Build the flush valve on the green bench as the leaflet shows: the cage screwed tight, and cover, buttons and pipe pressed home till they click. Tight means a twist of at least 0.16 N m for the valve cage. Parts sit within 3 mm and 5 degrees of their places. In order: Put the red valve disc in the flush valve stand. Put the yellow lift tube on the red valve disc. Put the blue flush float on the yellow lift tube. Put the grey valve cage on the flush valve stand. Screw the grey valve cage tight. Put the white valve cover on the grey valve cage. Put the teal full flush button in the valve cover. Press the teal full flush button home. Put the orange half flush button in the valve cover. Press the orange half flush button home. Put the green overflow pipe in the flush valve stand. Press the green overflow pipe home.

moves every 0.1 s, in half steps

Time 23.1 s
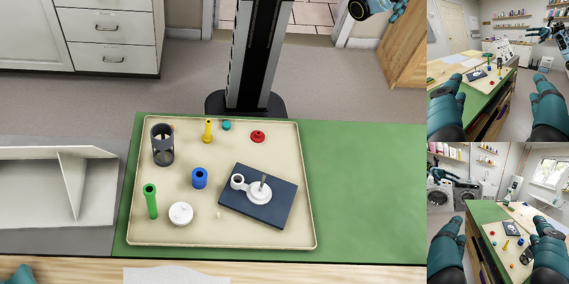C554 R482623460580519443448475418112t519434631i519566631m481566631r481434631e460669538 L613634470417518447447502585112t519566631i519434631m481434631r481566631e644684544

R501498502 L501500502
B502497501
B508490505
B517480511
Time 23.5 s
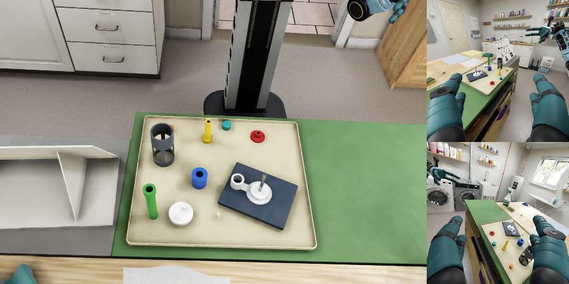C554 R481622458581519444449475418112t519434631i519566631m481566631r481434631e459669536 L612634469418518446446502584112t519566631i519434631m481434631r481566631e643684543

B526470516
B533461520
B539455523
B542451526
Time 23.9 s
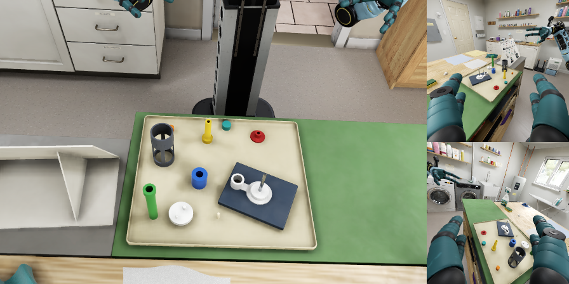C554 R471623438584519449454475415112t519434631i519566631m481566631r481434631e446669517 L602634456421519442441502581112t519566631i519434631m481434631r481566631e630684534

B544449527
B543449527
B541452525
B537457522
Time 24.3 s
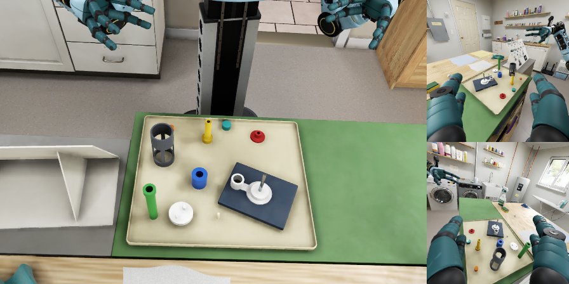C554 R462623412587519455460475412112t519434631i519566631m481566631r481434631e431669489 L590635440425519436435502576112t519566631i519434631m481434631r481566631e613684520

B531464518
B523473514
B514483509
hold
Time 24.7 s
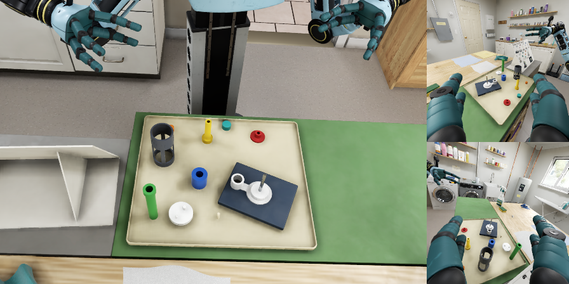C554 R458623399589519459463475410112t519434631i519566631m481566631r481434631e423669473 L585635431428519433432502574112t519566631i519434631m481434631r481566631e603684511

hold
hold
hold
hold
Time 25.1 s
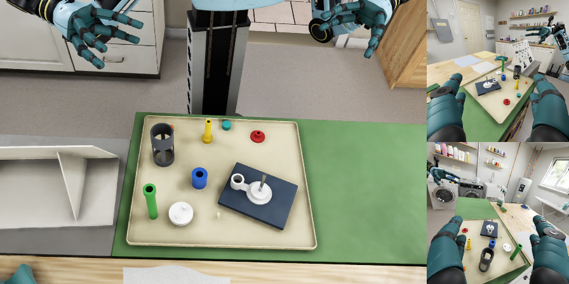C554 R458623400589519458463475410112t519434631i519566631m481566631r481434631e423669472 L586634433428518433433502574112t519566631i519434631m481434631r481566631e603684511

hold
L500498502
hold
hold
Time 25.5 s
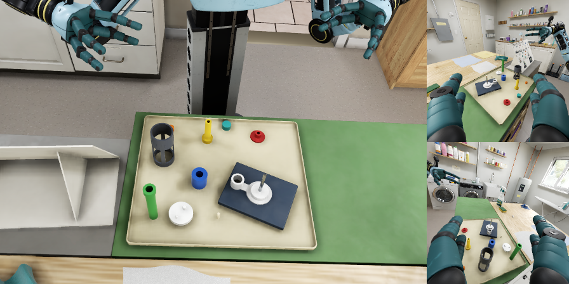C554 R458623400589519458463475410112t519434631i519566631m481566631r481434631e423669472 L586634432428519433433502574112t519566631i519434631m481434631r481566631e603684511

hold
hold
R522506493508498500500t500507500i500493500m500493500r500507500
R545512482515496499500t500512500i500488500m500488500r500512500
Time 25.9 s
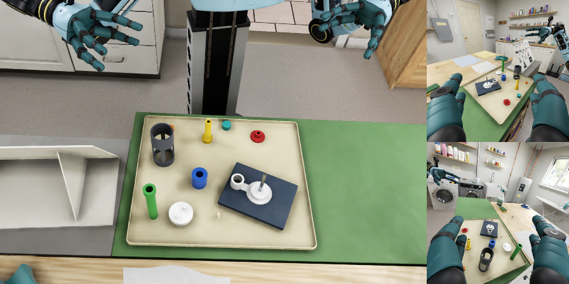C554 R459624399589520459464477410109t519438631i519563632m481563632r481437632e423669472 L585634432428519433433502574112t519566631i519434631m481434631r481566631e603684511

R579520470525494500500t500511500
R601524463531494501500t500511499i500489499m500489499r500511499
R624530462536494504500t500511500i500489500m500489500r500511500
R638532465539494507500t500511500i500489500m500489500r500511500
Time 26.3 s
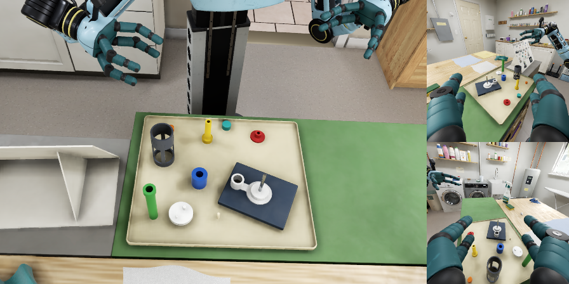C554 R474627393590526466467491406080t519453631i519549631m481549631r481451631e421666468 L586634432428519433432502574112t519566631i519434631m481434631r481566631e603684511

R646534473539494509500t500512500i500488500m500488500r500512500
R650536482538496513500t500512500i500489500m500489500r500511500
R652540493535498517500t500512500i500489500m500489500r500511500
R652542501532500520500t500512500i500488500m500488500r500512500
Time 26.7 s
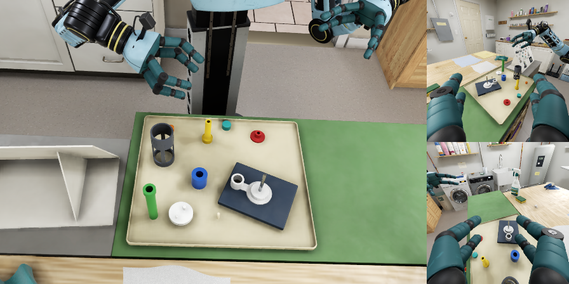C554 R497633389589538475470508405053t519467631i519536631m481536631r481464631e417657459 L586634432428519433432502574112t519566631i519434631m481434631r481566631e603684511

R650546511530502522500t500511500i500488500m500488500r500512500
R648548519525506523500t500505500i500489500m500489500r500511500e540472411
R643554528523508526500t500504500i500495500m500495500r500505500e562492412
R641560538518510529500i500498499m500498499r500502499e580506414
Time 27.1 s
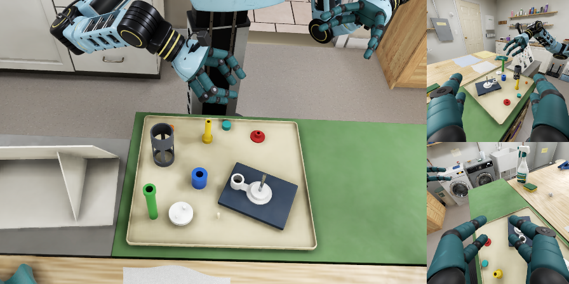C554 R516640391584550480467517407035t519474631i519526631m481526631r481474631e421652445 L586634432428519433432502574112t519566631i519434631m481434631r481566631e603684511

R633566546513510530500t500508498i500490497m500490497r500510497e588514424
R624574550509512531500t500501500i500498500m500498500r500502500
R607580552505514530500t500506498i500490498m500490498r500510498
R592586555501518529500t500497501i500502501m500502501r500498501
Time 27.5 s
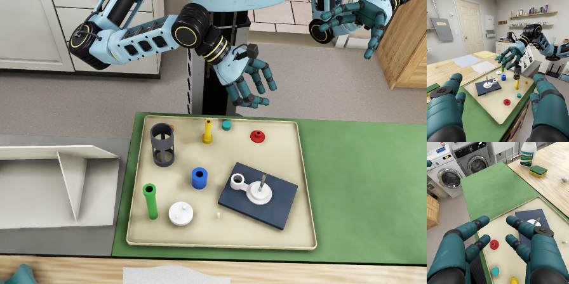C554 R537653397572566479458518411024t519480630i519520630m481520630r481480630e434654435 L586634432428519433432502574112t519566631i519434631m481434631r481566631e603684511

R573592555497518528500
R555596552493518527500
R536600546492518525500
R519602540491518520500
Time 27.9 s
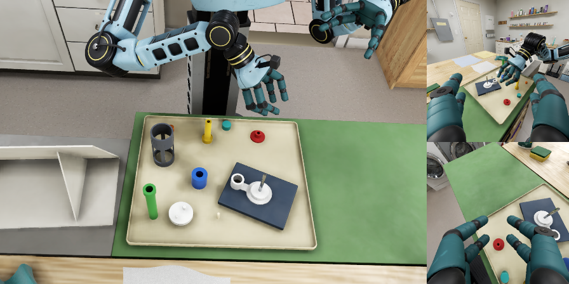C554 R546668404560574471448509415030t519476631i519523631m481523631r481477631e443658432 L586634432428519433432502574112t519566631i519434631m481434631r481566631e603684511

R504602534491516519500
R495598528492514515500
R489592520493510511500
R488582514494506507500e490526533
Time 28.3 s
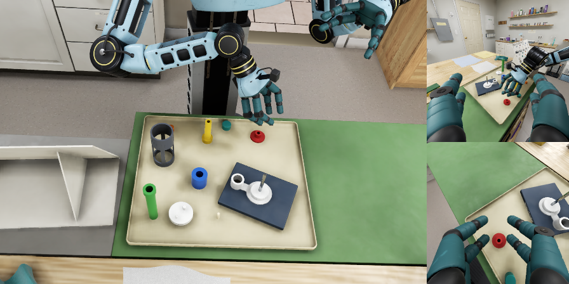C554 R545683408552577464442502419030t519476631i519523631m481523631r481477631e445663436 L586634432428519433433502574112t519566631i519434631m481434631r481566631e603684511

R492570508
R495556505
R497536503
hold
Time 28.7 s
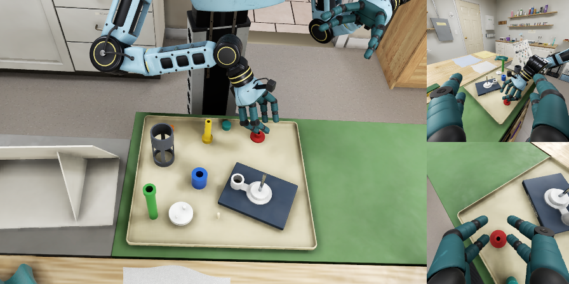C554 R545691408551578463441500419030t519476631i519523631m481523631r481477631e443666439 L586634432428519433433502574112t519566631i519434631m481434631r481566631e603684511

hold
hold
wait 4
R500498502500502500500
hold
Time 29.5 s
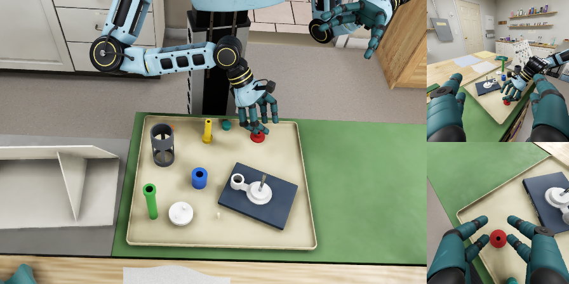C554 R545692408551578463441500419030t519476631i519523631m481523631r481477631e443666440 L586634432428519433433502574112t519566631i519434631m481434631r481566631e603684511

hold
hold
R498518501
R498536501t500505500i500495500m500495500r500505500
R498548501
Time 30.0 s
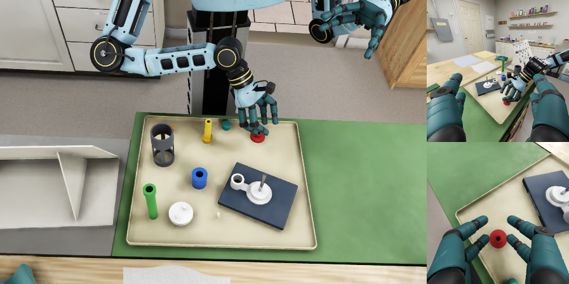C554 R545693408550578463440500420030t519477631i519523631m481523631r481477631e443666440 L586634432428519433433502574112t519566631i519434631m481434631r481566631e603684511

R498546501t500505500
R498532501t500506500i500495500m500495500r500505500
Rt500505500i500495500m500495500r500504500
Rt500506500r500505500
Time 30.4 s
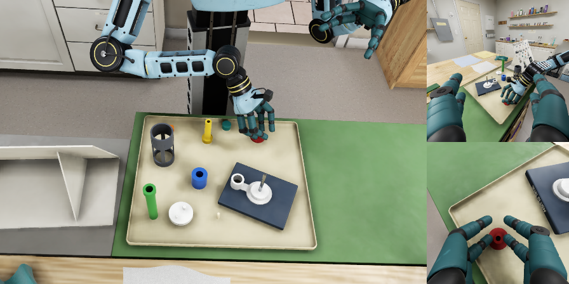C554 R545700408551578463440500420016t519484631i519516631m481516631r481484631e442667442 L586634432428519433433502574112t519566631i519434631m481434631r481566631e603684511

R500502502t500506500i500495500m500495500r500505500
Rt500506500i500495500m500501500r500499500
Rt500506500m500501500r500499500
Rt500506500i500495500
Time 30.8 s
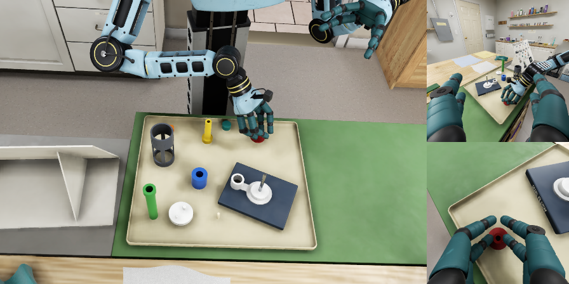C554 R545700408551578463440500420003t519491631i519511631m481516631r481484631e442667442 L586634432428519433433502574112t519566631i519434631m481434631r481566631e603684511

Ri500495500
hold
Ri500495500
Rt500505498i500495498m500494498r500506498
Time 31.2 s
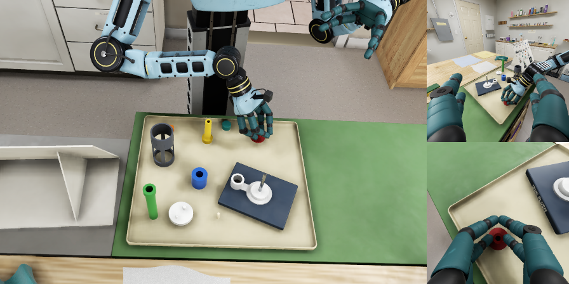C554 R545700408551578463440500420000t519494632i519508632m481516631r481484631e442668442 L586634432428519433433502574112t519566631i519434631m481434631r481566631e603684511

Rm500493498r500507498
Ri500495497
hold
hold
R499474498
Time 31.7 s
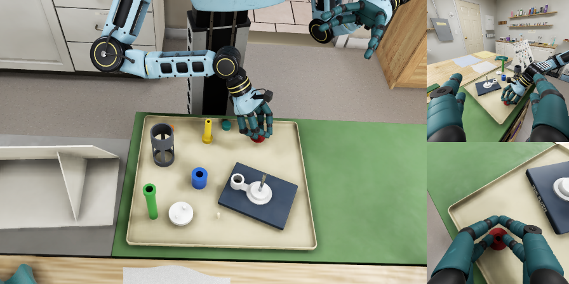C554 R545700408551578463440500420000t519496631i519508631m481515631r481486631e442668442 L586634432428519433433502574112t519566631i519434631m481434631r481566631e603684511

R497450487500504500500i500495498
R497424460500510500500i500496498
R495412433500518500500t500503498
R494408404500524500500
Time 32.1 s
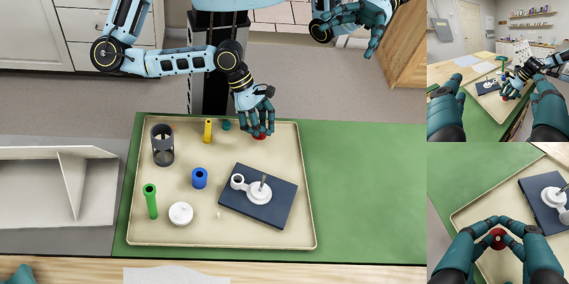C554 R544692404549578461437500422000t519496631i519508631m481515631r481486631e444665439 L586634432428518433432502574112t519566631i519434631m481434631r481566631e603684511

R493410385500530500500
R493414375500534500500
R492418371498534500500
R492420371498534500500i500496498e556464456
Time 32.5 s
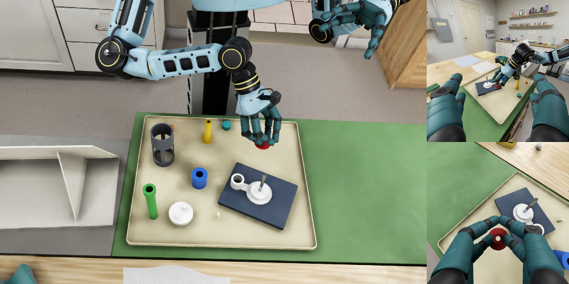C554 R543679386542578454426500433000t519496631i519508631m481515631r481486631e450660431 L586634432428519433432502574112t519566631i519434631m481434631r481566631e603684511

R491426374498532500500
R493440385498526500500
R493458400498522500500t500502499
R493488424498516500500
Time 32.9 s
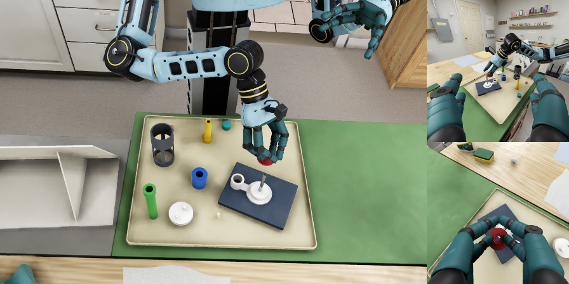C554 R542669367535578448417500445000t519496631i519508631m481515631r481486631e457654425 L586634432428519433432502574112t519566631i519434631m481434631r481566631e603684511

R496512450
R496520474498506500500
R496516489
hold
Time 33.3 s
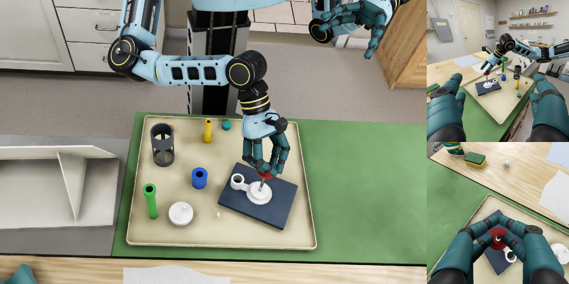C554 R541671361533578446414500448000t519495631i519508631m481515631r481486631e459654424 L586634432428519433432502574112t519566631i519434631m481434631r481566631e603684511

Ri500497499
hold
hold
Ri500497498
R500502502
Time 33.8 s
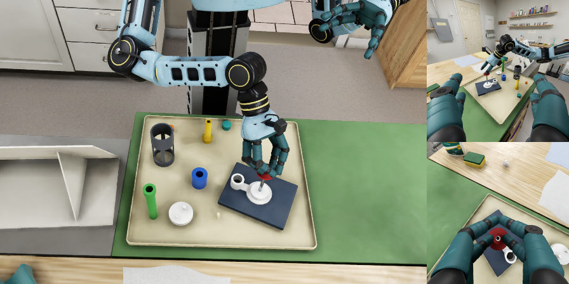C554 R541671360532578446414500449000t519495631i519508631m481515631r481486631e459654424 L586634432428518433433502574112t519566631i519434631m481434631r481566631e603684511

R500506502
R500510502
R500510502
R500512502
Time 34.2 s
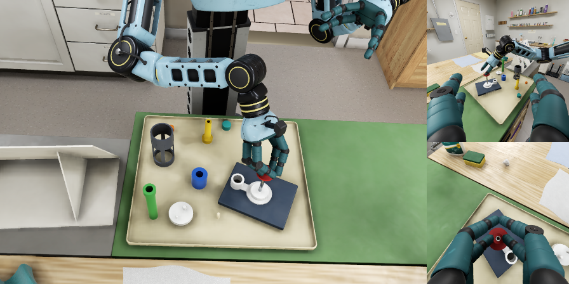C554 R541673360533578446414500449000t519496631i519509630m481515631r481486631e459654424 L586634432428519433433502574112t519566631i519434631m481434631r481566631e603684511

R498512501
R498512501
R498510501
hold
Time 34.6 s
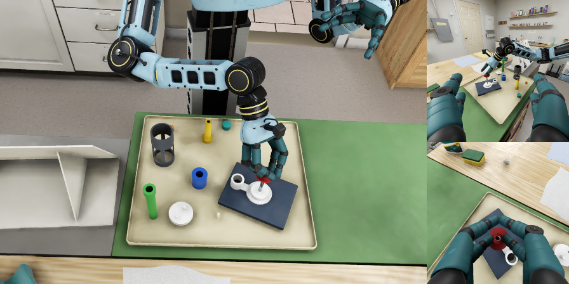C554 R541674360532578446414500449000t519496631i519509630m481515631r481486631e459655425 L586634432428519433433502574112t519566631i519434631m481434631r481566631e603684511

R500504502
hold
hold
hold
R500518502
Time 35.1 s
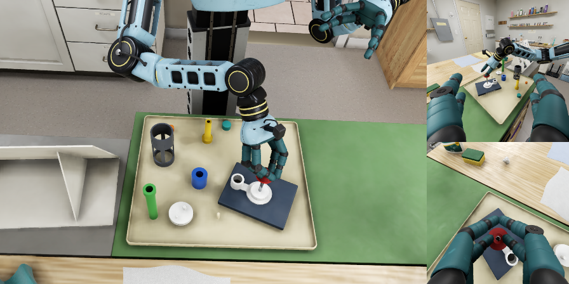C554 R541675360532578446414500449000t519496631i519509630m481515631r481486631e459655425 L586634432428519433433502574112t519566631i519434631m481434631r481566631e603684511

R498540501
R498562501
R498574501
R498574501
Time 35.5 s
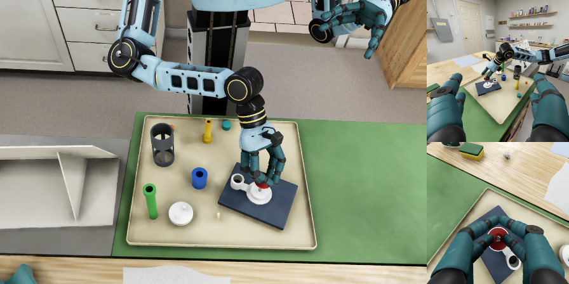C554 R541682360532578446414500449000t519496631i519509630m481515631r481486631e458657427 L586634432428519433433502574112t519566631i519434631m481434631r481566631e603684511

R499566504e502526517
R499550504500500500500
R500536502
hold
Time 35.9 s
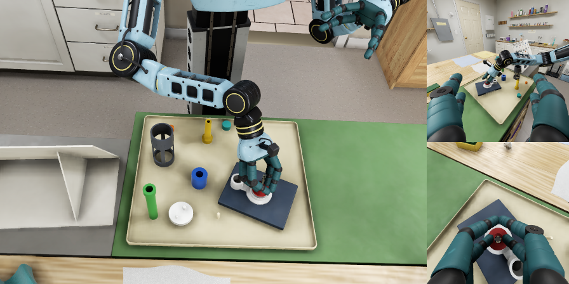C554 R541691360532578446414500449000t519496631i519509630m481515631r481485631e458661429 L586634432428519433433502574112t519566631i519434631m481434631r481566631e603684511

Ri500497499
Rt500496500i500501500m500498499r500502499
Rt500486501i500510501m500504500r500496500
Rt500481501i500516501m500508500r500492500
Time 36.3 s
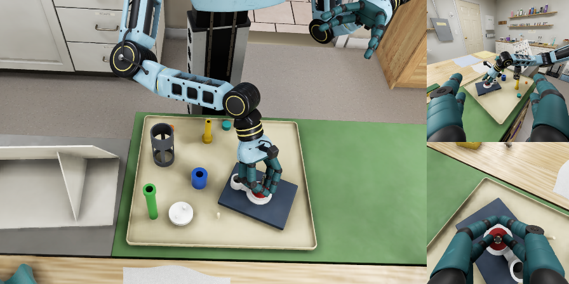C554 R541693360532578446414500449003t519491631i519510630m481516631r481485631e458661429 L586634432428519433433502574112t519566631i519434631m481434631r481566631e603684511

Rt500484500m500508500r500492500
Ri500509500
Ri500503500
Rm500501500
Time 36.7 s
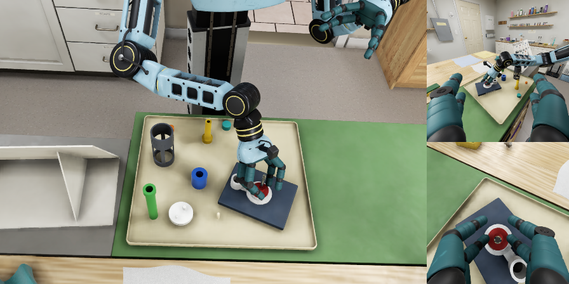C554 R541693360532578446414500449031t519477631i519524631m481523631r481477631e458661429 L586634432428518433433502574112t519566631i519434631m481434631r481566631e603684511

Rt500501500
hold
Ri500499500
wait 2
R497476503500498500500
R494452507500494500500
R482426522500488500500
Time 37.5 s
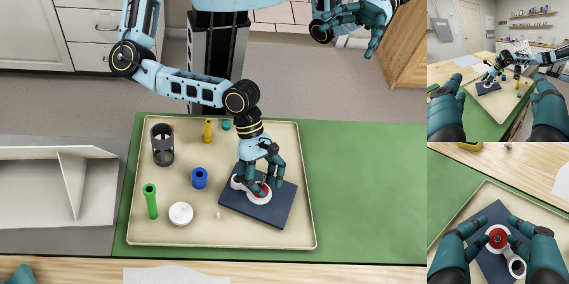C554 R541690360533578446415500448030t519477631i519523631m481523631r481477631e458660429 L586634432428518433433502574112t519566631i519434631m481434631r481566631e603684511

R470416540502480500500
R451424566501470502500
R434438587501464502500
R422456603501458502500e388484537
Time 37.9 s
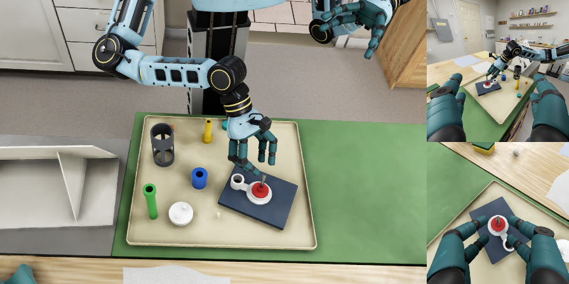C554 R534678370540578452423500436030t519477631i519523631m481523631r481477631e449657429 L586634432428518433433502574112t519566631i519434631m481434631r481566631e603684511

R416468611503454503500
R413476615503452503500
R414482617503452503500
R417486616503454503500
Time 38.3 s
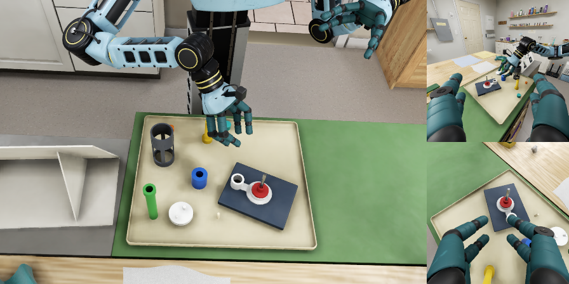C554 R522674387549579462440499420030t519477631i519523631m481523631r481477631e430653437 L586634432428518434433502574112t519566631i519434631m481434631r481566631e603684511

R420492612503456503500
R429502600503462503500
R441516585503470503500
R459532560503478503500
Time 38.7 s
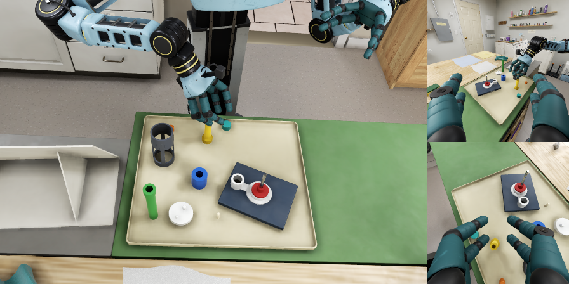C554 R511675402554579473456499410030t519477631i519523631m481523631r481477631e414643448 L586634432428518433433502574112t519566631i519434631m481434631r481566631e603684511

R477540538
R490534518
R496522509502496500500
hold
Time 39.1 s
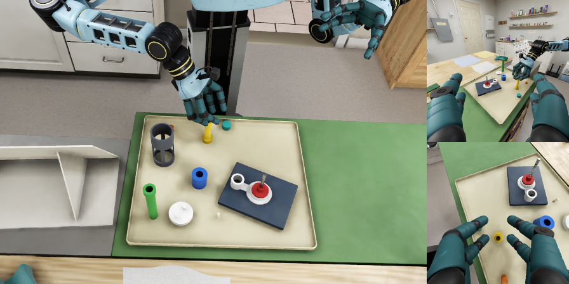C554 R509680405555580476460500408030t519477631i519523631m481523631r481477631e411639452 L586634432428519433433502574112t519566631i519434631m481434631r481566631e603684511

hold
hold
hold
R500516502
R502532500t500505500i500495500m500495500r500505500
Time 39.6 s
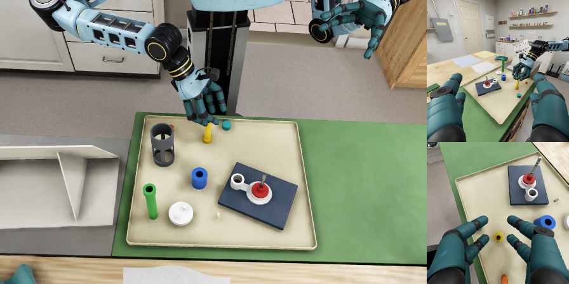C554 R509680405555580476460500408030t519477631i519523631m481523631r481477631e411639452 L586634432428519433433502574112t519566631i519434631m481434631r481566631e603684511

R502542500
R500540500i500495500m500495500
R500528502t500505500i500495500m500495500r500505500
Ri500495500m500495500r500505500
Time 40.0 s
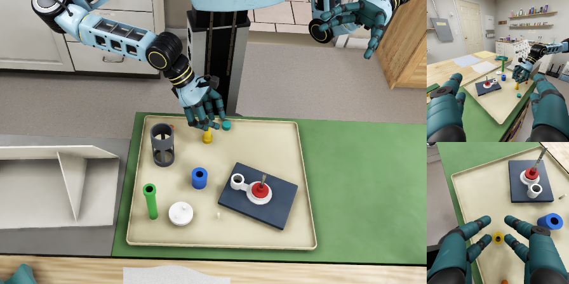C554 R509686405555580476460500408021t519482631i519518631m481519631r481481631e411641452 L586634432428519433433502574112t519566631i519434631m481434631r481566631e603684511

Rt500505500i500495500m500495500r500505500
Rt500505500i500495500m500495500r500505500
Rt500505500i500495500m500498500r500505500
Rt500505500i500495500m500500499r500499500
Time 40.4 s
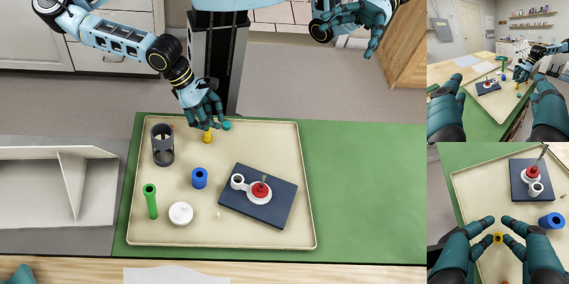C554 R509687405555580476460500408008t519488631i519512631m481515632r481486632e411642453 L586634432428519433433502574112t519566631i519434631m481434631r481566631e603684511

Rt500505500i500495500m500500499r500499499
Rt500505500i500495500
Rt500505500i500495500
Rt500501499i500497498m500495499r500506499
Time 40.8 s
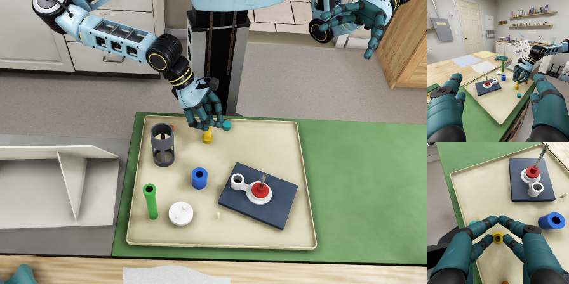C554 R509687405555580476460500408000t519493631i519508631m481515631r481484631e411642453 L586634432428519433433502574112t519566631i519434631m481434631r481566631e603684511

Rt500504497i500492496m500491497r500511497
Rt500501498i500496497m500495498r500506498
Rt500501499i500497498
Rr500504499
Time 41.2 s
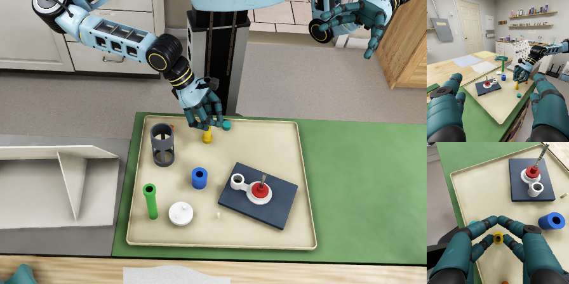C554 R509687405555580476460500408000t519493630i519506630m481515631r481486631e411642453 L586634432428519433433502574112t519566631i519434631m481434631r481566631e603684511

R500494502
R500474502
R502448499
R511428490500506500500m500496499r500505498
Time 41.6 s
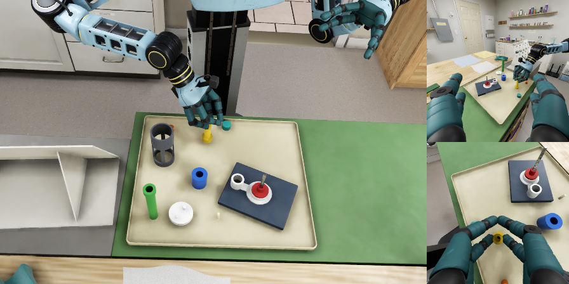C554 R509686405555580476460500408000t519493630i519506630m481515630r481486631e411641452 L586634432428519433433502574112t519566631i519434631m481434631r481566631e603684511

R520416476500514500500
R541414450500524500500
R559418426500532500500
R574426407500540500500
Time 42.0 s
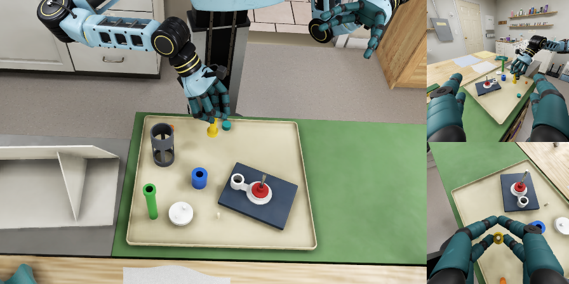C554 R513674400553580472454500411000t519493630i519506630m481515631r481487631e417645445 L586634432428519433432502574112t519566631i519434631m481434631r481566631e603684511

R582430396500546500500
R587434393498550500500
R588436391498550500500
R587438393498550500500
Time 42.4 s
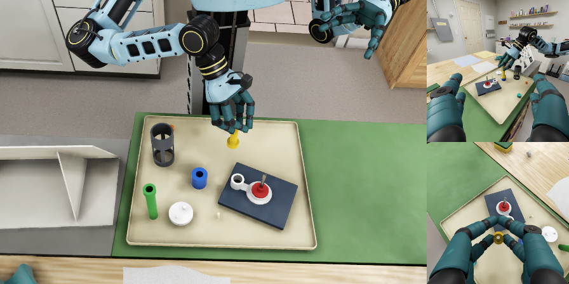C554 R526662381544581461432501426000t519493630i519506630m481515631r481487631e437649430 L586634432428519433432502574112t519566631i519434631m481434631r481566631e603684511

R585442395498546501500
R579456404498540501500
R568474415496532499500
R549500440496524499500e574490483
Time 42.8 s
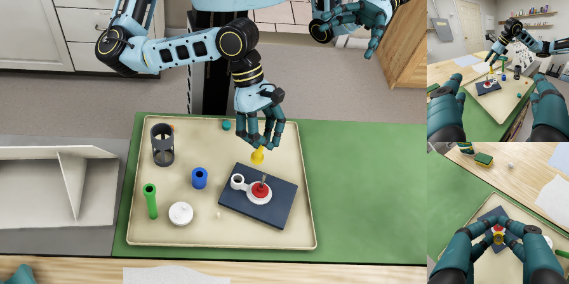C554 R536656367535581453419501441000t519493630i519506630m481515631r481487631e456645420 L586634432428519433432502574112t519566631i519434631m481434631r481566631e603684511

R530518460496518499500
R515524479
hold
hold
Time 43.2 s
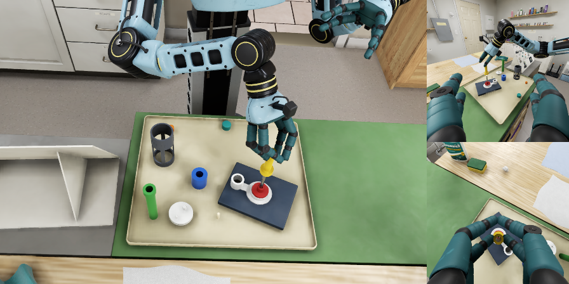C554 R541658360530581449414500449000t519493630i519506630m481515631r481487631e462645419 L586634432428519433432502574112t519566631i519434631m481434631r481566631e603684511

hold
hold
hold
hold
R497502503
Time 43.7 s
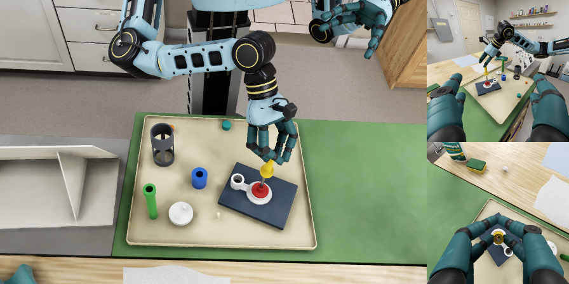C554 R541658360530580449414500449000t519493630i519506630m481515631r481487631e462645419 L586634432428518433433502574112t519566631i519434631m481434631r481566631e603684511

R495506503
R495510503
R495512503
R498512501
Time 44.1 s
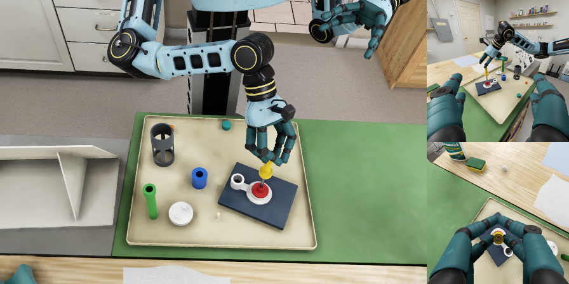C554 R541660360530580449414500449000t519493630i519506630m481515631r481487631e461646420 L586634432428518433433502574112t519566631i519434631m481434631r481566631e603684511

R498512501
R500512502
R500510502
R500508502
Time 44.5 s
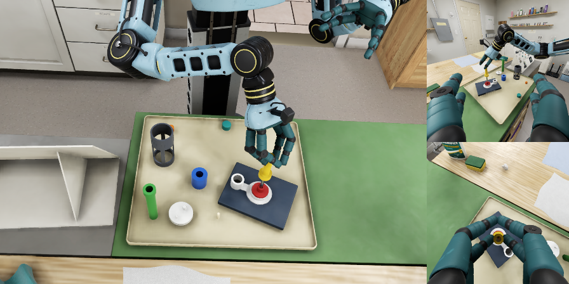C554 R541662360530580449414500449000t519493630i519506630m481515631r481487631e461647420 L586634432428519433433502574112t519566631i519434631m481434631r481566631e603684511

hold
hold
hold
hold
R497520503
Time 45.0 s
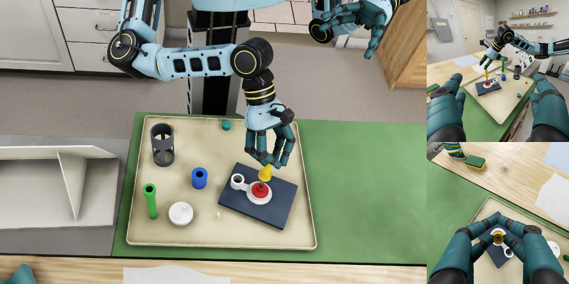C554 R541662360530580449414500449000t519493630i519506630m481515631r481487631e461647420 L586634432428519433433502574112t519566631i519434631m481434631r481566631e603684511

R497542503
R497560503
R498564501
R498556501
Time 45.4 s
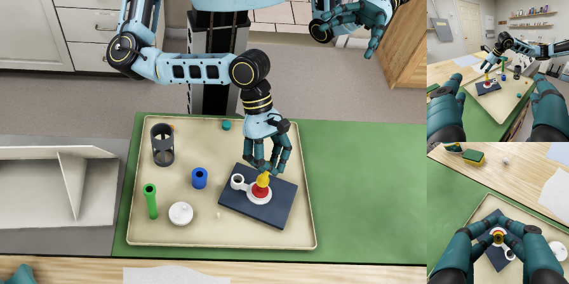C554 R541671360530580449414500449000t519493630i519506630m481515631r481487631e460650422 L586634432428519433433502574112t519566631i519434631m481434631r481566631e603684511

R500542502
R500526502
R500512502i500498499
Rt500497500i500502500m500498499r500501499
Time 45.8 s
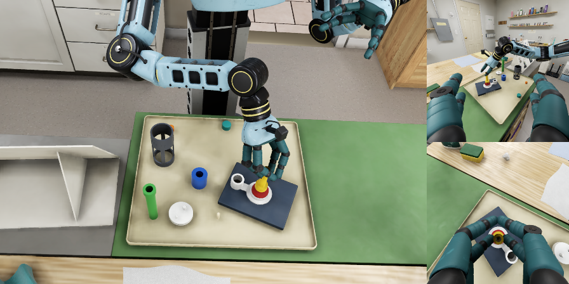C554 R541675360530580449414500449000t519493630i519507630m481515631r481487631e459651423 L586634432428519433433502574112t519566631i519434631m481434631r481566631e603684511

Rt500490501i500510501m500503500r500495500
Rt500485501i500515501m500507500r500491500
Ri500514501m500508501r500491501
Rm500506500r500494500
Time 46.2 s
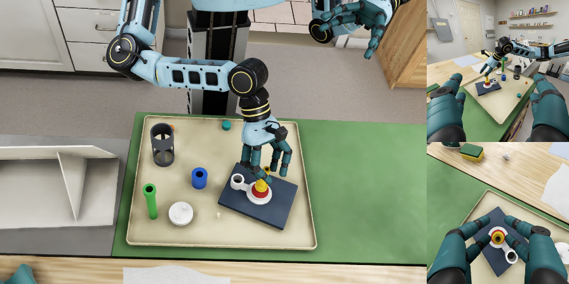C554 R541675360530580449414500449022t519480631i519518631m481520631r481480631e459652423 L586634432428519433433502574112t519566631i519434631m481434631r481566631e603684511

Rm500503500
Rm500501500
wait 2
R495476503t500488500i500512500m500511500r500489501
R491456504500502500500m500512500r500488501
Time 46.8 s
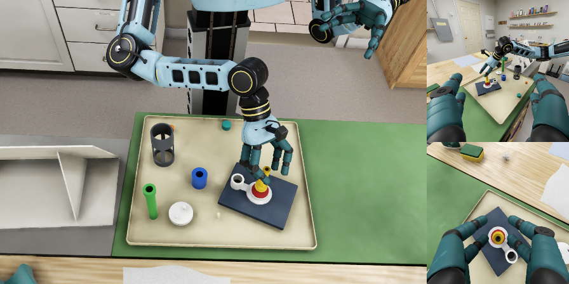C554 R541674360530580449414500449038t519472631i519527631m481527631r481473631e459651423 L586634432428519433433502574112t519566631i519434631m481434631r481566631e603684511

R473438508498506500500r500490500
R450438513499512498500m500505500e471488499
R417448519498518500500e444496509
R392464523498522500500e423502521
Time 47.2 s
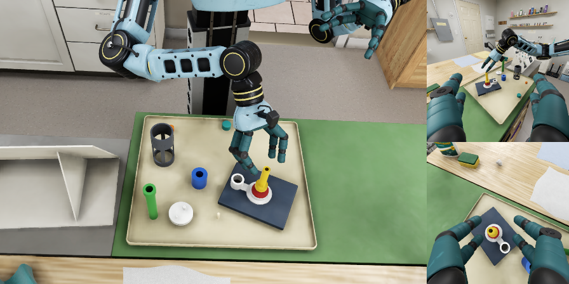C554 R533665362528579446411500454052t519466631i519534631m481534631r481466631e455649422 L586634432428518433433502574112t519566631i519434631m481434631r481566631e603684511

R374480527496526499500e408504531
R368496528496528499500
R372518527496528499500
R380542527496528499500
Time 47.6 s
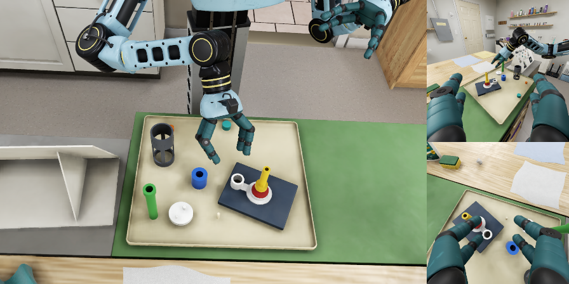C554 R517664366522578441406500465052t519466631i519534631m481534631r481466631e441650428 L586634432428518433433502574112t519566631i519434631m481434631r481566631e603684511

R402570522498528501500
R428592518498526501500
R454602512498524501500
R475602508498520500500
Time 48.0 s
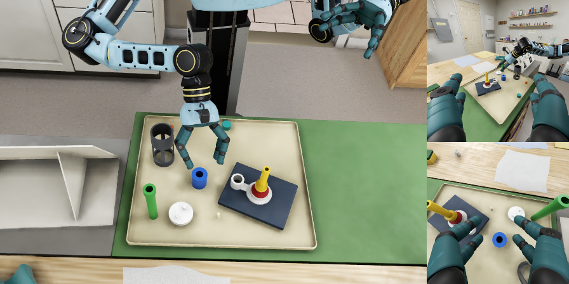C554 R503678368513577437402500480052t519466631i519534631m481534631r481466631e430652436 L586634432428519433433502574112t519566631i519434631m481434631r481566631e603684511

R490588506498514500500
R497570505
R499546504
hold
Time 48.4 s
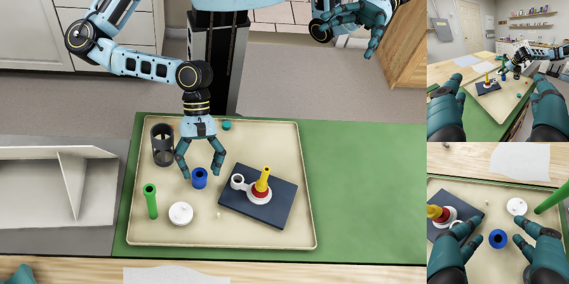C554 R502689369510577436401500485052t519466631i519534631m481534631r481466631e430656440 L586634432428519433433502574112t519566631i519434631m481434631r481566631e603684511

hold
hold
hold
hold
R500514502
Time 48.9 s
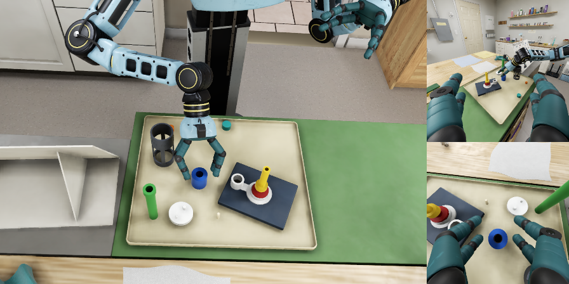C554 R502689369510576436401500485052t519466631i519534631m481534631r481466631e430656440 L586634432428519433433502574112t519566631i519434631m481434631r481566631e603684511

R500530502t500505500i500495500m500495500r500505500
R501540502
R500538502t500505500i500495500m500495500r500505500
R500526502t500505500i500495500m500495500r500505500
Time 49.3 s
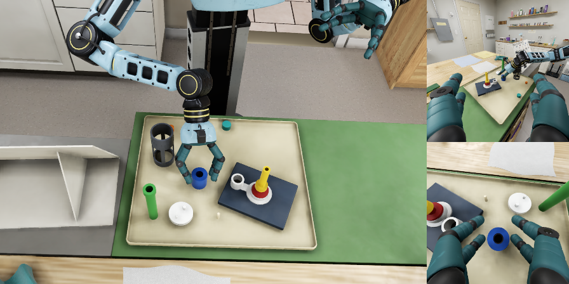C554 R503695369510577436401500485043t519471631i519530631m481530631r481470631e430657441 L586634432428519433433502574112t519566631i519434631m481434631r481566631e603684511

R500514502t500505500i500495500m500495500r500505500
R500506502t500505500i500495500m500494500r500505500
Rt500505500i500494500m500494500r500505500
Rt500505500i500494500m500499500r500500501
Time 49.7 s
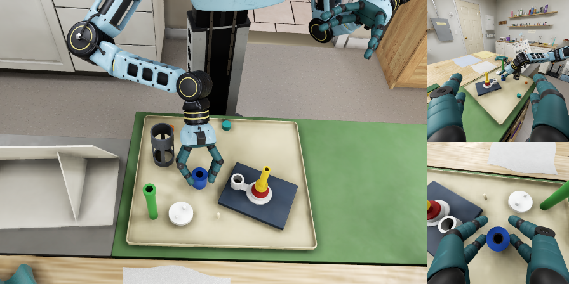C554 R503696369510576436401500485031t519477631i519524631m481526632r481474631e430658441 L586634432428519433433502574112t519566631i519434631m481434631r481566631e603684511

Rt500505500i500494500r500499500
Rt500505500i500494500
Rt500505500i500494500
Rt500505500i500494500r500501500
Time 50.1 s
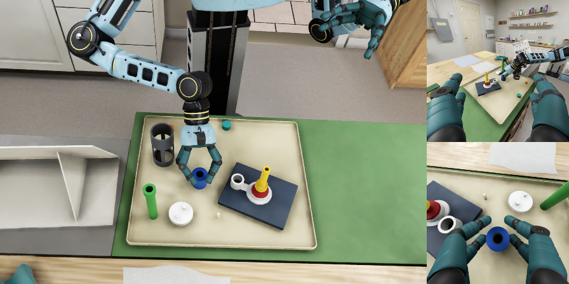C554 R503696369510577436401500485020t519482631i519518631m481526632r481472631e430658441 L586634432428519433433502574112t519566631i519434631m481434631r481566631e603684511

Rt500505500i500494500
Rt500505500i500494500r500501500
Rt500505500i500494500
Rt500505500i500494500
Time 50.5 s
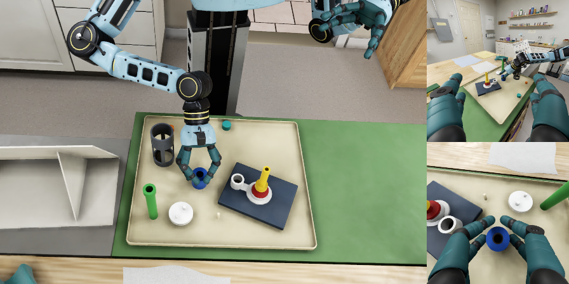C554 R503696369510577436401500485005t519489631i519511631m481526632r481473631e430658441 L586634432428519433433502574112t519566631i519434631m481434631r481566631e603684511

Rt500505500i500494500
Rt500505500i500494500
Rt500501499i500498499m500496499r500503499
Rt500503498i500494497m500491498r500508498
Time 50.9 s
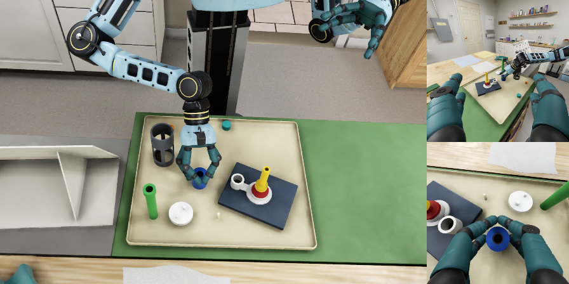C554 R503696369510577436401500485000t519493631i519507632m481526632r481473631e430658441 L586634432428519433433502574112t519566631i519434631m481434631r481566631e603684511

Rt500502498i500496497m500493498r500507498
Rt500505498i500492496m500489497r500510498
Rt500502499i500497498m500495498r500505499
hold
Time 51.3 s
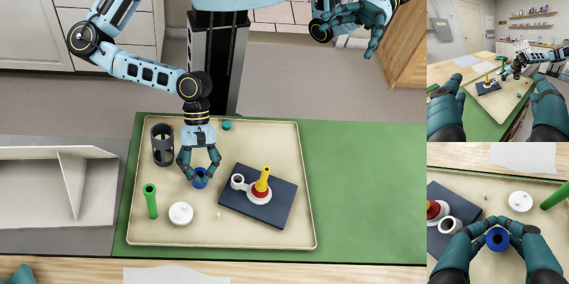C554 R503696369510577436401500485000t519493630i519506630m481525631r481474631e430658441 L586634432428519433433502574112t519566631i519434631m481434631r481566631e603684511

Rm500495499
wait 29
Rt500501500i500497499
hold
Rt500502499
Rt500502499
hold
hold
hold
hold
hold
hold
hold
hold
hold
hold
R502474500500498500500
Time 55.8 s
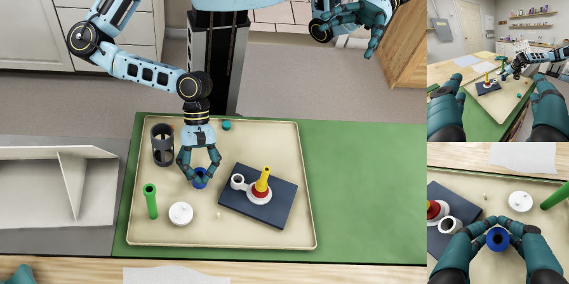C554 R503696369510576436401500485000t519493630i519506630m481525631r481474631e430658441 L586634432428519433433502574112t519566631i519434631m481434631r481566631e603684511

R506448499500496500500
R521414497500490500500
R541396493500484500500
R566388489500476500500
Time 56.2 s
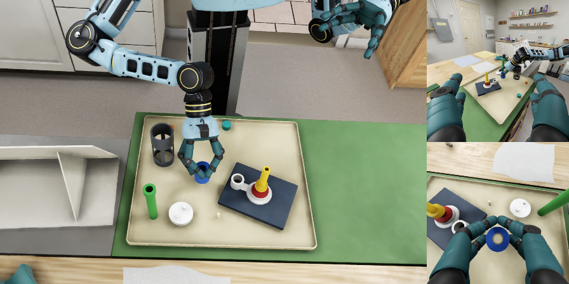C554 R504689368512577437402500482000t519493630i519506630m481525631r481474631e431655438 L586634432428519433433502574112t519566631i519434631m481434631r481566631e603684511

R586390486500470500500
R601396481500468500500e578484441
R609404481498466500500
R612410479498468500500
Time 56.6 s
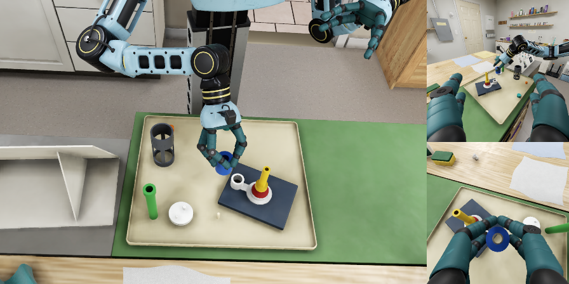C554 R519671365522577440406500466000t519493630i519506630m481525631r481474631e441653429 L586634432428519433432502574112t519566631i519434631m481434631r481566631e603684511

R609416481499470498500
R601432483499474498500
R590450486499480498500
R568482490498486500500
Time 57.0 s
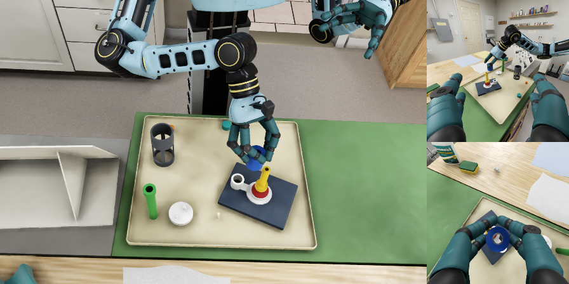C554 R535660361530577443412500453000t519493630i519506630m481525631r481474631e454648422 L586634432428519433432502574112t519566631i519434631m481434631r481566631e603684511

R545508492498490500500
R523518497
hold
hold
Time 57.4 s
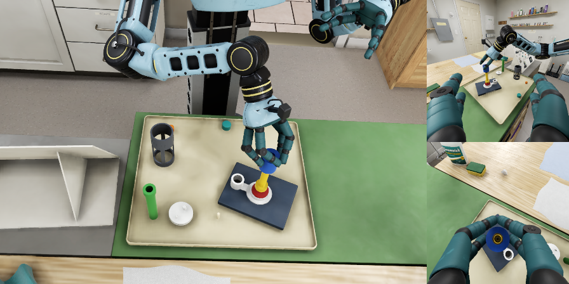C554 R541661360533576444414500449000t519493630i519506630m481525631r481474631e458648421 L586634432428519433432502574112t519566631i519434631m481434631r481566631e603684511

hold
hold
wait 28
R498502501
R498506501
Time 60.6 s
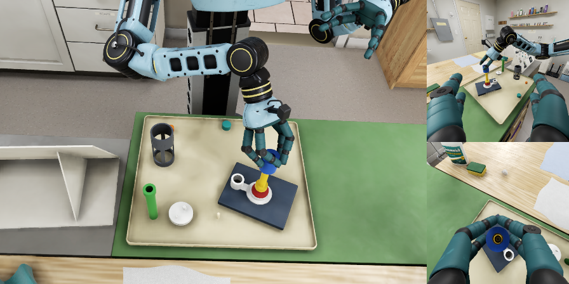C554 R541662360533576444414500449000t519493630i519506630m481525631r481474631e458648421 L586634432428519433433502574112t519566631i519434631m481434631r481566631e603684511

R498510501
R500510502
R500508502
hold
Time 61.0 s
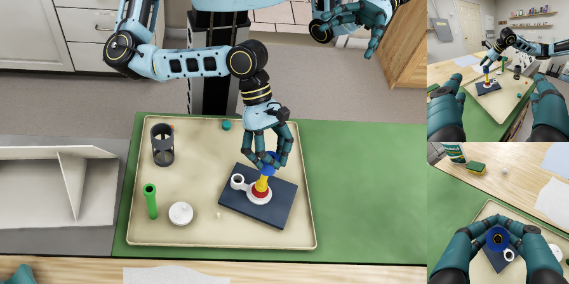C554 R541663360533576444414500449000t519493630i519506630m481525631r481474631e458649421 L586634432428519433433502574112t519566631i519434631m481434631r481566631e603684511

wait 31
R497500503
hold
R497502503
R498504501
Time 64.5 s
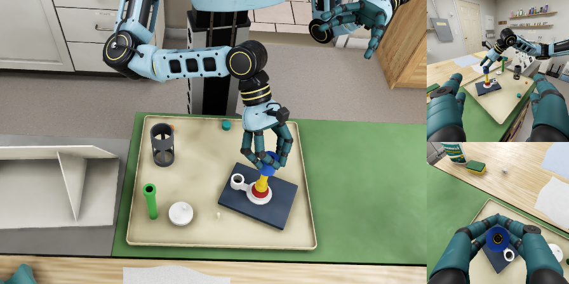C554 R541664360533576444414500449000t519493630i519506630m481525631r481474631e458649422 L586634432428519433433502574112t519566631i519434631m481434631r481566631e603684511

hold
R498506501
R500508502
hold
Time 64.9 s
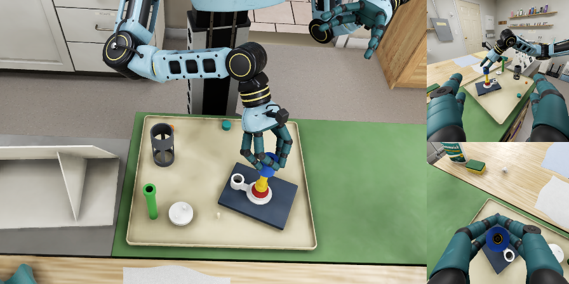C554 R541665360533576444414500449000t519493630i519506630m481525631r481474631e457649422 L586634432428519433433502574112t519566631i519434631m481434631r481566631e603684511

hold
hold
hold
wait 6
R498518501
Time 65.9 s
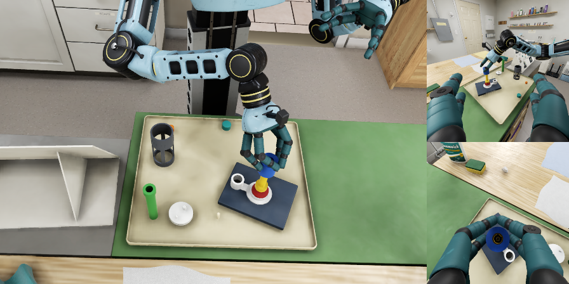C554 R541665360533576444414500449000t519493630i519506630m481525631r481474631e458649422 L586634432428519433433502574112t519566631i519434631m481434631r481566631e603684511

R498536501
R498558501
R497568503
R499566504e498530518
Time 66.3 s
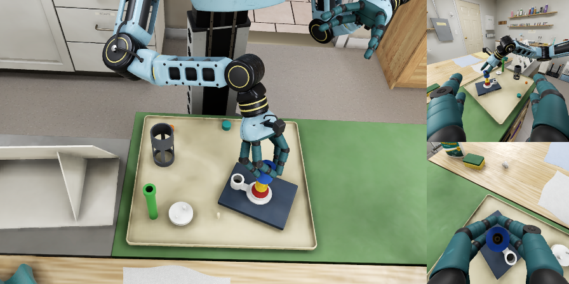C554 R541673360533576444414500449000t519493630i519506630m481525631r481474631e457652423 L586634432428519433433502574112t519566631i519434631m481434631r481566631e603684511

R499558504
R499544504
R500532502
R498518501
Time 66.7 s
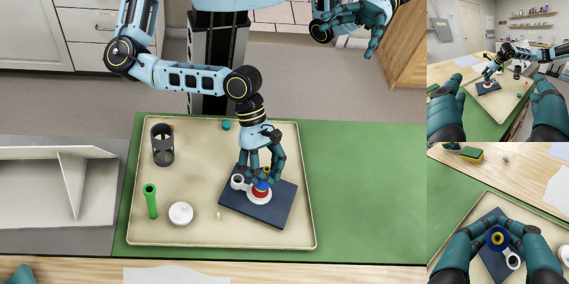C554 R541680360533576444414500449000t519493630i519506630m481525631r481474631e456655426 L586634432428519433433502574112t519566631i519434631m481434631r481566631e603684511

hold
Rt500495500i500504500m500498499r500502499
Rt500482501i500518501m500504500r500496500
Rt500475501i500526501m500508500r500493500
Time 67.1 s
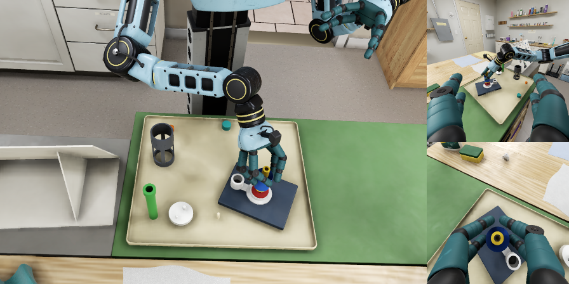C554 R541681360533576444414500449006t519487631i519510631m481526631r481473631e456656426 L586634432428518433433502574112t519566631i519434631m481434631r481566631e603684511

R500500502t500479500i500524500m500509500r500492500
Rr500494500
Rm500503500r500497500
Rt500498500i500503500
hold
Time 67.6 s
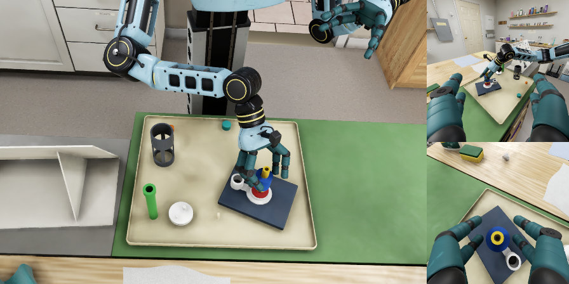C554 R541681360533576444414500449050t519467631i519533631m481534631r481466631e456656426 L586634432428519433433502574112t519566631i519434631m481434631r481566631e603684511

hold
R498476501502498500500t500497500i500503500m500503500r500497500
R491452504503496503500i500503500
R470434513508492508500m500503500
R447430524513490513500
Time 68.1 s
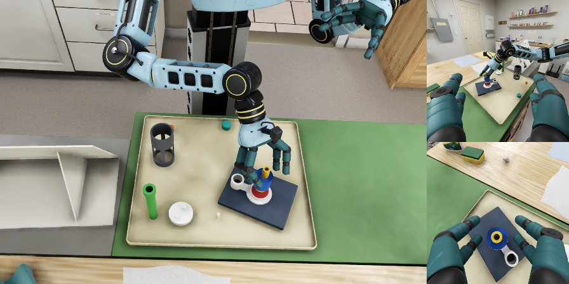C554 R540676361533577446415500448056t519464631i519536631m481536631r481464631e456654425 L586634432428518433433502574112t519566631i519434631m481434631r481566631e603684511

R417440538518486519500
R392454546524480522500
R376470553528476527500
R370478555532474530500
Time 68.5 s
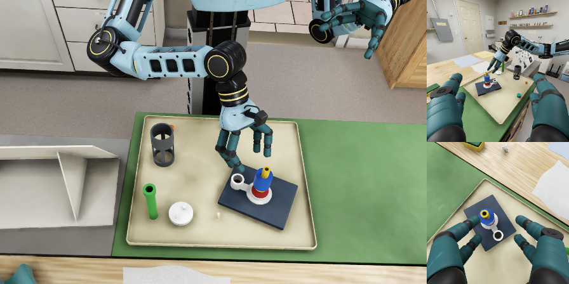C554 R529669366530584455419497442057t519463631i519537631m481537631r481463631e446648424 L586634432428518433433502574112t519566631i519434631m481434631r481566631e603684511

R367484557533474533500e433468515
R367486559535472533500e439470516
R367488559535472533500e440468519
R367488559535472533500e436454520
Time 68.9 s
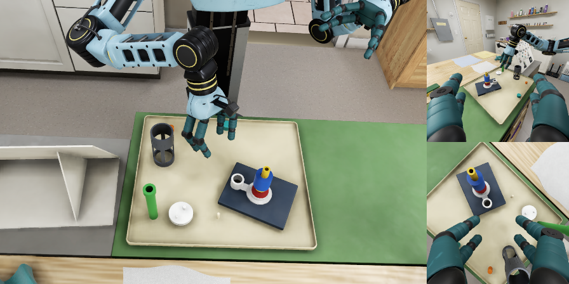C554 R506667376519595475429496429057t519463631i519537631m481537631r481463631e436644427 L586634432428518433433502574112t519566631i519434631m481434631r481566631e603684511

R367492557533474533500e428440524
R372496556532476530500e429436528
R385508553527480525500
R403520545522484520500
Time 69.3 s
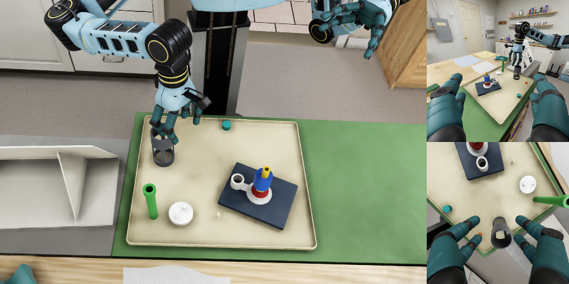C554 R489667384508599490439497421057t519463631i519537631m481537631r481463631e425635432 L586634432428518433433502574112t519566631i519434631m481434631r481566631e603684511

R430536533517490514500
R458544521512494511500
R479536511
hold
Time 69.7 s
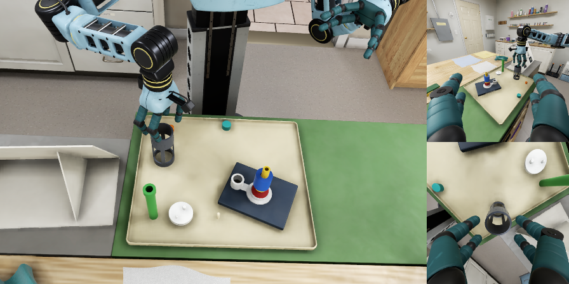C554 R478672389501600499444500417057t519463631i519537631m481537631r481463631e420634436 L586634432428519433433502574112t519566631i519434631m481434631r481566631e603684511

hold
hold
hold
R501518502
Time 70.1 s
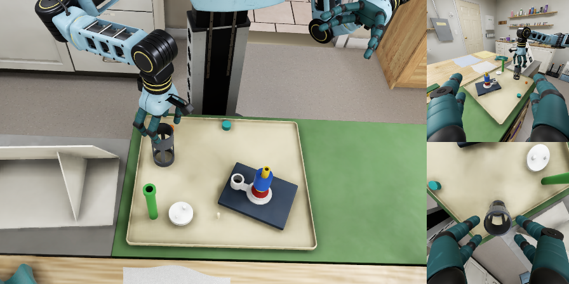C554 R478673389500600500444500417057t519463631i519537631m481537631r481463631e420634436 L586634432428519433433502574112t519566631i519434631m481434631r481566631e603684511

R502536500
R504546501
R502544500
R502532500
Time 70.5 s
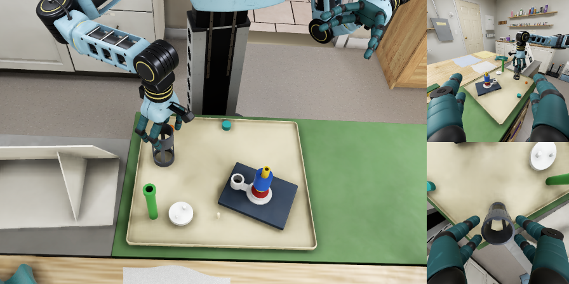C554 R478680389500600500444500417057t519463631i519537631m481537631r481463631e420636437 L586634432428519433433502574112t519566631i519434631m481434631r481566631e603684511

hold
hold
Rt500505500i500495500m500495500r500505500
hold
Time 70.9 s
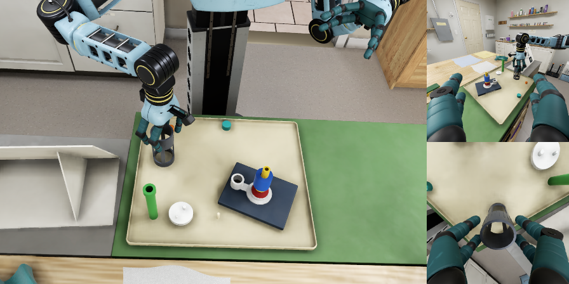C554 R479682389500600500444500417053t519465631i519535631m481535631r481465631e420636437 L586634432428519433433502574112t519566631i519434631m481434631r481566631e603684511

Rt500505500i500495500m500495500r500505500
Rt500505500i500495500m500495500r500505500
Rt500505500i500495500m500495500r500505500
Rt500505500i500495500m500495500r500505500
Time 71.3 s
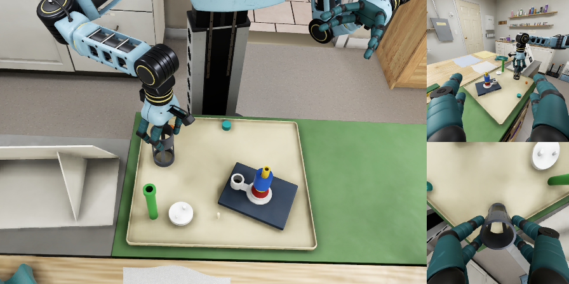C554 R478682389500600500444500417041t519472631i519529631m481530631r481470631e420636437 L586634432428519433433502574112t519566631i519434631m481434631r481566631e603684511

Rt500505500i500495500m500499500r500505500
Rt500501500i500499500m500499500r500501500
Rt500506499i500490498m500489498r500509498
Rt500511497i500481495m500480495r500518496
Rt500515495i500475492m500474492r500524493
Rm500476493
hold
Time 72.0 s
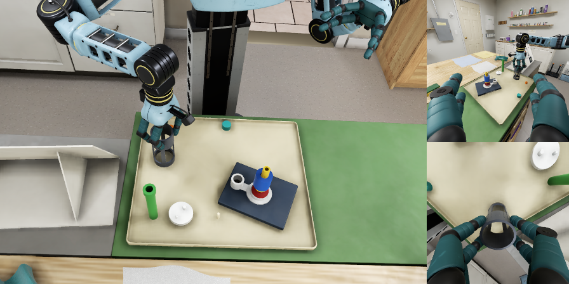C554 R478682389500600500444500417037t519474630i519527631m481528631r481473631e420636437 L586634432428519433433502574112t519566631i519434631m481434631r481566631e603684511

hold
R499474504
R501448502500498500500
R511418498500490500500
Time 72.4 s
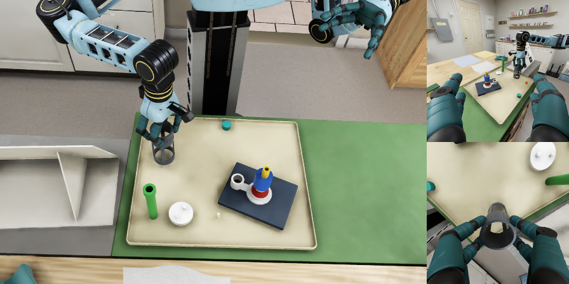C554 R478678389500600500444500417036t519474630i519527631m481528631r481473631e420636437 L586634432428519433433502574112t519566631i519434631m481434631r481566631e603684511

R527400492500482500500e529474464
R554398480500470500500e550460444
R581404470500462500500e570444430
R606422462500454500500e588434424
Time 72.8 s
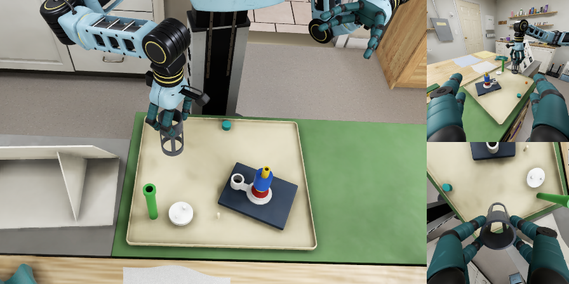C554 R486663385500600500457500410036t519474630i519527631m481528631r481473631e426631430 L585634432428519433432502574112t519566631i519434631m481434631r481566631e603684511

R622436455500448502500e602424426
R629446453500444502500e613420432
R631450449498442501500e623424443 Le502498500
R631452449498442500500e632440454
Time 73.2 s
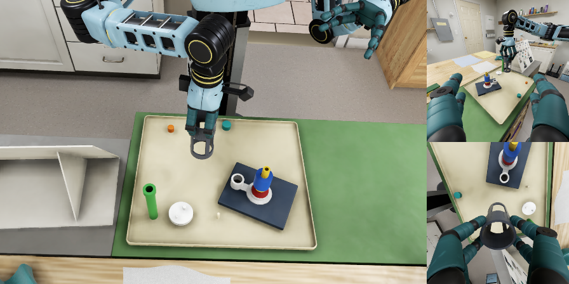C554 R505655377499600501484501401036t519474630i519527631m481528631r481473631e442620419 L586634432428519433432502574112t519566631i519434631m481434631r481566631e603684511

R631456449498442500500e642448464
R633458450498444500500e649458478
R631462449496448499500
R624470454496454499500
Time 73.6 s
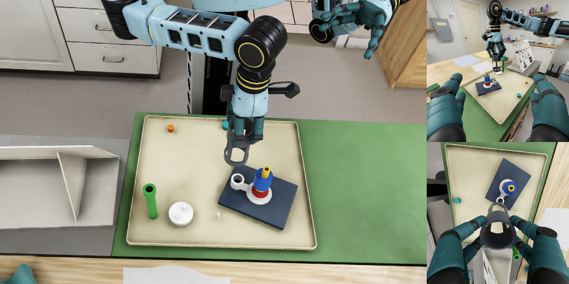C554 R522649370499600501510501400036t519474630i519527631m481528631r481473631e464612414 L586634432428519433432502574112t519566631i519434631m481434631r481566631e603684511

R613484459496460499500
R587506470496470499500
R563530478496478499500
R536562488
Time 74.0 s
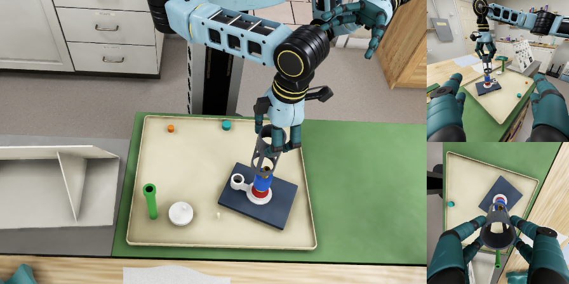C554 R538648364498600500527501404036t519474630i519527631m481528631r481473631e484609416 L586634432428518433432502574112t519566631i519434631m481434631r481566631e603684511

R516588494499492498500
R504602499499496498500
R498604500
R498590501
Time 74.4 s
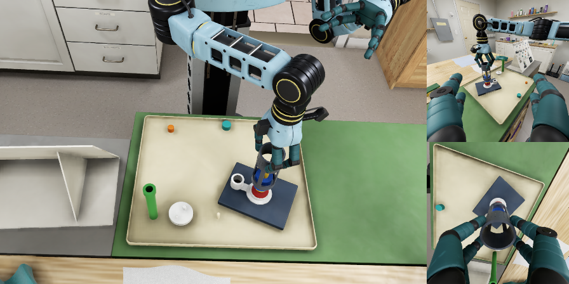C554 R540662363499600500531500405036t519474630i519527631m481528631r481473631e485615416 L586634432428519433433502574112t519566631i519434631m481434631r481566631e603684511

R497572503
R497546503
hold
hold
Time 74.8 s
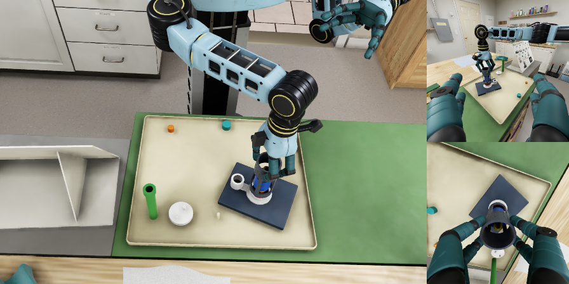C554 R540671363499600499531500405036t519474630i519527631m481528631r481473631e484620415 L586634432428518433433502574112t519566631i519434631m481434631r481566631e603684511

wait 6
R497498503
hold
hold
Rt499512497i501477492m501477492r501523492
hold
hold
R498502501
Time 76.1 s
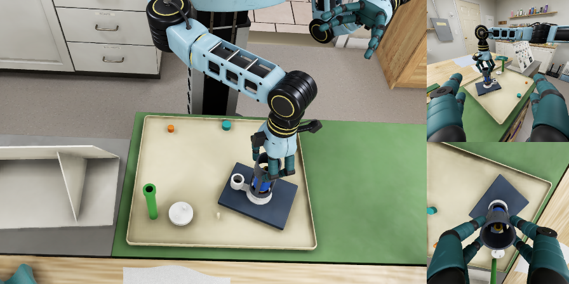C554 R540672363499600499531500405036t519474630i519527631m481528631r481473631e484620415 L586634432428518433433502574112t519566631i519434631m481434631r481566631e603684511

R496504501
R496508501
R496510501
R498512501
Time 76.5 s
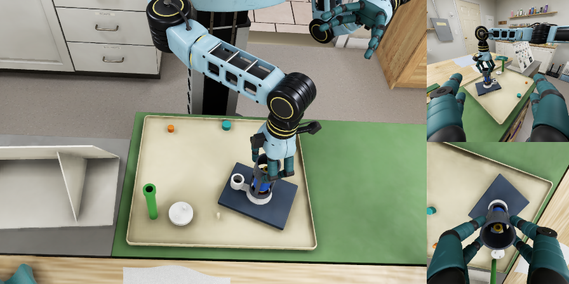C554 R540672363499600500531500405036t519474630i519527631m481528631r481473631e484620415 L586634432428518433433502574112t519566631i519434631m481434631r481566631e603684511

R498512501
R497512503
R497512503
R497510503
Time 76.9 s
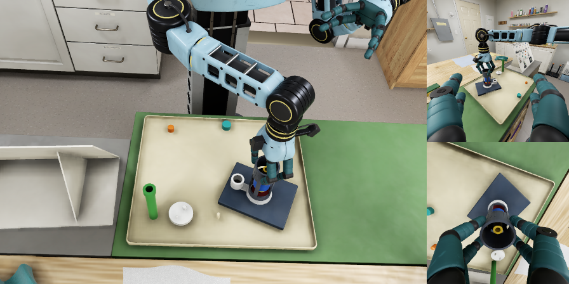C554 R540674363499600500531500405036t519474630i519527631m481528631r481473631e484621415 L586634432428518433433502574112t519566631i519434631m481434631r481566631e603684511

hold
R497498503
hold
hold
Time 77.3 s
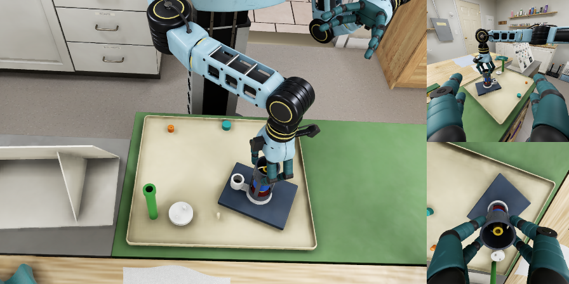C554 R540675363499600499531500405036t519474630i519527631m481528631r481473631e484621415 L586634432428518433433502574112t519566631i519434631m481434631r481566631e603684511

hold
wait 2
R496498501500508500500
R496500501500546500500
R496500501500588500500
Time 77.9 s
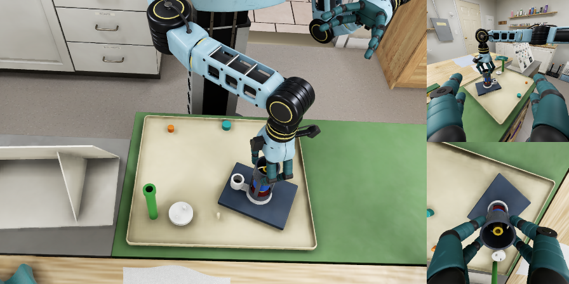C554 R540675363499600500526500403036t519474630i519527631m481528631r481473631e484621415 L586634432428518433433502574112t519566631i519434631m481434631r481566631e603684511

R496502501500626500500
R496502501500644500500
R496502501500652500500
R496500501500654500500
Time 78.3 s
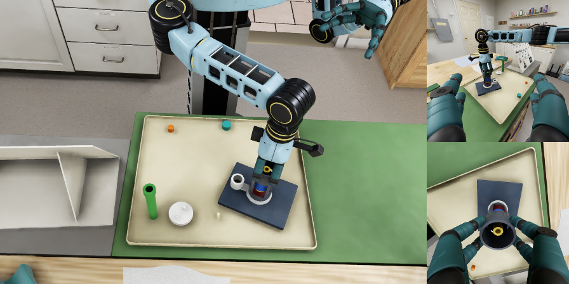C554 R540675363499600500460500408036t519474630i519527631m481528631r481473631e485622415 L586634432428518433433502574112t519566631i519434631m481434631r481566631e603684511

R496500501500654500500
R496500501500656500500t500513497i501478493m501477493r501523492
R495502503500656500500
R495502503500656500500
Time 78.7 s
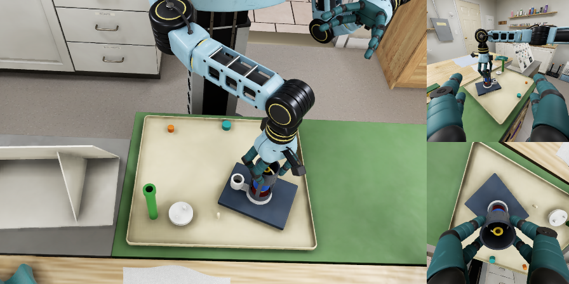C554 R540675362499600501410500456036t519474630i519526631m481528631r481472631e485622416 L586634432428518433433502574112t519566631i519434631m481434631r481566631e603684511

R495502503500654500500
R495500503500654502500
R495500503500656502500
R495500503500656502500
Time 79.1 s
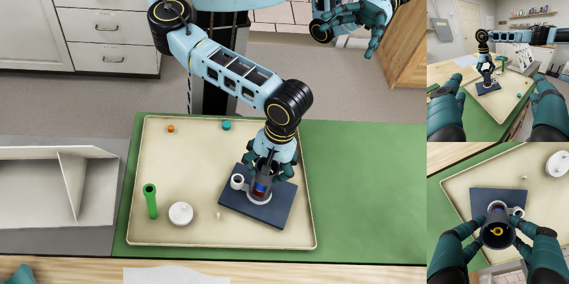C554 R539675362500600501410500544036t519474630i519526631m481528631r481472631e484622415 L586634432428518433433502574112t519566631i519434631m481434631r481566631e603684511

R495502503500656500500
R497502503500656500500
R497500503500656500500
R497500503500656500500
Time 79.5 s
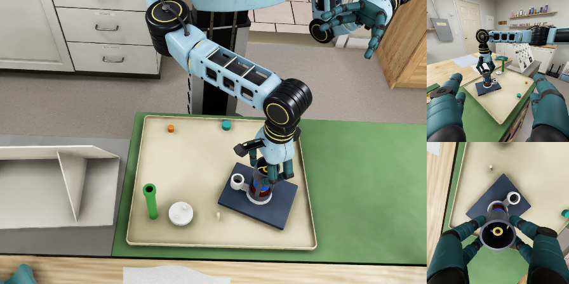C554 R539676363501600500460500592036t519474630i519526631m481528631r481472631e483623415 L586634432428518433433502574112t519566631i519434631m481434631r481566631e603684511

R497500503500654500500
R497500503500654500500
R497500503500654500500
R497500503500656500500e503514503
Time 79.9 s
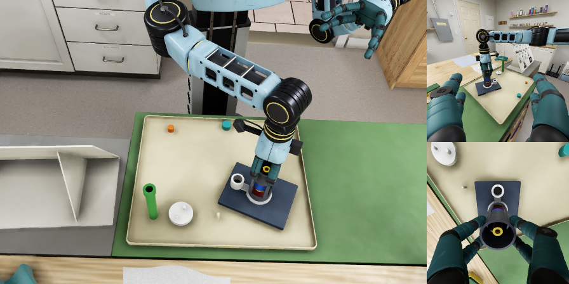C554 R539676363501600500539500592036t519474630i519526631m481528631r481472631e483624415 L586634432428518433433502574112t519566631i519434631m481434631r481566631e603684511

R498502501500656500500
R498500501500656500500
R498502501500656500500
R498500501500648500500
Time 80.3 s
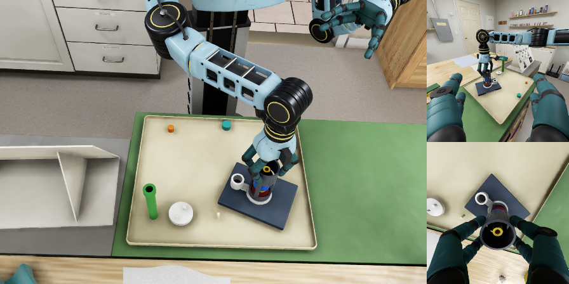C554 R540676363500600499597500526036t519474630i519527631m481528631r481473631e483625415 L586634432428518433433502574112t519566631i519434631m481434631r481566631e603684511

R498500501498610500500
R498500501498566500500
hold
hold
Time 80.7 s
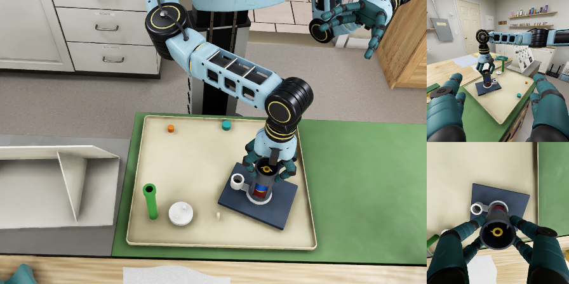C554 R540676363500600499598500479036t519474630i519526631m481528631r481472631e483626416 L586634432428518433433502574112t519566631i519434631m481434631r481566631e603684511

R496500501
hold
Rt499510498i501483495m501483495r501518495
Rt500503500i500494499m500494499r500506499
Rt500499500i500501500m500501500r500499500
Rt500497500i500503500m500503500r500497500
Rt500495500i500504500m500504500r500495500
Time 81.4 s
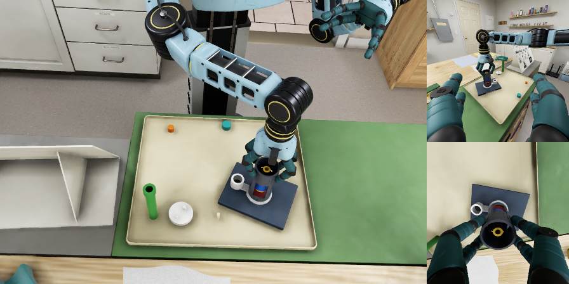C554 R539676363500600499598500478041t519472631i519529631m481530631r481471631e483626416 L586634432428518433433502574112t519566631i519434631m481434631r481566631e603684511

Rt500491500i500509500m500508500r500491500
Rt500491500i500509500m500508500r500493500
Rt500495500i500506500m500504500r500496500
Ri500502500
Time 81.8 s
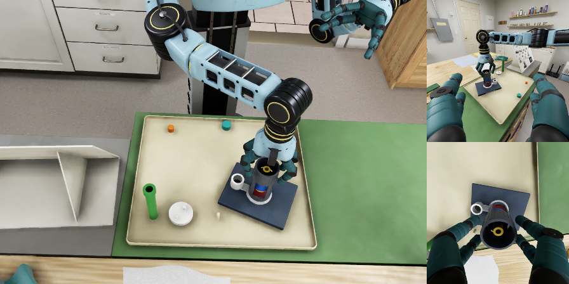C554 R539676363500600499598500478058t519463631i519537631m481537631r481464631e483626416 L586634432428519433433502574112t519566631i519434631m481434631r481566631e603684511

hold
R499500504500498498500
R498500501502478499500
R498500501502452500500
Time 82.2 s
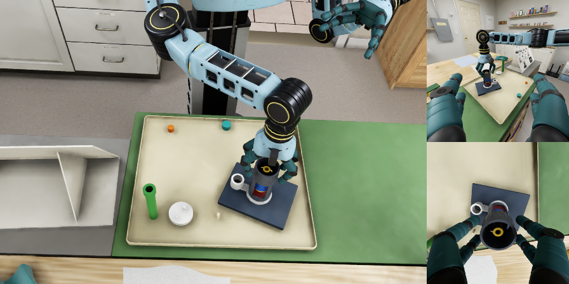C554 R539676363500600499598500482058t519463631i519537631m481537631r481464631e483626415 L586634432428518433433502574112t519566631i519434631m481434631r481566631e603684511

R498498501502412500500
R499498504502378500500
R499498504500352500500
R498498501500340500500
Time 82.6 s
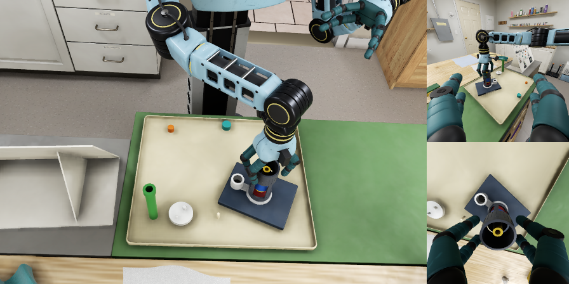C554 R539676363500600500595500532058t519463631i519537631m481537631r481464631e484625416 L586634432428518433433502574112t519566631i519434631m481434631r481566631e603684511

R498498501500334500500
R498498501500334500500
R497498503500332500500
R497498503500332500500
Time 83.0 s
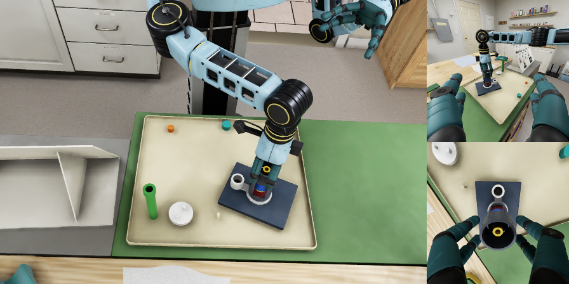C554 R539676363500600500537500593058t519463631i519537631m481537631r481464631e484624415 L586634432428518433433502574112t519566631i519434631m481434631r481566631e603684511

R497500503500332500500
R498500501500332500500
R498498501500332500500
R500498502500332500500
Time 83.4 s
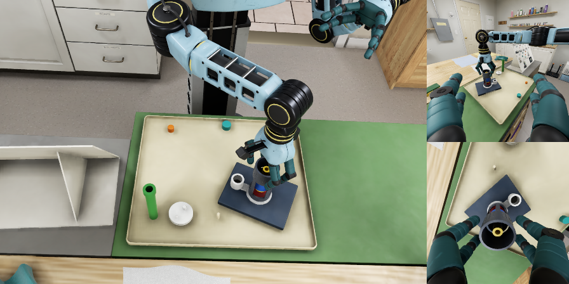C554 R539676363500600500443499582058t519463631i519537631m481537631r481464631e484623415 L586634432428518433433502574112t519566631i519434631m481434631r481566631e603684511

R499498504500334500500
R497498503500334498500
R497500503500332498500
R498500501500332498500
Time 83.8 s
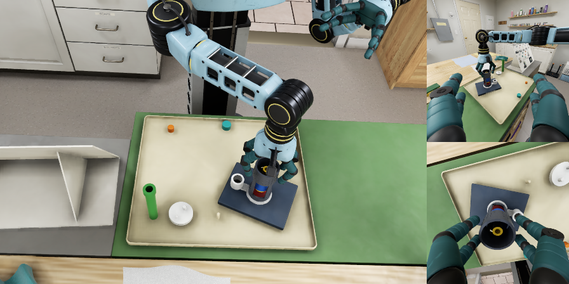C554 R539676363500600501400500510058t519463631i519537631m481537631r481464631e484623415 L586634432428518433433502574112t519566631i519434631m481434631r481566631e603684511

R498500501499332498500
R498498501498332500500
R498498501500332500500
R498498501500332500500
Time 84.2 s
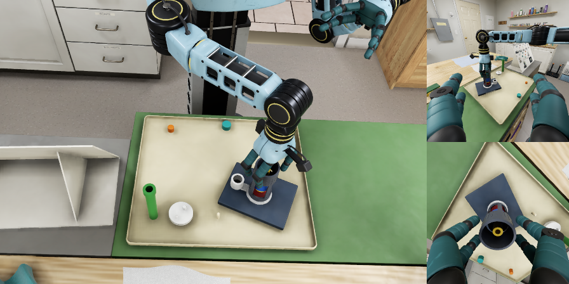C554 R539676363500600500429500430058t519463631i519537631m481537631r481464631e483622415 L586634432428518433433502574112t519566631i519434631m481434631r481566631e603684511

R497498503500334500500
R497498503500334500500
R497498503500334500500
R498498501500340500500t500505500i500495500m500495500r500505500
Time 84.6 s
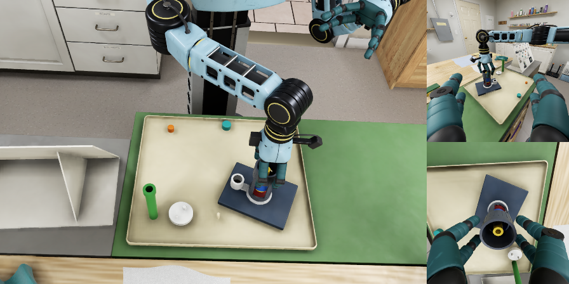C554 R539676363500600500507500400058t519463631i519537631m481537631r481464631e483622415 L586634432428518433433502574112t519566631i519434631m481434631r481566631e603684511

R498500501500380500500
R498500501500428500500t500505500i500495500m500495500r500505500
Rt500505500i500495500m500495500r500505500
Rt500505500i500495500m500495500r500505500
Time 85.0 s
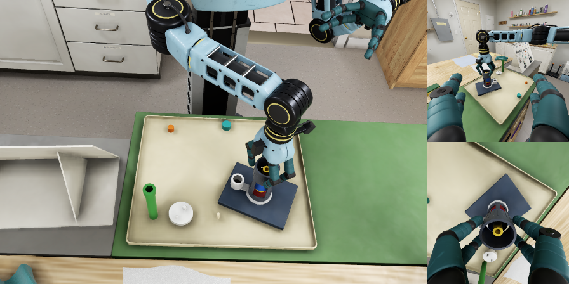C554 R539676363500600500546500411046t519470631i519532631m481531631r481469631e483621415 L586634432428518433433502574112t519566631i519434631m481434631r481566631e603684511

Rt500505500i500495500m500495500r500505500
Rt499500500i500495500m500495500r500505500
Rt500499500i500500499m500499500r500500501
Rt500506499i500491498m500492498r500508498
Rt500513497i500483495m500483495r500517495
Rt500517496i500476493m500477493r500524492
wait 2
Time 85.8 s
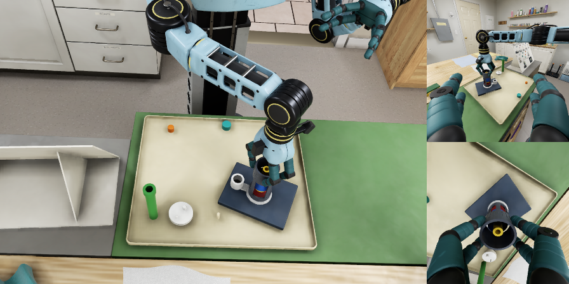C554 R539676363500600500547500412038t519473631i519528630m481527631r481474631e483621415 L586634432428518433433502574112t519566631i519434631m481434631r481566631e603684511

R497498503500542500500t499512497i500481495m500482495r500518495
R497498503500586500500t499509498i500485496m500485496r500515496
R497498503500622500500
R498498501500640500500t500511497i500482495m500483495r500517495
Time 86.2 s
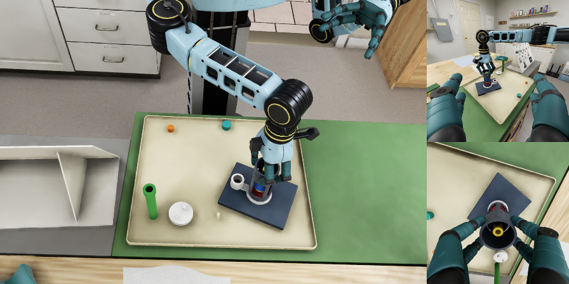C554 R539676363500600500525500403039t519473631i519528630m481527631r481474631e483621415 L586634432428518433433502574112t519566631i519434631m481434631r481566631e603684511

R498498501500646500500t500513496i500480494m500480494r500520494
R498498501500648500500t500515496i500478493m500478493r500522493
R498498501500648500500
R498498501498650500500
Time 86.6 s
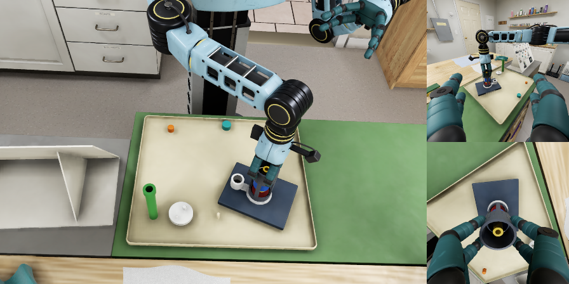C554 R539676363500600500444500417038t519473630i519527630m481527631r481474631e484622415 L586634432428518433433502574112t519566631i519434631m481434631r481566631e603684511

R498498501498650500500
R498498501498650500500
R498498501500650500500e505510503
R498498501500648500500
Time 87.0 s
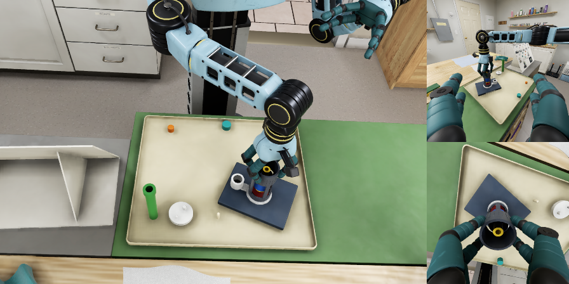C554 R540676363500600500405500470038t519473630i519527630m481527631r481474631e483622415 L586634432428518433433502574112t519566631i519434631m481434631r481566631e603684511

R496498501500648500500
R496498501500648500500
R496498501498650500500
R496498501500650500500
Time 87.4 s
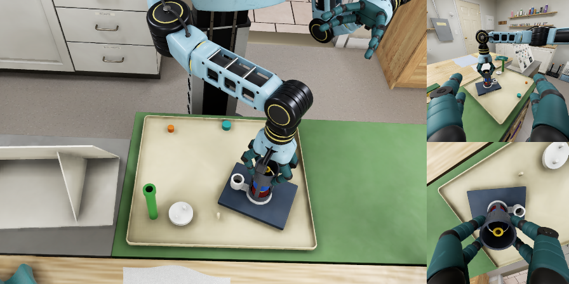C554 R540677363500600500411500545038t519473630i519528630m481527631r481474631e484623415 L586634432428518433433502574112t519566631i519434631m481434631r481566631e603684511

R495498503500650500500
R495498503500650500500
R495498503500650500500
R495498503500650500500
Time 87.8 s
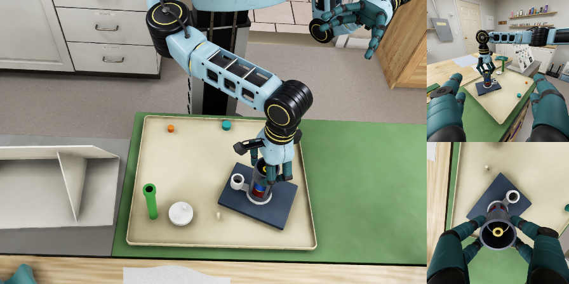C554 R540677363500600500468500595038t519473630i519528630m481527631r481474631e483624415 L586634432428518433433502574112t519566631i519434631m481434631r481566631e603684511

R495498503500648500500
R495498503500648500500
R495498503500648500500
R495498503500650500500
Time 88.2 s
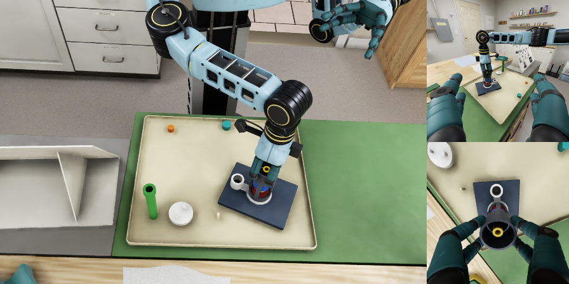C554 R540677363500600500552500585038t519473630i519528630m481527631r481474631e483624415 L586634432428518433433502574112t519566631i519434631m481434631r481566631e603684511

R495498503500650500500
R497498503500650500500
R497498503500648500500
R497498503500642500500
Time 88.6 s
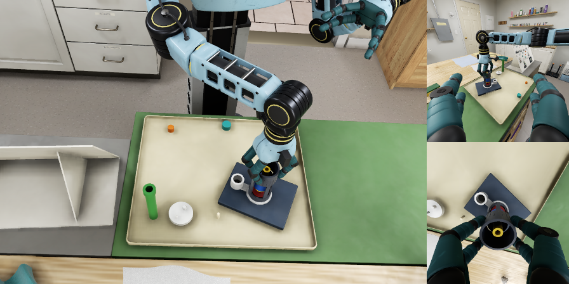C554 R540677362500600500597500524038t519473630i519528630m481527631r481474631e484625416 L586634432428518433433502574112t519566631i519434631m481434631r481566631e603684511

R497498503500606500500
R497498503500564500500
hold
Rt499512497i500481495m500482495r500519494
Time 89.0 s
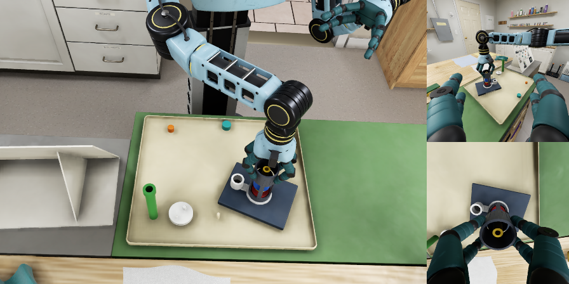C554 R539677362500600500598500479038t519473630i519528630m481527631r481474631e484625416 L586634432428518433433502574112t519566631i519434631m481434631r481566631e603684511

Rt499509498i500485497m500485496r500515496
hold
Rt500507498i500488497m500489497r500511497
Rt500503499i500496499m500496499r500504499
Rt500499500i500501500m500501500r500499500
Rt500497500i500503500m500503500r500497500
Rt500495500i500505500m500505500r500495500
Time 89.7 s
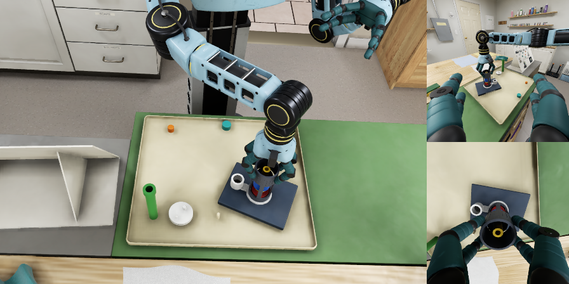C554 R539677363500600500598500478042t519471631i519530631m481529631r481472631e484625416 L586634432428518433433502574112t519566631i519434631m481434631r481566631e603684511

Rt500491500i500508500m500508500r500490500
Rm500508500
Rt500496500i500504500m500505500r500495500
hold
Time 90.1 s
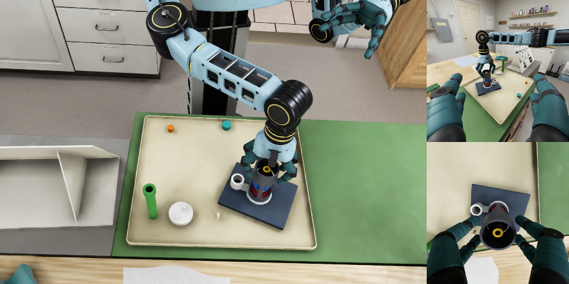C554 R539677363500600500598500478057t519463630i519537631m481537631r481463631e484625416 L586634432428518433433502574112t519566631i519434631m481434631r481566631e603684511

hold
R497498503500496500500
R497498503500478500500
R497498503500452500500
R498498501500414500500
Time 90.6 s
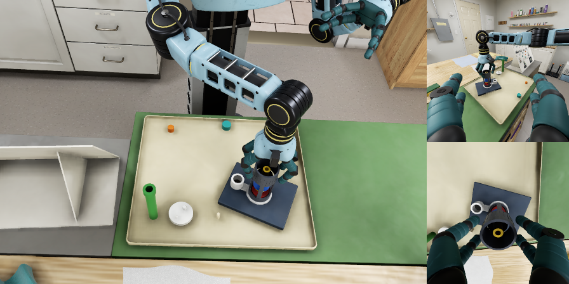C554 R539677363500600500600500491057t519463630i519537631m481537631r481463631e484625416 L586634432428518433433502574112t519566631i519434631m481434631r481566631e603684511

R498498501500380500500
R498500501500356500500
R497500503500344500500
R497500503500338500500
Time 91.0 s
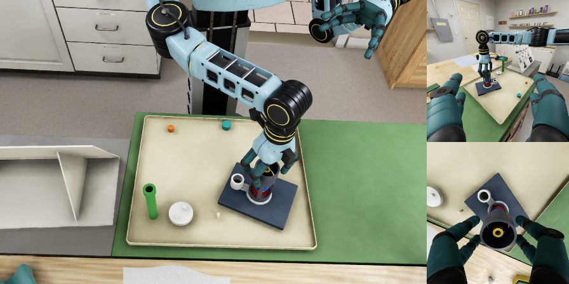C554 R539677363500600500587500550057t519463630i519537631m481537631r481463631e484625415 L586634432428518433433502574112t519566631i519434631m481434631r481566631e603684511

R497498503500336500500
R499498504500336500500
R500498502500336500500
R498498501500336500500
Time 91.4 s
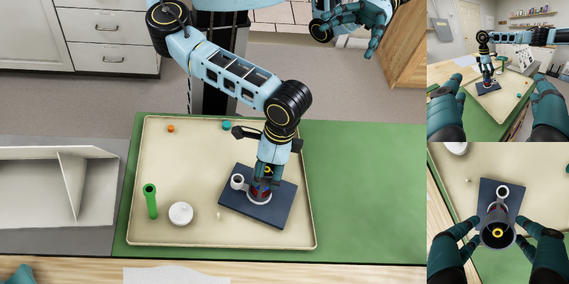C554 R539677363500600500509500600057t519463630i519537631m481537631r481463631e483624415 L586634432428518433433502574112t519566631i519434631m481434631r481566631e603684511

R498498501500336500500
R497498503500336500500
R497498503500336500500
R497500503500336500500
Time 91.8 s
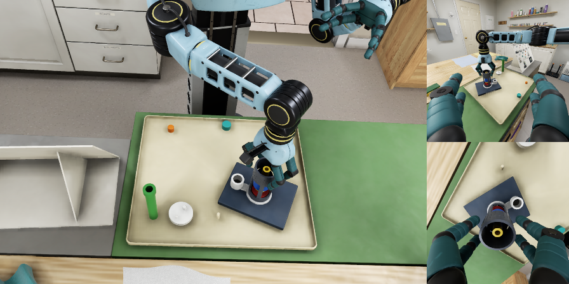C554 R539677363500600500431500572057t519463630i519537631m481537631r481463631e483623415 L586634432428518433433502574112t519566631i519434631m481434631r481566631e603684511

R498500501500336500500
R498500501500336500500
R498498501500336498500
R498498501500336498500
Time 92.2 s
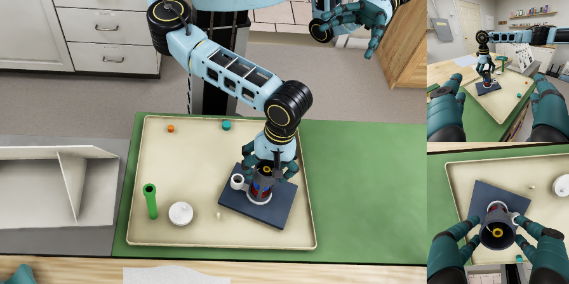C554 R539677363500600500400500495057t519463630i519537631m481537631r481463631e484622415 L586634432428518433433502574112t519566631i519434631m481434631r481566631e603684511

R497498503500336498500
R497498503500336500500
R497498503500336500500
R498498501500336500500
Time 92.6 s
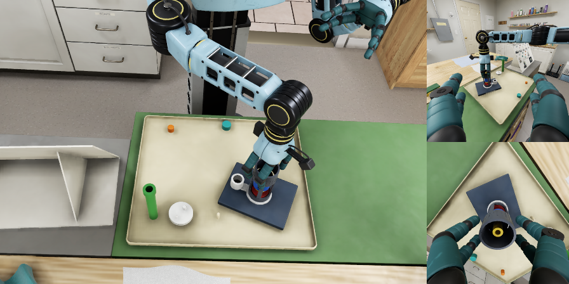C554 R539677363500600500438500422057t519463630i519537631m481537631r481463631e483622415 L586634432428518433433502574112t519566631i519434631m481434631r481566631e603684511

R498498501500344500500t500505500i500495500m500495500r500505500
R498498501500382500500
Rt500505500i500495500m500495500r500505500
Rt500505500i500495500m500495500r500505500
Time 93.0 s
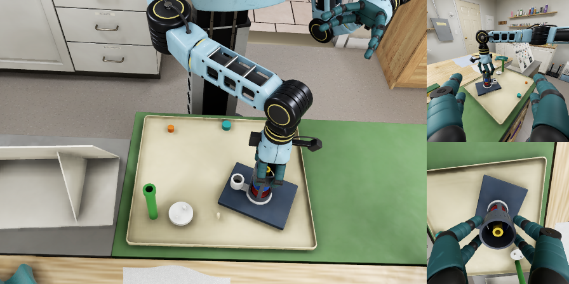C554 R539677363499600500493500400048t519468631i519532631m481532631r481468631e483621415 L586634432428518433433502574112t519566631i519434631m481434631r481566631e603684511

Rt500505500i500495500m500495500r500505500
R499500504i500495500m500495500r500505500
Rt500499500i500499500m500495500r500505500
Rt500501500i500499500m500499500r500501500
Rt500506499i500490498m500491498r500509498
Rt500513497i500481495m500482495r500518495
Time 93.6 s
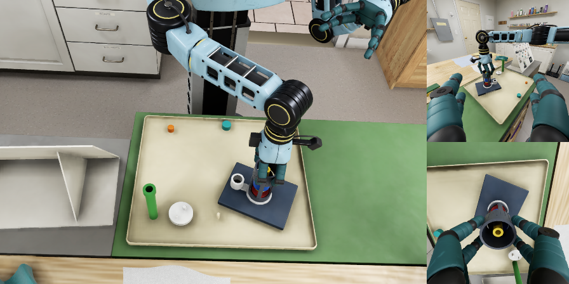C554 R539677363499600500495500400043t519471631i519530631m481529631r481472631e483621415 L586634432428518433433502574112t519566631i519434631m481434631r481566631e603684511

Rt500516496i500475493m500476493r500523493
Rm500478493
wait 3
R498498501500540498500
R498498501500582498500
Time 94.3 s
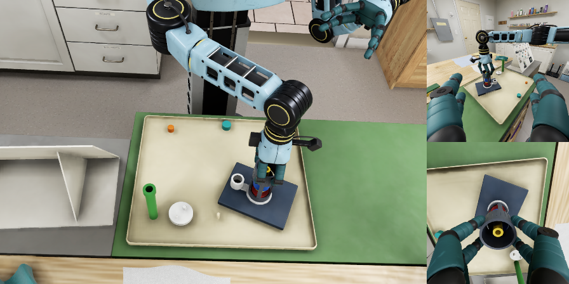C554 R539677363500600500488500401039t519472630i519528631m481527630r481474631e483622415 L586634432428519433433502574112t519566631i519434631m481434631r481566631e603684511

R500500502500618500500
R500500502500634500500
R500500502500640500500
R498500501498642500500e500510500
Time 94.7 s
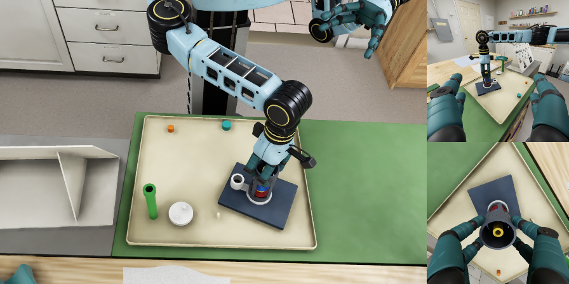C554 R539677363500600500428500431039t519472630i519528631m481527630r481473631e484622415 L586634432428518433433502574112t519566631i519434631m481434631r481566631e603684511

R498500501498644500500
R498500501500640500500
R498498501500612500500
R498498501500582500500
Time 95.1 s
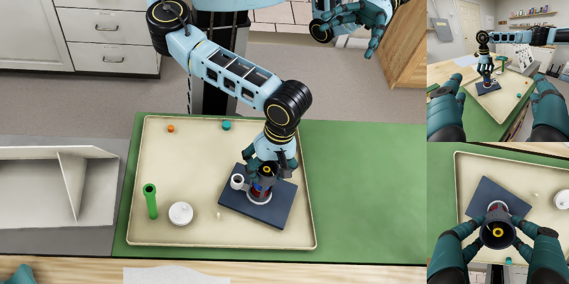C554 R540677363500600500400500491039t519472630i519528631m481527630r481473631e483623415 L586634432428518433433502574112t519566631i519434631m481434631r481566631e603684511

R498498501500554500500
R498498501500542500500
R498498501500536500500
R496498501500534500500
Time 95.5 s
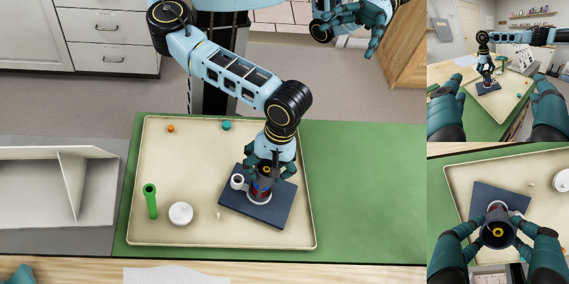C554 R540677363500600500401500512039t519472630i519528631m481527630r481474631e483623415 L586634432428518433433502574112t519566631i519434631m481434631r481566631e603684511

R496498501500534500500
R496498501500534500500
R496498501500534500500
R496498501500534500500
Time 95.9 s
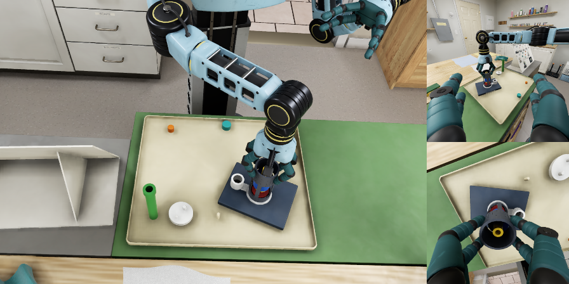C554 R540677363500600500405500531039t519472630i519528631m481527630r481474631e483623415 L586634432428518433433502574112t519566631i519434631m481434631r481566631e603684511

R496498501500528500500
R496498501500522500500
R496498501500518500500
R496498501498514500500
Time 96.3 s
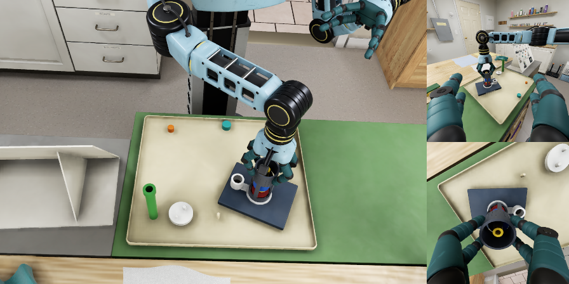C554 R540677363500600500409500541039t519472630i519528631m481527630r481473631e483623415 L586634432428518433433502574112t519566631i519434631m481434631r481566631e603684511

R496498501498514500500
R496498501500514500500
R497498503500498500500
hold
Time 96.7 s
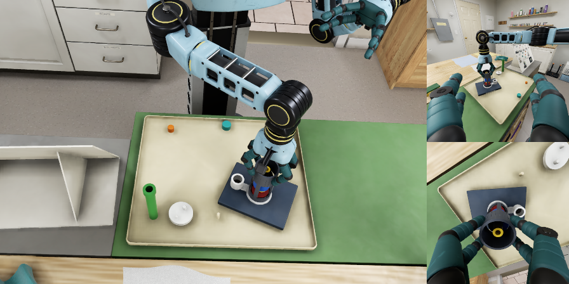C554 R540677363500600500410500543038t519473630i519527631m481527630r481473631e483623415 L586634432428518433433502574112t519566631i519434631m481434631r481566631e603684511

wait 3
Rt499507498i500489497m500489497r500511497
Rt499500500i500499500m500501500r500501500
Rt500498500i500502500m500502500r500498500
Rt500496500i500504500m500504500r500496500
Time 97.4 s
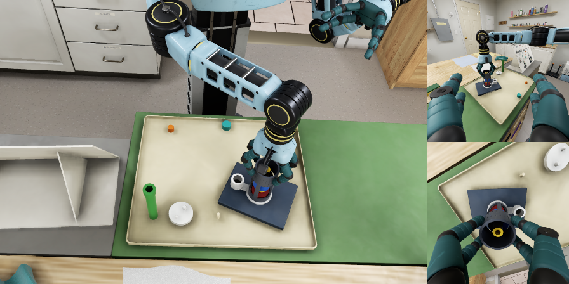C554 R540677363500600500409500542043t519470630i519529631m481528630r481471631e483623415 L586634432428518433433502574112t519566631i519434631m481434631r481566631e603684511

Rt500493500i500508500m500508500r500492500
Rt499492500i500509500m500509500r500491500
Ri500506500m500506500r500494500
R498500501t499498500i500502500
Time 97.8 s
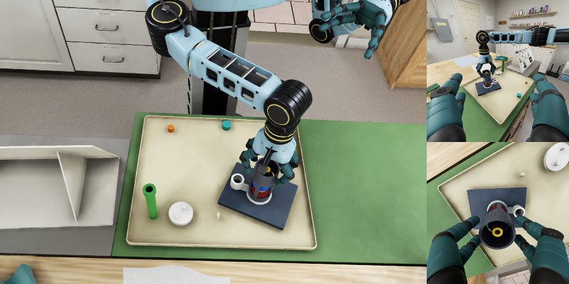C554 R540677363500600500409500542058t518463630i519537631m481536630r481463631e483623415 L586634432428518433433502574112t519566631i519434631m481434631r481566631e603684511

hold
hold
R496472501t500499500i500501500m500502500r500498500
R492444500500498500500
R475418494500494500500
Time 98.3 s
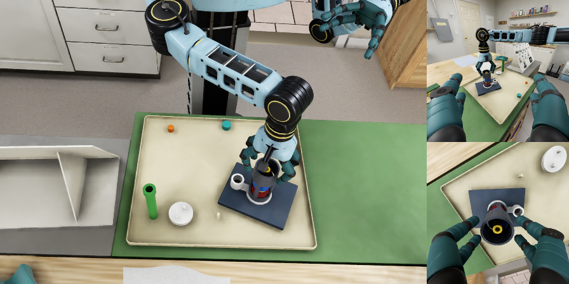C554 R539673363500600500409500542059t518462630i519537631m481537630r481462631e483622415 L586634432428518433433502574112t519566631i519434631m481434631r481566631e603684511

R455410489500486500500t500499501i500501500m500501501
R436424483500466500500
R425444478500446500500
R421466477500428500500
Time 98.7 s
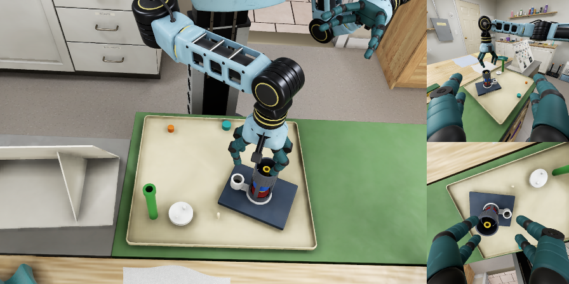C554 R532662360500600500404500529060t518461631i519538631m481538631r481462631e477617414 L586634432428518433433502574112t519566631i519434631m481434631r481566631e603684511

R423482477500420500500
R428490481500418500500
R432496482500416500500
R434498482500416500500
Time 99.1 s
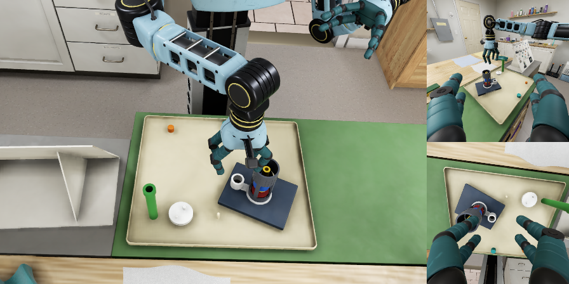C554 R521660357500600500401500488060t518461631i519538631m481538631r481462631e470616414 L586634432428518433433502574112t519566631i519434631m481434631r481566631e603684511

R436498483500416500500
R436498483500416500500
R436500483500416500500
R435502480500416500500
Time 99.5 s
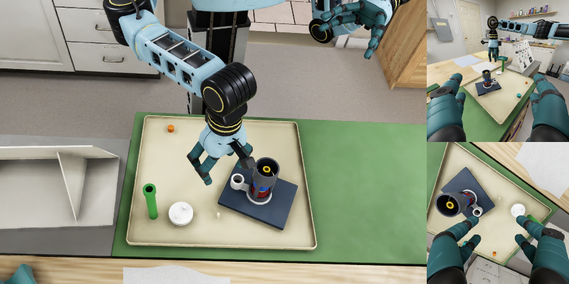C554 R510660354501600500418501442060t518461631i519538631m481538631r481462631e464616414 L586634432428518433433502574112t519566631i519434631m481434631r481566631e603684511

R433504480500416500500
R429512479500416500500
R425524478500418500500
R425550478500434502500
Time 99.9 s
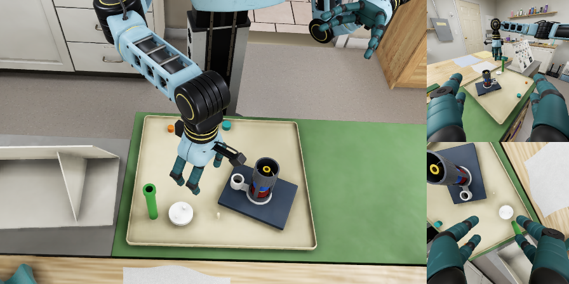C554 R500662350501600501450501413060t518461631i519538631m481538631r481462631e459616414 L586634432428519433433502574112t519566631i519434631m481434631r481566631e603684511

R429578479500452502500
R448608485
R465628492500486500500
R482630498
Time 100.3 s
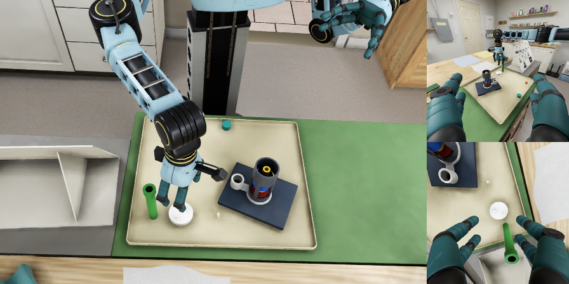C554 R492676348500600501464501407060t518461631i519538631m481538631r481462631e456622415 L586634432428519433433502574112t519566631i519434631m481434631r481566631e603684511

R491622502498498500500
R497600503
R499578504
R499550504
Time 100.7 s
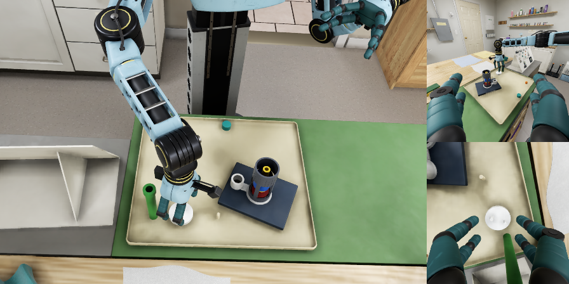C554 R491694348500600501465501406060t518461631i519538631m481538631r481462631e456629415 L586634432428519433433502574112t519566631i519434631m481434631r481566631e603684511

hold
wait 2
R500500502
hold
hold
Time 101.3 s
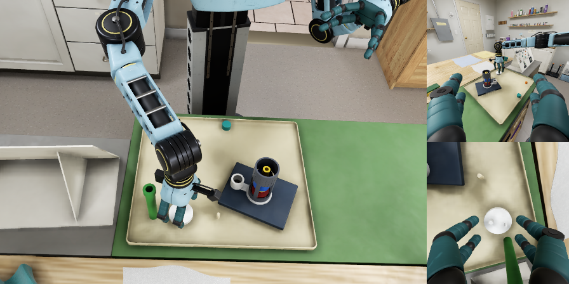C554 R491696348500600500465500406060t518461631i519538631m481538631r481462631e457631416 L586634432428519433433502574112t519566631i519434631m481434631r481566631e603684511

R501516502
R501532502
R503542503
R503540503
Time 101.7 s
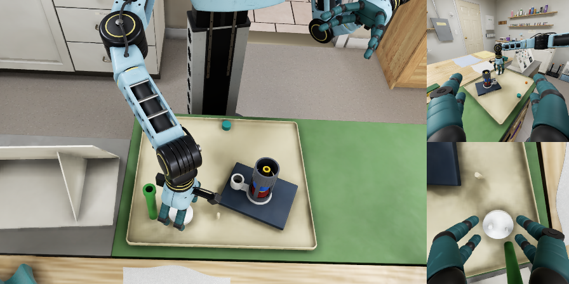C554 R492701348500600501465501406060t518461631i519538631m481538631r481462631e458632416 L586634432428519433432502574112t519566631i519434631m481434631r481566631e603684511

R501528502
hold
hold
Rt500505500i500495500m500495500r500505500
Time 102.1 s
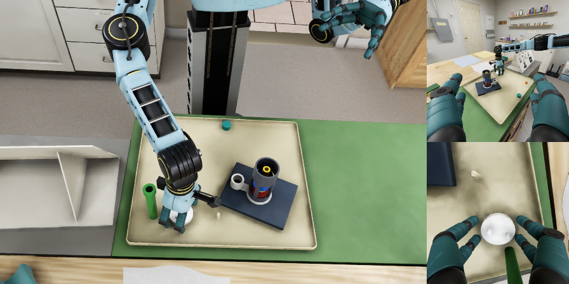C554 R492703348500600500465500406060t518461631i519538631m481538631r481462631e459634416 L586634432428519433433502574112t519566631i519434631m481434631r481566631e603684511

hold
Ri500495500r500505500
Rt500505500i500495500m500495500r500505500
Rt500505500i500495500m500495500r500505500
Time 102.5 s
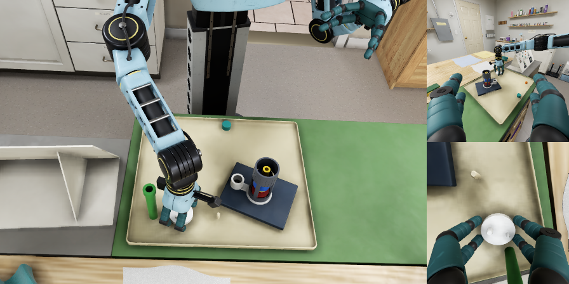C554 R492703348500600500465500406050t518466631i519533631m481534631r481466631e459634416 L586634432428519433433502574112t519566631i519434631m481434631r481566631e603684511

Rt500505500i500495500m500495500r500505500
Rt500505500i500495500m500494500r500505500
Rt500501500i500499500m500499500r500505500
Rt500506499i500491499m500491498r500508499
Rt500516495i500476493m500475492r500523493
Rt500526490i500462484m500461483r500536485
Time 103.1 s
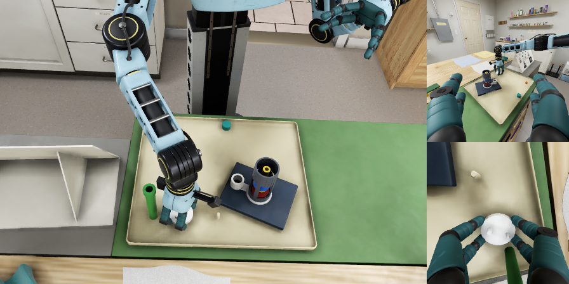C554 R492703348500600500465500406041t518472631i519528631m481529631r481471631e459634416 L586634432428519433433502574112t519566631i519434631m481434631r481566631e603684511

Rt500527489i500460481m500460481r500539482
Rt500525490
Rm500460481
Rt499524491
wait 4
R501498502
hold
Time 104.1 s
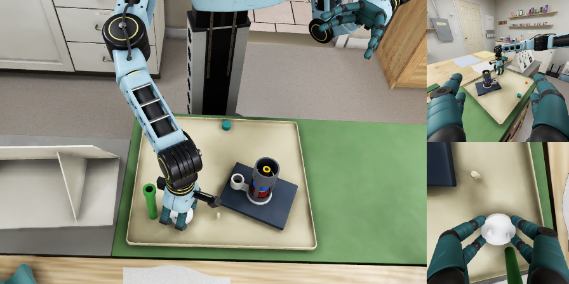C554 R492703348500600500465500406037t519474630i519528631m481528631r481473630e459634416 L586634432428519433433502574112t519566631i519434631m481434631r481566631e603684511

hold
hold
hold
R501474504500506500500
R501448504500512500500
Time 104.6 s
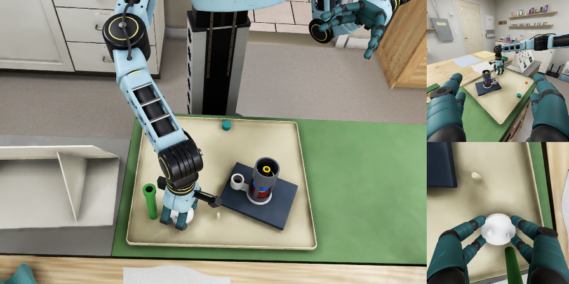C554 R492703348500600500465500406037t519474630i519528631m481528631r481473630e460634416 L586634432428519433433502574112t519566631i519434631m481434631r481566631e603684511

R509414506500528500500
R519392509500544500500
R538384515500560500500
R556388522500568500500
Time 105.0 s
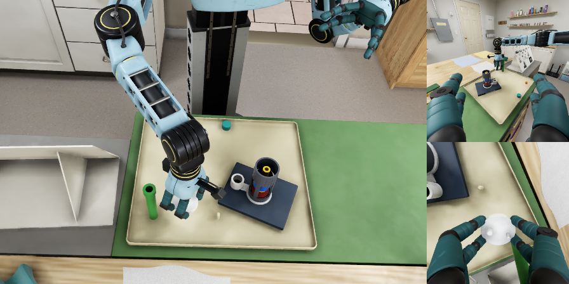C554 R496687349500600500444500417037t519474630i519528631m481528631r481473630e457628415 L586634432428519433433502574112t519566631i519434631m481434631r481566631e603684511

R574402528502574500500
R587418533502576500500
R596432535502578500500
R600440536500578500500
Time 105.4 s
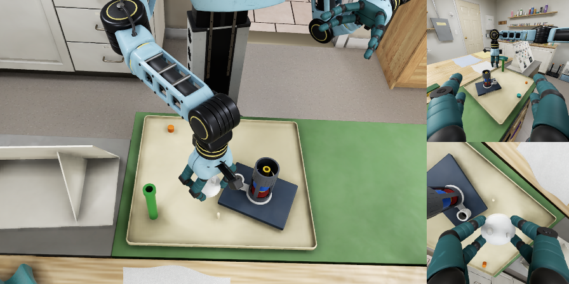C554 R508675353500600500417500445037t519474630i519528631m481528631r481473630e461623414 L586634432428519433433502574112t519566631i519434631m481434631r481566631e603684511

R604446537500578500500
R604446537500576500500
R608448540500574500500
R608452540500570500500
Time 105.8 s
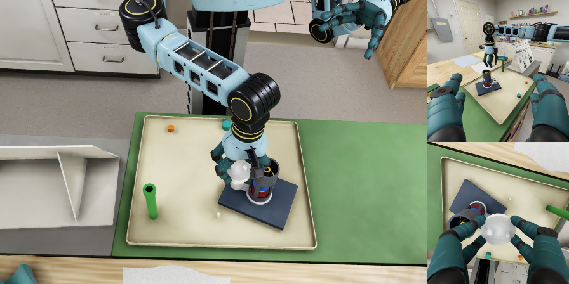C554 R525667358500600500402500481037t519474630i519528631m481528631r481473630e471619414 L586634432428519433432502574112t519566631i519434631m481434631r481566631e603684511

R602464539500562500500
R589480534500550500500
R566502526500536500500t499523492i501461481m501460481r501537482
R541520516500524498500i501461480m501460481r501537482
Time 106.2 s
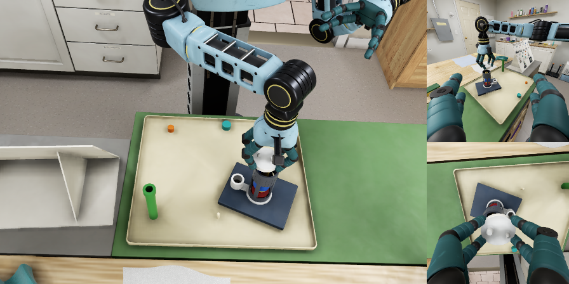C554 R538664362500600501400500507037t519474630i519528631m481528631r481473630e483617415 L586634432428518433432502574112t519566631i519434631m481434631r481566631e603684511

R520522509500514498500i501461481m501460481r501537483
R507516506i501461481m501460481r501537482
R501506504498504500500i501461481m501460481r501537482
Ri501461481m501460481r501537482
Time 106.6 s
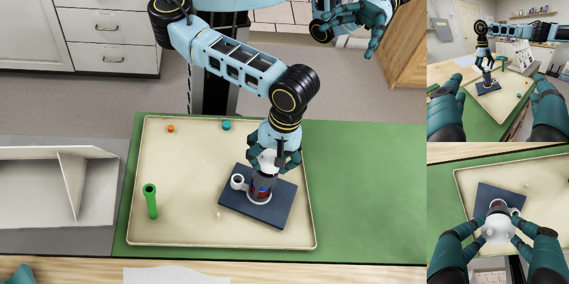C554 R540667362500600501401500512037t519474630i519528631m481528631r481473630e485618415 L586634432428519433433502574112t519566631i519434631m481434631r481566631e603684511

Ri501461481m501460481r501537482
Ri501461481m501460481r501537482
R498500501i501461481m501460481r501537482
R496502501500502500500i502461481m502460481r502537482
R494506501i502461481m502460481r502537482
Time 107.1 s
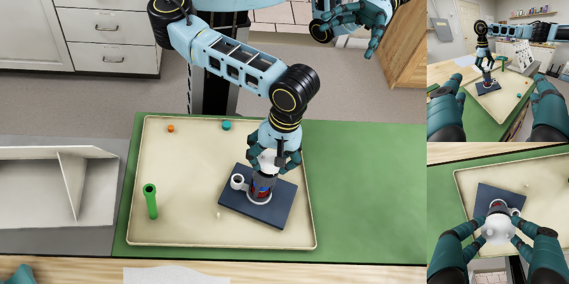C554 R540667362500600500401500513037t519474630i519528631m481528631r481473630e485618415 L586634432428518433433502574112t519566631i519434631m481434631r481566631e603684511

R495510503i502461481m502460481r502537482
R495510503500502500500i502461481m502460481r502537482
Ri502461481m502460481r502537482
Ri502461481m502460481r502537482
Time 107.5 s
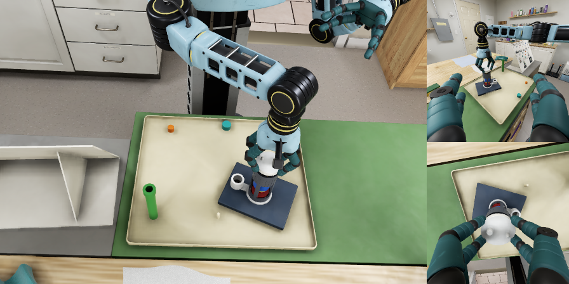C554 R540669362500600500401500514037t519474630i519528631m481528631r481473630e484619415 L586634432428518433433502574112t519566631i519434631m481434631r481566631e603684511

Ri502461481m502460481r502537482
Ri502461481m502460481r502537482
Ri502461481m502460481r502537482
Ri502461481m502460481r502537482
Ri502461481m502460481r502537482
Ri502461481m502460481r502537482
R497500503i502461481m502460481r502537482
R495500503i502461481m502460481r502537482
Ri502461481m502460481r502538482
Ri502461481m502460481r502538482
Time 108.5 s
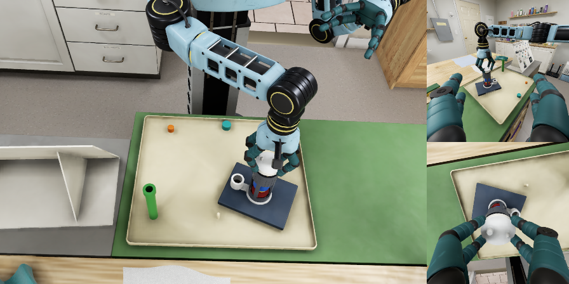C554 R539669362500600500401500514037t519474630i519528631m481528631r481473630e484619415 L586634432428518433433502574112t519566631i519434631m481434631r481566631e603684511

Ri502461481m502460481r502537482
Ri502461481m502460481r502537482
Rt499523493i502461481m502460481r502538482
Ri502461481m502460481r502538482
R500498502i502461480m502460481r502538482
Ri502461480m502460481r502538482
R501498502i502461481m502460481r502538482
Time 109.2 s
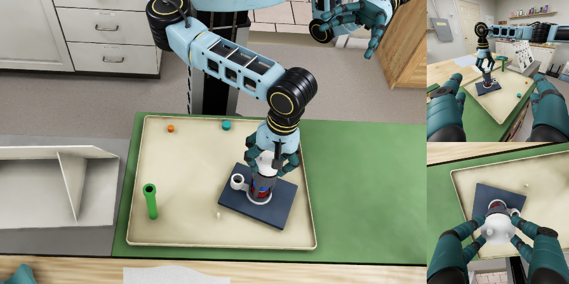C554 R539669362500600500401500514038t519473630i519527631m481528631r481473630e484619415 L586634432428518433433502574112t519566631i519434631m481434631r481566631e603684511

Ri502461481m502461481r502538482
Ri502461481m502461481r502538482
Ri502461481m503461481r503538482
Ri503461481m503461481r503538482
Ri503461481m503461481r503538482
Ri503461481m503461481r503538482
Ri503461481m503461481r503538482
R495498503i503461480m503461481r503538482
Ri503461480m503461481r503538482
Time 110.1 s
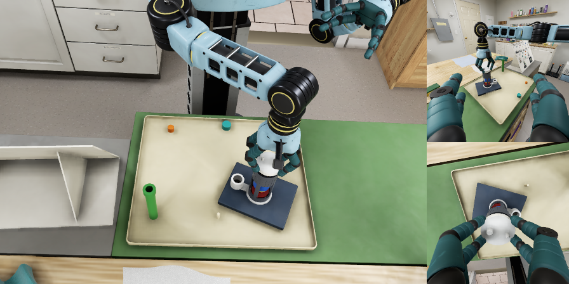C554 R540669362500600500401500514038t519473630i519527631m481528631r481473630e484619415 L586634432428518433433502574112t519566631i519434631m481434631r481566631e603684511

R495500503i503461481m503461481r503538482
R497502503i503461481m503461481r503538482
R497504503i503461481m503461482r503538482
R497506503i503461481m503461482r503538482
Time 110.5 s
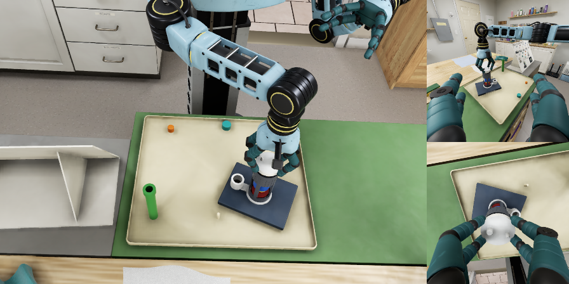C554 R540669362500600500401500514038t519473630i519527631m481528631r481473630e484619415 L586634432428518433433502574112t519566631i519434631m481434631r481566631e603684511

R497508503i503461480m503461481r503538482
R498508501i503461480m503461481r503538482
Ri503461480m503461481r503538482
Ri503461480m503461481r503538482
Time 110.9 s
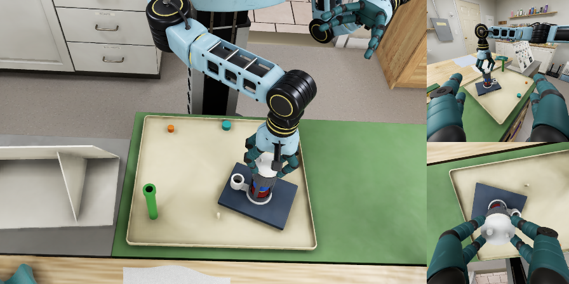C554 R539670362500600500401500514038t519473630i519527631m481528631r481473630e484620415 L586634432428518433433502574112t519566631i519434631m481434631r481566631e603684511

Ri503461481m503461482r503538482
Ri503461481m503461482r503538482
Ri503461480m503461481r503538482
Rt498523492i503461480m503461481r503538482
Ri503461480m503461481r503538482
R497500503i503461480m503461481r503538481
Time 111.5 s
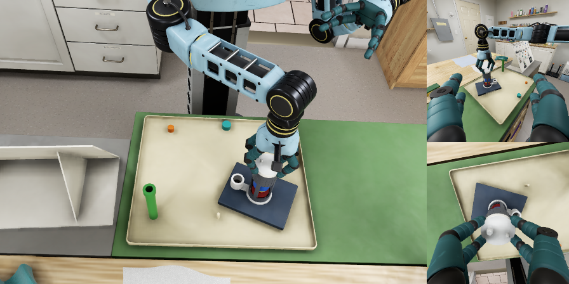C554 R539671362500600500401500514038t518473630i519527631m481528631r481473630e484620415 L586634432428518433433502574112t519566631i519434631m481434631r481566631e603684511

R497504503i503461481m503461482r503538482
R497508503i503461481m503461482r503538482
R497510503i503461481m503461482r503538482
R498512501i503461481m503461482r503538482
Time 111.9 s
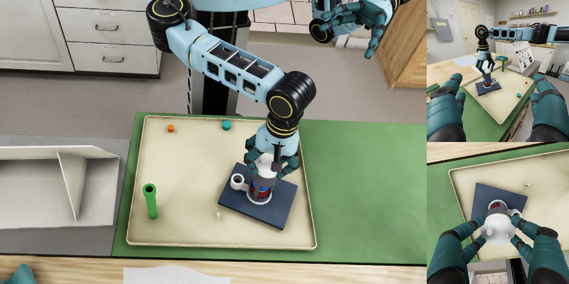C554 R539671363500600500401500514038t518473630i519527631m481528631r481473630e484620415 L586634432428518433433502574112t519566631i519434631m481434631r481566631e603684511

R498516501i503461481m503461482r503538482
R498520501i503461481m503461482r503538482
R498524501i503461481m503461482r503538482
R498528501i503461481m503461482r503538482
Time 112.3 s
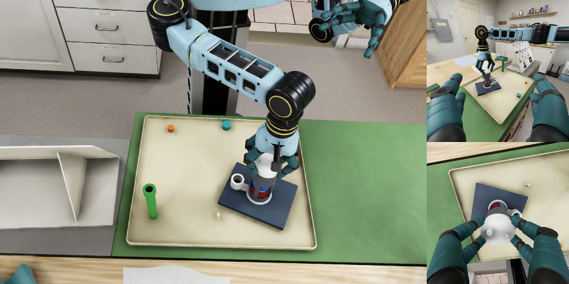C554 R540672363500600500401500514038t518473630i519527631m481528631r481473630e484621415 L586634433428518433433502574112t519566631i519434631m481434631r481566631e603684511

R498528501t500525490i500462482r500537483
hold
R498518501
R498502501
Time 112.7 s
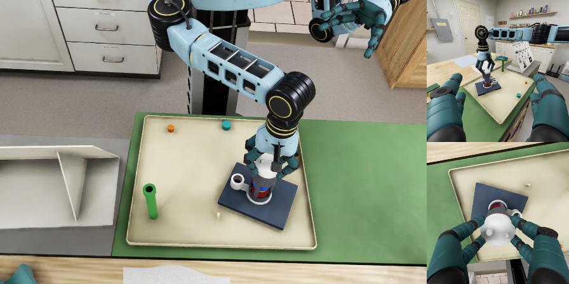C554 R540672363500600500401500514038t519473630i519527631m481528631r481473630e485621415 L586634433428518433433502574112t519566631i519434631m481434631r481566631e603684511

R498496501
R498496501
hold
hold
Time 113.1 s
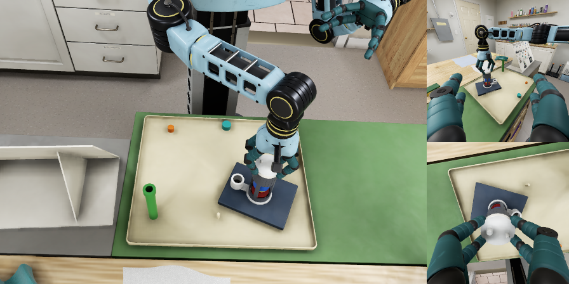C554 R540672363500600500401500513037t519473630i519527631m481528631r481473630e484620415 L586634432428519433433502574112t519566631i519434631m481434631r481566631e603684511

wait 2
Rt499519494i500470489m500470489r500529489
R498496501t500507499i500489498m500489498r500511498
Rt500499500i500501500m500501500r500499500
Rt500497500i500503500m500503500r500497500
Rt500495500i500505500m500504500r500495500
Rt500491500i500509500m500508500r500491500
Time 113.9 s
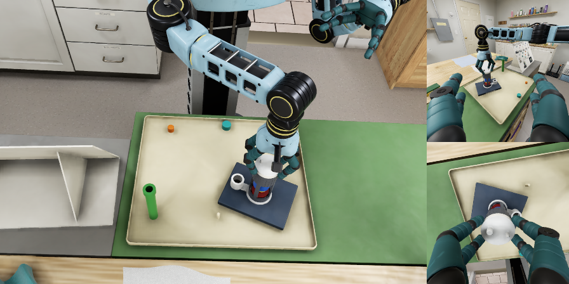C554 R540671362500600500401500514045t519470630i519531631m481531631r481469631e484620415 L586634432428518433433502574112t519566631i519434631m481434631r481566631e603684511

R497498503t499492501i500509500m500508500r500491500
Ri500505500m500505500r500495500
hold
hold
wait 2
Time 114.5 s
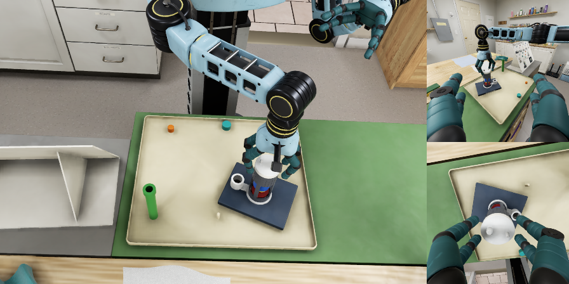C554 R540671363500600500401500514060t518462631i519538631m481538631r481462631e484620415 L586634432428518433433502574112t519566631i519434631m481434631r481566631e603684511

R497480505
R496462509498500500500t500506500i500494500m500494500r500506500
R487452528494498501500t500503500i500496500m500496500r500505500
R477460552490498500500t500512498i500482497m500482497r500518497
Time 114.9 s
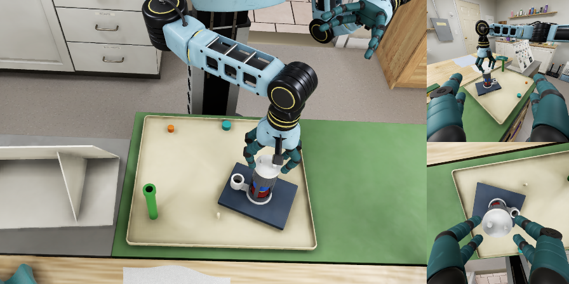C554 R539666364500600498401500513052t518465631i519534631m481534631r481466631e482619415 L586634432428518433433502574112t519566631i519434631m481434631r481566631e603684511

R465478584484496500500t500505500i500495500m500495500r500505500
R455498611479496501500t500505500i500496500m500495500r500504500
R446514629475494502500t500506499i500491499m500491499r500508499
R444524639471494501500t500516496i500477493m500477493r500523493
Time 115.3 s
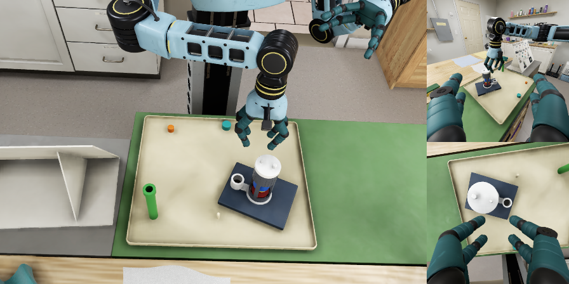C554 R533666379499599486401501511034t518474630i519524630m481524630r481476630e465620414 L586634432428518434433502574112t519566631i519434631m481434631r481566631e603684511

R443530643468494503500t500504499i500494499m500494499r500506499
R445534643468492503500t500496502i500508502m500508502r500493502
R446542639468492503500t500491503r500486504
R448556632468492503500
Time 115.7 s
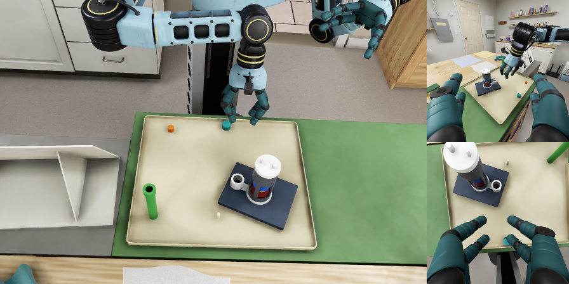C554 R526671399499595468400501507035t518474631i519525631m481525631r481476631e451622416 L586634432428518434433502574112t519566631i519434631m481434631r481566631e603684511

R456578615468494503500
R465598594471494501500
R475608568477494503500
R485606544481494502500
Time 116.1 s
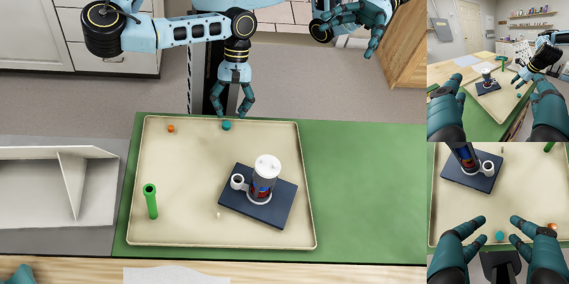C554 R521685412499589454400500504038t518473631i519527631m481527631r481473631e448628417 L586634432428519433433502574112t519566631i519434631m481434631r481566631e603684511

R492592525487496501500
R495574513492498500500
R498548508
hold
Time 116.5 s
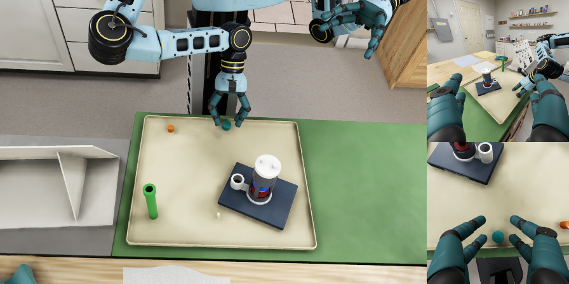C554 R520696414499587450400500503038t518473631i519527631m481527631r481473631e450634418 L586634432428519433433502574112t519566631i519434631m481434631r481566631e603684511

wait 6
R500500500
hold
hold
hold
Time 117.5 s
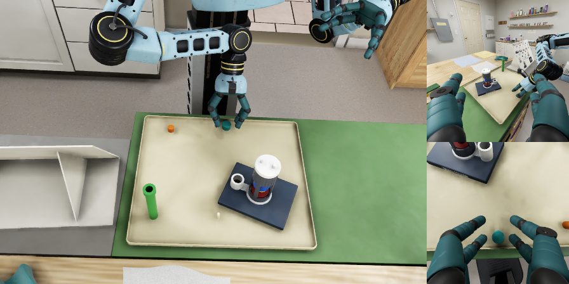C554 R520697414499587450400500503038t518473631i519527631m481527631r481473631e450635418 L586634432428519433433502574112t519566631i519434631m481434631r481566631e603684511

R500512502
R500524502t500505500i500495500m500494500r500505500
R500532502
R498530501t500506500i500495500r500505500
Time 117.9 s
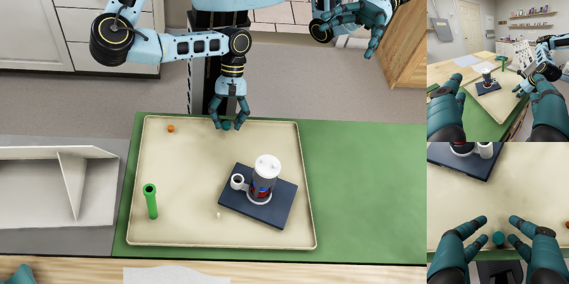C554 R520699414499587450400500503032t518476631i519525631m481524631r481476631e450636418 L586634432428519433433502574112t519566631i519434631m481434631r481566631e603684511

R498520501t500506500i500494500m500494500r500505500
Rt500506500i500495500m500494500r500505500
R500504502t500506500i500495500m500494500r500505500
Rt500506500i500494500m500499500r500500501
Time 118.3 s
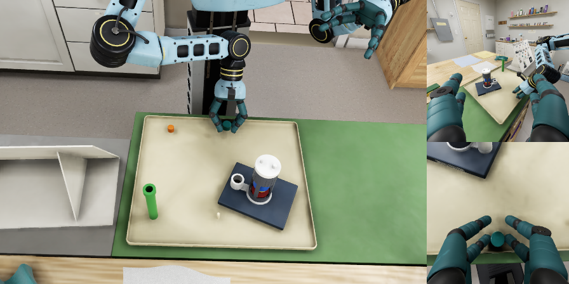C554 R520702414499587450400500503021t518482631i519520631m481519632r481480631e450637419 L586634432428519433433502574112t519566631i519434631m481434631r481566631e603684511

Rt500506500i500495500r500499500
Rt500506500i500495500
Rt500506500i500494500
Rt500506500i500495500r500501500
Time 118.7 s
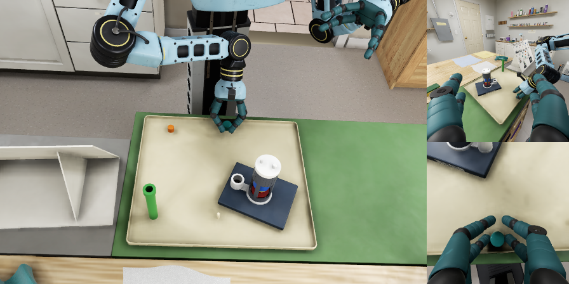C554 R520702414499587450400500503007t518490631i519513631m481519632r481479631e450637419 L586634432428519433433502574112t519566631i519434631m481434631r481566631e603684511

Rt500506500i500495500
Ri500494500
Ri500494500
Rt500502499i500497499m500496499r500504499
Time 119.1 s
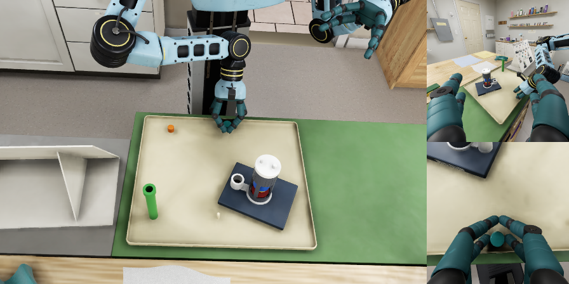C554 R520702414499587450400500503000t518495632i519508632m481519632r481479632e450637419 L586634432428519433433502574112t519566631i519434631m481434631r481566631e603684511

Rt500504498i500495497m500493498r500507498
hold
Rt500505498i500495497m500493498r500507498
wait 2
R500476500498498500500
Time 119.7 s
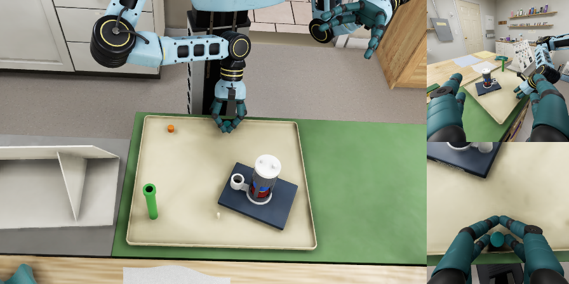C554 R520702414499587450400500503000t518496631i519509631m481518631r481480631e450637419 L586634432428519433433502574112t519566631i519434631m481434631r481566631e603684511

R501450494498494500500t500503498
R510422474498488500500
R519406453500482500500i500495498
R530402427500478500500t500503499
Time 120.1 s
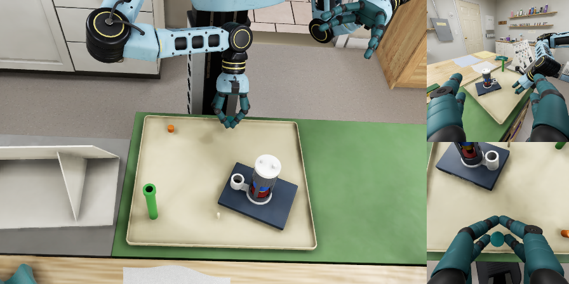C554 R522693411501586449400500498000t518496631i519508631m481518631r481480631e449633418 L586634432428518433433502574112t519566631i519434631m481434631r481566631e603684511

R538404410500472500500
R543410397500468500500
R547416390500466500500t500503499
R547418388498464500500i500496498
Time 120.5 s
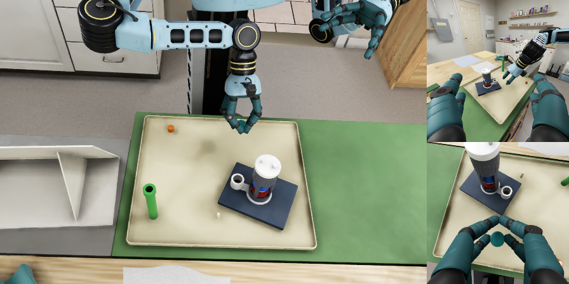C554 R528680397508587451401500483000t518496631i519508631m481518631r481480631e447624417 L586634432428518433432502574112t519566631i519434631m481434631r481566631e603684511

R548420386499464498500
R548420386499464498500t500502498
R547420388499464498500
R545422389499466498500t500502499
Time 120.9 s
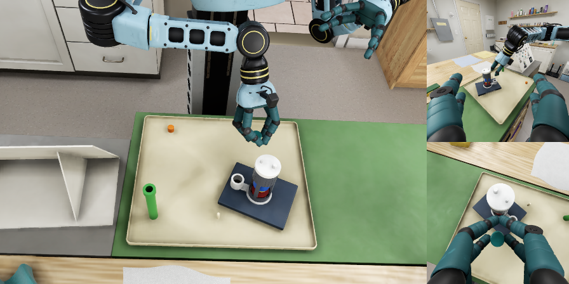C554 R536667377518587454407500463000t518496630i519508631m481518631r481480631e450619416 L586634432428519433432502574112t519566631i519434631m481434631r481566631e603684511

R544428393499470498500
R540444403499476498500
R535462414497480497500
R526490436496486499500
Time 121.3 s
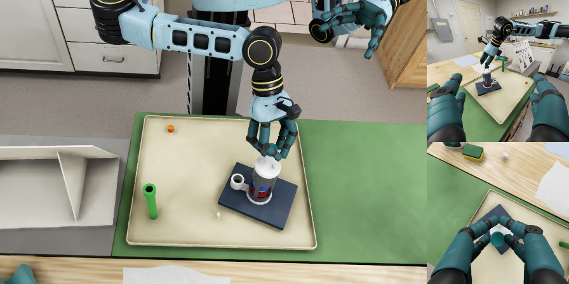C554 R541659364524587457412501452000t518496631i519508631m481518631r481480631e457616415 L586634432428519433432502574112t519566631i519434631m481434631r481566631e603684511

R516514459496490499500
R509520480498494500500
hold
R500508498t500502499
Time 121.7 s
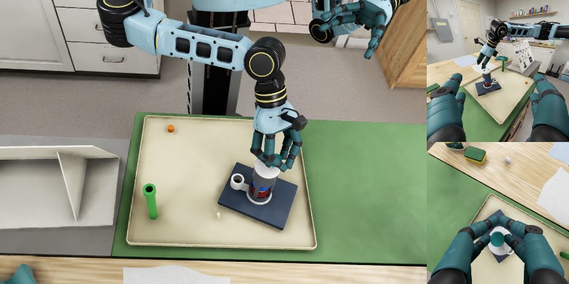C554 R544660358526586457415500448000t518496631i519508631m481518631r481480631e460617414 L586634432428519433432502574112t519566631i519434631m481434631r481566631e603684511

hold
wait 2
Ri500497498
hold
R499502504
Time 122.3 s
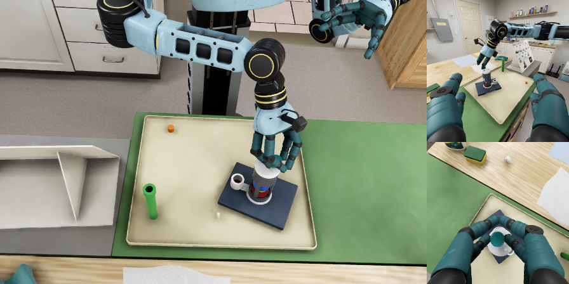C554 R544661358526586457415500448000t518496631i519509630m481518631r481480631e460618414 L586634432428519433433502574112t519566631i519434631m481434631r481566631e603684511

R501504504
R501506504
R501508504
R499510504
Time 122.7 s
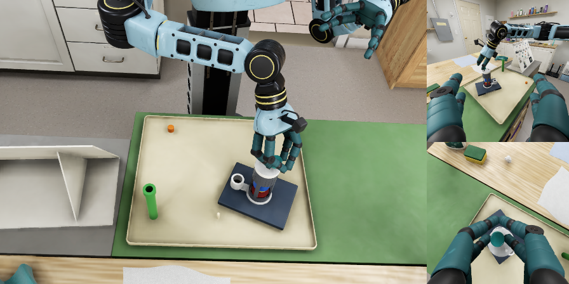C554 R544662358526586457415500448000t518496631i519509630m481518631r481480631e460618414 L586634432428519433433502574112t519566631i519434631m481434631r481566631e603684511

R499512504
R500512502
R500510502i500496499
hold
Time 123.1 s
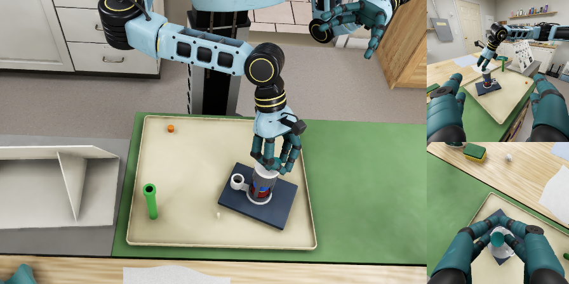C554 R544664358526586457415500448000t518496631i519509630m481518631r481480631e460619414 L586634432428519433433502574112t519566631i519434631m481434631r481566631e603684511

hold
hold
R498500501
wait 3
R499502504
R499504504t500501499i500497499
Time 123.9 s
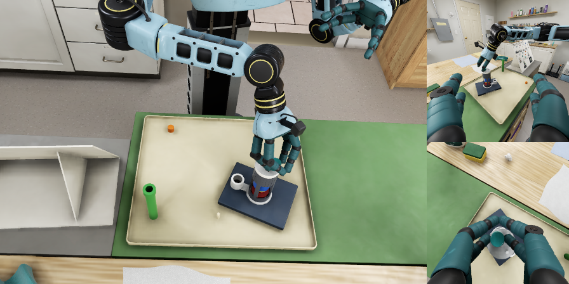C554 R544664358526586457415500448000t518496631i519509630m481518631r481480631e460619414 L586634432428519433433502574112t519566631i519434631m481434631r481566631e603684511

Rt500495500i500502500m500497499r500503499
Rt500484501i500513501m500504500r500497500
Rt500477501i500520501m500508500r500493500
R498500501m500509500r500493500
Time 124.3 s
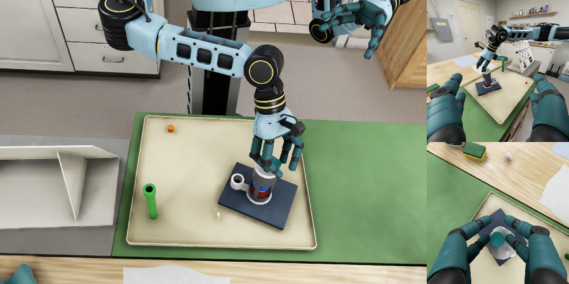C554 R544665358526586457415500448019t518482632i519518631m481521631r481478631e460619414 L586634432428519433433502574112t519566631i519434631m481434631r481566631e603684511

hold
Rm500503500
Ri500501500
R500498502
R500488502t500501500
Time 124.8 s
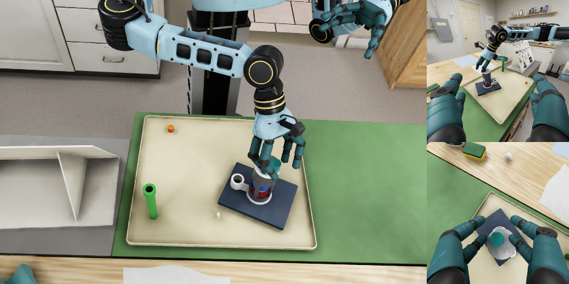C554 R544665358526586457415500448040t518472631i519528632m481527631r481473631e460619414 L586634432428519433433502574112t519566631i519434631m481434631r481566631e603684511

R500478502i500499500
R500470502
R496468501
R487476495
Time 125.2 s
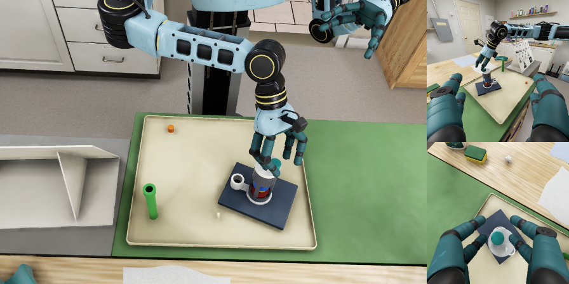C554 R544662358527586457415500448039t518472632i519528632m481527631r481473631e460618414 L586634432428518433433502574112t519566631i519434631m481434631r481566631e603684511

R476486488
R469494484
R465498481
R472504487
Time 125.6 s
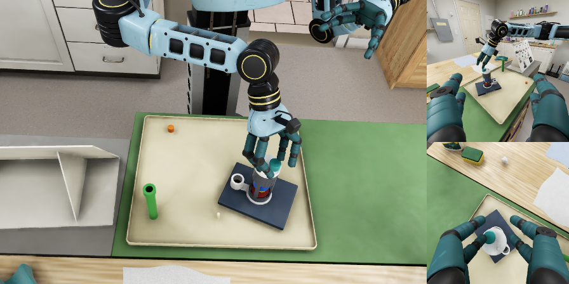C554 R540660356526586457415500448039t518472632i519528632m481527631r481472631e458618414 L586634432428518433433502574112t519566631i519434631m481434631r481566631e603684511

R483506492
R492510498
R496510501
R498510501
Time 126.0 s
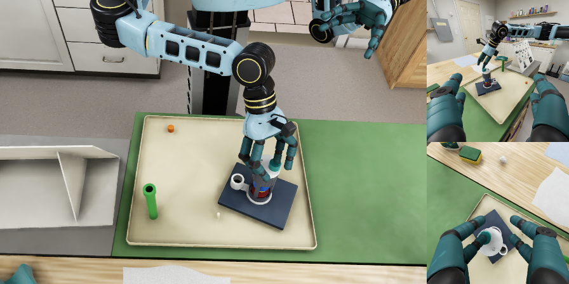C554 R539661355527586457415500448039t518472632i519528632m481527631r481472631e456618415 L586634432428518433433502574112t519566631i519434631m481434631r481566631e603684511

R498512501
Rr500501500
R498508501
R498498501
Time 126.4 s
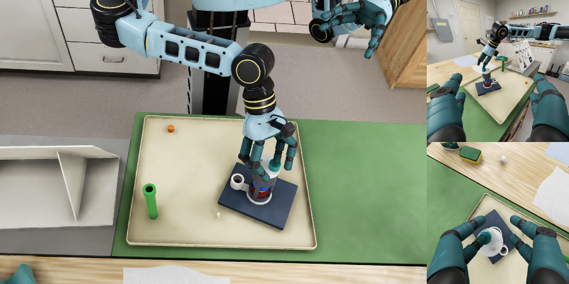C554 R539662355527586457414501448039t518472632i519528632m481527631r481473631e456618415 L586634433428518433433502574112t519566631i519434631m481434631r481566631e603684511

R498490501
R498488501
hold
R499490504
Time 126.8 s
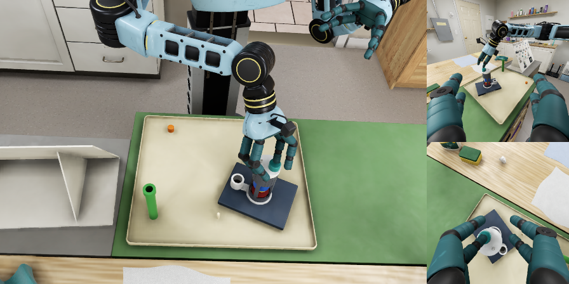C554 R538661355527586457415500448039t518472632i519528632m481527631r481473631e456618415 L586634432428519433433502574112t519566631i519434631m481434631r481566631e603684511

hold
hold
hold
R497480503500502500500t500501500i500498500m500499500
R492464506500504500500t500505499i500493499m500493499r500506499
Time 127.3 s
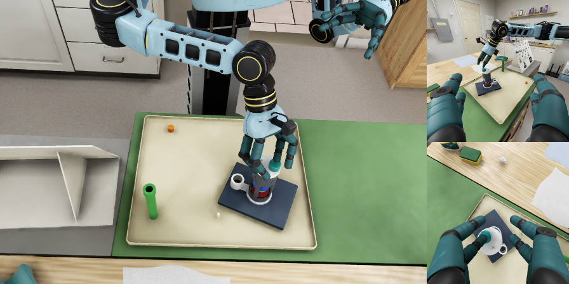C554 R539660355526586457414500448038t518473632i519527632m481527631r481473631e456618415 L586634432428519433433502574112t519566631i519434631m481434631r481566631e603684511

R479460520498510500500t500504500i500496500m500496500r500503500
R463472534498516500500t500504499i500494499m500494499r500506499
R441496556498526500500t500501500i500500499m500501500r500500501
R424520570498534500500i500501500m500501500
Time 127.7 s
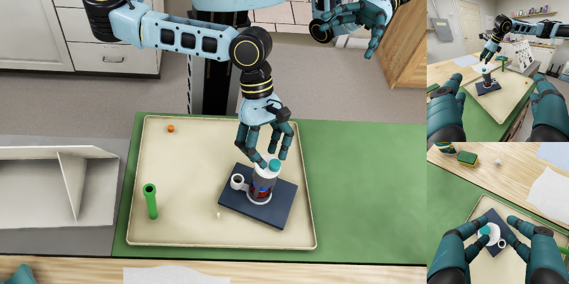C554 R535655359524586454411500454028t518477631i519522631m481522631r481478631e452615416 L586634432428518433433502574112t519566631i519434631m481434631r481566631e603684511

R413542582498544500500r500499500
R407554589498550500500
R404558592498556500500e432514527
R403560594498560500500e442516527
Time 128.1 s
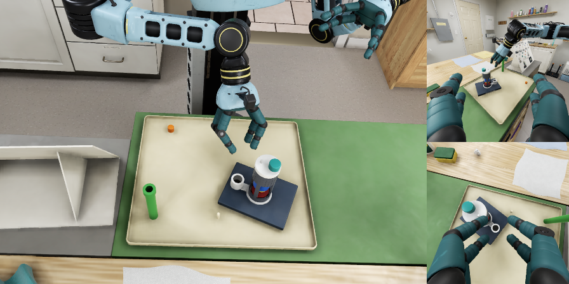C554 R521662371513585448403500476030t518477631i519524631m481523631r481477631e440618420 L586634432428518434433502574112t519566631i519434631m481434631r481566631e603684511

R403562594498562500500e453516524
R404562592498564500500
R402562592498564501500
R402562592498564501500
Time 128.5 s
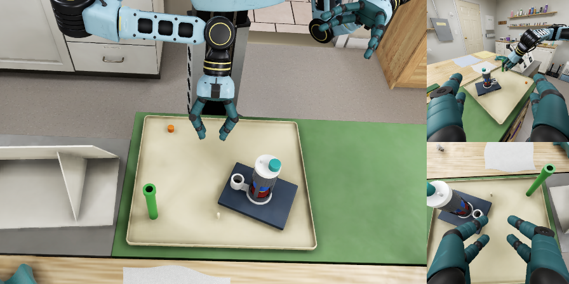C554 R507671385497584446400501508030t518477631i519524631m481523631r481477631e433620424 L586634432428518433433502574112t519566631i519434631m481434631r481566631e603684511

R402562592497564503500
R404562592497562503500
R404564590497558503500
R407566587499554504500
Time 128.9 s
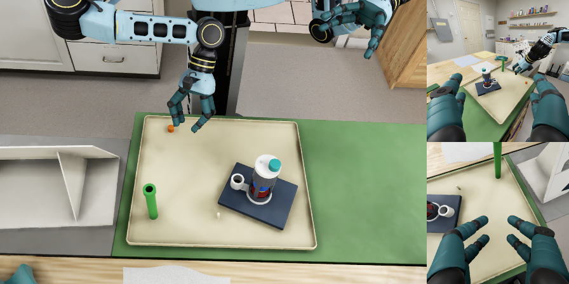C554 R494679397481583447406501535030t518477631i519524631m481523631r481477631e428625427 L586634432428519433433502574112t519566631i519434631m481434631r481566631e603684511

R418570577500548502500
R431572564500540502500
R452570546500528502500
R471564528500518502500
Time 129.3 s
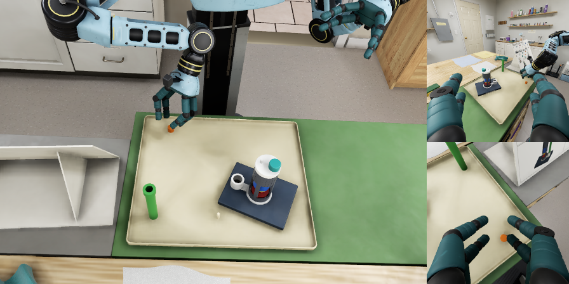C554 R481691409468582453418501558030t518477631i519524631m481523631r481477631e424630431 L586634432428519433433502574112t519566631i519434631m481434631r481566631e603684511

R486544515
hold
R499510504
hold
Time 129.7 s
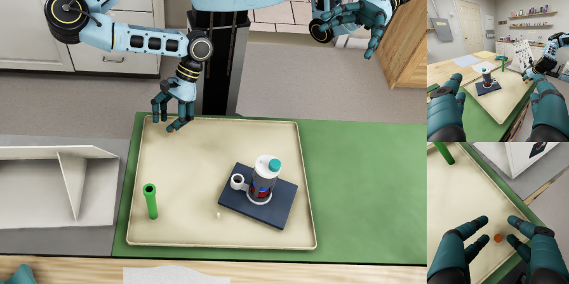C554 R479696410465582455421500561030t518477631i519524631m481523631r481477631e424633431 L586634432428519433433502574112t519566631i519434631m481434631r481566631e603684511

hold
hold
R500512502
R500522502t500505500i500495500m500495500r500504500
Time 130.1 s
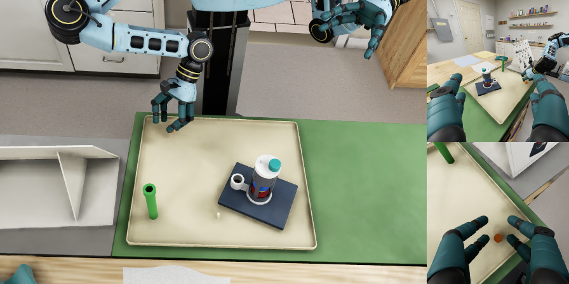C554 R479697410465582455421500561030t518477631i519524631m481523631r481477631e425633431 L586634432428519433433502574112t519566631i519434631m481434631r481566631e603684511

R499530504
R500528502t500505500i500495500m500495500
R500520502t500505500i500495500m500495500r500504500
Rt500505500i500495500m500495500r500504500
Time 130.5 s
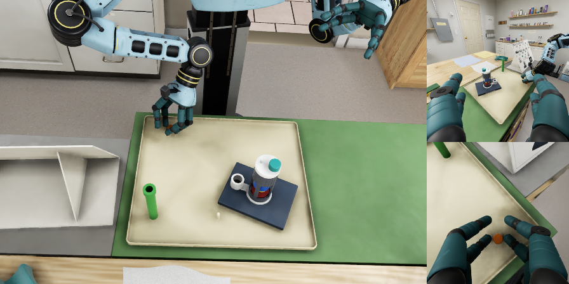C554 R479701410465582455421500561018t518484631i519518631m481517631r481482631e425635431 L586634432428519433433502574112t519566631i519434631m481434631r481566631e603684511

Rt500505500i500495500m500495500r500504500
Rt500505500i500495500m500495500r500504500
Rt500505500i500495500m500499500r500499500
Rt500505500i500495500r500499500
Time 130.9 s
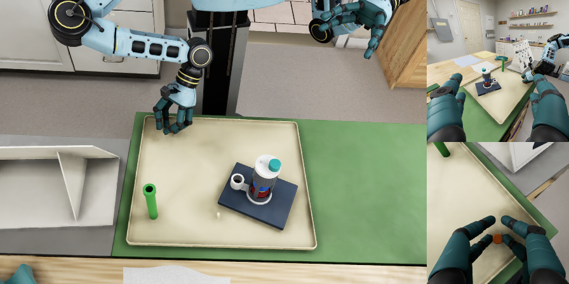C554 R479702410465582455421500561006t518490631i519512631m481515632r481483631e425635431 L586634432428519433433502574112t519566631i519434631m481434631r481566631e603684511

Rt500505500i500495500m500500499
Rt500505500i500495500
Rt500504500i500495500
Rt500501499i500498499m500497499r500502499
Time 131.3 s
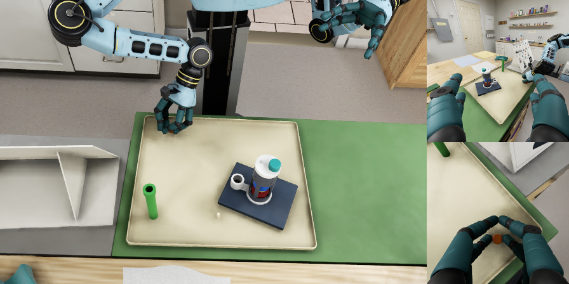C554 R479702410465582455421500561000t518494631i519508632m481515631r481482631e425635431 L586634432428519433433502574112t519566631i519434631m481434631r481566631e603684511

Rt500503498i500493497m500492498r500508498
Rt500502498i500496497m500494498r500505498
Rt500503499i500496498m500495499r500505499
hold
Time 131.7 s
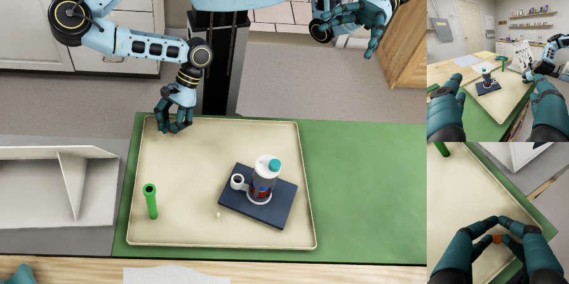C554 R479702410465582455421500561000t518494630i519507631m481514631r481483631e425635431 L586634432428519433433502574112t519566631i519434631m481434631r481566631e603684511

hold
R504476499500496500500
R510450492500488500500e497474497
R530426476500474500500e500460490
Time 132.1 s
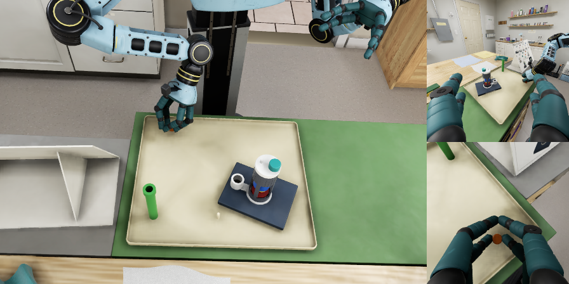C554 R480698410467582454419500559000t518494631i519507631m481514631r481483631e425634431 L586634432428519433433502574112t519566631i519434631m481434631r481566631e603684511

R551414457500458500500
R575414438500442500500
R590416425500430500500
R595424420498424500500
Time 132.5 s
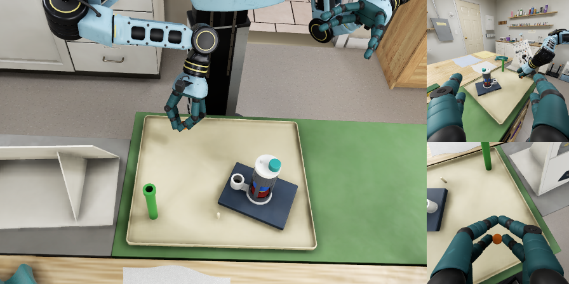C554 R491685400481583447406500533000t518494631i519507631m481514631r481483631e426627429 L586634432428519433432502574112t519566631i519434631m481434631r481566631e603684511

R597426420498420500500
R595430422498418500500
R592432423498416500500
R592432423499416498500t500502499
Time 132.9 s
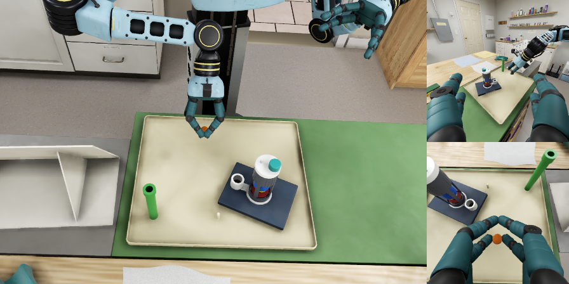C554 R506675388504583444400499492000t518494631i519507631m481514631r481483631e428622427 L586634432428519433432502574112t519566631i519434631m481434631r481566631e603684511

R594432424499416498500
R597430422499416496500
R597430422499416496500i500497498
R599430421497420495500e545474474
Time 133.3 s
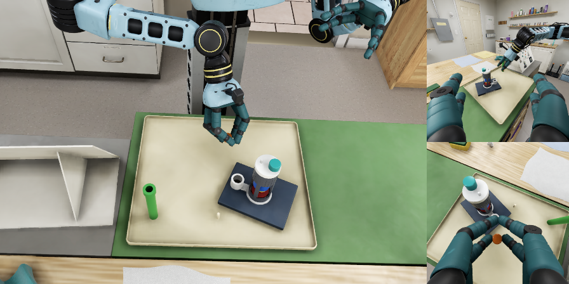C554 R518667377524583450410500456000t518494631i519507631m481514631r481483631e431618424 L586634432428519433432502574112t519566631i519434631m481434631r481566631e603684511

R597432422497424495500 Le502500499
R591444427497436495500t500501499
R579462437499448498500
R561490453499462498500
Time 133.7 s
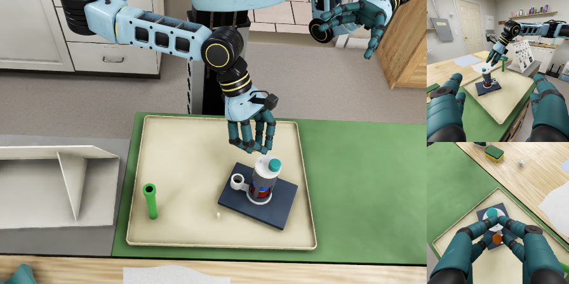C554 R534658365542583463433500425000t518494630i519507630m481514631r481483631e440615420 L586634432428519433432502574112t519566631i519434631m481434631r481566631e603684511

R540514469499474498500
R520520484
R508516494499492498500
Rt500502499
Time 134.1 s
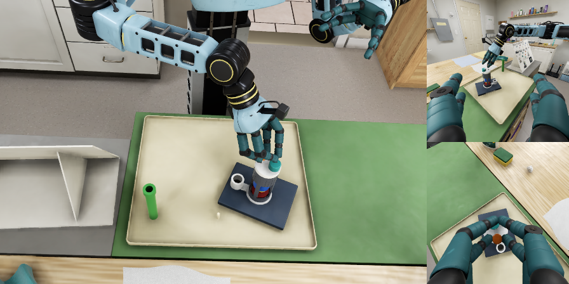C554 R538660362546582466440501420000t518494630i519507630m481514631r481483631e445617418 L586634432428519433432502574112t519566631i519434631m481434631r481566631e603684511

hold
Ri500496499
hold
R500500502t500502500
R499504504
R499506504
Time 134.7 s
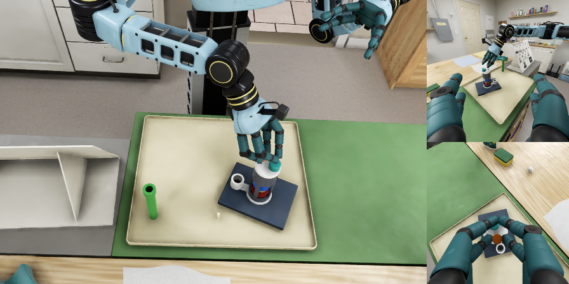C554 R538660362546582466441501420000t518494630i519507630m481514631r481483631e445617418 L586634432428519433433502574112t519566631i519434631m481434631r481566631e603684511

R499510504
R499512504
R500512502
R500512502
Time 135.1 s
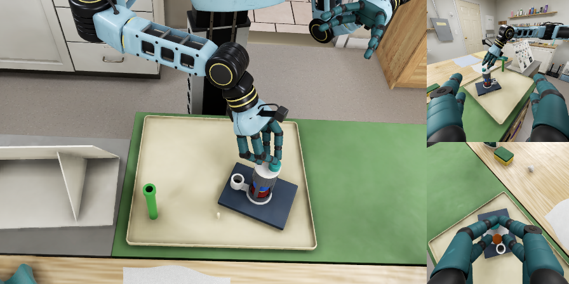C554 R538662362546582466441500420000t518494631i519507631m481514631r481483631e445618418 L586634432428519433433502574112t519566631i519434631m481434631r481566631e603684511

R500512502
R500510502
R499508504
hold
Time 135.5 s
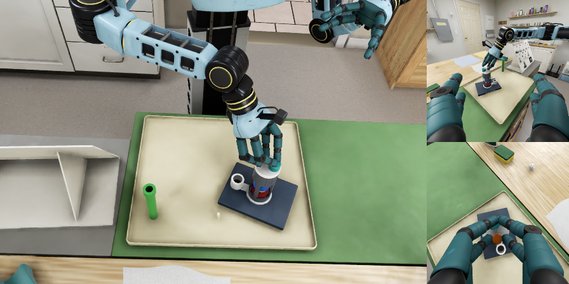C554 R538664362546582466441501420000t518494631i519507631m481514631r481483631e445619418 L586634432428519433433502574112t519566631i519434631m481434631r481566631e603684511

hold
hold
hold
Rt500502499
R500500502
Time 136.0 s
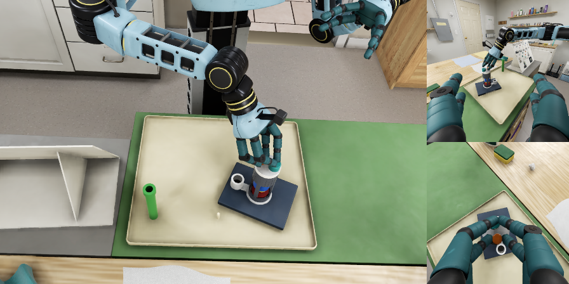C554 R538664362546582466441501420000t518494631i519507631m481514631r481483631e445619418 L586634432428519433433502574112t519566631i519434631m481434631r481566631e603684511

R500504502
Rt500500499i500498499m500496499r500504499
Rt500493500i500506500m500501499r500500499
Rt500485501i500513501m500507500r500495500
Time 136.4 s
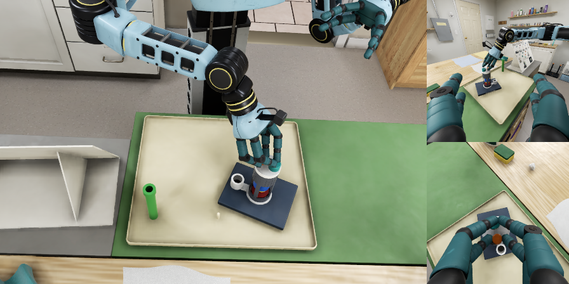C554 R538665362546582466441500420000t518493630i519508630m481514631r481483631e445619418 L586634432428519433433502574112t519566631i519434631m481434631r481566631e603684511

Rt500484501i500515501m500509500r500494500
Rm500508500r500494500
hold
Rm500502500
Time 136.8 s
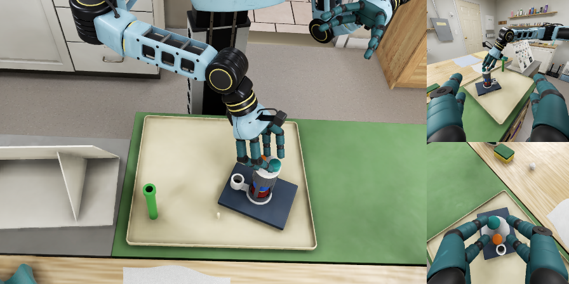C554 R538665362546582466441501420027t518478631i519521631m481522631r481478631e445619418 L586634432428519433433502574112t519566631i519434631m481434631r481566631e603684511

hold
R500494502
R500484502
R500474502
R500468502
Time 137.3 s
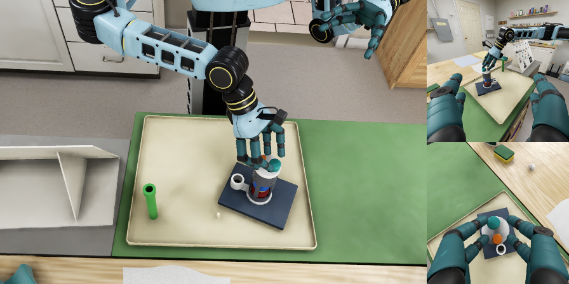C554 R538664362546582466441500420030t518477631i519523631m481523631r481477631e445619418 L586634432428519433433502574112t519566631i519434631m481434631r481566631e603684511

R497470497
R490480489
R484490482
R479498476
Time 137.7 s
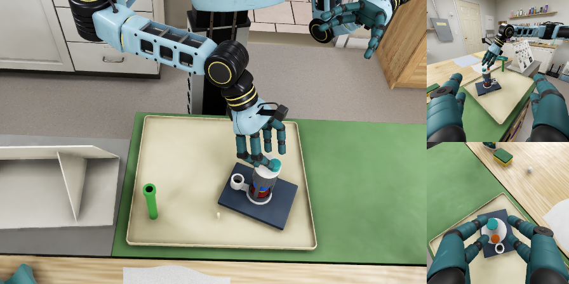C554 R537660361546582466441501420030t518477631i519523631m481523631r481477631e445617418 L586634432428518433433502574112t519566631i519434631m481434631r481566631e603684511

R480502479
R487506487
R493508494
R498510500
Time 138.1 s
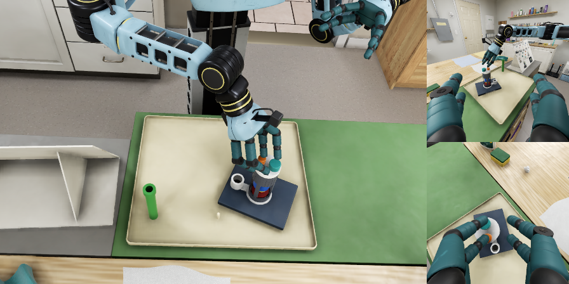C554 R535661358547582466441501419030t518477631i519523631m481523631r481477631e445618418 L586634432428519433433502574112t519566631i519434631m481434631r481566631e603684511

R498510501
R500512502
Rr500500501
Rr500501501
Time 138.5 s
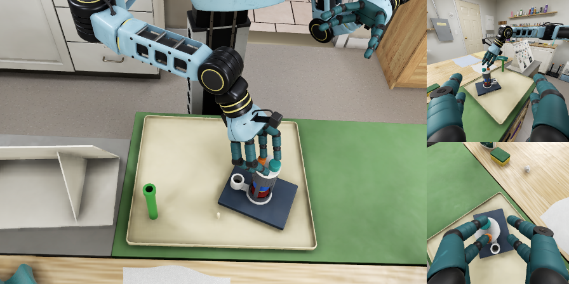C554 R535662358547582466441501420030t518477631i519523631m481523631r481477630e445618418 L586634433428518433433502574112t519566631i519434631m481434631r481566631e603684511

R498504500
R498494500
R498490500
R498488500r500499501
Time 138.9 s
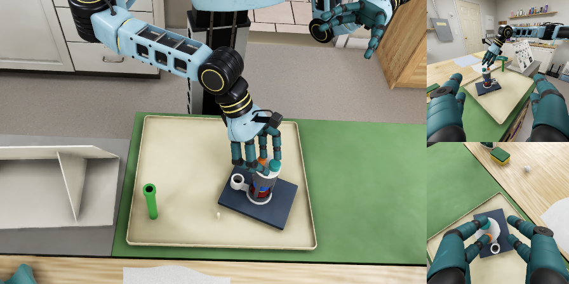C554 R535661358547582467441501420030t518477631i519523631m481523631r481477631e445618418 L586634432428518433433502574112t519566631i519434631m481434631r481566631e603684511

hold
hold
R499496504
hold
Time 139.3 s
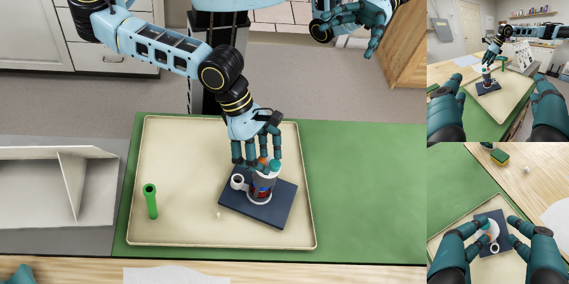C554 R535660358546582466441501420030t518477631i519523631m481523631r481477632e445618418 L586634432428519433433502574112t519566631i519434631m481434631r481566631e603684511

hold
R496478501500504500500t500495500i500506500m500505500r500495500
R489460502498508500500e495476503
R466450496497516497500 Le500500498
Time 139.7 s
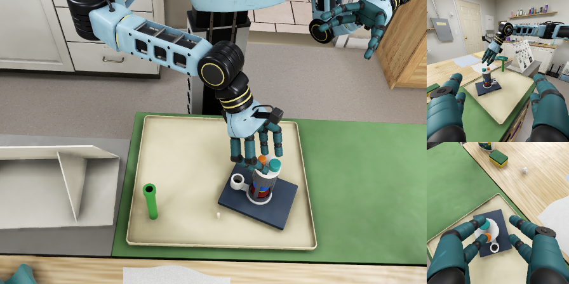C554 R534657358546582465439500421038t518473631i519527632m481527631r481473632e444617418 L586634432428519433433502574112t519566631i519434631m481434631r481566631e603684511

R439456489497526497500
R407474484495540495500
R380492477494552492500
R364508474490564491500
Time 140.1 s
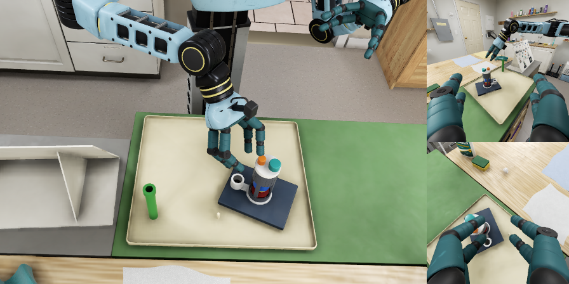C554 R523653355541580456427500432041t518472631i519529632m481528631r481472632e436614422 L586634432428518433433502574112t519566631i519434631m481434631r481566631e603684511

R359516472490572491500
R359520472487576493500
R359520472487578495500
R359520472486576497500
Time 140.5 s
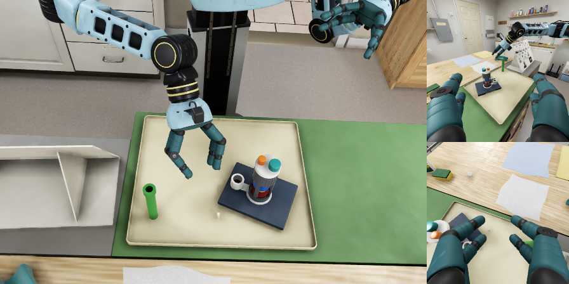C554 R499656350521575437405501468041t518472631i519529632m481528631r481472632e425615429 L586634432428519433433502574112t519566631i519434631m481434631r481566631e603684511

R361524471486572499500
R373534474488564499500
R391544476489554502500
R424552484492540500500
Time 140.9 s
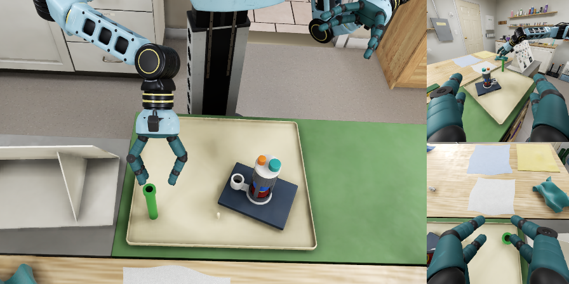C554 R479661346500571429400501500041t518472631i519529632m481528631r481472632e420618433 L586634432428519433433502574112t519566631i519434631m481434631r481566631e603684511

R453554491494526501500
R478540497
R491524502
R497510503
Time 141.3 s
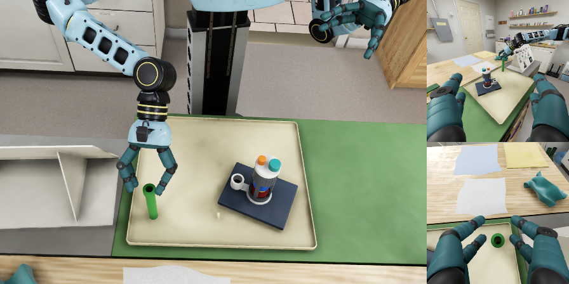C554 R475667345494569428400501509041t518472631i519529632m481528631r481472632e420620434 L586634432428519433433502574112t519566631i519434631m481434631r481566631e603684511

hold
hold
hold
R501510502
R501522502t500506500i500494500m500495500r500506500
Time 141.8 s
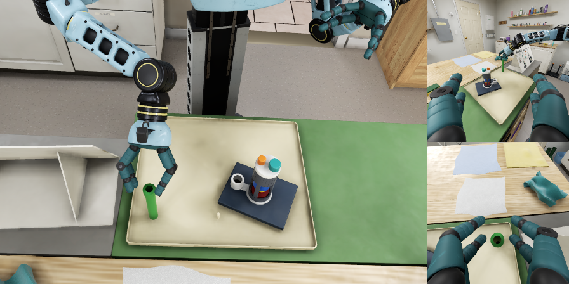C554 R475668345494569428400501509041t518472631i519529632m481528631r481472632e420621434 L586634432428519433433502574112t519566631i519434631m481434631r481566631e603684511

R503530503
R503530503t500506500i500494500m500495500r500506500
Rt500506500i500494500m500495500r500506500
R501510502t500506500i500494500m500495500r500506500
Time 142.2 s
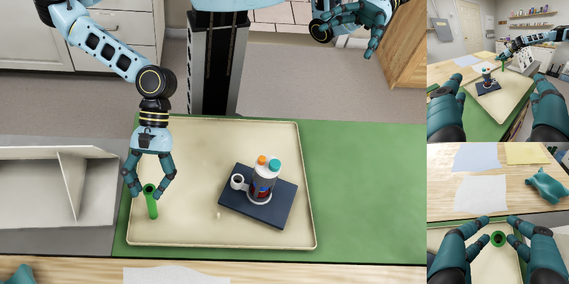C554 R475672345494569428400501509025t518480631i519521632m481522631r481479632e420622433 L586634432428519433433502574112t519566631i519434631m481434631r481566631e603684511

Rt500506500i500494500m500495500r500506500
Rt500506500i500494500m500499500r500502500
Rt500506500i500494500m500501500r500501499
Rt500506500i500494500
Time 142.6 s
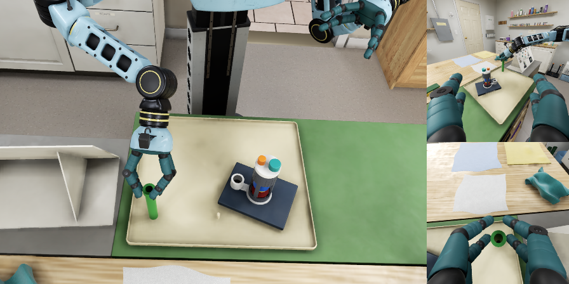C554 R475673345494569428400501509011t518487631i519515632m481522631r481480632e420622433 L586634432428519433433502574112t519566631i519434631m481434631r481566631e603684511

Rt500506500i500494500
Rt500506500i500494500m500499500
Rt500506500i500494500
Ri500494500
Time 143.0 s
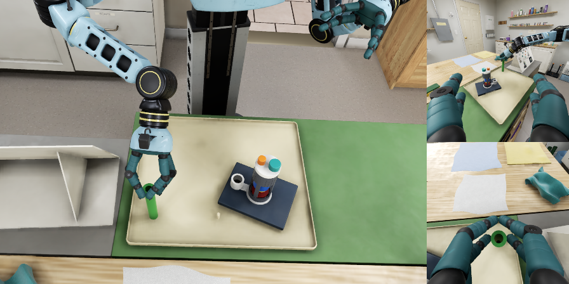C554 R475673345494569428400501509000t518494632i519508632m481523631r481480631e420622433 L586634432428519433433502574112t519566631i519434631m481434631r481566631e603684511

Rt500502499i500496498m500495499r500504499
Rt500504497i500492496m500490497r500509497
Rt500502498i500496497m500494498r500506498
hold
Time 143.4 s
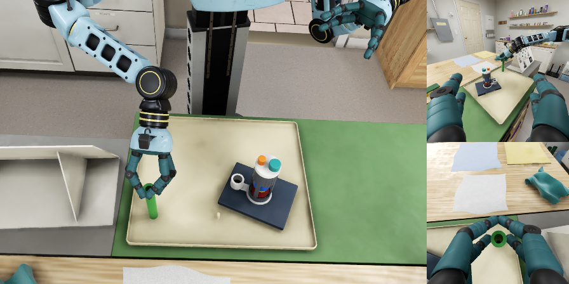C554 R475673345494569428400501509000t518494631i519507631m481521631r481482631e420622433 L586634432428519433433502574112t519566631i519434631m481434631r481566631e603684511

hold
hold
hold
hold
hold
R501498502
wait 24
R500476502
R501452504
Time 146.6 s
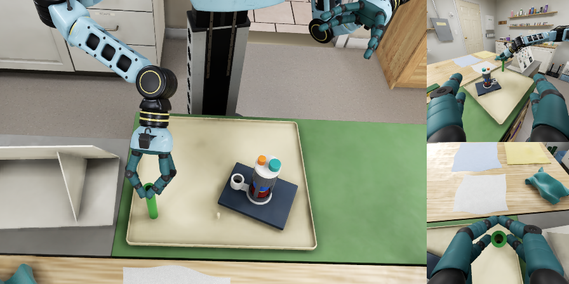C554 R475672345494569428400501509000t518494631i519507631m481521631r481482631e420622433 L586634432428519433433502574112t519566631i519434631m481434631r481566631e603684511

R509434506500492500500
R524426512500482500500
R550434524500464502500e492476506
R576442535500450500500 Le500500498
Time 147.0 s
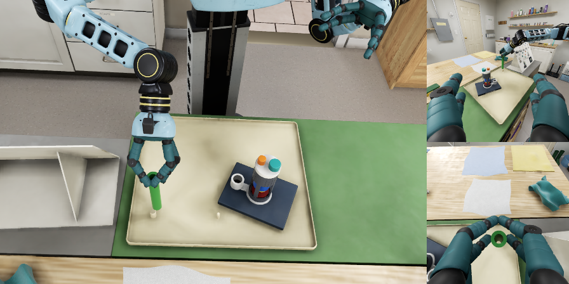C554 R480662347501569428400500498000t518494631i519507631m481521631r481482631e419619434 L586634432428519433433502574112t519566631i519434631m481434631r481566631e603684511

R595456543500436500500
R604468547500428500500
R606476548500424500500e500492502
R606482548500422498500i500497499e505490497
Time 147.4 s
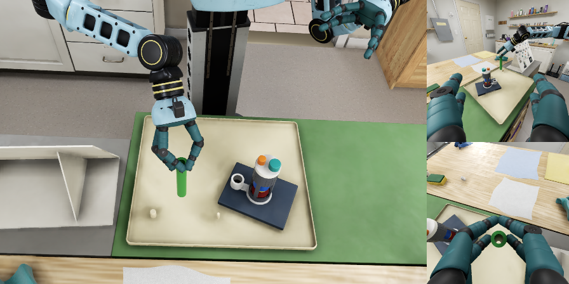C554 R495657353526570433407500464000t518494631i519507631m481521631r481482631e419618435 L586634432428519433433502574112t519566631i519434631m481434631r481566631e603684511

R603482549500420498500
R603484549499420498500
R607484550499420498500
R609488551500422498500i500497498
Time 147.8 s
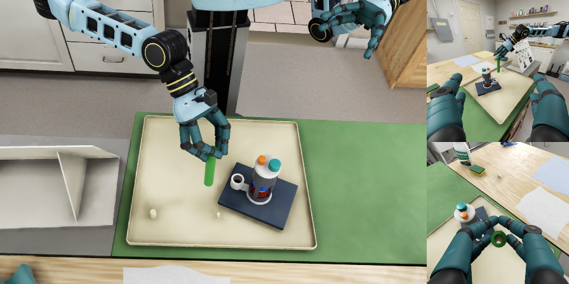C554 R512655360551569449429500430000t518494631i519507631m481521631r481482631e420617433 L586634432428519433432502574112t519566631i519434631m481434631r481566631e603684511

R608496548500428498500
R598508546500438498500
R574524536500452498500
R547534526500466498500
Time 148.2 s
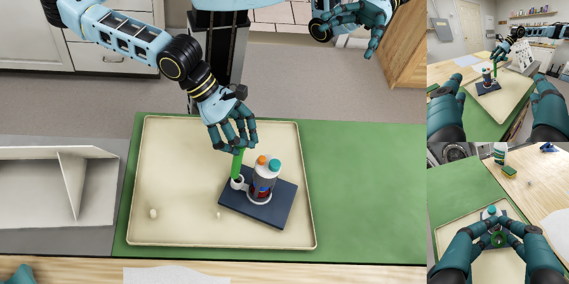C554 R526656367564570467454500411000t518494631i519508630m481521631r481482631e426618428 L586634432428519433432502574112t519566631i519434631m481434631r481566631e603684511

R525530514500480498500
hold
hold
hold
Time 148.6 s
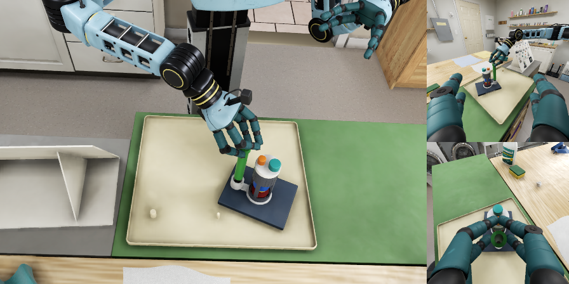C554 R528659368566569471460501408000t518494631i519508630m481521631r481482631e428620427 L586634432428519433433502574112t519566631i519434631m481434631r481566631e603684511

hold
Ri500496499
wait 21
Ri500497499
hold
R498502501
R498506501
R498510501
R498512501
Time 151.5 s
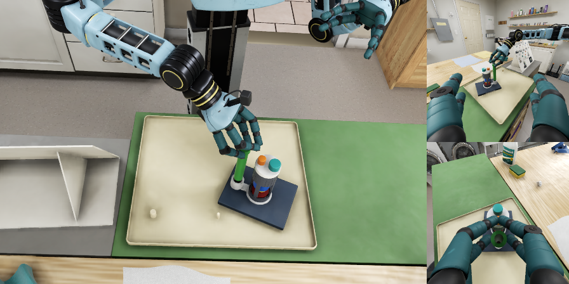C554 R528660368566569472460501408000t518494631i519508631m481521631r481482631e428620427 L586634432428519433433502574112t519566631i519434631m481434631r481566631e603684511

R500510502
R500506502i500496498
hold
hold
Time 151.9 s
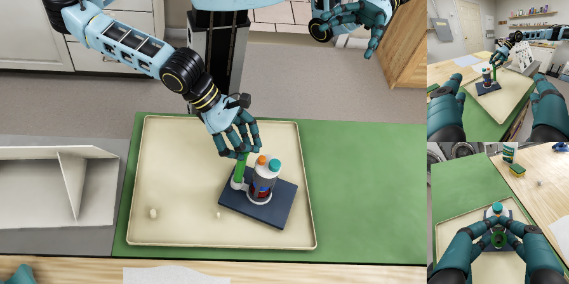C554 R528662368566569472460501408000t518494631i519507630m481521631r481482631e428621427 L586634432428519433433502574112t519566631i519434631m481434631r481566631e603684511

hold
Ri500497499
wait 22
R499500504
hold
hold
R500502502
hold
R500504502
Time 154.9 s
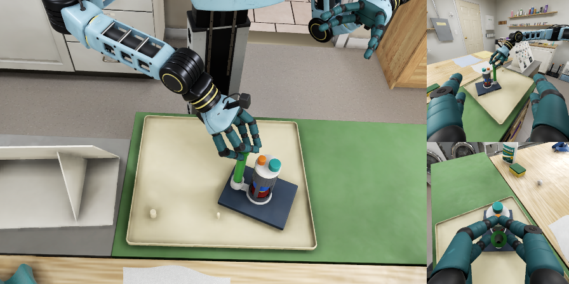C554 R528662368566569472460501408000t518494631i519508631m481521631r481482631e428621427 L586634432428519433433502574112t519566631i519434631m481434631r481566631e603684511

R500506502
R500508502
R500508502
hold
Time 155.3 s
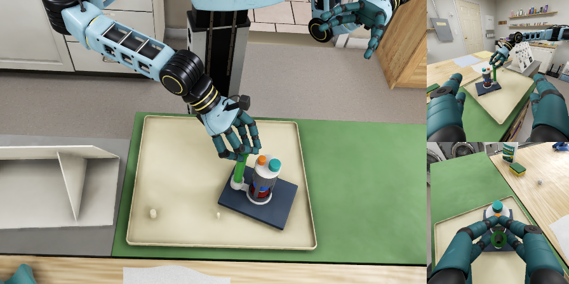C554 R528663368566569472460501408000t518494631i519508631m481521631r481482631e428621427 L586634432428519433433502574112t519566631i519434631m481434631r481566631e603684511

hold
hold
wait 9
R501510502
R501518504e502502499
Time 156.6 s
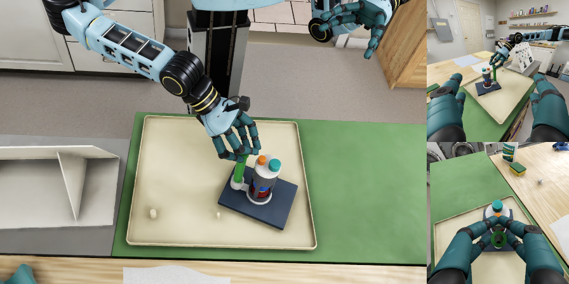C554 R528664368566569472460501408000t518494631i519508631m481521631r481482631e428621427 L586634432428519433433502574112t519566631i519434631m481434631r481566631e603684511

R499524504e502502499 Le505504497
R499522504
hold
R500506502r500504499
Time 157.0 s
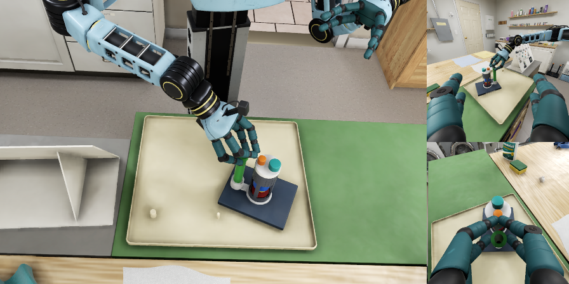C554 R528667368566569472460501408000t518494631i519508631m481521631r481482631e428622427 L586634432428519433433502574112t519566631i519434631m481434631r481566631e603684511

Rt500496500i500502499m500498499r500501499
Rt500486501i500513501m500503500r500495500
Rt500479500i500519500m500506500r500491500
Rt500482500i500518500m500507500r500491500
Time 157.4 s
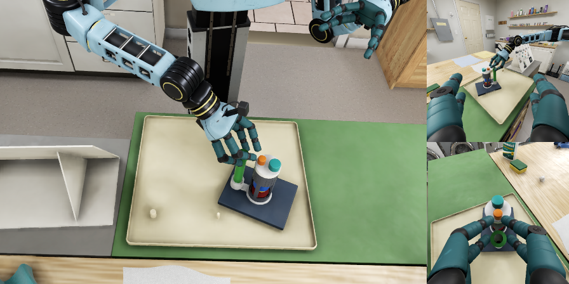C554 R528668368566569472460501408017t518483631i519516631m481523631r481478631e428622427 L586634432428519433433502574112t519566631i519434631m481434631r481566631e603684511

Ri500512500m500505500
Rt500496500r500497500
hold
hold
R500488502
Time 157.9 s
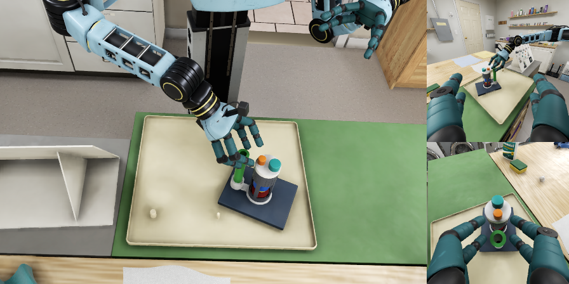C554 R528668368566569472460501408039t518472631i519528631m481528631r481472631e428622427 L586634432428519433433502574112t519566631i519434631m481434631r481566631e603684511

R500478502
R500468502
R500466502
hold
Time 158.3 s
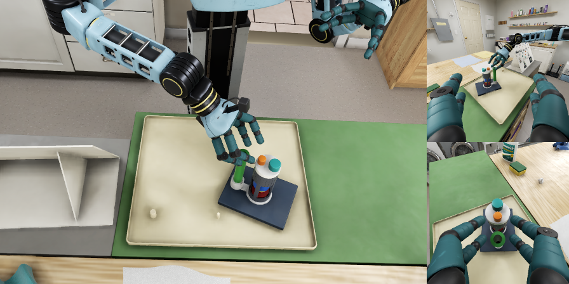C554 R528664368566569471460501408040t518472631i519528631m481528631r481472631e428621427 L586634432428519433433502574112t519566631i519434631m481434631r481566631e603684511

R501484502
hold
Rt500506500i500494500m500494500r500505500
Rt500512500i500488500m500488500r500511500
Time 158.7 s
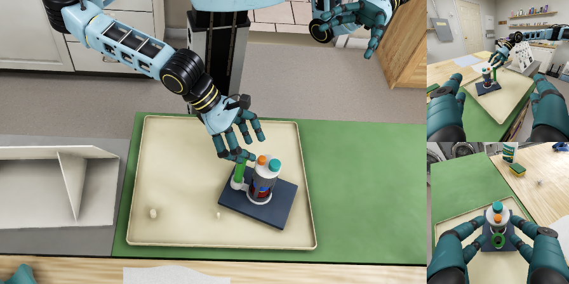C554 R528663368566569472460501408039t518472631i519528631m481528631r481472631e428620427 L586634432428519433433502574112t519566631i519434631m481434631r481566631e603684511

Rt500512500i500488500r500511500
Rt500511500i500488500m500488500r500511500
Rt500505500i500495500m500495500r500504500
Rt500504500i500495500m500495500r500504500
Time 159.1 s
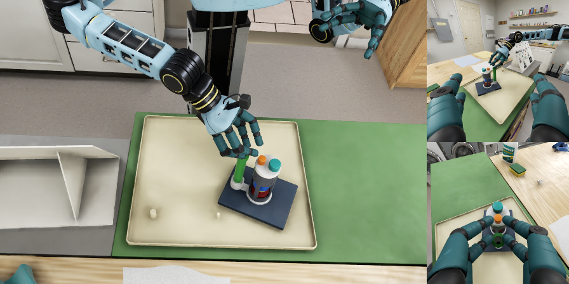C554 R528662368566569472460501408011t518487631i519514631m481515631r481484631e428620427 L586634432428519433433502574112t519566631i519434631m481434631r481566631e603684511

Rm500497500r500504500
Rt500503499i500495498m500495498r500504499
Rt500501500i500499500m500498500r500503500
hold
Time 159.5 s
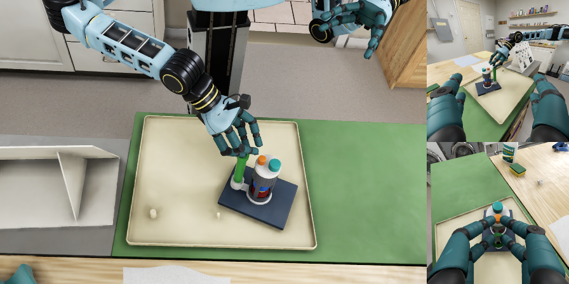C554 R528662368566569472460501408006t518489631i519511631m481511631r481488630e428620427 L586634432428519433433502574112t519566631i519434631m481434631r481566631e603684511

hold
Rt500499500
R497500503
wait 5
R500500502
R500502502
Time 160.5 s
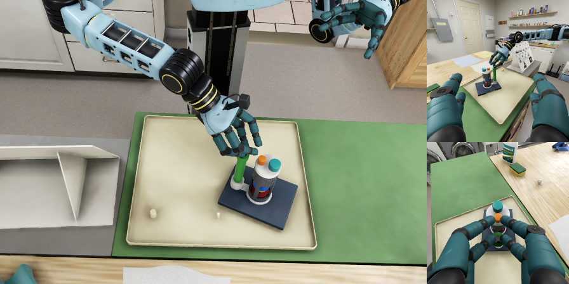C554 R528663368566569472460501408007t518488631i519512631m481511631r481489631e428620427 L586634432428519433433502574112t519566631i519434631m481434631r481566631e603684511

R500506502
R500510502
R500512502
R501512502
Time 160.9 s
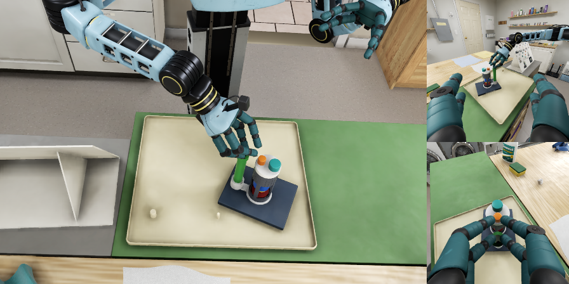C554 R528664368567569471460501408007t518488631i519512631m481511631r481489631e428621427 L586634432428519433433502574112t519566631i519434631m481434631r481566631e603684511

R499514504m500501500
R501518504
R500522502m500501501
Rm500501501r500500501
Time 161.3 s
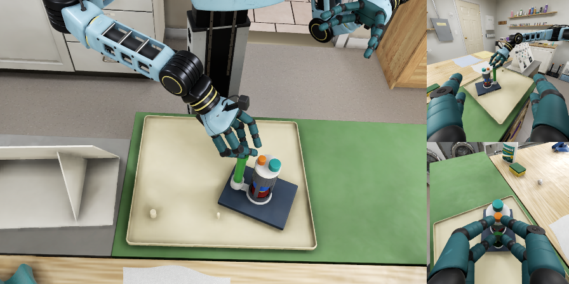C554 R528664368567569471460500408007t518488631i519512631m481511630r481489630e428621427 L586634433428518433433502574112t519566631i519434631m481434631r481566631e603684511

R500518500r500499501
R500504502
R500492502
R500488502m500501501
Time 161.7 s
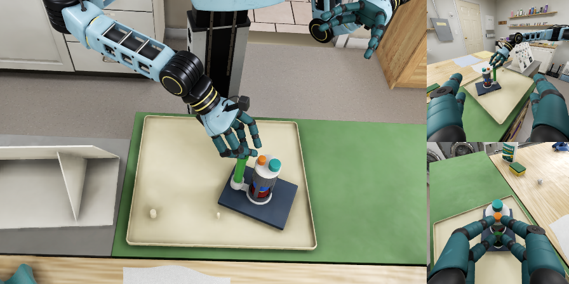C554 R528664368566569471460500408007t518488631i519512631m481511631r481489631e428621427 L586635432428519433433502574112t519566631i519434631m481434631r481566631e603684511

Rm500501501r500498501
hold
Rr500499500
Rm500499500r500501500
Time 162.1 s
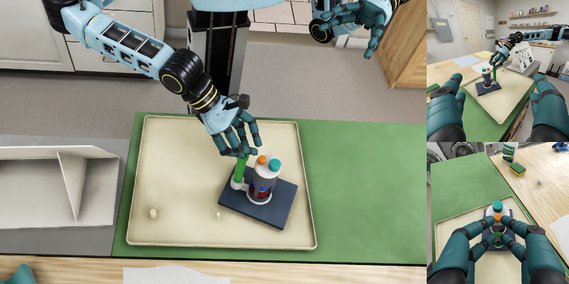C554 R528663368566569472460501408007t518488631i519512631m481512631r481488631e428621427 L586634432428519433433502574112t519566631i519434631m481434631r481566631e603684511

Rr500501500
hold
hold
R500488502t500488500i500512500m500512500r500488500
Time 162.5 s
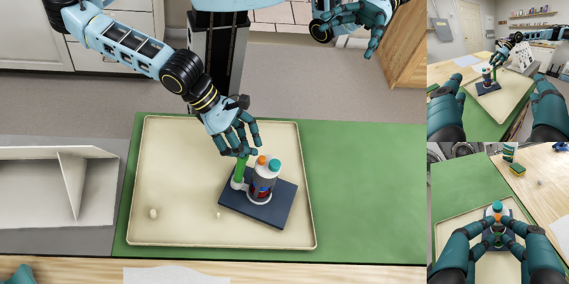C554 R528663368566569472460501408008t518488631i519512631m481511631r481489631e428621427 L586634432428519433433502574112t519566631i519434631m481434631r481566631e603684511

R499474504t500476500i500524500m500524500r500476500
R498462508500506502500t500476500i500525500m500525500r500475500
R495452513500512502500
R490448526501522504500r500491499
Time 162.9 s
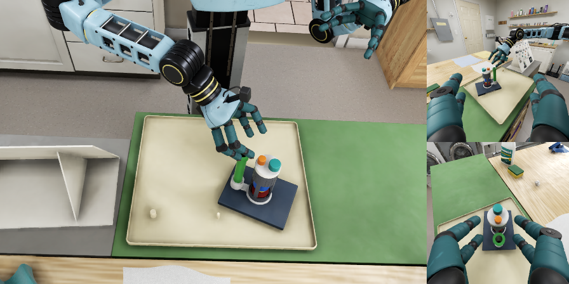C554 R527658369565570469457501410056t518463631i519536631m481535632r481465632e427619427 L586634432428519433433502574112t519566631i519434631m481434631r481566631e603684511

R485446538502528507500
R478448548504536507500
R477452554504540507500e479464518
R474456558504544507500
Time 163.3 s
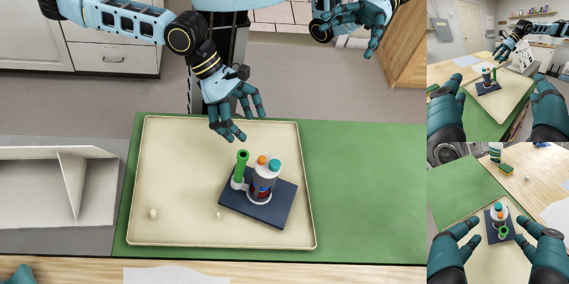C554 R524650375556572460441500419059t518462631i519538631m481537631r481462631e424615430 L586634432428518433433502574112t519566631i519434631m481434631r481566631e603684511

R473460559506544508500
R471462559506544508500
R471464559506544508500
R472466557506542508500
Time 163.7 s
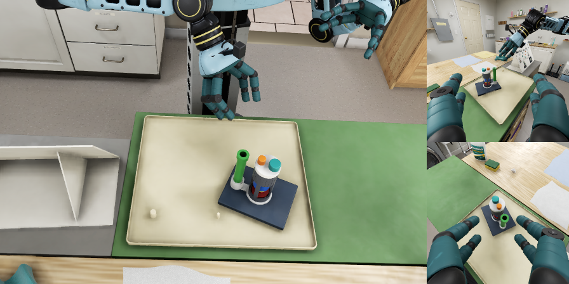C554 R520644384543576451424501434060t518462631i519538631m481538631r481462631e423610432 L586634432428519433433502574112t519566631i519434631m481434631r481566631e603684511

R472468555507540506500
R475470552507534506500
R478474548505528503500
R480478540505522503500
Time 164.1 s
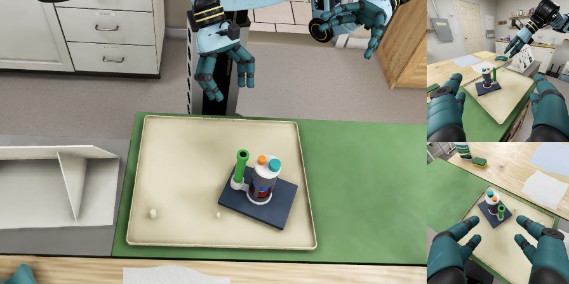C554 R516640391533578446414501449060t518462631i519538631m481538631r481462631e423607432 L586634432428519433433502574112t519566631i519434631m481434631r481566631e603684511

R483482535503516503500
R488488524503510503500
hold
hold
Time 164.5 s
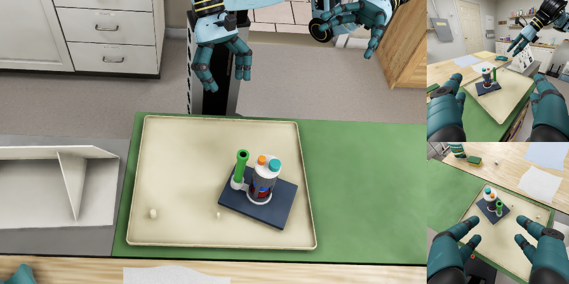C554 R514638394529579446411501454060t518462631i519538631m481538631r481462631e423606432 L586634432428519433433502574112t519566631i519434631m481434631r481566631e603684511

R499498504
R499498504
hold
hold
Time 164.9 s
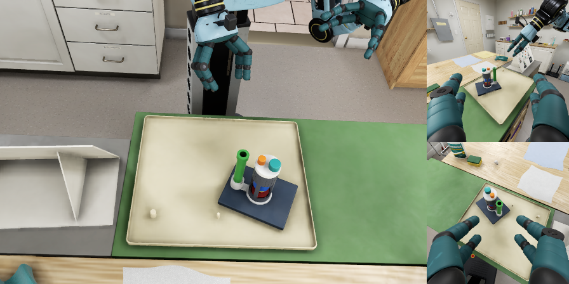C554 R514638394528579446411500454060t518462631i519538631m481538631r481462631e423605432 L586634432428519433433502574112t519566631i519434631m481434631r481566631e603684511

hold
hold
hold
hold
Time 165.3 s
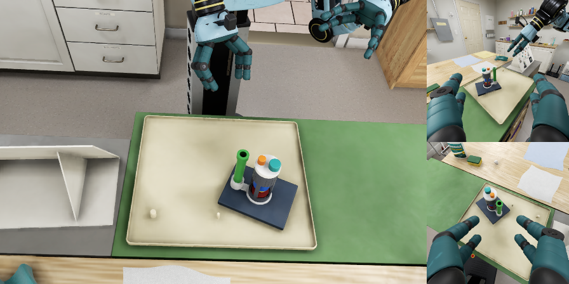C554 R514638394528579446411500454060t518462631i519538631m481538631r481462631e423605432 L586634432428519433433502574112t519566631i519434631m481434631r481566631e603684511

done
